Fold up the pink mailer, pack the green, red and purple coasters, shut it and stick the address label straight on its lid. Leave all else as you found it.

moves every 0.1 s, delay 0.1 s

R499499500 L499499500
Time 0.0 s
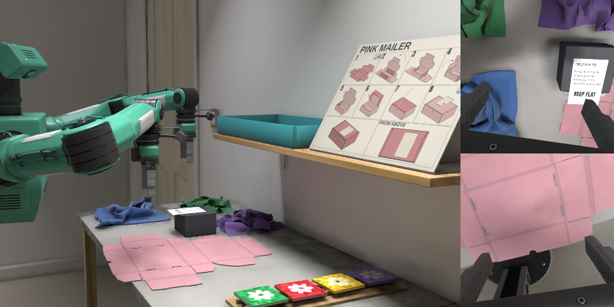C508 R444573618500600499527499404110e429531528 L460566729500600499527499404110e389524787

B499498501
B498491502
B496482503
B494473505
B491464507
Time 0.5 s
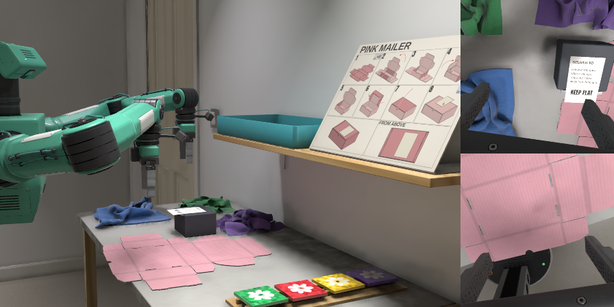C508 R445573613500600499528499404110e431531522 L460566723500600499528499404110e388524781

B490457509
B488451511
B487445512
B486439512
B485436513
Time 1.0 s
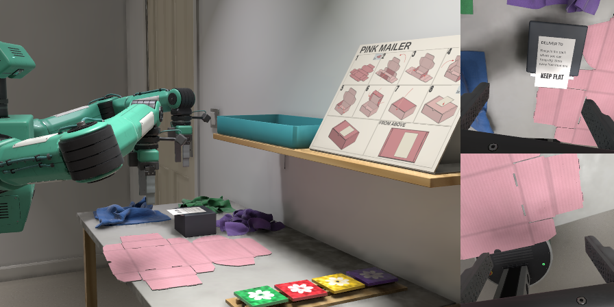C508 R447573592500600499531499405110e436531504 L458566703500600499531499405110e385524761

B485433514
B485433514
B484432514
B484434513
B485437513
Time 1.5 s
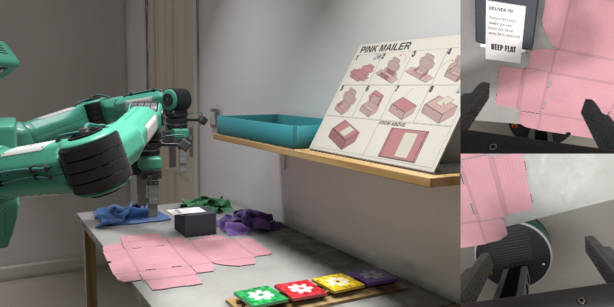C508 R453573557500600499537500407110e448531467 L458566669500600499537499407110e381524720

B486440512
B487445511
B489451510
B490457509
B492465507
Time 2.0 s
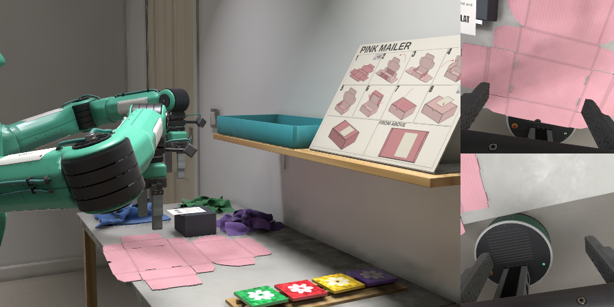C508 R458573535500600500540500408110e455531446 L459566647500600499540500408110e380524697

B493473506
B496482504
B498491502
hold
hold
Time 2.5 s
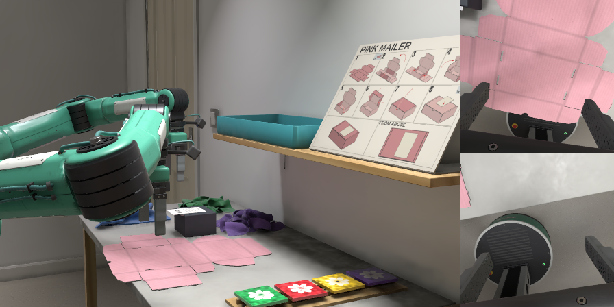C508 R460573526500600499542500409110e460531436 L459566638500600499542500409110e380524685

hold
hold
hold
hold
hold
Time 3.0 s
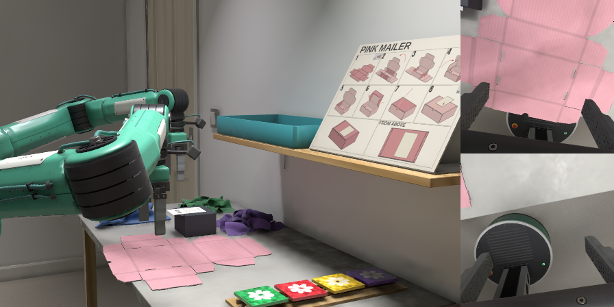C508 R460573526500600499542500409110e460531435 L459566638500600499542499409110e380524685

R499501504500500500484 L498502503500500500478
R503509520 L492516515500501500500
R507517538500501500481 L487532529500501500464
R509521548 L485540538500502500500
R509522548500501500484 L484540539500502500477
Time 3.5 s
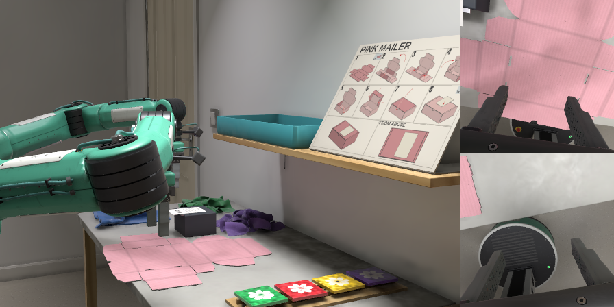C508 R463580540499600499541499409079e467532449 L455578649500600499540500408066e373531691

R508522546501502499500e519503546 L483538535500502500500e475517514
R508522545501502499485e516504547 L483538534500502500476
R508521545e514508547 L484538535
R509522547501501500484e512511547 L485538536501501500476
R510523547e509510548 L487533531501502500500
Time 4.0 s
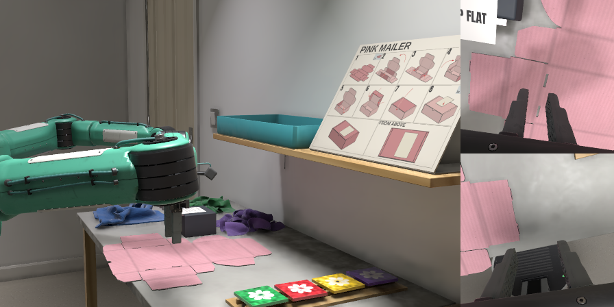C508 R469592566499600499538500408031e476535474 L447599668500600500537500407001e359540698

R510523546501501499484 L490524522
R510522546501501499500 L494513512
R509521545501501499485
R508517537501502499500 L499498499500501500500
R506513528 L499498498
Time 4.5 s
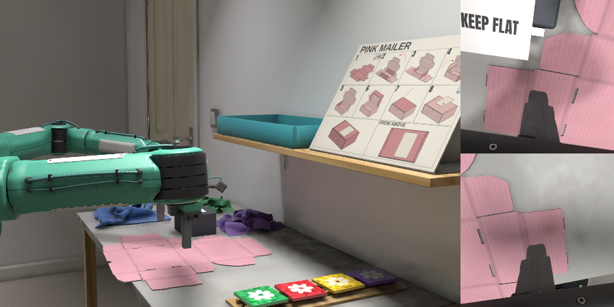C508 R473603588500600499537500407000e478540494 L445606675500600500536500407000e355544700

R503507515
R501502504
R500499499
R500498498500500500500
R499499499
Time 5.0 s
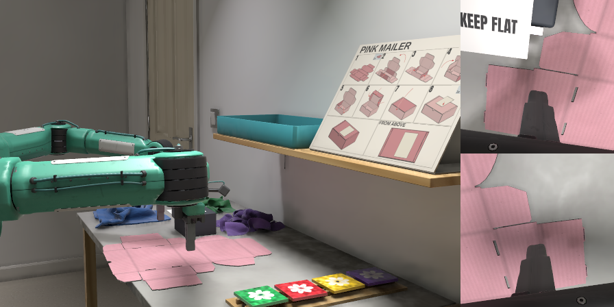C508 R475606594500600500536500407000e477542502 L444606675500600500535500406000e355543700

L500499499
hold
R499498498 L500498498
R499498497
L499498498
L499498498
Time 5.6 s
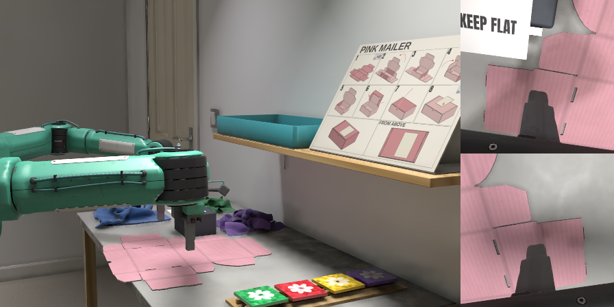C508 R475606594500600500536500407000e477542501 L445606675500600500535500406000e355543700

hold
hold
R510512498 L505512507502500496500
R519526496 L510525516503500493500
R522533496 L512532518503500493500
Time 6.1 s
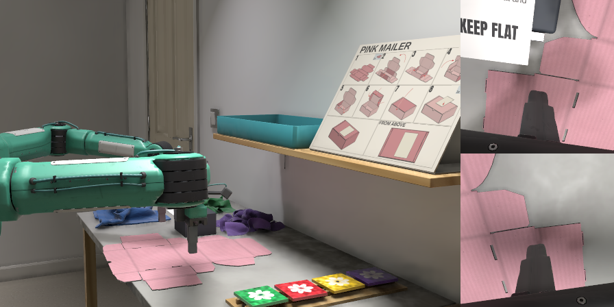C508 R477609593500600500536500407000e477543501 L446609677504600501535500406000e355544700

R519533498 L511532515502500495500
R511528499 L507527508501500497500
R504520500 L503519502
R501510499 L501509499
hold
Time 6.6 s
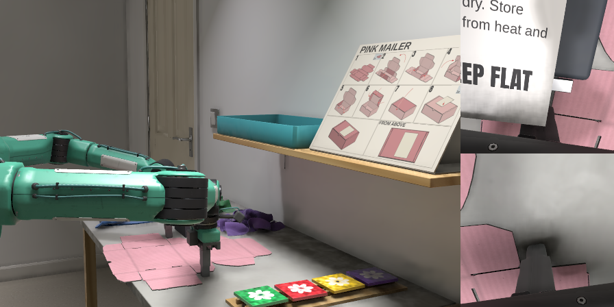C508 R484623593500600500536500407000e477552502 L450622682510599503535500407000e355551700

R500505499500500500500
hold
R500504500 L501505498
R499502505 L503503494
R499501509 L506501489
R501500501 L509500481e512498496
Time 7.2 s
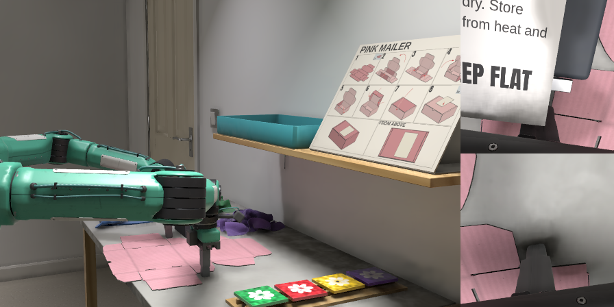C508 R484623594500600499536499407000e477552504 L451622682509599504536500407000e357552699

R506500486 L511500475499499500500e517499494
R513500471 L514500466499500502500e526501490
R518500462 L517500459498500504500e534502486
R518500462 L519500459498500505500e535502484
R517500466e500497472 L518500464498500504500e532503484
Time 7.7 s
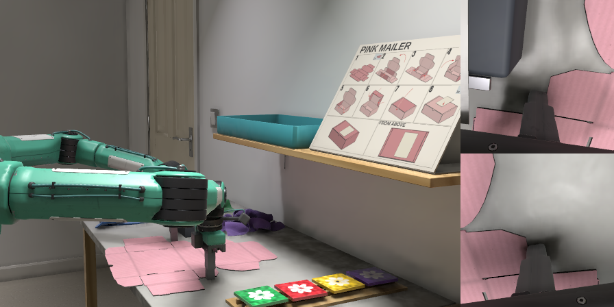C508 R490623584500600500536500407000e478551491 L458623668505600502536500407000e370551694

R514500474 L514499473498500503500e526501486
R509500483 L509499481498500502500e517503490
L505499489e510503494
R500499499 L502498494
R499496502 L501495496
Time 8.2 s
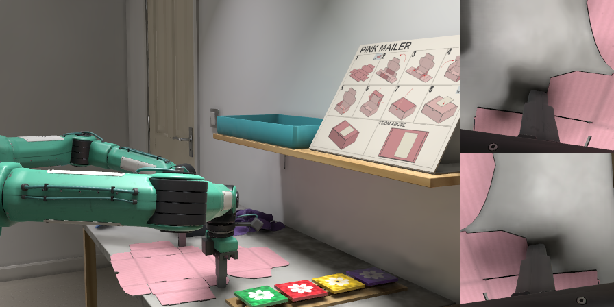C508 R495623574500600500535500406000e478550484 L463623658500600500536500407000e377551690

R498490503 L501489496
R497483505501499500500 L501483495
R495479507502499500500 L501480493
R494479510505500501500 L502480490496500498500
R494482511507500503500 L503482489493500497500
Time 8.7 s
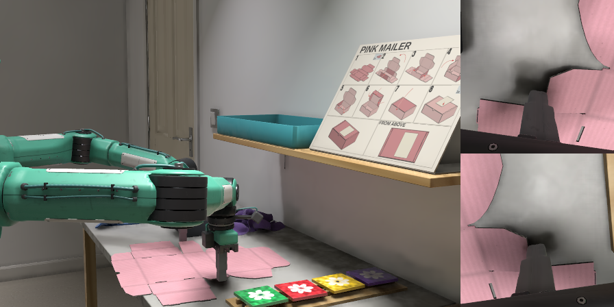C508 R495618574500600500536500407000e478548484 L464617656500600500536500407000e378549690

R496489509 L502489492494500498500
R497496505503499501500
hold
hold
hold
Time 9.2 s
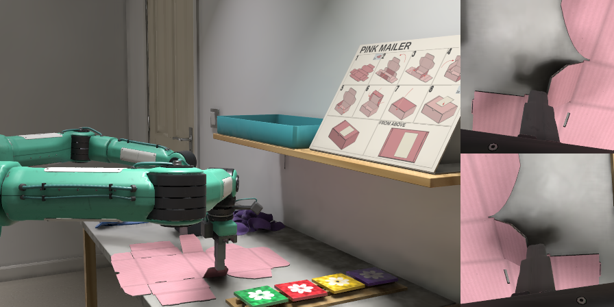C508 R494613577498600506536507407000e478547483 L465612654502600494536493407000e377549690

R502508493506501502500 L501508507494501497500
R505516484511502504500 L501516514489502496500
R504521486510502504500 L500520512491501496500
R501518494507501502500 L499518505494500497500e495512502
R497510502 L500510498e501505499
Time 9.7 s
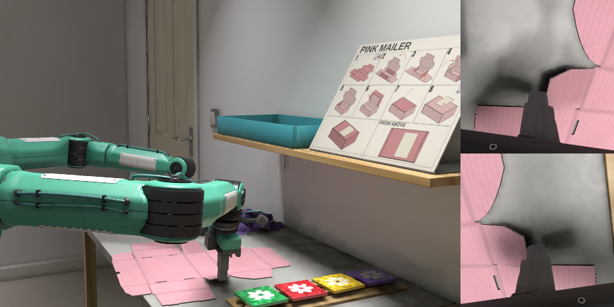C508 R496619573494598517533518408000e476552474 L465618658506598483534482408000e373554692

R496500507 L501500493
R496489509 L502489490
R496482509 L503483490
R494481512502500501500 L504482486498500499500
R493484516504500502500 L505484483496500499500
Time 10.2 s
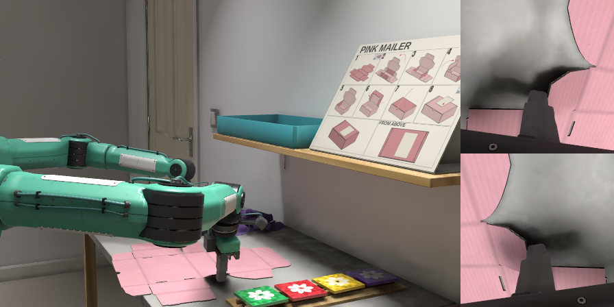C508 R495618575494598520533521408000e477553475 L466617655507598481534479408000e373554692

R491489521 L507488478
R490492526 L509492473
R488497532e503497531 L511497467e521498487
R486503535 L512504465e523500485
R488512529 L510512470
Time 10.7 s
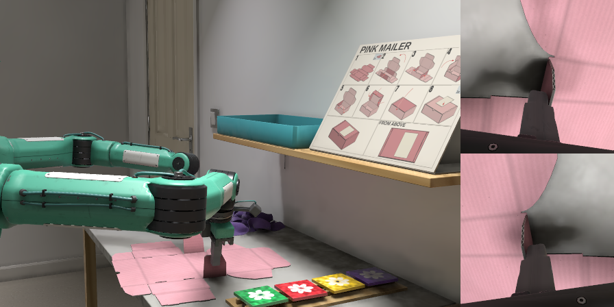C508 R489613590492597523533524409000e478551488 L471612641508597477533476409000e382552687

R491519520 L507519479
R495518510 L503518488
R497511502 L499511496
R495490489498500499500 L489490504502500500500
R490472477496500498500 L478472510504500501500
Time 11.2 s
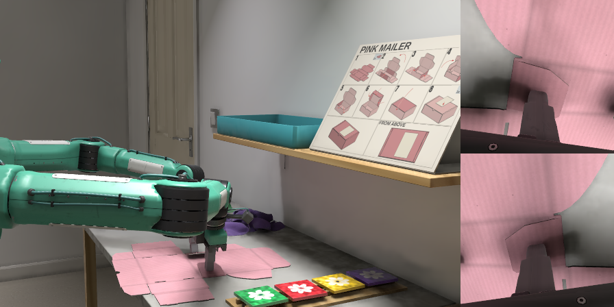C508 R486620597492597523533524409000e478555494 L474620633508597477533476409000e385556684

R479475466495500498500 L462475513505500501500
R470491458495500498500 L451491513505500502500e468490520
R467500455495500499500 L446499514505500502500e463491521
R467500454495500499500 L445500513505501502500
R466501454494500499500 L444501513505501503500
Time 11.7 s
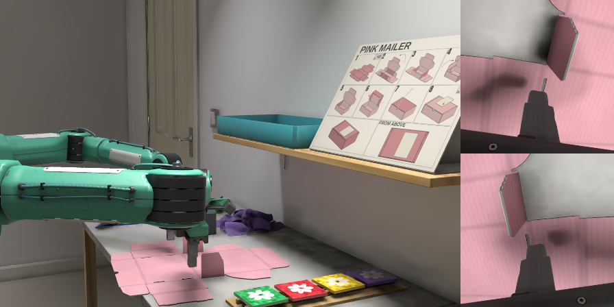C508 R475612579496599515533516407000e477547479 L454612640506599486534485407000e370549694

R466500455494500499500e495494471 L446500513505500503500
R466508457494500499500e495498475 L447508511505500502500
R467516462495500498500e495502481 L451516507505500502500
R474524474495499499500 L464523503505500503500
R482524487495499499500 L478523498504500503500
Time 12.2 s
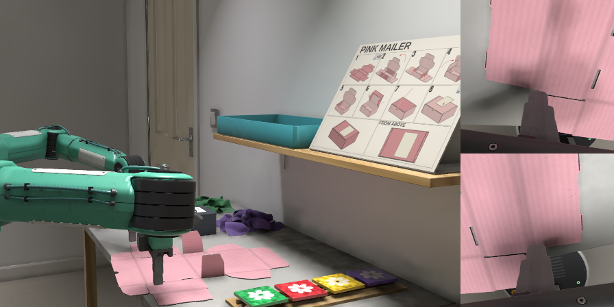C508 R457616556499600505533505406000e474547464 L425616646503600496534495406000e349548702

R487516504496500499500 L492515488503500502500
R489505515 L502505481
R494496514 L504495486
R498491505 L501490494
R497484504 L501484494
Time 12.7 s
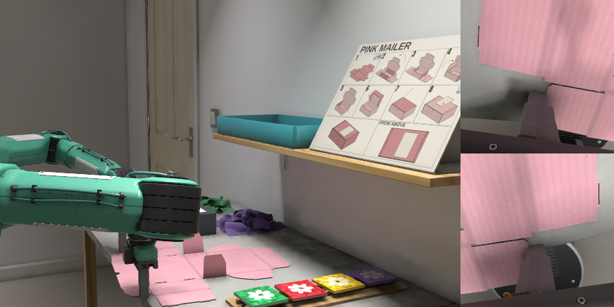C508 R451622557500600499534499406000e476549470 L421622641499600501534501406000e352551701

R496480507502500501500 L502480492498500499500
R496480510505500502500 L503480490495500498500
R496482511508500503500 L504483488492500497500e497494501
R497489508507500502500 L503490491
hold
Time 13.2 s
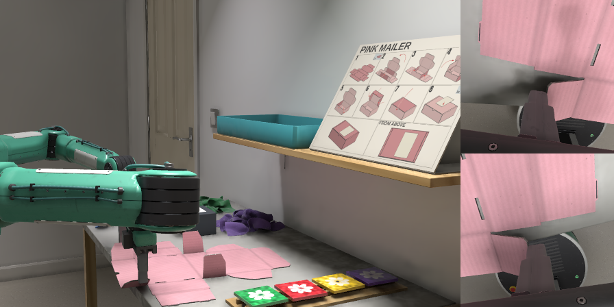C508 R449614560499600504534504406000e476546470 L421613638502600496534495406000e351548701

hold
hold
R500508491506500502500 L496508504493501498500
R501516483511500504500 L493516510489501496500
R500520485510500504500 L493521508490500496500
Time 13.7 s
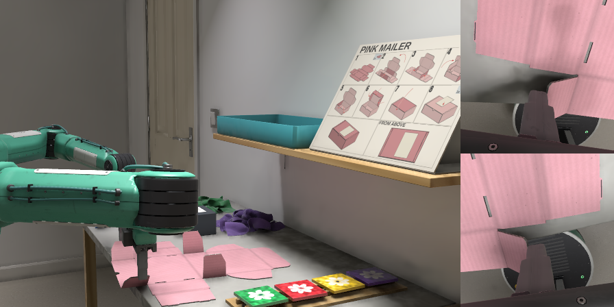C508 R449614559497600509533510406000e475547466 L421613639503600491533490406000e348548702

R500518493507500502500 L496518503494500497500
R499511501 L500511498497500499500
R498501506e502500507 L503501494
R497490509e505491510 L503490490
R496484509e504492512 L502483489
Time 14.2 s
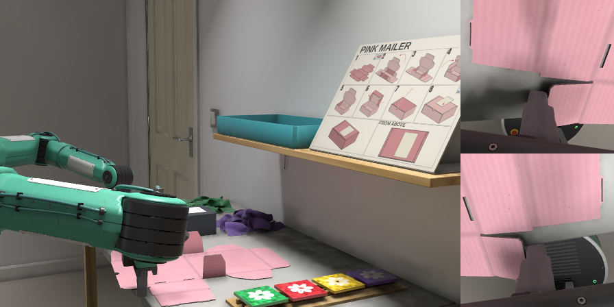C508 R449621557493598520533521408000e472553456 L420621640507598480533479408000e341552703

R494482512502500501500e504495510 L503482486498500499500
R493484516504500501500 L506484483496500498500e508496499
R491489521503500501500 L507490478
R490489527 L509490473
R488498531 L510497468
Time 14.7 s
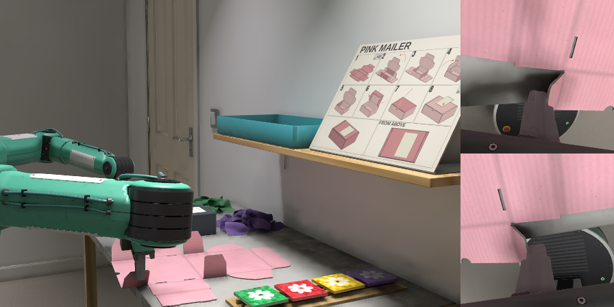C508 R447613564492597523532524408000e474549463 L423613632508597477532476408000e346550702

R487504534 L512504465
R489513528 L510513470
R492519520 L506519478
R495518510 L502518488
R498511504500500501500 L500512495501500499500e506505497
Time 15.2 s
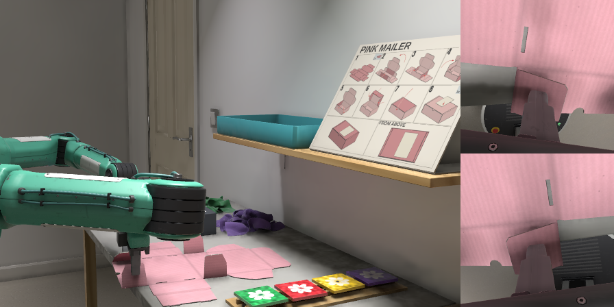C508 R441619580492597523532524408000e477554482 L429618616508597477532476408000e363555697

R506490498495499505500 L499496500505499496500e503494499
R515470495490499509510 L498480502509499492500e502484500
R529470499488498511509 L496473503511499491500
R541480504487498512526 L494472503512499491513
R547486506487498512500 L492473504512498491500
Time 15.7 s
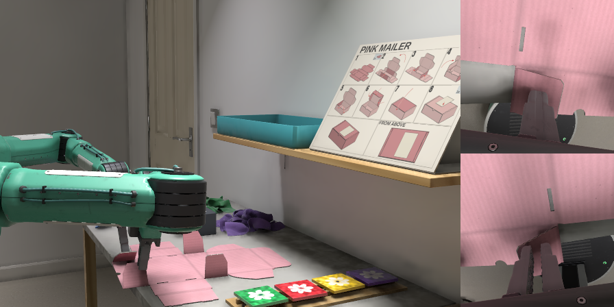C508 R448612580481598511532517407008e478549484 L428613617517598489532483407000e363549697

R547488506487498512518 L489476505511498491522
R547489506487498512500 L484482509511499490500
R544490506488498510500 L482488512511499491500
R527493504493499505500 L488494508507499495500
L496498502
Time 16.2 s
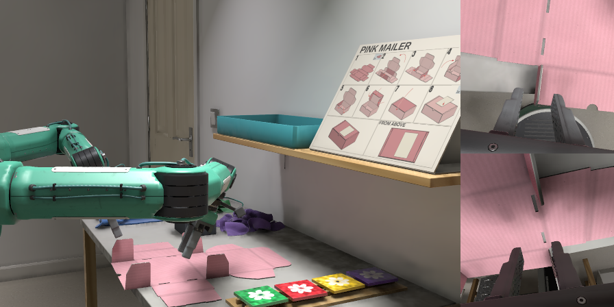C508 R473605584458590487533502406034e478549500 L421603621534593510533498406034e361543698

hold
hold
R499500499500500500500
hold
L499500500
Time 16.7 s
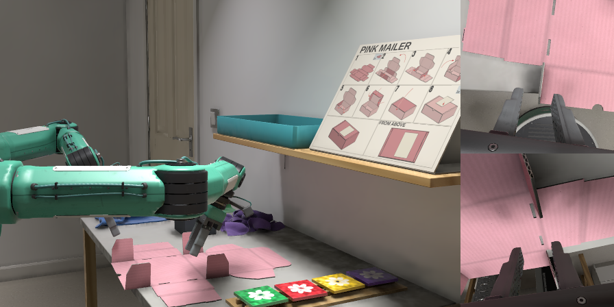C508 R476604584457589485533500406034e477549502 L420602622536593512533500406034e360542698

R500499499 L498500500
L498500500
hold
hold
R512507500499499502504 L503506500501499498504
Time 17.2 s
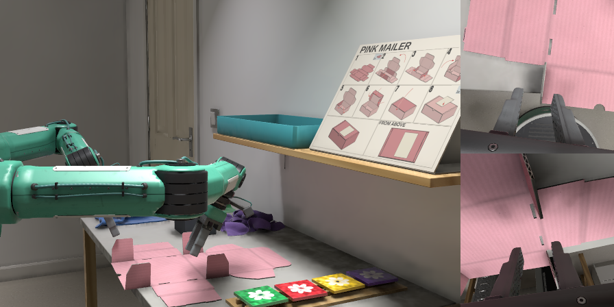C508 R476605584457589485533500406034e477549502 L420603622535593512533499406034e360543698

R525515501498498505500 L506513501502498495500e505508498
R528520506498498506500 L509516497503498494496
R525519510498498505496 L510515493502499494500
R522515509498498505500 L509512493502498494500
R516511506498498505500 L506509496502498494500
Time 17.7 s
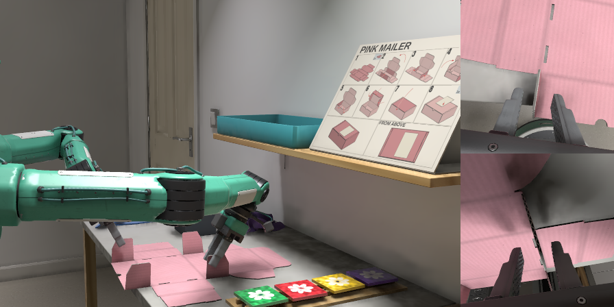C508 R488613587449584481536500407034e475554513 L424610621543589516536500407034e364547696

R508506502 L502504497
L500501498
hold
R499499499500500500466 L499499499501500500466
hold
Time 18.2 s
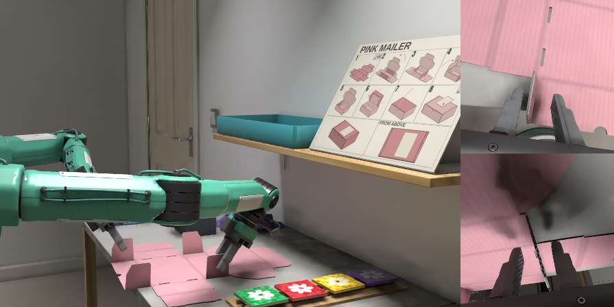C508 R492615589447582479537500407028e473557522 L426612620546587519537500407022e367550695

L500499499500500500500
hold
hold
hold
L502498501498500508500
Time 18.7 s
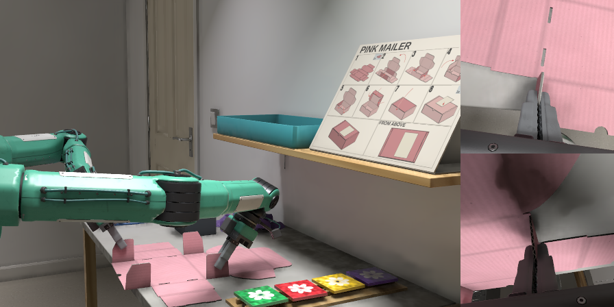C508 R492615589446582479537501407002e473557522 L426612620547587518537499407002e367550695

L504496503495499515500
Re498502504 L506496503493499518500e503487499
R500499498500499498500e500496503 L506497503493499518500
R498497497502499492500 L507497503493499519500
R496495496505499486500 L507498503493499519500
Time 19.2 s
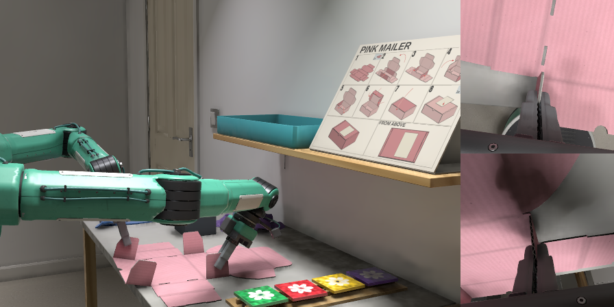C508 R491615589451585481536500407002e474555519 L429610622518598506537499407002e368545695

R495494496507499483500 L507499503494499518500
R494494496508499482500 L507500503494499518500
R494495497507499482500 L507501503494499519500
R494495497506499483500 L507502503494499518500
R496496498504499489500 L508503504494499518500
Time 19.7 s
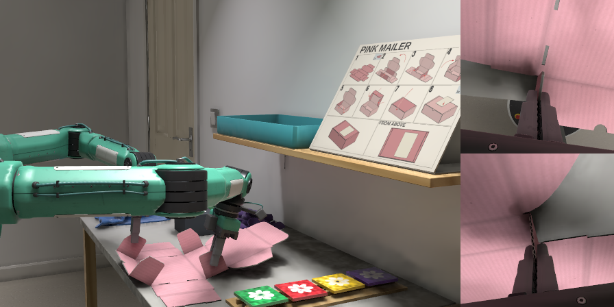C508 R489613588477597491536500407002e477549505 L433609623487599494537499407002e374546692

R498498498502499496500 L507504504494499518500
L507506504494499518500
L507507503495500517500e520509486
L506508503495500516500e522508484
L506509503495500516500e520513484
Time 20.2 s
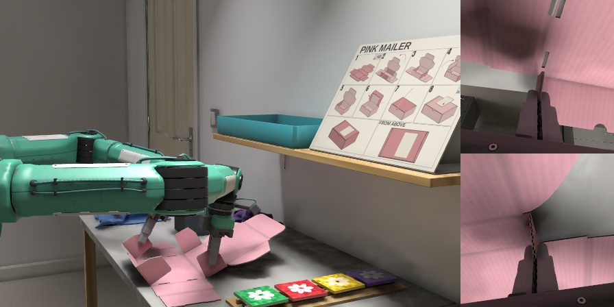C508 R488613587483598494537501407002e478547500 L437610625454587481537499407002e384550686

L508513504498500510500
L509517505
L509520505503499495500
R499499500500499498500 L508521505505499491500
R497499499502499492500 L505518503507500487500
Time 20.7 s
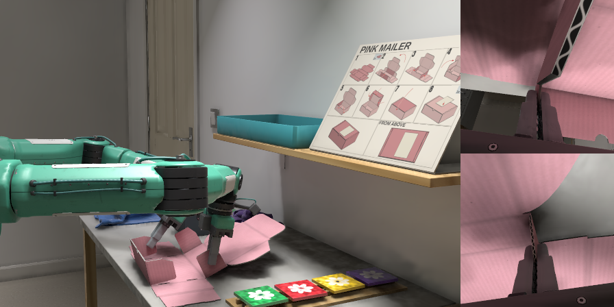C508 R488613587483598494537501407002e478547500 L443614627445580476538499407003e391554680

R495497498505499485500 L501513501508500483500
R493496497507499482500 L499509501509500481500
R493497496507499482500 L498509501509501480500
R493499497507499482500 L499510501509500481500e484493512
R494499497506499482500 L499510501509500481500e486494510
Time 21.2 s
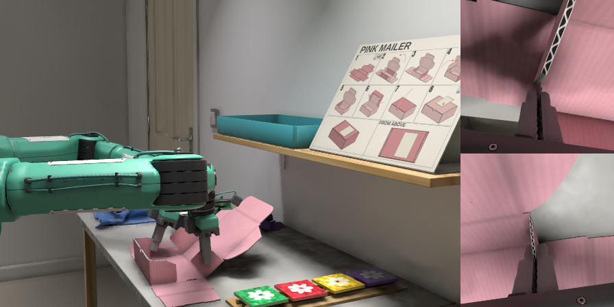C508 R485612586510599505537501407002e478543493 L445616628471595487538499407003e385552685

R493499497506500482500e499497496 L499509501509501481500e486496509
R493500497507500482500e500498492 L499508501508501482500e488498509
R493500497507499482500e500498494 L498508501506500487500
R494500497507499482500 L498507500504500492500
R494503497506500482500 L498508500
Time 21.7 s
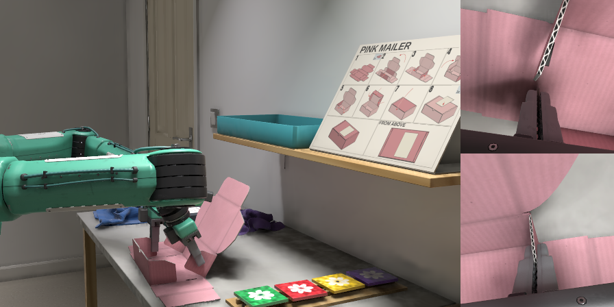C508 R482612585542589518537501407002e478540488 L446617628497600498538499407003e378548689

R494503497506500482500
R494502497506499482500 L497508500502500498500
R494502498507499483500
R495504498507500482500
R495503498507500483500
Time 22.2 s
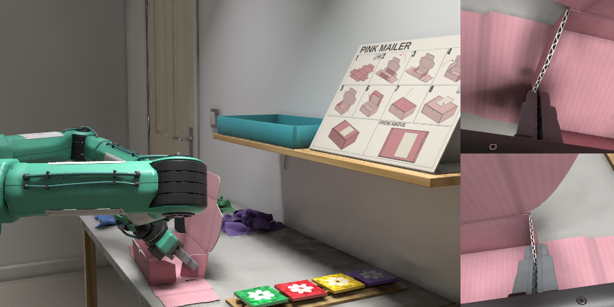C508 R479614583568568528537501407002e478544489 L446617628499600499538499407002e378548690

R496501499504500489500
hold
hold
L497505500501500500518
L497499500
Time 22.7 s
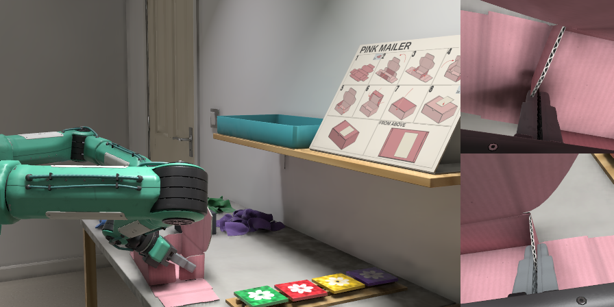C508 R478614583575559530537500407002e478548491 L446617628499600499538499407002e378548690

L498480500
L499460501
L497458510500501499500
L494466522500501499497e482483509
L490482534e474491513
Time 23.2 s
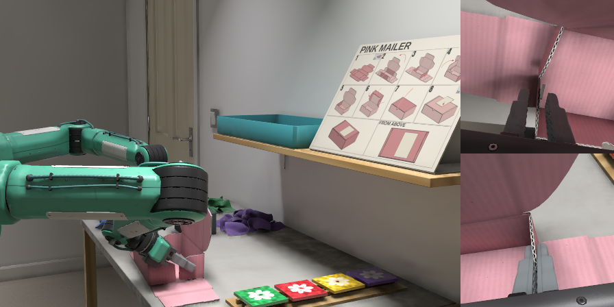C508 R478614583575558530537500407002e478548492 L445603631500600500537499407020e375543691

L487496543e470499514
L486503547500500501489
L486504547500500500483
L486510545
R500501500501500499500 L486517540501501500500
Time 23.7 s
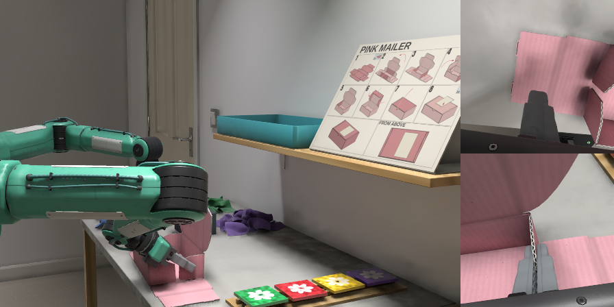C508 R478614583575558530537500407002e478548491 L438602655501600499537499407000e358541699

R501501499503500500500 L487527534e479508506
R501501498506500501500 L489534527
R501501497508500501500 L494535514
R501501497508500501500 L499532500499500500500
L505521486493500497500
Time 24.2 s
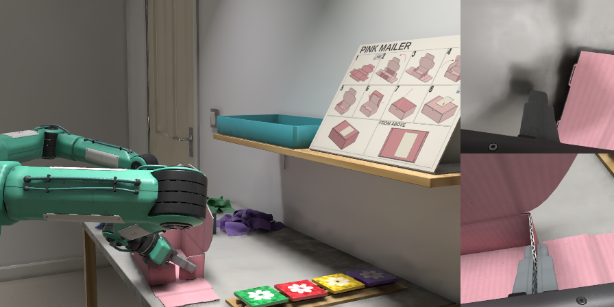C508 R478614582574558536537510408002e478550486 L433620669500600499536499407000e347549702

L508505477487500495500
L507489480483500493500
L505480485482500493500
R500501501498500498500 L505476484482500493500
R499501502496500497500 L507477479482500493500
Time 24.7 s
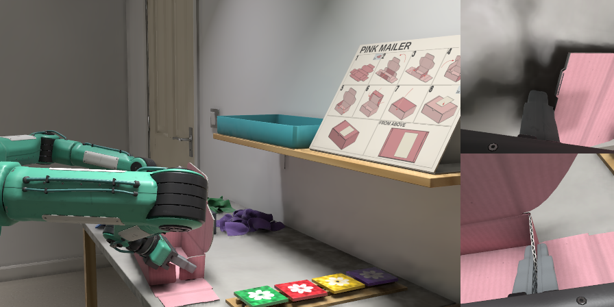C508 R478614582573558536537510408002e478550486 L436617661510596473534471411000e343552703

R499501502494500496500 L510485474482500493500e498505500
R499501502495499496500 L510496472483500494500
R500501501497500497500 L508513477489500496500
R500501500499500498500 L505523485498500499500
L505505486507500502500
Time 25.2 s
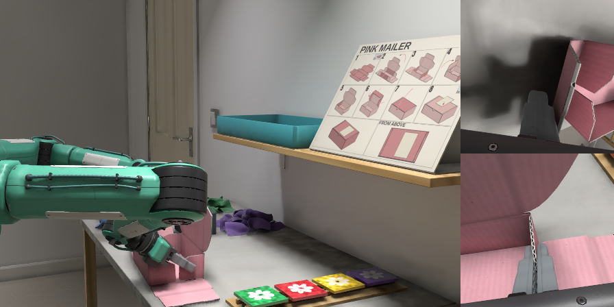C508 R478614583575558530537500407002e478548491 L441617648519584449530446422000e342557702

L506479483514500505524
L507469481518500506500
L507472482519499507540e538472491
L506478484519499507525e539474488
L505484485518500507523e541477484
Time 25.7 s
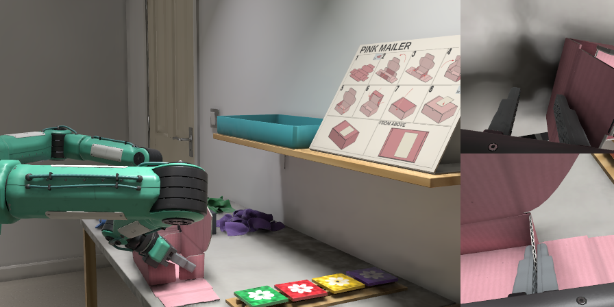C508 R478614583575558531537501407002e478548491 L444606640510596474535472410047e355548700

L505488484518501507500
L506489483517500505500
L510491478512500498500
L514495474506501490500
L515501475503501486500
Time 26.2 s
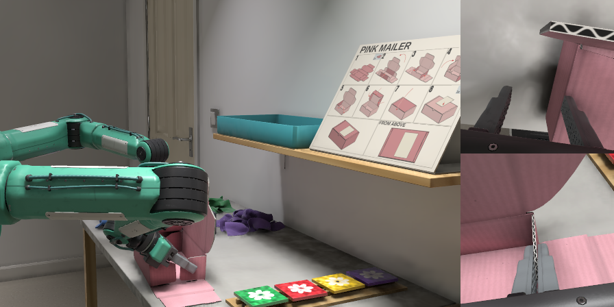C508 R478614582575559528535500406003e478548491 L447601633504600504536502407061e374537691

L513507484504500486500
L510511492505500486500
L508514498505500487500e501504500
L508516504504500487500
L508520507504500487500
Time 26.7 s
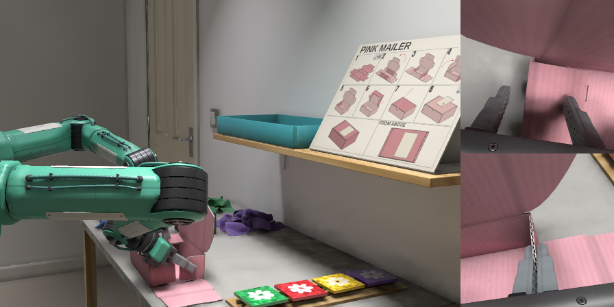C508 R478614582575559530537500407002e478548491 L454606627529595511536500407064e378538689

L508527510504500488500
L508530511504500490480
L506521510503500492500
L503507508503500493460
L502496506505500490470
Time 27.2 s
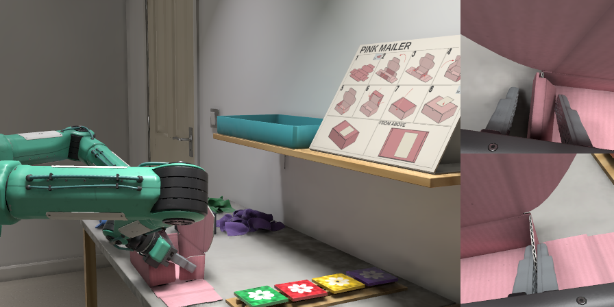C508 R477614583575559531538500408002e478548492 L458617631548586516535498406027e375547691

L500494508506499488474e495501503
L499494504505499492500e498499502
L499494500
L500496500501501498500
hold
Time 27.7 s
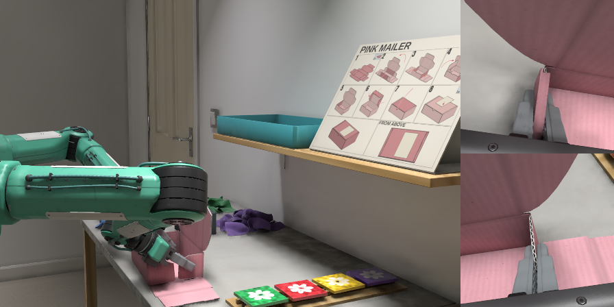C508 R477614583576557532538501408002e478548491 L459616633556580522537500407009e374547692

L499497500
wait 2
R502501499499501500518 L500502500
R500497498499501501500 L500506500
R492484495497501506500 L499505500
R484471491494500513500 L498504499
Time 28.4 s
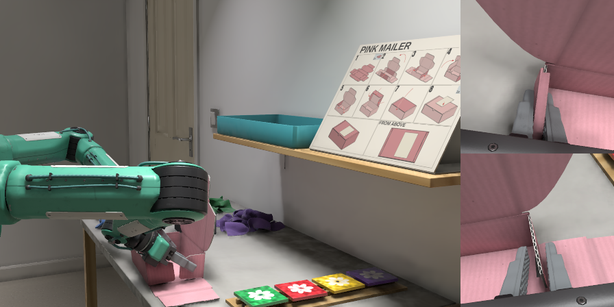C508 R476611582574561530537500407020e478546490 L459617633556580521536500407009e373548692

R483468485493500516500
R488473478493500516500
R498485469494500516500
R508496463494500517490
R513501460493500517500
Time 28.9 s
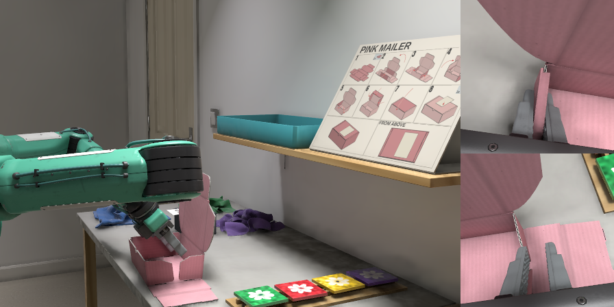C508 R473601568551583521538500407010e476535472 L459617633556580521536500407009e373548692

R513502460493500516490e489496455
R513503460493500516500e488498458
R513506461493500516500e488502466
R513513463493500516500e490508473
R513520468493500516500e493510480
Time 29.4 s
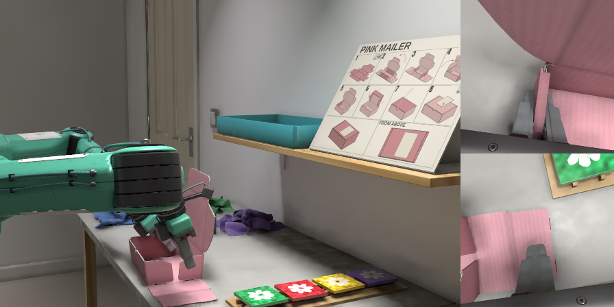C508 R480604547523597510538500408000e469536451 L459617633556580521536500407009e373548692

R510528474493500516500e498512493 L499502501499500497500
R507533481494500515500e501513500 L499502501496500496500
R503532491495500510500 L499502502495500496500
R499527501498500506500 L499502502495500496500
R494517513506500505500 L499502502497500497500
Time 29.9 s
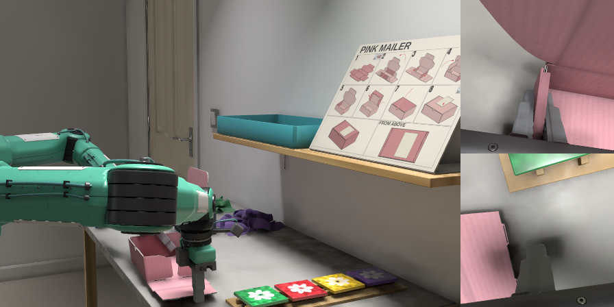C508 R484619539501600501538501408000e469541449 L458617633559579516536493407009e370549694

R490504521514501506500 L499502501
R491490519517501506500
R494479514517500507500
R494475514518500507500 L499502500503500499500
R492477519518500507500 L500502499505500500500
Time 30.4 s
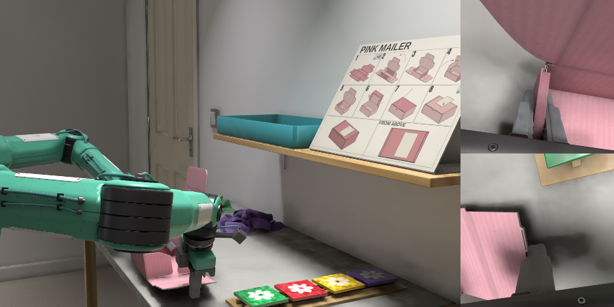C508 R480617547489596526536529411000e467546445 L458617634559579516536491407009e369550694

R489485525518500507500 L500502499506500501500
R488496528517500507500e500511500 L500502499505500501500
R489514522511499504500 L500502499
R492523515503499501500
R491506517494500498500
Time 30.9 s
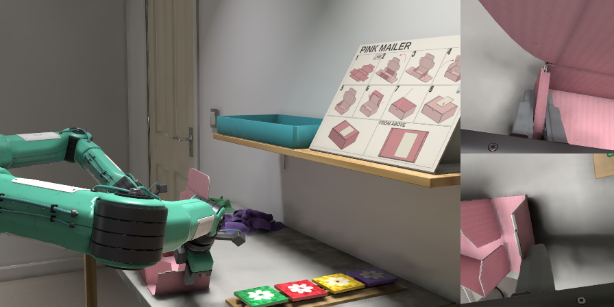C508 R476615558480584550532554422000e465551442 L458617634557579522536500407009e372549693

R490486521487500495524
R491472520483500493500
R491473518482500492540
R492479517482500492500e514470549
R493485516481500492520e511469553
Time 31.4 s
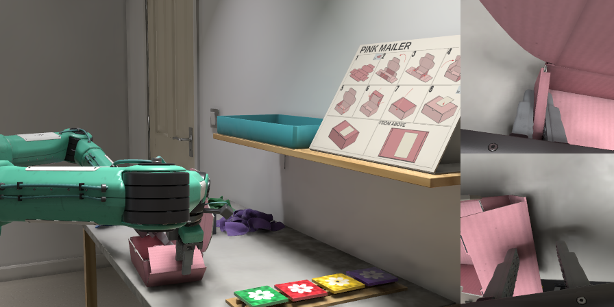C508 R472606568489596527536529411047e473542459 L458617633557579522536500407009e373549693

R493489515481500492500 L500502499500500500500
R493490515483500492500
R493491518491500490500
R494495521500500488500
R497500520505500487500
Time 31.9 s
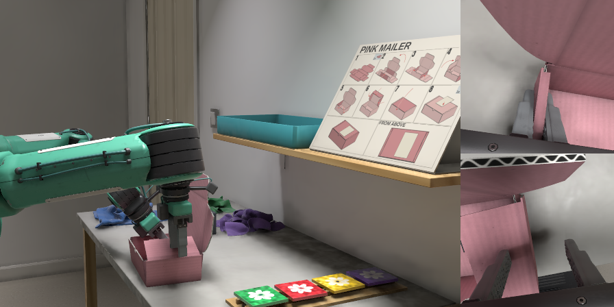C508 R469601577505600502538500407064e476529484 L459617633558579522536500407009e373549692

R499505517506500487500
R502510513506500487500
R505513508505500487500
R509517503505500487500
R511521499505500488500
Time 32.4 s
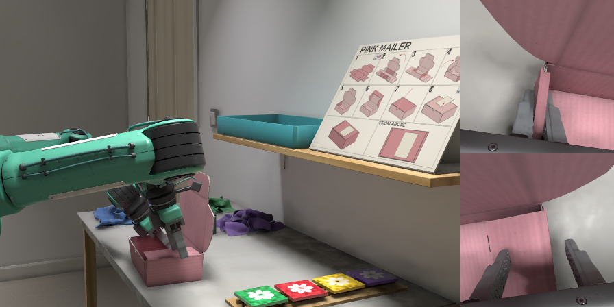C508 R470606584529595512538500407064e476528491 L459617633558579522536500407009e373549692

R513528497505500489500
R514530497504500490480
R512521497503500492500
R508507497503500492460e501503499
R505497496504500490500
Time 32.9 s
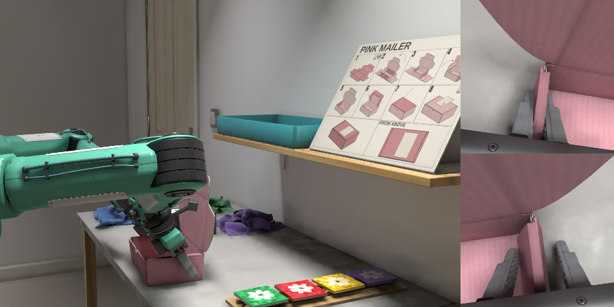C508 R476618584546587519538501408035e477535492 L459617633558578522536499407009e373549692

R503492497504500488475
R503493497503501491500
R501493499
hold
hold
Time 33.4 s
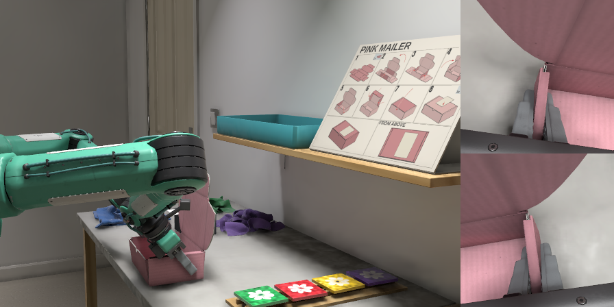C508 R477616583556580521537499407009e477534493 L459616633559578521536498407009e373549692

hold
B501500500
B508500500
B518500500
B524500500
B520500500
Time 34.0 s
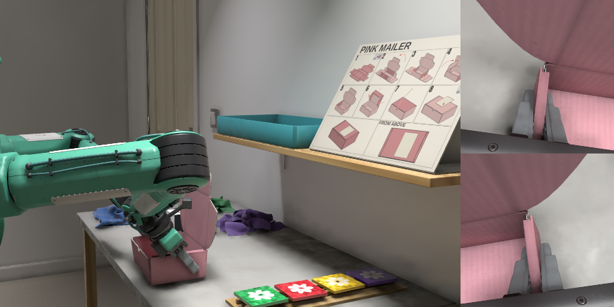C508 R480615584557579521537498407009e480534494 L462616634559577522536498407009e376550694

hold
hold
hold
hold
hold
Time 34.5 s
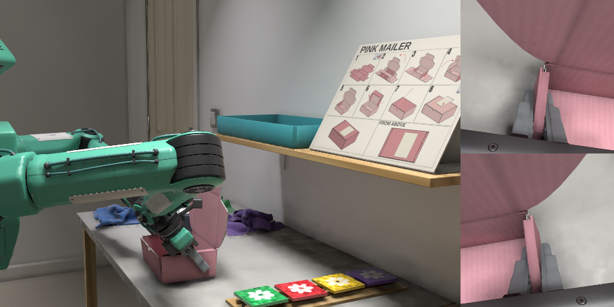C508 R485615586557579521537498407009e485534497 L466616636559578521536498407009e380550696

hold
hold
hold
R499500499500500500510 L497499499500500500510
R499502499500500500504 L495499498500499500504
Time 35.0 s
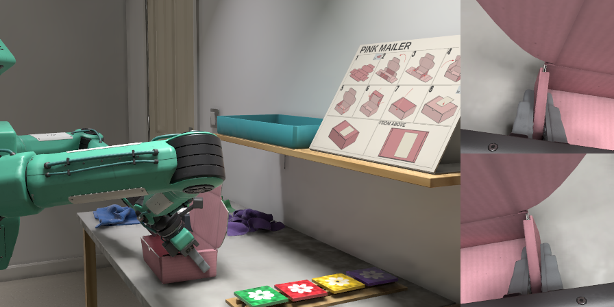C508 R485616586557580521537498407009e485534497 L467617636559578521536498407009e380550696

R500504499500501499500 L496501499503498502500
R500505498500501497500 L497505500506496504500
R500508499499501498500 L499508500
R499511499 L499510500502499501500
R499513499 L499513500
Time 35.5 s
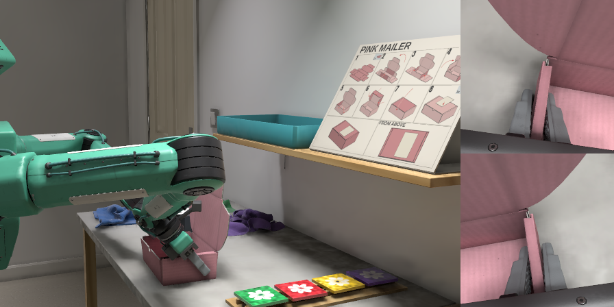C508 R485618586559579519535496406013e485536498 L465618636555579527540503409013e384550694

R499516499500500499486 L499516500501500500487
R500517499 L500516500
R500517499 L500517501
L500518501502499499500
R500518499498501497515 L500518501503499499516
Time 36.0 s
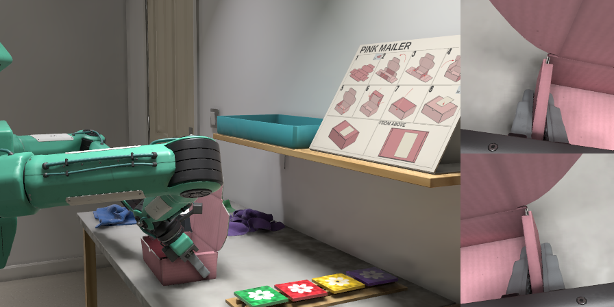C508 R485619586557580520535498406011e485537498 L465619636555580526540502408010e384551694

R500518499498501497500
hold
R501515500
hold
hold
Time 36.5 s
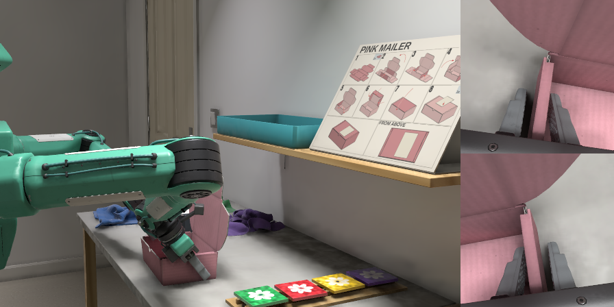C508 R485620586555581519536498407026e485537497 L465620636553581525539503408026e384551694

hold
hold
hold
hold
hold
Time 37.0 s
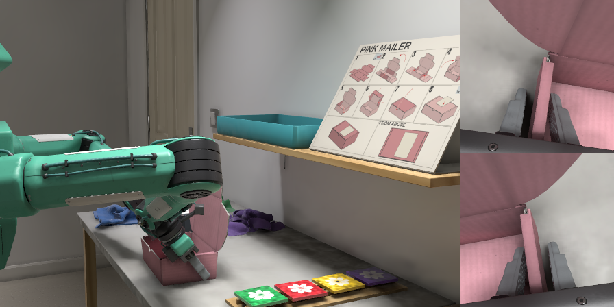C508 R485620586555581519536498407026e485537498 L465620636553581525539503408026e384551694

hold
hold
R501515500500501495474 L500516501503498496474
R501516500500500495500 L500516500
R501517500 L500518500e505509497
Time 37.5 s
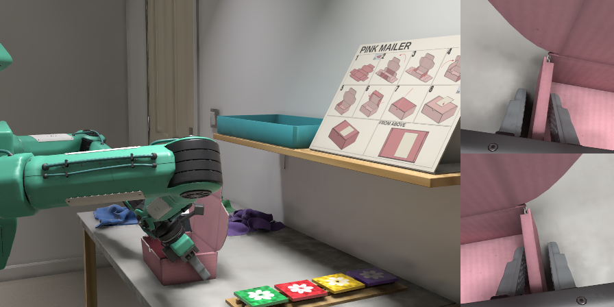C508 R485620586554582519536498407013e485537497 L465620636552581525540503408011e384551694

hold
hold
R501518500500500494517 L499519501505498496516
hold
hold
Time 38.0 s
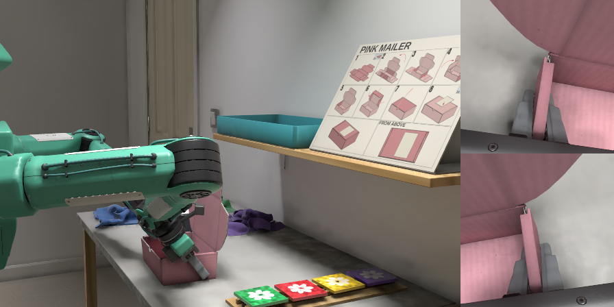C508 R485620586554582519536498407010e485537497 L465620635553581524540501408013e384550694

hold
R502517500500501493500
hold
hold
R502517500500501493474 L500518501504498495474
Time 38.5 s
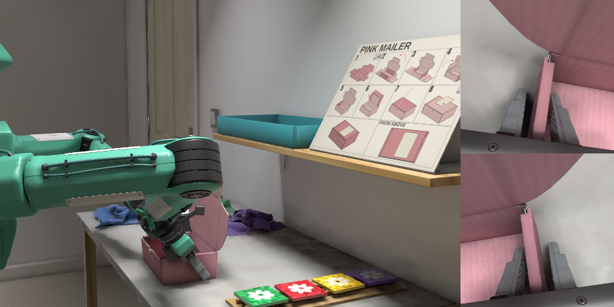C508 R485620586554582519536498407026e485537497 L465620636552582525540502408026e384550694

L499518501
hold
hold
hold
R502508499501500493500 L499509502505499495500
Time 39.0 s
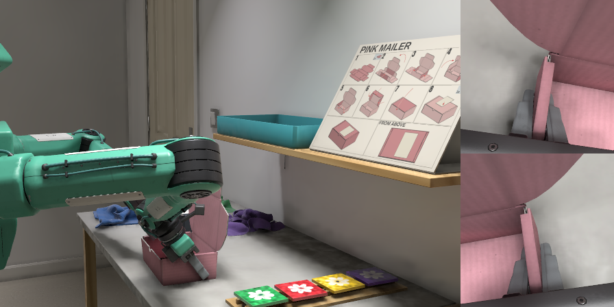C508 R485620586554582519536498407009e485537497 L465620635552582524540501408010e384550694

R503500498502499494500 L498501503
R503498497 L498498504504500495500
R504498495 L498499505
R503504494499501496500 L498505506504499498500
R503511495497502496500 L498512506505498499500
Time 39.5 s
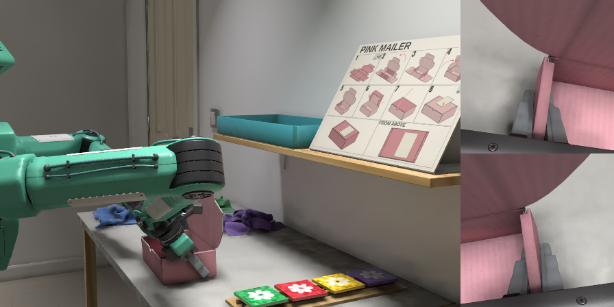C508 R485619586556580522537499407009e485537496 L464619635555580525540501408009e382551695

R503515495 L498516506
R503518495498503495500 L498519505506497498500
R503519496 L498519504
R502519497499503492517 L499519503507497495517e510511493
R502519498498503491500 L499519502508496496500e512510493
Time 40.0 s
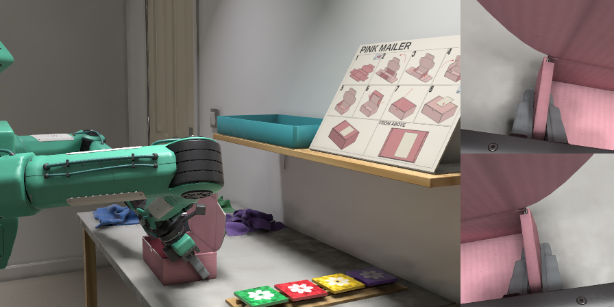C508 R485620586553582520537498407012e485537497 L464620635552582523540501408013e383550694

R502519499497504491500 L500519501509496496500
hold
hold
hold
hold
R497496500500503493512 L498496497505497495512
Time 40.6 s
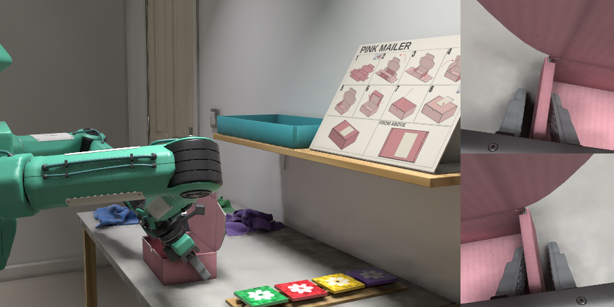C508 R485620586555582517536496407026e485537498 L464620636551582527541504409026e385550694

R494473500e497481510 L495473496e504489498
R491451498 L492452496
R486444492 L485444495504499496503
R492456478 L484451501502505503500e485472507
R502474466500500499512 L487463510500510509503e477472509
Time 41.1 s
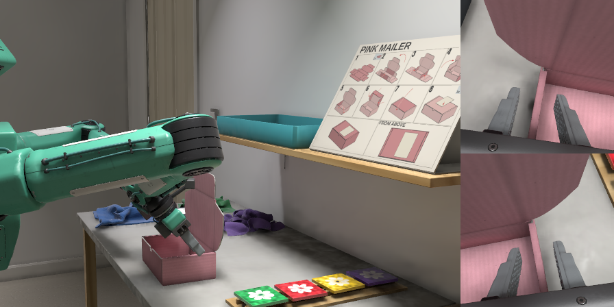C508 R481602584559579516534494406038e483526497 L460601634553580530541507409041e383542694

R510489456498500505500 L489470518499512511500
R513498452496500511540 L489474523499513512504
R516502452495499515540 L490477528500513512500
R520504453495499517539 L491480531500513512503
R527507459495499518500 L491482532499513512500
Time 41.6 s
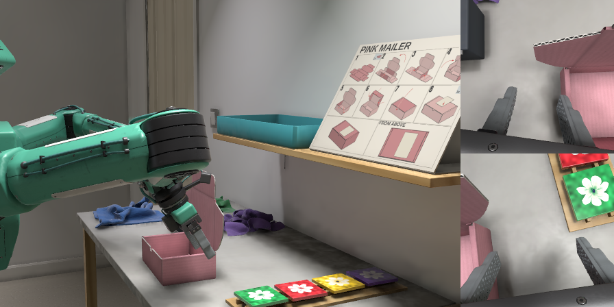C508 R487597560545589512536494407091e479523469 L454586646540590518516513402051e367531700

R534509465495499518500 L491482532499513513504
R539511472495500517500 L491482532500513513500e485492503
R541512476495500517500 L491483530500513511500
R538511480495499517500 L494490518500508507500
R531509484495499516500e507505514 L497497507
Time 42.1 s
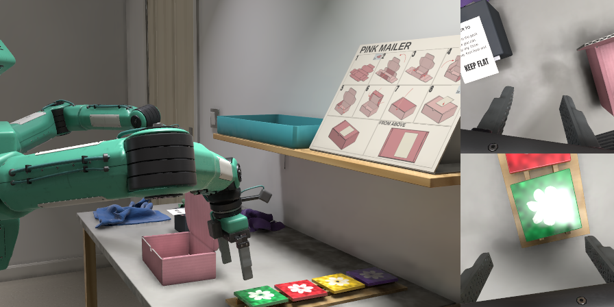C508 R509603542509600503539499408110e476530454 L449576663523597509489512401055e356528703

R517505491497499509500
R504501497499499503500
hold
hold
hold
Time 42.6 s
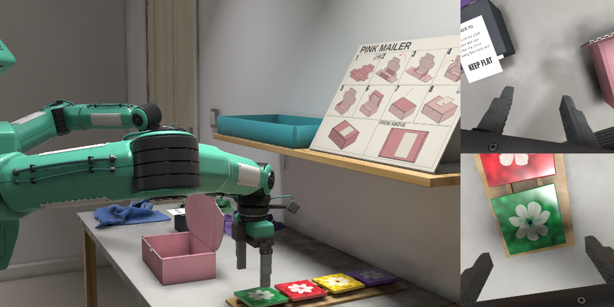C508 R513604540499600501540501408110e477530456 L449576663522597509489512401055e356528703

hold
R500500500
R500501501
hold
R499500500
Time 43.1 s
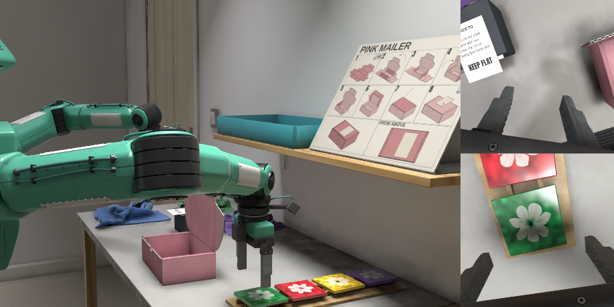C508 R513605541500600501540501408110e477530457 L449576663522597509489512401055e356528703

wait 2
R505517503499497499500
R510532506499494499500
R510532506
R507520504
R502508502
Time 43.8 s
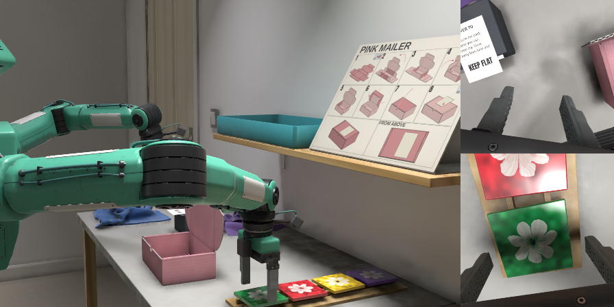C508 R517615543500600499545499411110e479535461 L450577663522597509489512401055e356528703

hold
R499499499
R499500499500500500490
hold
hold
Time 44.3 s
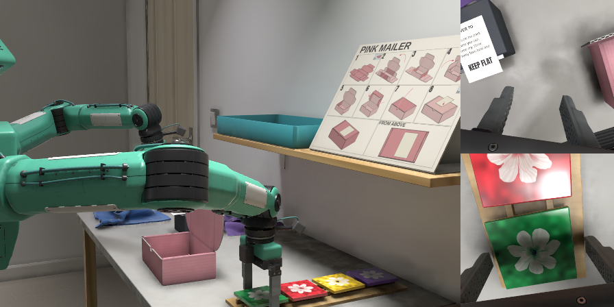C508 R517618543500600500545499410110e480536462 L449576663522597509489512401055e356528703

L499499499
hold
hold
R500499500500500500476
hold
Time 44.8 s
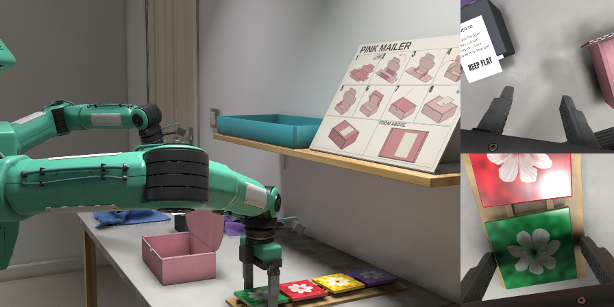C508 R517618543500600500545499410091e480536462 L449576663522597509489512401055e356528703

hold
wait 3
R498496499
R493480499
R485464499e495483493
R469466497e493482489
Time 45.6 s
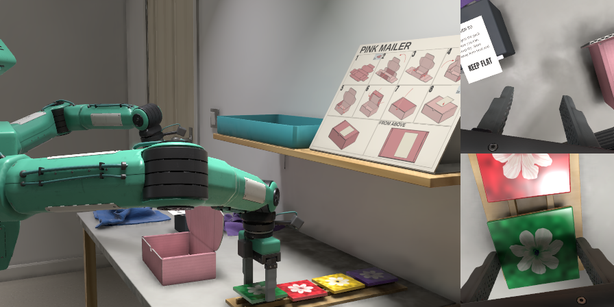C508 R516612543500600500545499410089e479535461 L450577663522597509489512401055e356528703

R456477498
R452483504500501500500
R455484513
R461485525500502501500
R466487536e509488532
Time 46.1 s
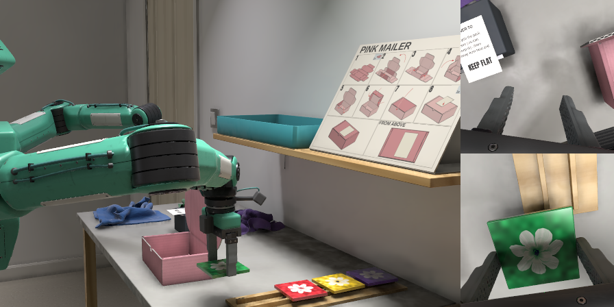C508 R492600548501600500543499410089e477526459 L449576663522597509489512401055e356528703

R472492543500501501500e511488542
R476496547500502500500e511492547
R479499547e510498548
R480499547501502500500e507498549
R480499547e504497550
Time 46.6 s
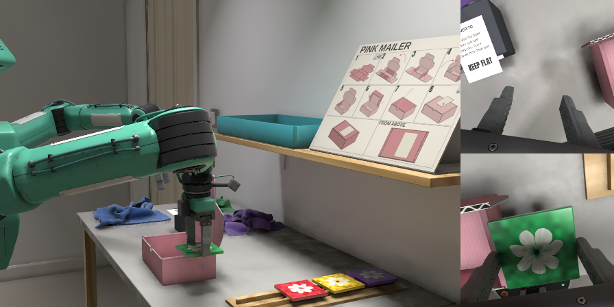C508 R481598570501600499541499409089e481522478 L449577663522597509489512401055e356528703

R479500548501501500500
R480500547501501500500
R480500546
R480499546e495502548
R481499543e492500547
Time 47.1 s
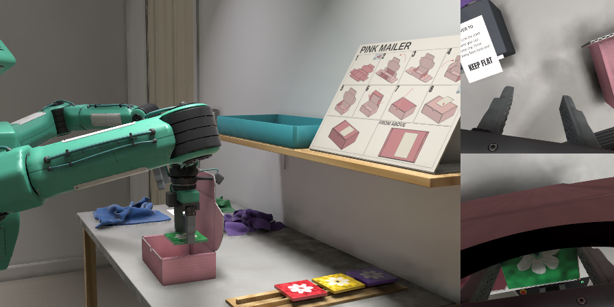C508 R470598596500600499539499408089e482522505 L449577663522597509489512401055e356528703

R488499526e495503529
R496499508e499504509
R500499498e500501501
Re500501501
hold
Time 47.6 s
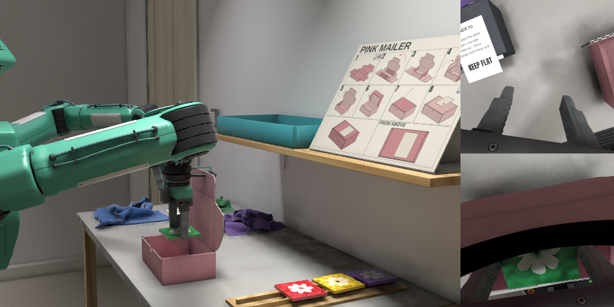C508 R466598606500600500539500408089e480522517 L449577663522597509489512401055e356528703

hold
hold
R500498497
hold
hold
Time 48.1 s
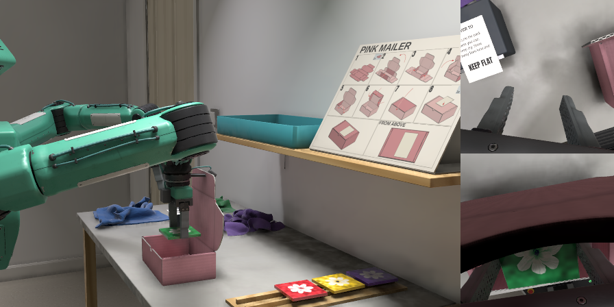C508 R466598606500600500539500408089e480522517 L449577663522597509489512401055e356528703

hold
R500519499
R500540499
R500548499
R501545499500500500500
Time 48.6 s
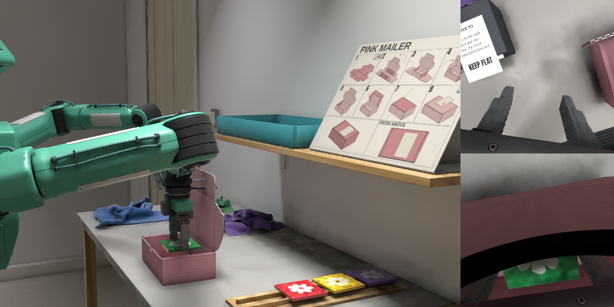C508 R466609606500600500539499408089e481527518 L449577663522597509489512401055e356528703

R500532499e501517507
R499517499500500500514
R499506499
hold
hold
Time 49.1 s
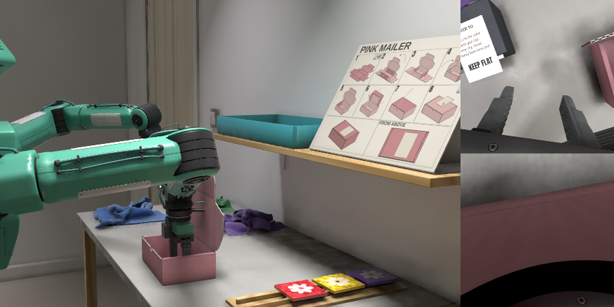C508 R466622606500600499539499408103e481535521 L449577663522597509489512401055e356528703

hold
hold
R499475499
R500452497
R503446490
R506453481
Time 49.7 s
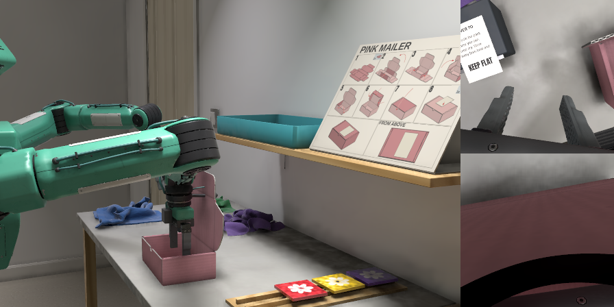C508 R467609605500600499539499408103e481529519 L449577663522597509489512401055e356528703

R512469467e502482465
R518485454500500500503
R520495448
R520498447500500500505
R519499448e499502450
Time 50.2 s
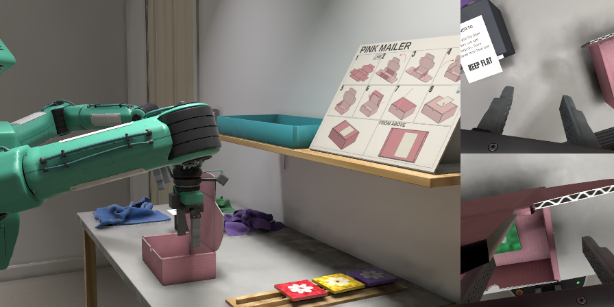C508 R476598581500600500539500408103e482522491 L449577663522597509489512401055e356528703

R520499447499500500507e496502449
R520499449e493503451
R522501449e491506452
R529502454e491508458
R536504459e492509467
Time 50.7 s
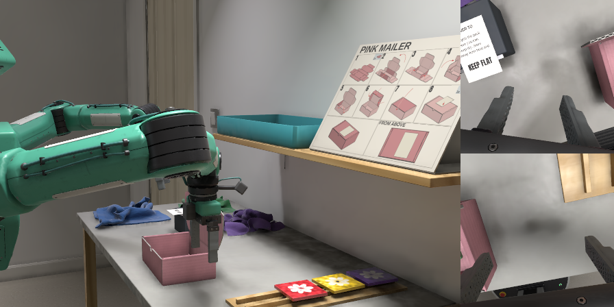C508 R489598554500600500539500408110e478524464 L449576663522597509489512401055e356528703

R543507469e496510481
R548507480e500510493
R551507491500500499500e505509508
R553507499e508507518
R553505507
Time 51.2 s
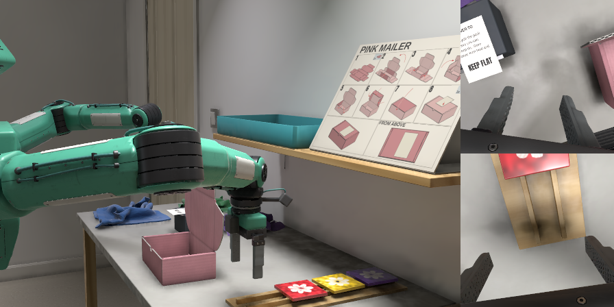C508 R512602545499600500539500408110e478528460 L449577663522597509489512401055e356528703

R551504512
R545504513
R536503511
R520501507
R506499503
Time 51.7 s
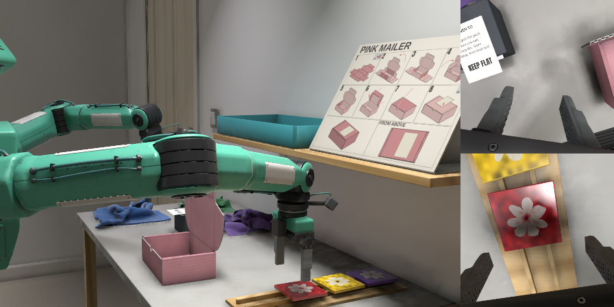C508 R537605549499600500539500408110e483533474 L450577663522597509489512401055e356528703

hold
hold
hold
hold
R499499501
hold
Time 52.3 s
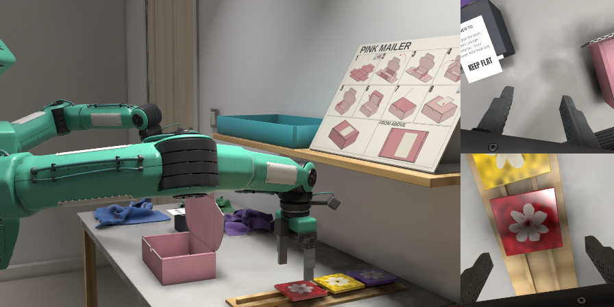C508 R537605550500600500539500408110e483533476 L449577663522597509489512401055e356528703

hold
R499499500
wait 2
R504517504
R509533507
R509532507
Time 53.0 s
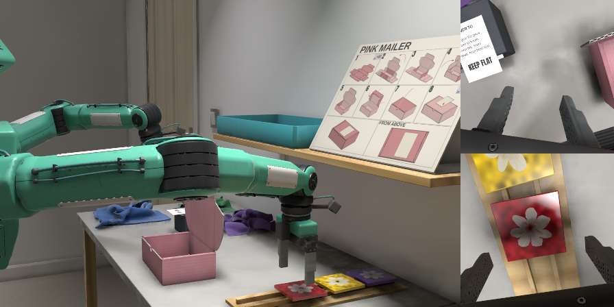C508 R538610552500600500539500408110e484534478 L449576663522597509489512401055e356528703

R505519505e503509515
R501508502
hold
R499499499
R499499499500500500490
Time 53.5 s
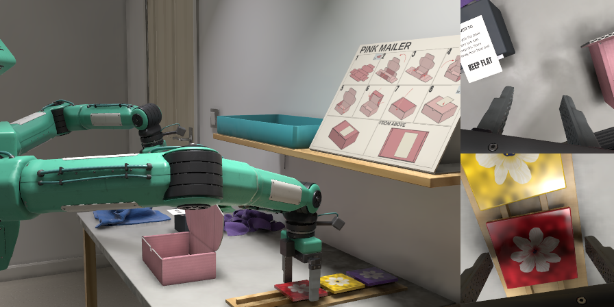C508 R541617553500600500539500408110e485539483 L449576663522597509489512401055e356528703

hold
hold
hold
R499499500500500499476
hold
hold
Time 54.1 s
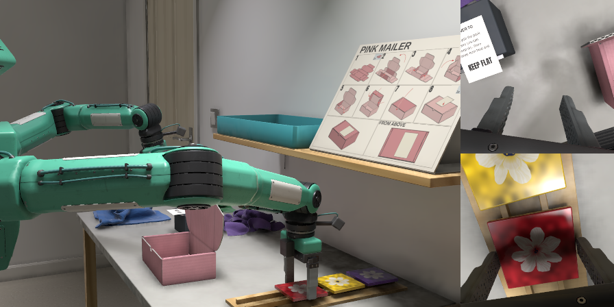C508 R541617554501600500539499408089e485539483 L449576663522597509489512401055e356528703

hold
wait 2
R498496499
R492480498
R482464496
R466467492
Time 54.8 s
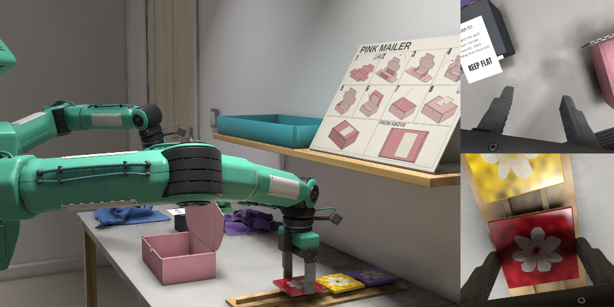C508 R539612553501600500539499408089e484537481 L450577663522597509489512401055e356528703

R452481490500500501500
R446490489
R446492491e491489474
R446490495e492489480
R444488500e494490488
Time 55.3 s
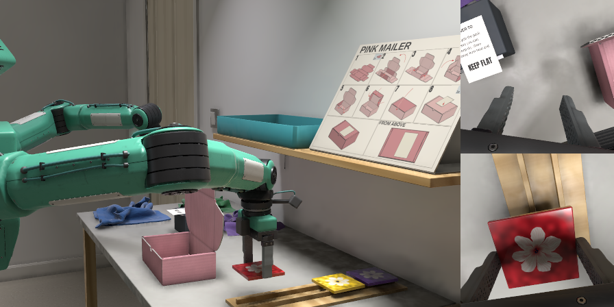C508 R513603549501600500539499408089e480529465 L449576663522597509489512401055e356528703

R445488505e496491495
R448488513e500492506
R455492527500501501500e505491521
R465495539e509492538
R473498547e510494547
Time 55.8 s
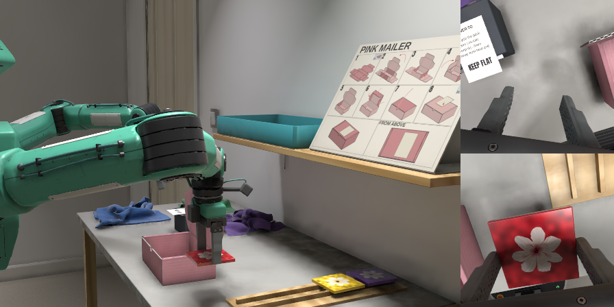C508 R487598557501600499538499408089e478523465 L449576663522597509489512401055e356528703

R476500550e509497552
R478500551e507499553
R478499551e504500553
R478499551e501501553
R478500551e498503553
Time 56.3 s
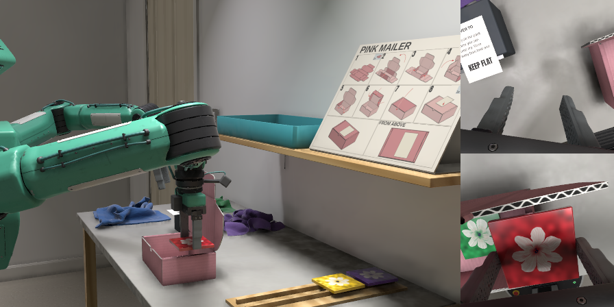C508 R475598585500600499538499407089e482521492 L449577663522597509489512401055e356527703

R479499550e495503551
R480499546e492502549
R487499528
hold
R500499498
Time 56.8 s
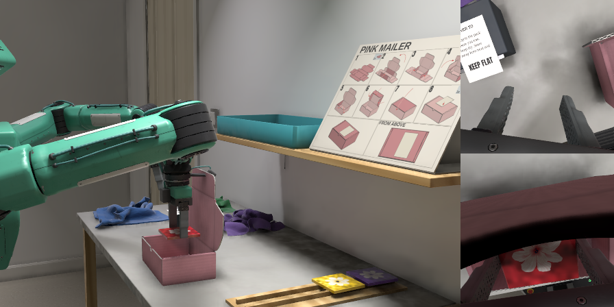C508 R466598607501600499538499408089e479521517 L449577664522597509489512401055e356528703

hold
hold
hold
hold
R500499497
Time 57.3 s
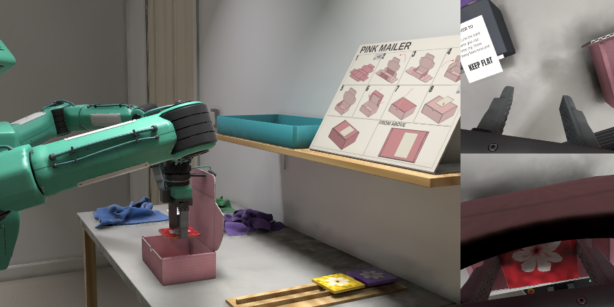C508 R466598606501600499538499408089e480522517 L449577664522597509489512401055e356528703

hold
hold
R500499499
hold
R500509499
R500527499
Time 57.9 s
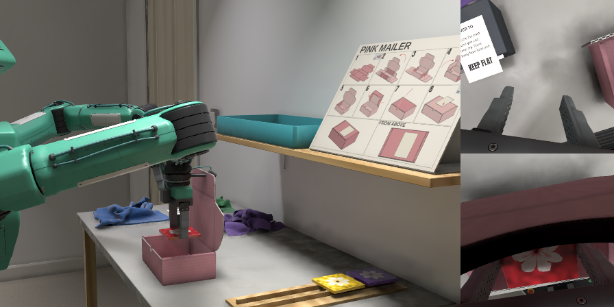C508 R466600606501600499538499408089e480522517 L449577663522597509489512401055e356528703

R500540499
R500544499
R500535499e502519506
R500521499e501512504
R500509500501499500514e500505503
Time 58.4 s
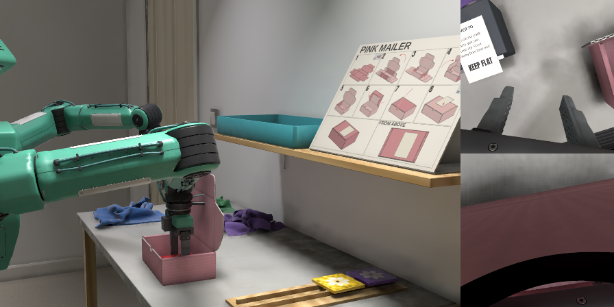C508 R467618606500600499538499407089e481532520 L449577663522597509489512401055e356528703

R500503499e500503502
R500500499500500500500
hold
R499499499
hold
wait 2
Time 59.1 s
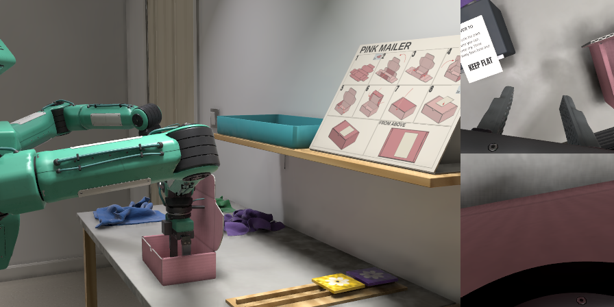C508 R467620606500600499538499408103e481533521 L449577663522597509489512401055e356528703

R500476498
R501454497
R504448488
R507456477
R513473463
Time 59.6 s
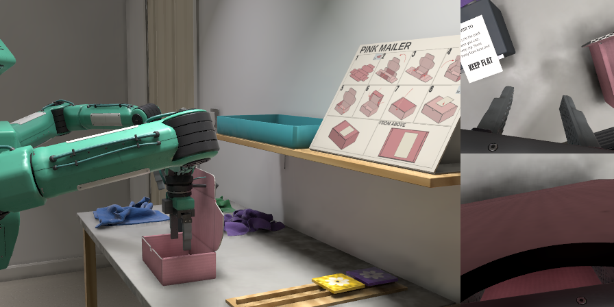C508 R468603603501600500538499408103e481525516 L449577663522597509489512401055e356528703

R518488453500500500500e504493454
R520496449501500498500e502495450
R519499449502500495500e500497448
R518499449502500494500e497498448
R519499449502500494503
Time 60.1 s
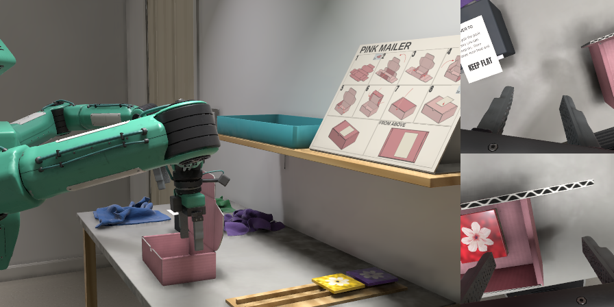C508 R478598578505600502538500408103e482520490 L449576663522597509489512401055e356528703

R521500449502500494500
R522501450502500494503
R528502455502499493500
R536503462503499493500e488509462
R543506473503500494500e492509476
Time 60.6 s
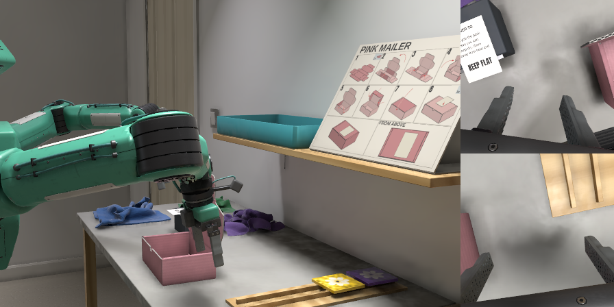C508 R491599552517598507539500408109e477523460 L449576663522597509489512401055e356528703

R548507484502500494500e497509488
R551507495502500494500e502508500
R552505505502500493500e507507512
R551503512503500493500e510507520
R550502517503500493500e511506524
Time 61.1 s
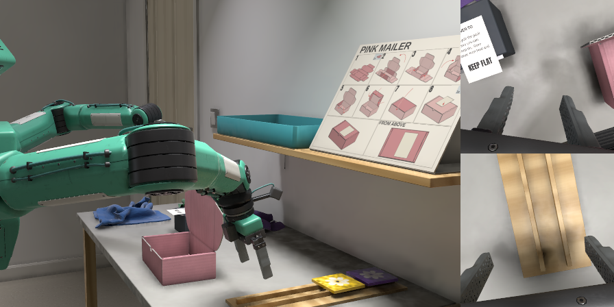C508 R518603548527595511539500408109e475527455 L450576663522597509489512401055e356528703

R550501519503500493500e511505527
R550501519503499493500
R550502519503499493500
R550502519503500493500
R550502520503500493500
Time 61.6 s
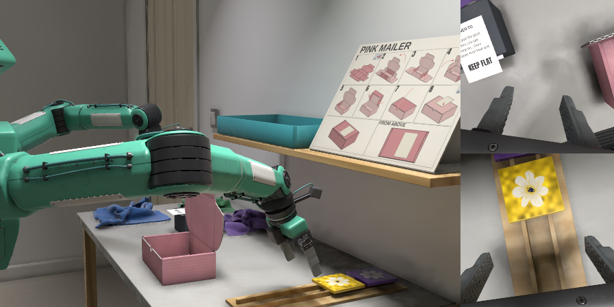C508 R546604557538591517540500408109e481531467 L449577663522597509489512401055e356528703

R550501520503500493500
R549501519503500493500
R548501519504500493500
R542502517503499493500
R534501514503499493500
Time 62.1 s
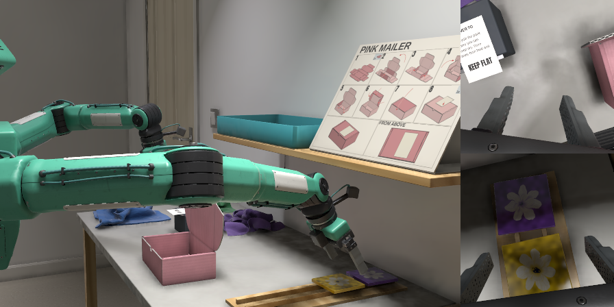C508 R573606567548585521541500409109e485539485 L449577663522597509489512401055e356528703

R519499509
R505498504
hold
hold
hold
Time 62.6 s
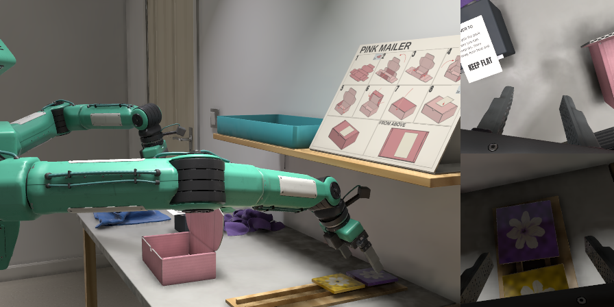C508 R581606570552582523541500409109e486543493 L449576663522597509489512401055e356528703

hold
R498499501
hold
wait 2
R509513509500502500500
R518525518500503499500
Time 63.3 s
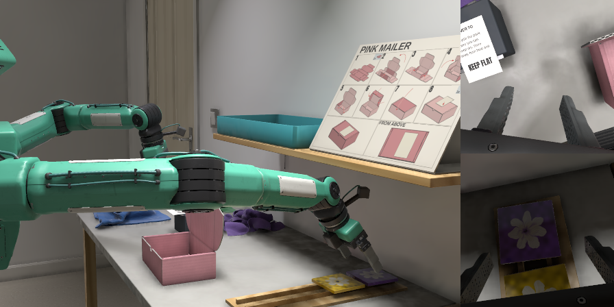C508 R581607570552582523541500409109e486545497 L449576663522597509489512401055e356528703

R517526519500502500500
R511516512
R504506504500501499500
hold
hold
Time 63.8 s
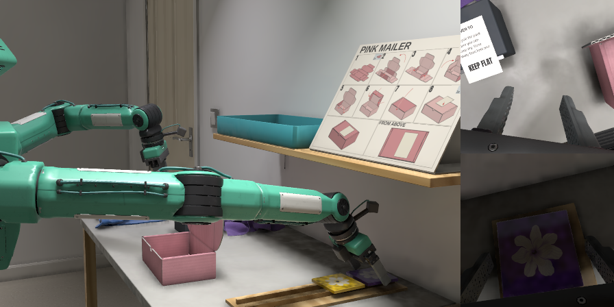C508 R588617577553582522538500408109e484554512 L450577663522597509489512401055e356528703

R499499499500500500491
hold
R498499499
hold
R498498498500500500476
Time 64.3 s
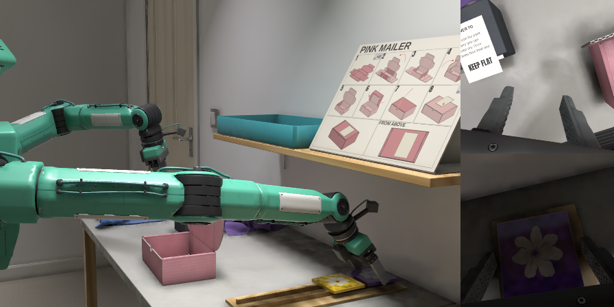C508 R588617577553582521538500408100e484554512 L449577663522597509489512401055e356528703

hold
hold
hold
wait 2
R494488498
R486470497
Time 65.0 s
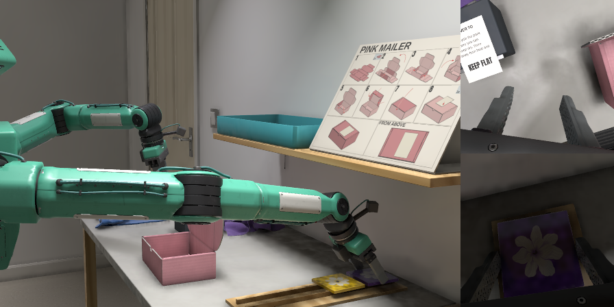C508 R587615577553582521538499407089e484552510 L450577663522597509489512401055e356528703

R473463494e504465465
R457476491
R448490489
R444495488
R444495487501499501500
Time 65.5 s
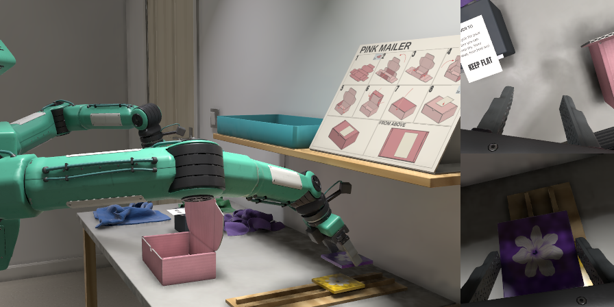C508 R569604573554582521538499407089e485537492 L449576663522597509489512401055e356528703

R445495486
R446496485500500501500
R446496485
R446496484e492490474
R445496483e492491477
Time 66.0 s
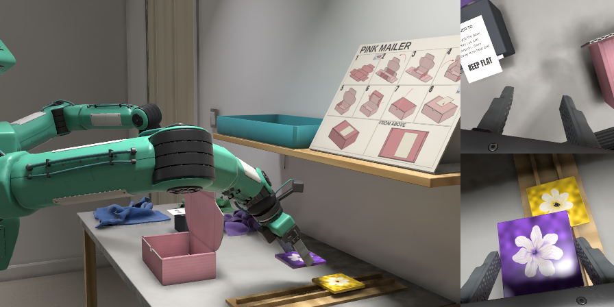C508 R536602565554582522538500408089e480528468 L449577663522597509489512401055e356528703

R447495484e492494478
R446496484e492497479
R446496483e492498480
R447496483e493499484
R446495485e494498487
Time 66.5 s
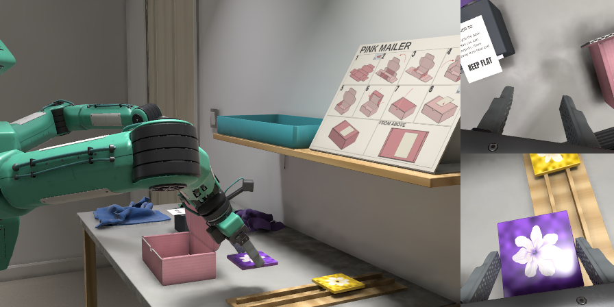C508 R511599557554581522538500408089e476526458 L449576663522597509489512401055e356528703

R445496487e496498492
R450497500e502495508
R458498522
R467499540
R473500549
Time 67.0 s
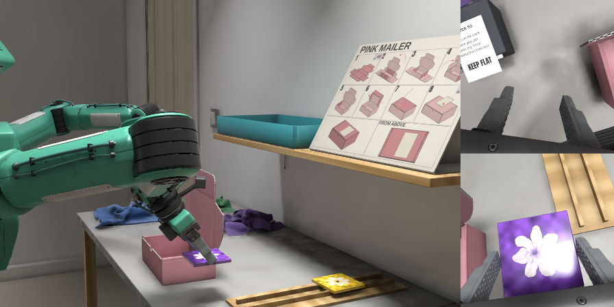C508 R484598562554582522538499408089e479523466 L449576663522597509489512401055e356528703

R477500551500500501500e513495564
R478500551e508496565
R478499550e504499561
R478500550e500502560
R479500551e496504560
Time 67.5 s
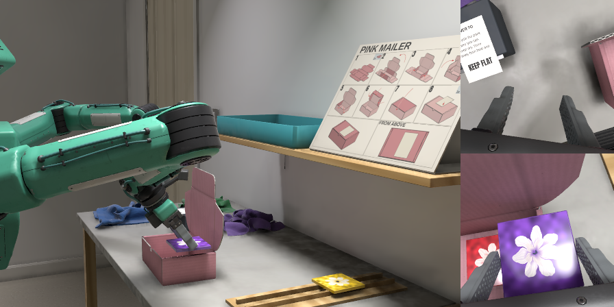C508 R473598587553582521538499407089e482521494 L449577663522597509489512401055e356528703

R479499550e493504556
R483499537e493503541
R492499517
R498499502
hold
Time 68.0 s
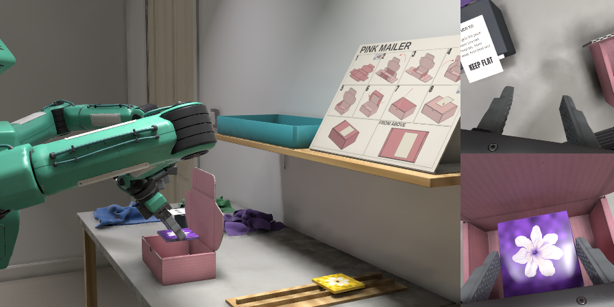C508 R466598606553582521538499407089e479522519 L449577664522597509489512401055e356528703

hold
hold
hold
R501499498
hold
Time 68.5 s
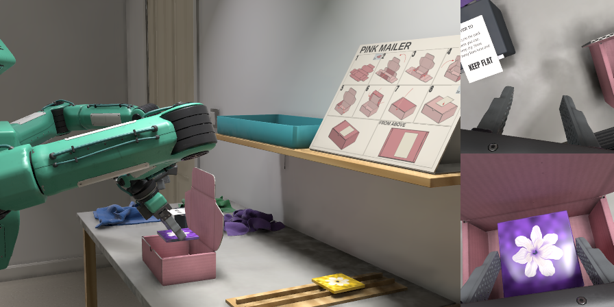C508 R466598606553582521538500408089e480522518 L449577664522597509489512401055e356528703

hold
hold
hold
R500514499
R501530499
R501537499
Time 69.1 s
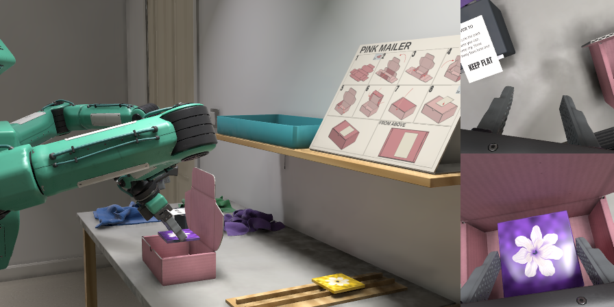C508 R466601606553582521538500407089e480524519 L449576663522597509489512401055e356528703

R501535499
R500524499
R500513499501500500514
R500504498
R499500498500500500500
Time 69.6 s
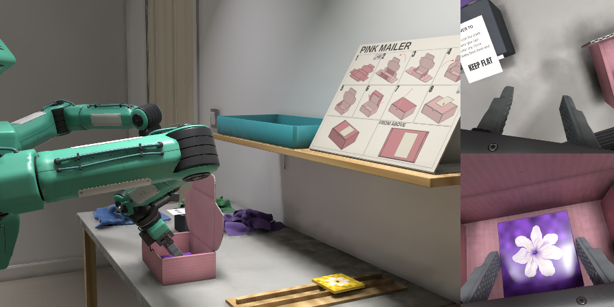C508 R467617606553582522538500407103e481534521 L449577663522597509489512401055e356528703

R499499499
hold
hold
R500480499 L504497493
R500461498500499500500 L509495488
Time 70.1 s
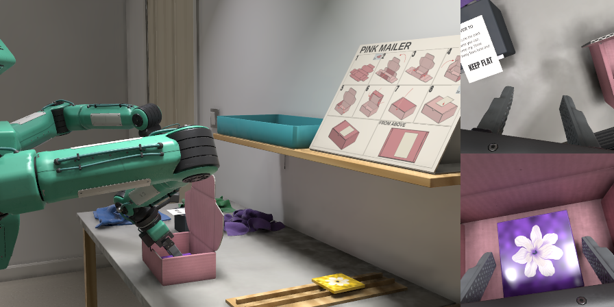C508 R467616606553582521538500407103e481532521 L449577663522597509489512401055e357527703

R501452494498494502500 L511494485499502500500
R502455489495488505497 L510495485498504500500
R505459481495485506500 L510495486497505500500
R508464474495484506500 L510495486497505500504
R510467469494484506500 L510495486498505499500
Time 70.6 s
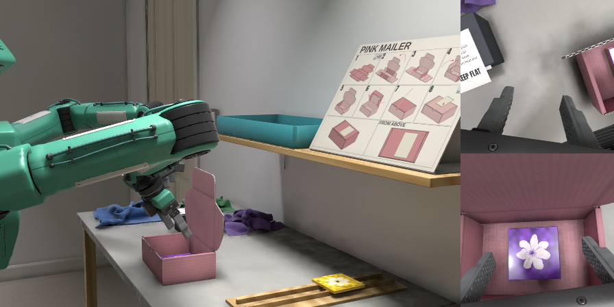C508 R468595602545586524552498414103e481520508 L455574657522597505485509402055e363527701

R510469467494484506500 L510494486498505499504
R512469467494484505472 L510494486497505500500
R515470469494484505464 L510495486497505500500e513497494
R524475476494484506500 L510495487497505500500
R535480483494484506500 L510495487497505500500
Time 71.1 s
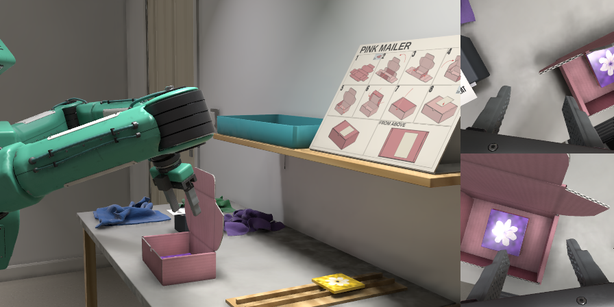C508 R474578585527593526575496434064e479514481 L461572650523597498475504403062e369526699

R541484489494484506500e500505490 L510495487497505500500
R540488493494485505500 L509496488498505499503
R524492496497491502500 L505497492499503499500
hold
hold
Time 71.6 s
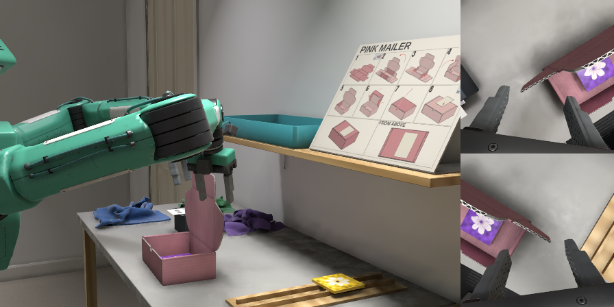C508 R493570579510597522590500456064e479517475 L466570644523597492467500406065e374526696

R498499500500500500500
hold
hold
hold
hold
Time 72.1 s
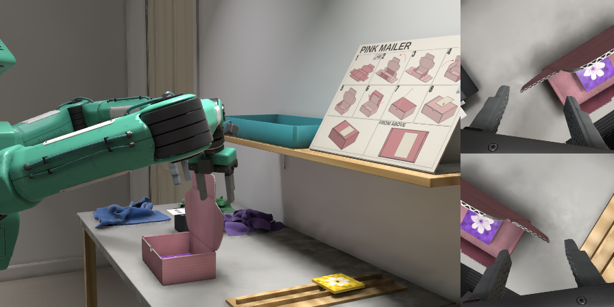C508 R493570579510597522590500457064e479517475 L466570644523597492467500406065e374526696

hold
hold
hold
L499498499
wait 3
R501513503 L502513499
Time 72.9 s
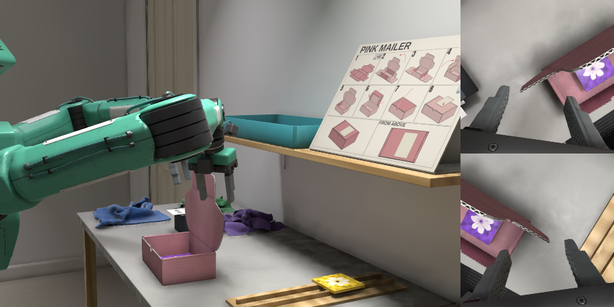C508 R493570579510597522590500457064e479517475 L466570644523597492467500406065e374525696

R502526507 L504526498
R502530508 L505530498
R501523506500500499462 L504522498500501500461e506508499
R499512503 L501512497
R497502500500500500460 L498502497500500500460
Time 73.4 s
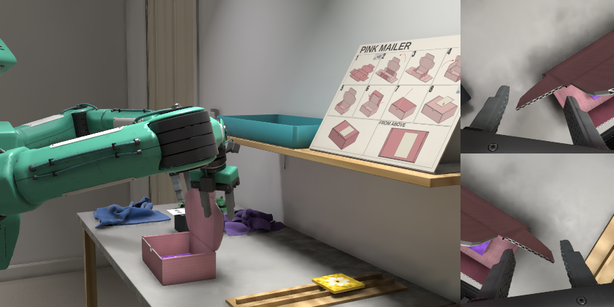C508 R494582583511597522590499457032e481522478 L468582643523597492467500406044e376530696

R491499498500501500467 L493499495500499500460
R486499498500503500500 L489499491500498500475
R486500497499507500500 L488499491500493500500
R486499499499512500500 L489499490500489500500
R488499501500515500500e499492509 L493498490500486500500
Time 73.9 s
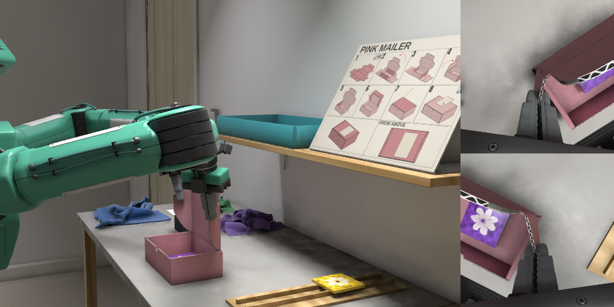C508 R488582583512597521587500452002e481521479 L464582639523597493472500404002e376530697

R491498503500516500500e499491511 L496498491500484499500
R494498504500517500500e499492513 L499498492500482499500
R494499505500518501500 L500498493500482500500
R494499504500518501500 L500499493500482500500e509493494
R495499504500518500500 L500499493500482499500e509491493
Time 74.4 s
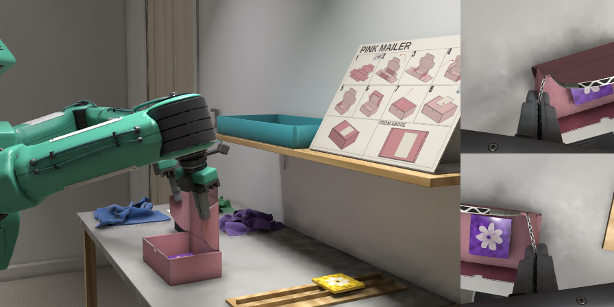C508 R485582585519597515565499424002e480516485 L463582635524597502507500400002e379526694

R495499504500518500500 L500498493500482499500e510494493
R496499504500518500500 L501498493500481499500
R497499504500518501500 L501498494500481499500
R497499504501517500500 L501499495501483498500
R496501501503513494500 L499501495503488493500
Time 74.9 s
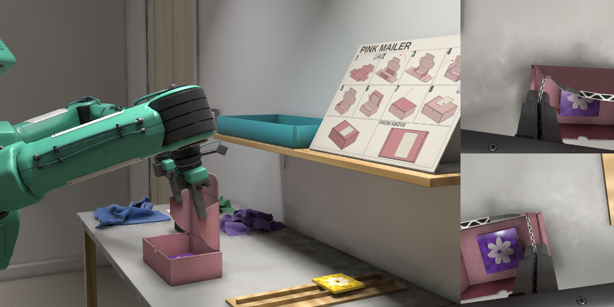C508 R483582587523597509536500407002e480513492 L464582632522597510540500408002e384524691

R494504497505507488500 L496504494505493487500
R493505495506503485500 L493505495507497484500
R494506495506501484500e497494501 L494506496507499483500e495500503
R496508495506501484500e498495504 L496508496507500483500
R496508496506501484500 L496508497507500484500
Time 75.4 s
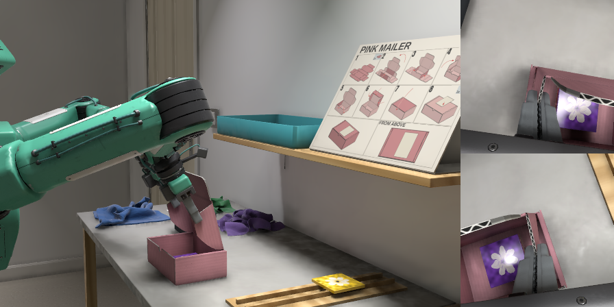C508 R481585586546587517530502405002e479511492 L462585630544587521545498411002e382523691

R497509496506500485500 L496509497506500484500
R497510496506500485500 L497510497506500484500
R498511496506501485500 L498510496506500484500
R498511496506501484500 L498511497507500483500e509515498
R499512496505499483500 L499512498508501484500
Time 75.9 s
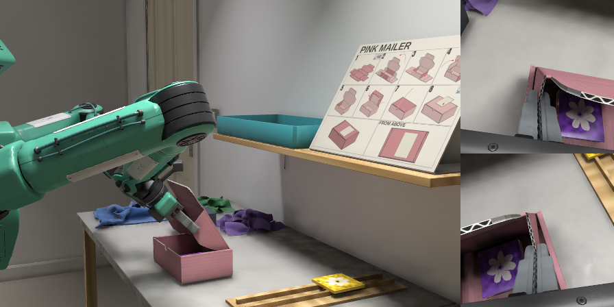C508 R479592584572564527531505405002e480514498 L461591628570565531544496411002e385530692

R501512496504498484500 L499512498508503485500
R501512497505499484500 L500513498508502485500
R501512498506500485500 L501512498506501485513e512522494
R501508499504500491500 L500508498503500490500
R500504499 L497501497
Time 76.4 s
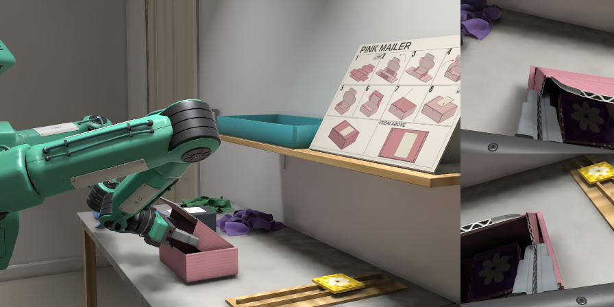C508 R480598583584542534535505406002e482521505 L461597628583542536542496409012e390538690

L482490492
L468483485500501502494e500493499
L470482482497501508500e500485498
L478484482494500514491e499480499
L483485482493500518500
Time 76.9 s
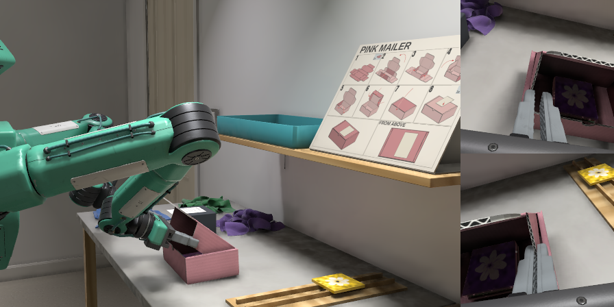C508 R480598583585541534535504406002e482523507 L449591621579551534541496409000e390535689

L483484482493501519500
L485483482493501518500
L488481482493501518500
L495479484493501518500e498479495
L501477486493501519500
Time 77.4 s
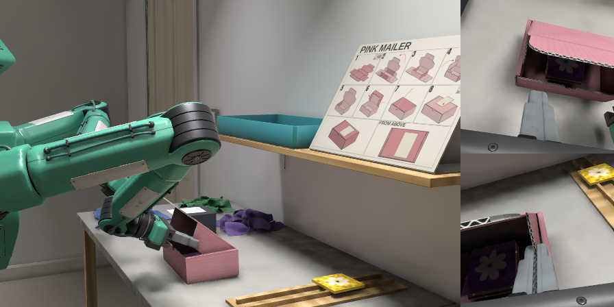C508 R480598583585541534535504406002e482522507 L442582612560576525540498408000e390526688

L505476487493500519500
L508476488493500518500
L514480491493501518500
L519486494493501518500
L524494498493501518500
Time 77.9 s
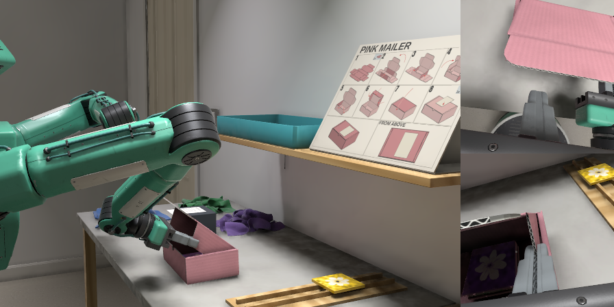C508 R480598583585541534535504406002e482522507 L448571606530595513539500408000e392519684

L524501501493501516500
L515502502496500510500
L503501501499500503500
hold
L498499499
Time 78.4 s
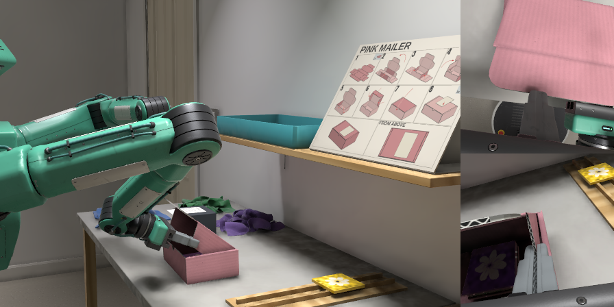C508 R480598583585541534535504406002e482522507 L456571607511599505538500408000e398522680

L501502500
L506515502
R499500500500501499513 L510526503
L507520502
hold
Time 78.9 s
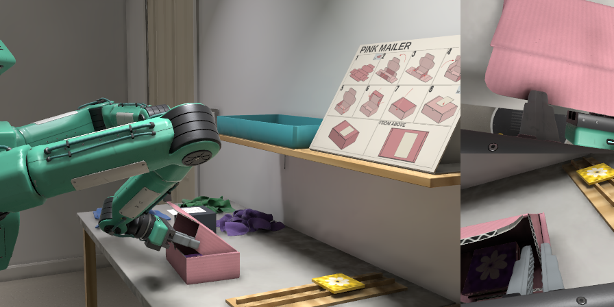C508 R480599583585541532534504406015e482523508 L459578608511599505538500408000e399527680

R499498500501499500500
R496497498
R482490492
R470484486500500501500
R482485479500498507500
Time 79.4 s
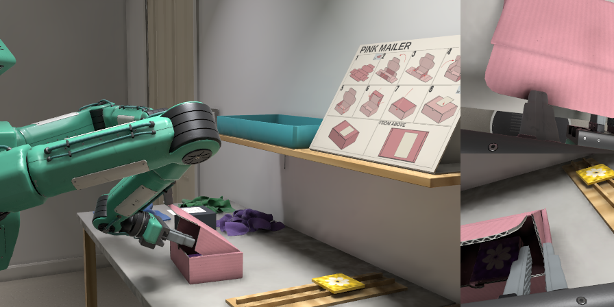C508 R475596581585541533535505406015e482522507 L459578608511599505538500408000e399527680

R503489472500496514500
R514491469501494517500e493482415
R516492470501494518507e486488412
R520492476501494518500e483505413
R524492484501494518528e481510428 L498502500
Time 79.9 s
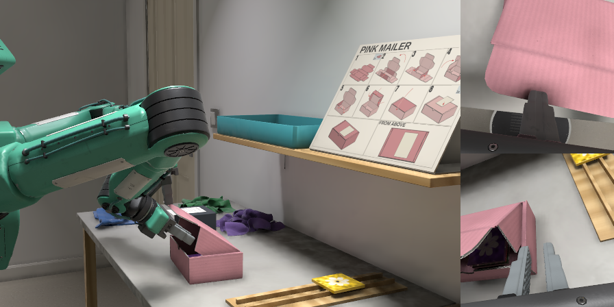C508 R478591567567562541540516410022e478514475 L459578608511599505538500408000e399527680

R529493495501494518500 L490514496e499504502
R530495506501494517524 L481527493e499509503
R530496513501494517500 L479534493
R527497517501494518525 L482536494
R520499523501494518500 L485537495
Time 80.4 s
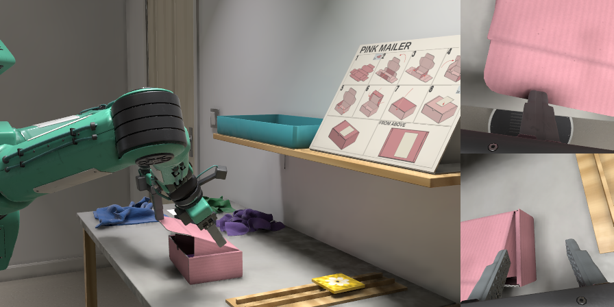C508 R496588568535580549542533415087e471514454 L452592604511599505538500408000e399532682

R511501528501494517509 L489532497
R500502531501494517500 L494519498
R491503532501494517500 L497506499
R486504531501494518500
R485504531501494518500
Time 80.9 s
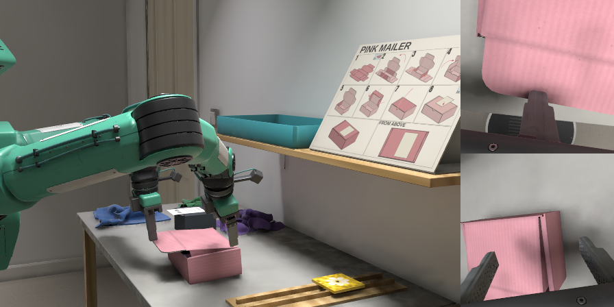C508 R497590583505585552538546420096e477517465 L449602603511599505538500408000e400538682

R486504530501494517500
R486504528501495516500
R490502517501497511500e507515520
R496500506
hold
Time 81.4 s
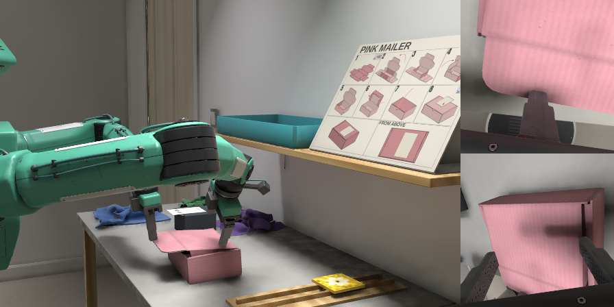C508 R491592596478582553531557424096e483528478 L449601603511599505538500408000e400537682

hold
hold
hold
hold
hold
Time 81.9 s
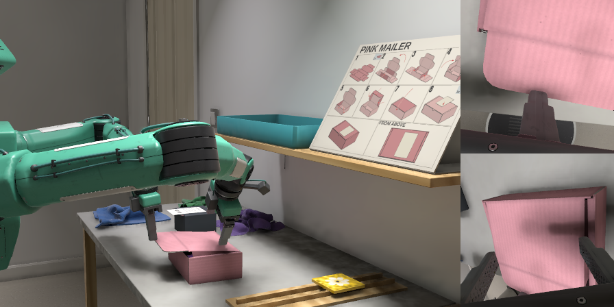C508 R491592596478582553531557424096e483528478 L449601603511599505538500408000e400537682

R502511497500502500500
R506522495500503500500 L500501501
R505523496 L503511501500502500500
R501516499500501499500 L505522502500503500500
R499510500 L503528502500502500500e502514500
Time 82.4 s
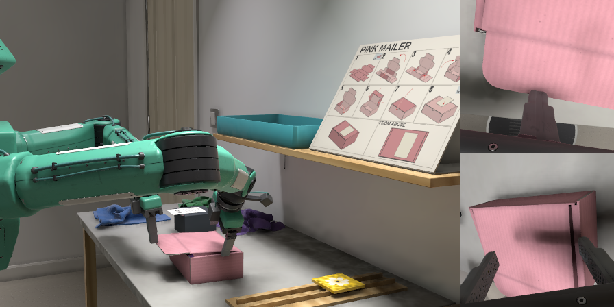C508 R493599595479582554529557423095e483532478 L450605603511599505537500407000e400539682

R499510500 L502529502
L503526502
R499510500500500501500 L504520502
L507513503
L510505504
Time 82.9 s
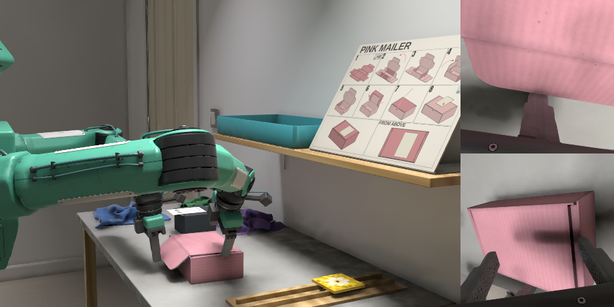C508 R493599595480583552529556422094e483531478 L452617605511599504536500407000e401546681

R498509500 L510496503
L509487502
L508480501
L508477502
L509476502e500485499
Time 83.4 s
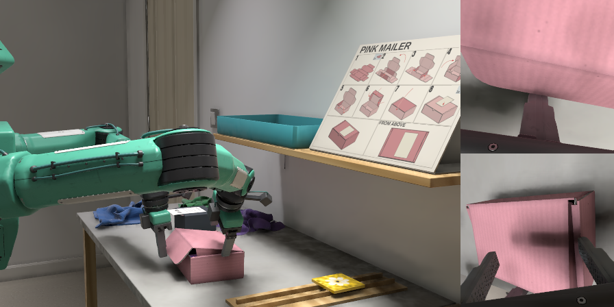C508 R493599595481583552529556422094e483531478 L455612606511599505536500407000e401545681

L510477502
L511482503
L513488503
L518493506
L522497507
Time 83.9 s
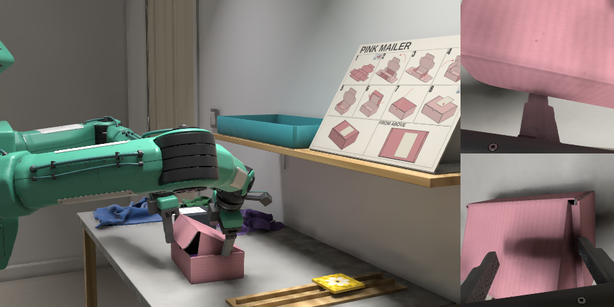C508 R493599595481583553529556422094e483531478 L462604608511599504536500407000e402539680

L516499505
L507499502
hold
hold
R498511501496501499500 L506499503
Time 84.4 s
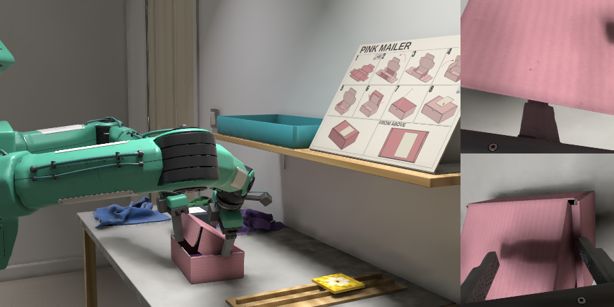C508 R493599595481583553529556422094e483531478 L466604610511599504536500407000e403540680

R497513502492502498500 L510499505
R496514503488502497500e500485526
R496514503486500496500e499484531 L500499501
R496514502486500495500e498486532 L495498500
R496513502487500495500e497487531 L490496499
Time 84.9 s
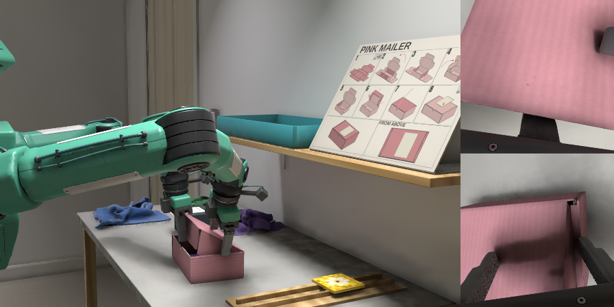C508 R493601596487593536531538413095e483523488 L468604611511599504536500407000e403540679

R496512501487500496500e497490531 L483496500
R497512501487500496500 L477496504
R497511501487500496500 L470493513e479494517
R497510501487500496500 L466490523e469493524
R497509500487501495500 L470487533e462494527
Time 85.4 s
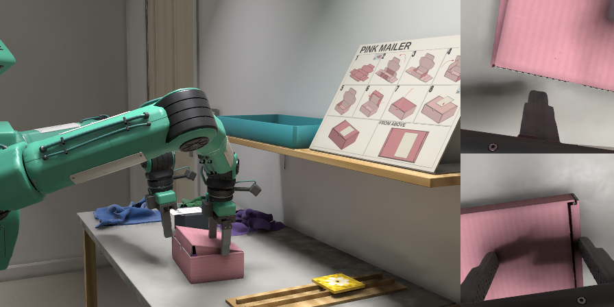C508 R493605597497600509534510406096e479515507 L454601616512599504536500407000e393537688

R497508500488501495500 L476486538e461496525
R498506500492501497500 L486491525e475498515
L495497508
L500500499
hold
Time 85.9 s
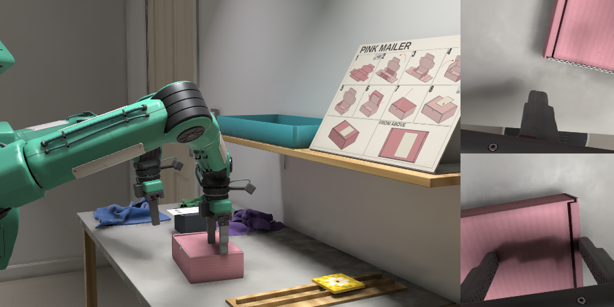C508 R492606597501600498533497406096e477513515 L448597627512599504536500407000e381536695

R500504499499500500500
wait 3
L500500500
hold
hold
R502490498499500500497 L500498510497494496510
R505477495501501500469 L500496520493488492507
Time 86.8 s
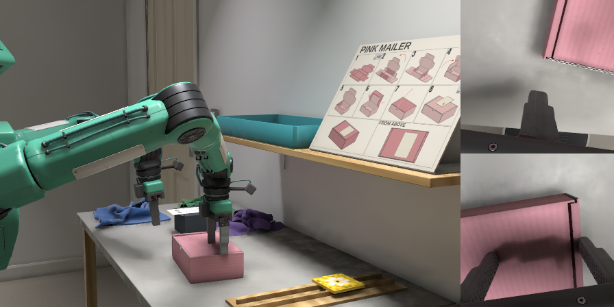C508 R492606597501600498533498406096e478513514 L448598627512599504536500407000e382536695

R508472488506501502500 L499495524492486490500
R511475479511501504464 L499494523493486490500
R514483472513502505500 L500495521493486490505
R515487472513502504500e504507451 L501496522492485490506
R508493482508501503500e502505471 L500496524492485490500
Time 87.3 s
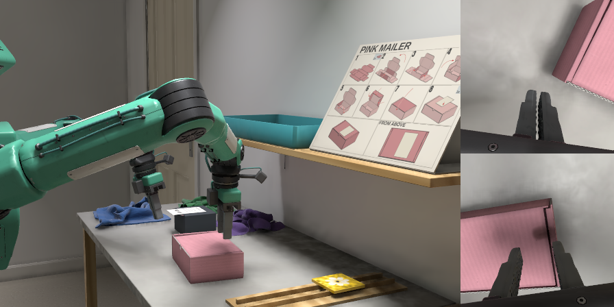C508 R497595589496599512531512406036e479512497 L448596639528596496556480419008e364540703

R502497494503500501500 L499496525493486490500
L499496525493486490500
L499497525492486490505
L498498523492486490500
L497498522493486490500
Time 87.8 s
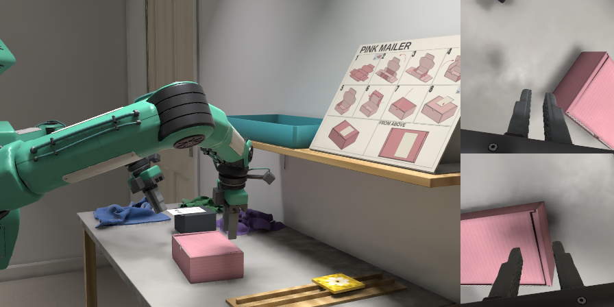C508 R500593585494598519530520407036e479513489 L448594654549587493570456444015e341546707

L497499523493486490500
L496500524493485490505
L495502523493486490500
L495502522492486490500
L494502522492486490500
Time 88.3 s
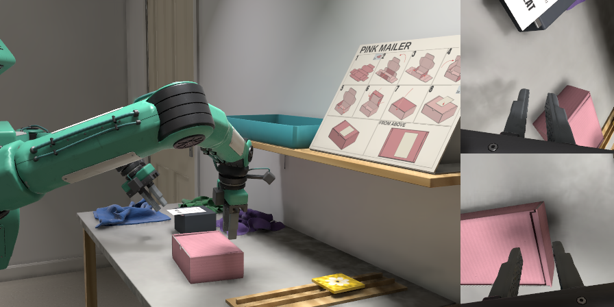C508 R500593585494598519530520407036e479513489 L447594666564577496572438468020e328549708

L494503522493486490505
L493504522493486490500
L493504522493486490500
L493504522492485490500
L493504522492485490505
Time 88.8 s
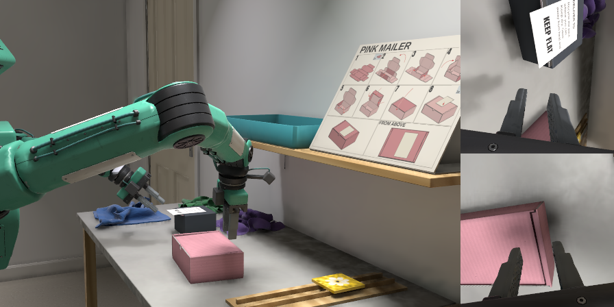C508 R500593585494598519530520407036e480513489 L443596680578562506562422500025e312552705

L493504522493486491500
L494504520494487491500
L496502512496492494500
L498500503498497498500
hold
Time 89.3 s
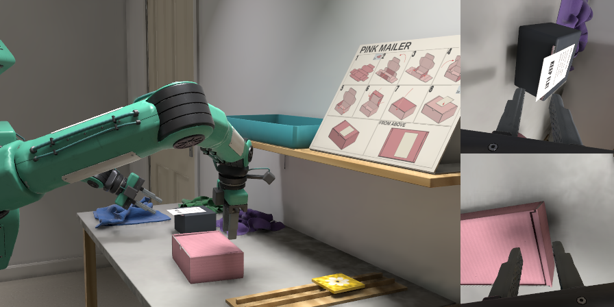C508 R500593585494598519530520407036e480513489 L441599690584552517549415520030e306552704

hold
hold
hold
L500498498
hold
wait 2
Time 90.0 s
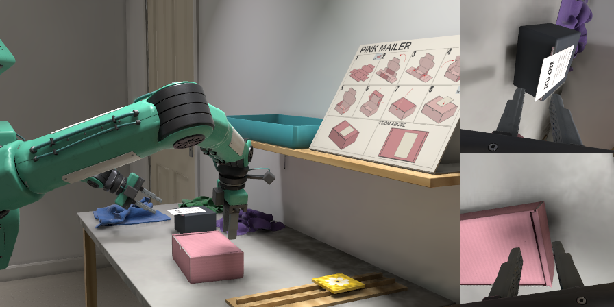C508 R500593585494598519530520407036e480513489 L441599690584552517549415521030e307552704

L509505503
L519511507e524506505
R500499499 L529510508e531505507
L533504508501500500484
L522499505
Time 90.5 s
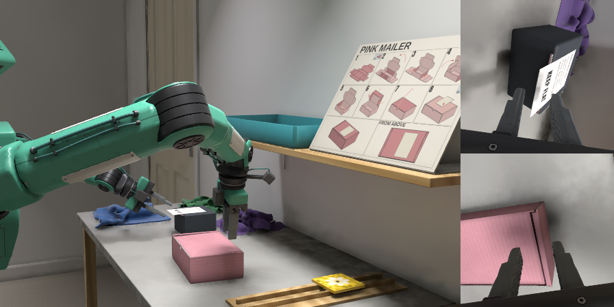C508 R500593585494598519530520407036e479513489 L450602693584552517549415521030e314554706

L507496501500499500476
L500494500
L499498499
hold
hold
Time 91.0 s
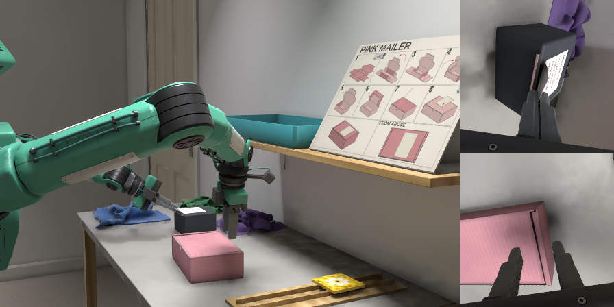C508 R500593585494598519530520407036e479513489 L455601694583552518549415521000e320555707

L499498499
L499497499
L496494497
L493489496
L492482496
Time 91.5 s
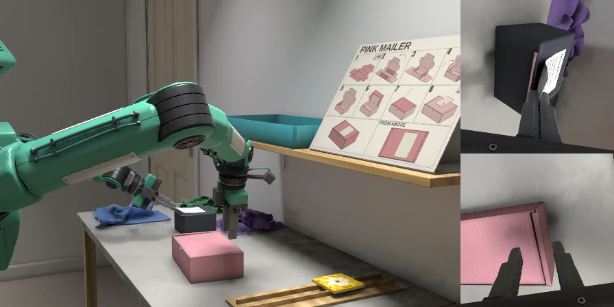C508 R500593585494598519530520407036e479513489 L453599694583552518549415521000e318554706

L494476496
L493471496
L492465495
L493459496
L496459494
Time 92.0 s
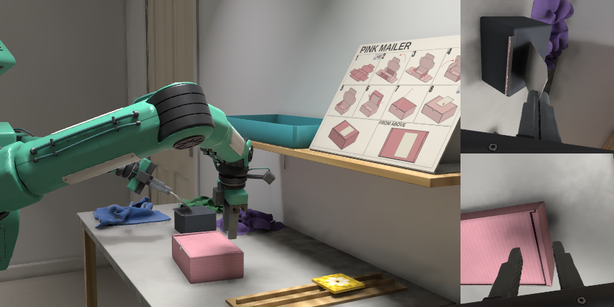C508 R500593585494598519530520407036e479513489 L449582692583552518549415521000e314550706

L510473478500501500500e518494504
L524491461e540498506
L531499453500501500500e550502506
L530501453500502500500e551504503
L528500452e553505500
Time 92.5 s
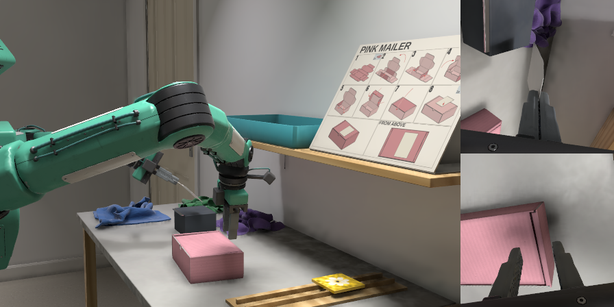C508 R500593585494598519530520407036e479513489 L459576676584553516549416521000e327549708

L526500451501502499500e555504496
L524501450e555504493
L522502449500502500500e553513490
L519504448500502500500e553527485
L516505446e553539480
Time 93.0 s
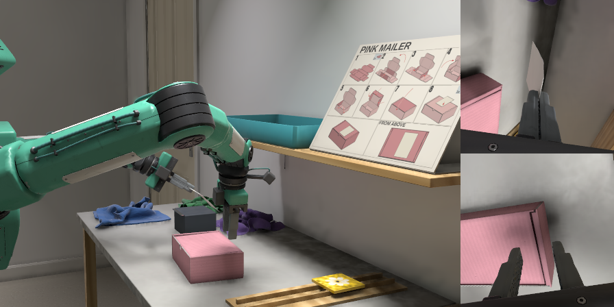C508 R500593585494598519530520407036e479513489 L473577649584552513550415519000e355552705

L513506446500502499500e549545475
L512505445e547549469
L510507445500502500500e545550463
L508507445e542551457
L508507446500501499500e537551451
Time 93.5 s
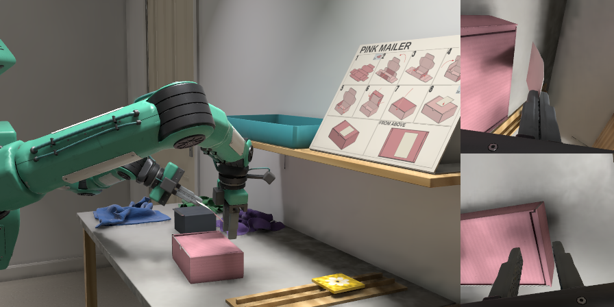C508 R500593585494598519530520407036e479513489 L480581620584553510550415517000e382576690

L507507450500501499500e531547449
L503504468e518529466
L500500489e506510487
Le500501499
hold
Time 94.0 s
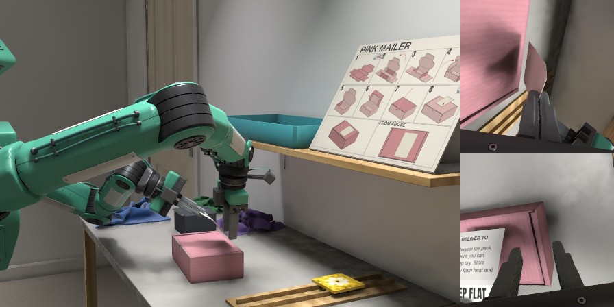C508 R500593585494598519530520407036e479513489 L483584604585552510550415517000e395594671

hold
hold
hold
L499500501
hold
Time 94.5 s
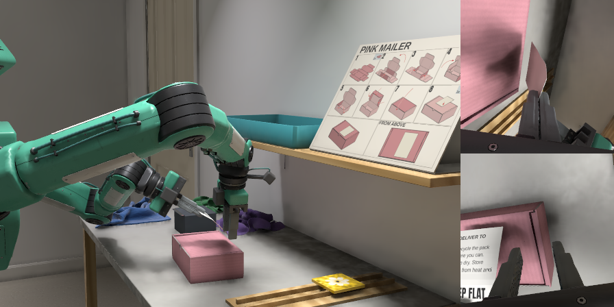C508 R500593585494598519530520407036e479513488 L483584604585552510550415517000e395594671

hold
hold
L497508499e494513495
L495517499500501500500e488525491
L492518498e487523493
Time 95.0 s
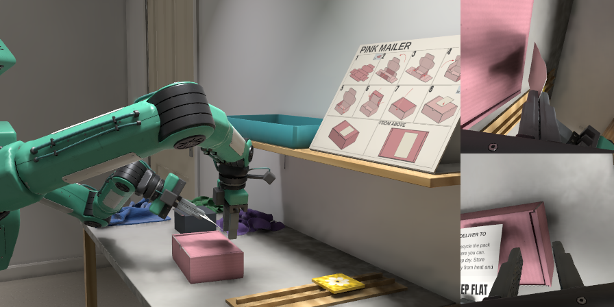C508 R500593585494598519530520407036e479513489 L482587604585552509550415517000e394596671

R498500502 L489515497e489514498
R496504515497500499500 L489514497
R493509529493500498500 L490515497
R490512537491500497500 L492515499e489515494
R490513537491500496500 L494515499e487521490
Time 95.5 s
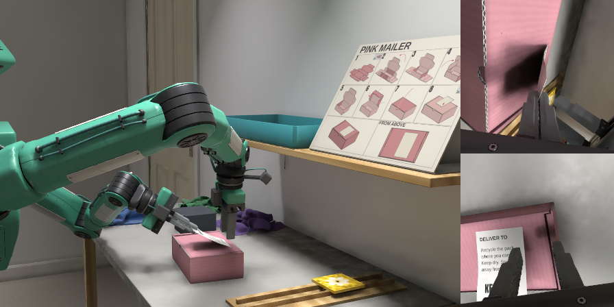C508 R498596593495599512530513406036e480513498 L478595602585552509550415516000e388605669

R491515533491501496500 L494515497e488518492
R491518527492501497500 L495514498
R493518516 L497509499
R496514504 L499503499500500500514
R498507498500500500500 L499498498
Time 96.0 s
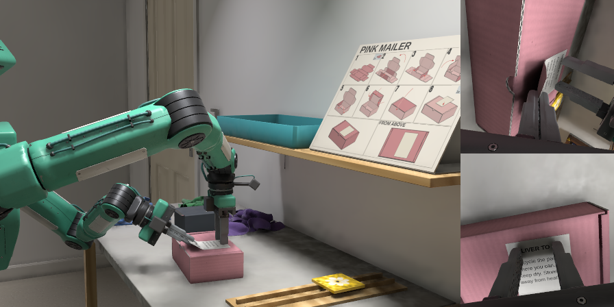C508 R494605607500600499530499405036e477516522 L476602602585552509550415516002e382613666

R499502498 L497495498
L488491498
R499501499 L477488498500500500516
R496494498e498494500 L474487510e488495513
R490487496 L476487524500500500515e479491524
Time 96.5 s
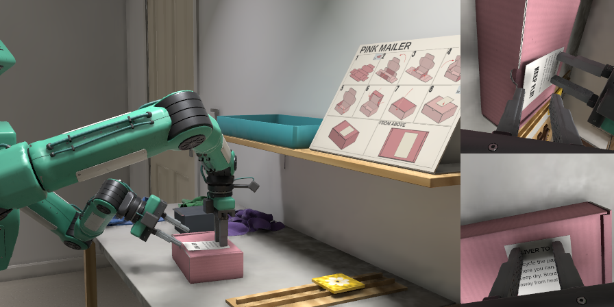C508 R494606607500600499530499405036e477517522 L469599602585552509550415516030e381613666

R479489493 L476487531e474489528
R471498490 L476488531500500501515e472489527
R480507492 L477488530e471487526
R493512497 L478489528e470486525
R499509499 L487493517
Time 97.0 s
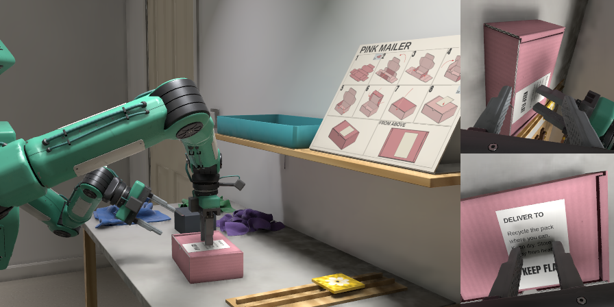C508 R485606604500600499530499405036e476512520 L455592620585552509551415516060e364606683

R499501499 L496497506
R496493498
R490487496
R479489492 L499499498
R471497490
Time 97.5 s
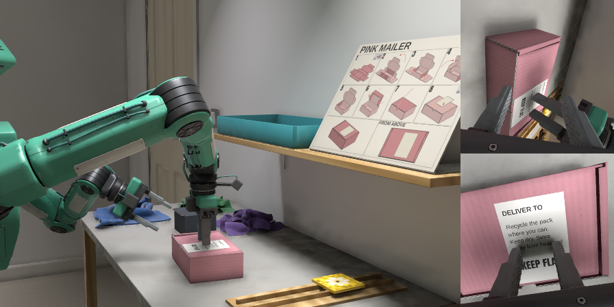C508 R482603603500600499530499405036e475511519 L455591621585553509551415516060e362605684

R479507493
R492513497
R499510499
R500499498500500500508
R501481493e498490492
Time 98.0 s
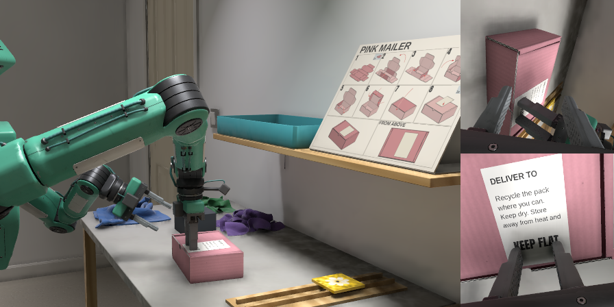C508 R475606601500600499530499405036e475510518 L454591621585553509551415516060e362605684

R503463487500500500513e496480481
R506461473e497480468
R508469461500500500508e499484458
R511474455e499488454
R511476458e497490456
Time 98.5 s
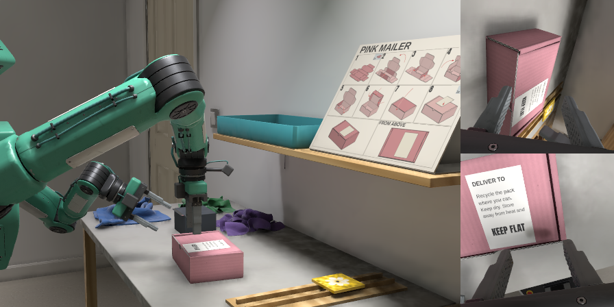C508 R479589585501600500530500405060e473499500 L454591621585552509551415516060e362605684

R505485474
R501494491
hold
hold
hold
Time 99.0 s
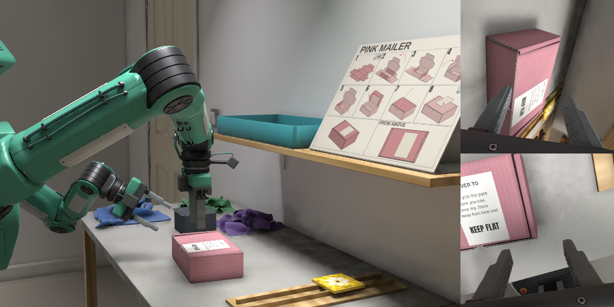C508 R480586579500600499530499405060e473498493 L455591621585553509551415516060e362605684

hold
hold
hold
hold
R499499499
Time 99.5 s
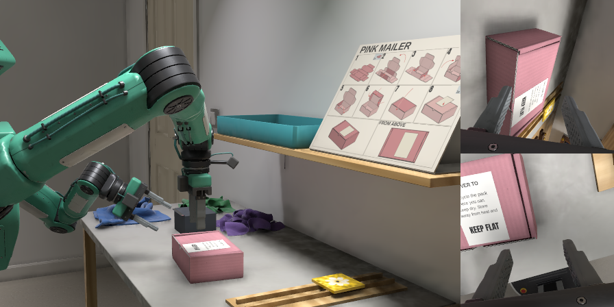C508 R480586579500600499530499405060e473498493 L454591621585553509551415516060e362605684

hold
hold
hold
hold
hold
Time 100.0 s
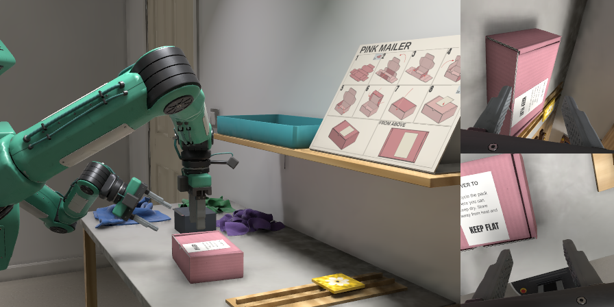C508 R480586579500600499530499405060e473498493 L454591621585553509551415516060e362605684

done
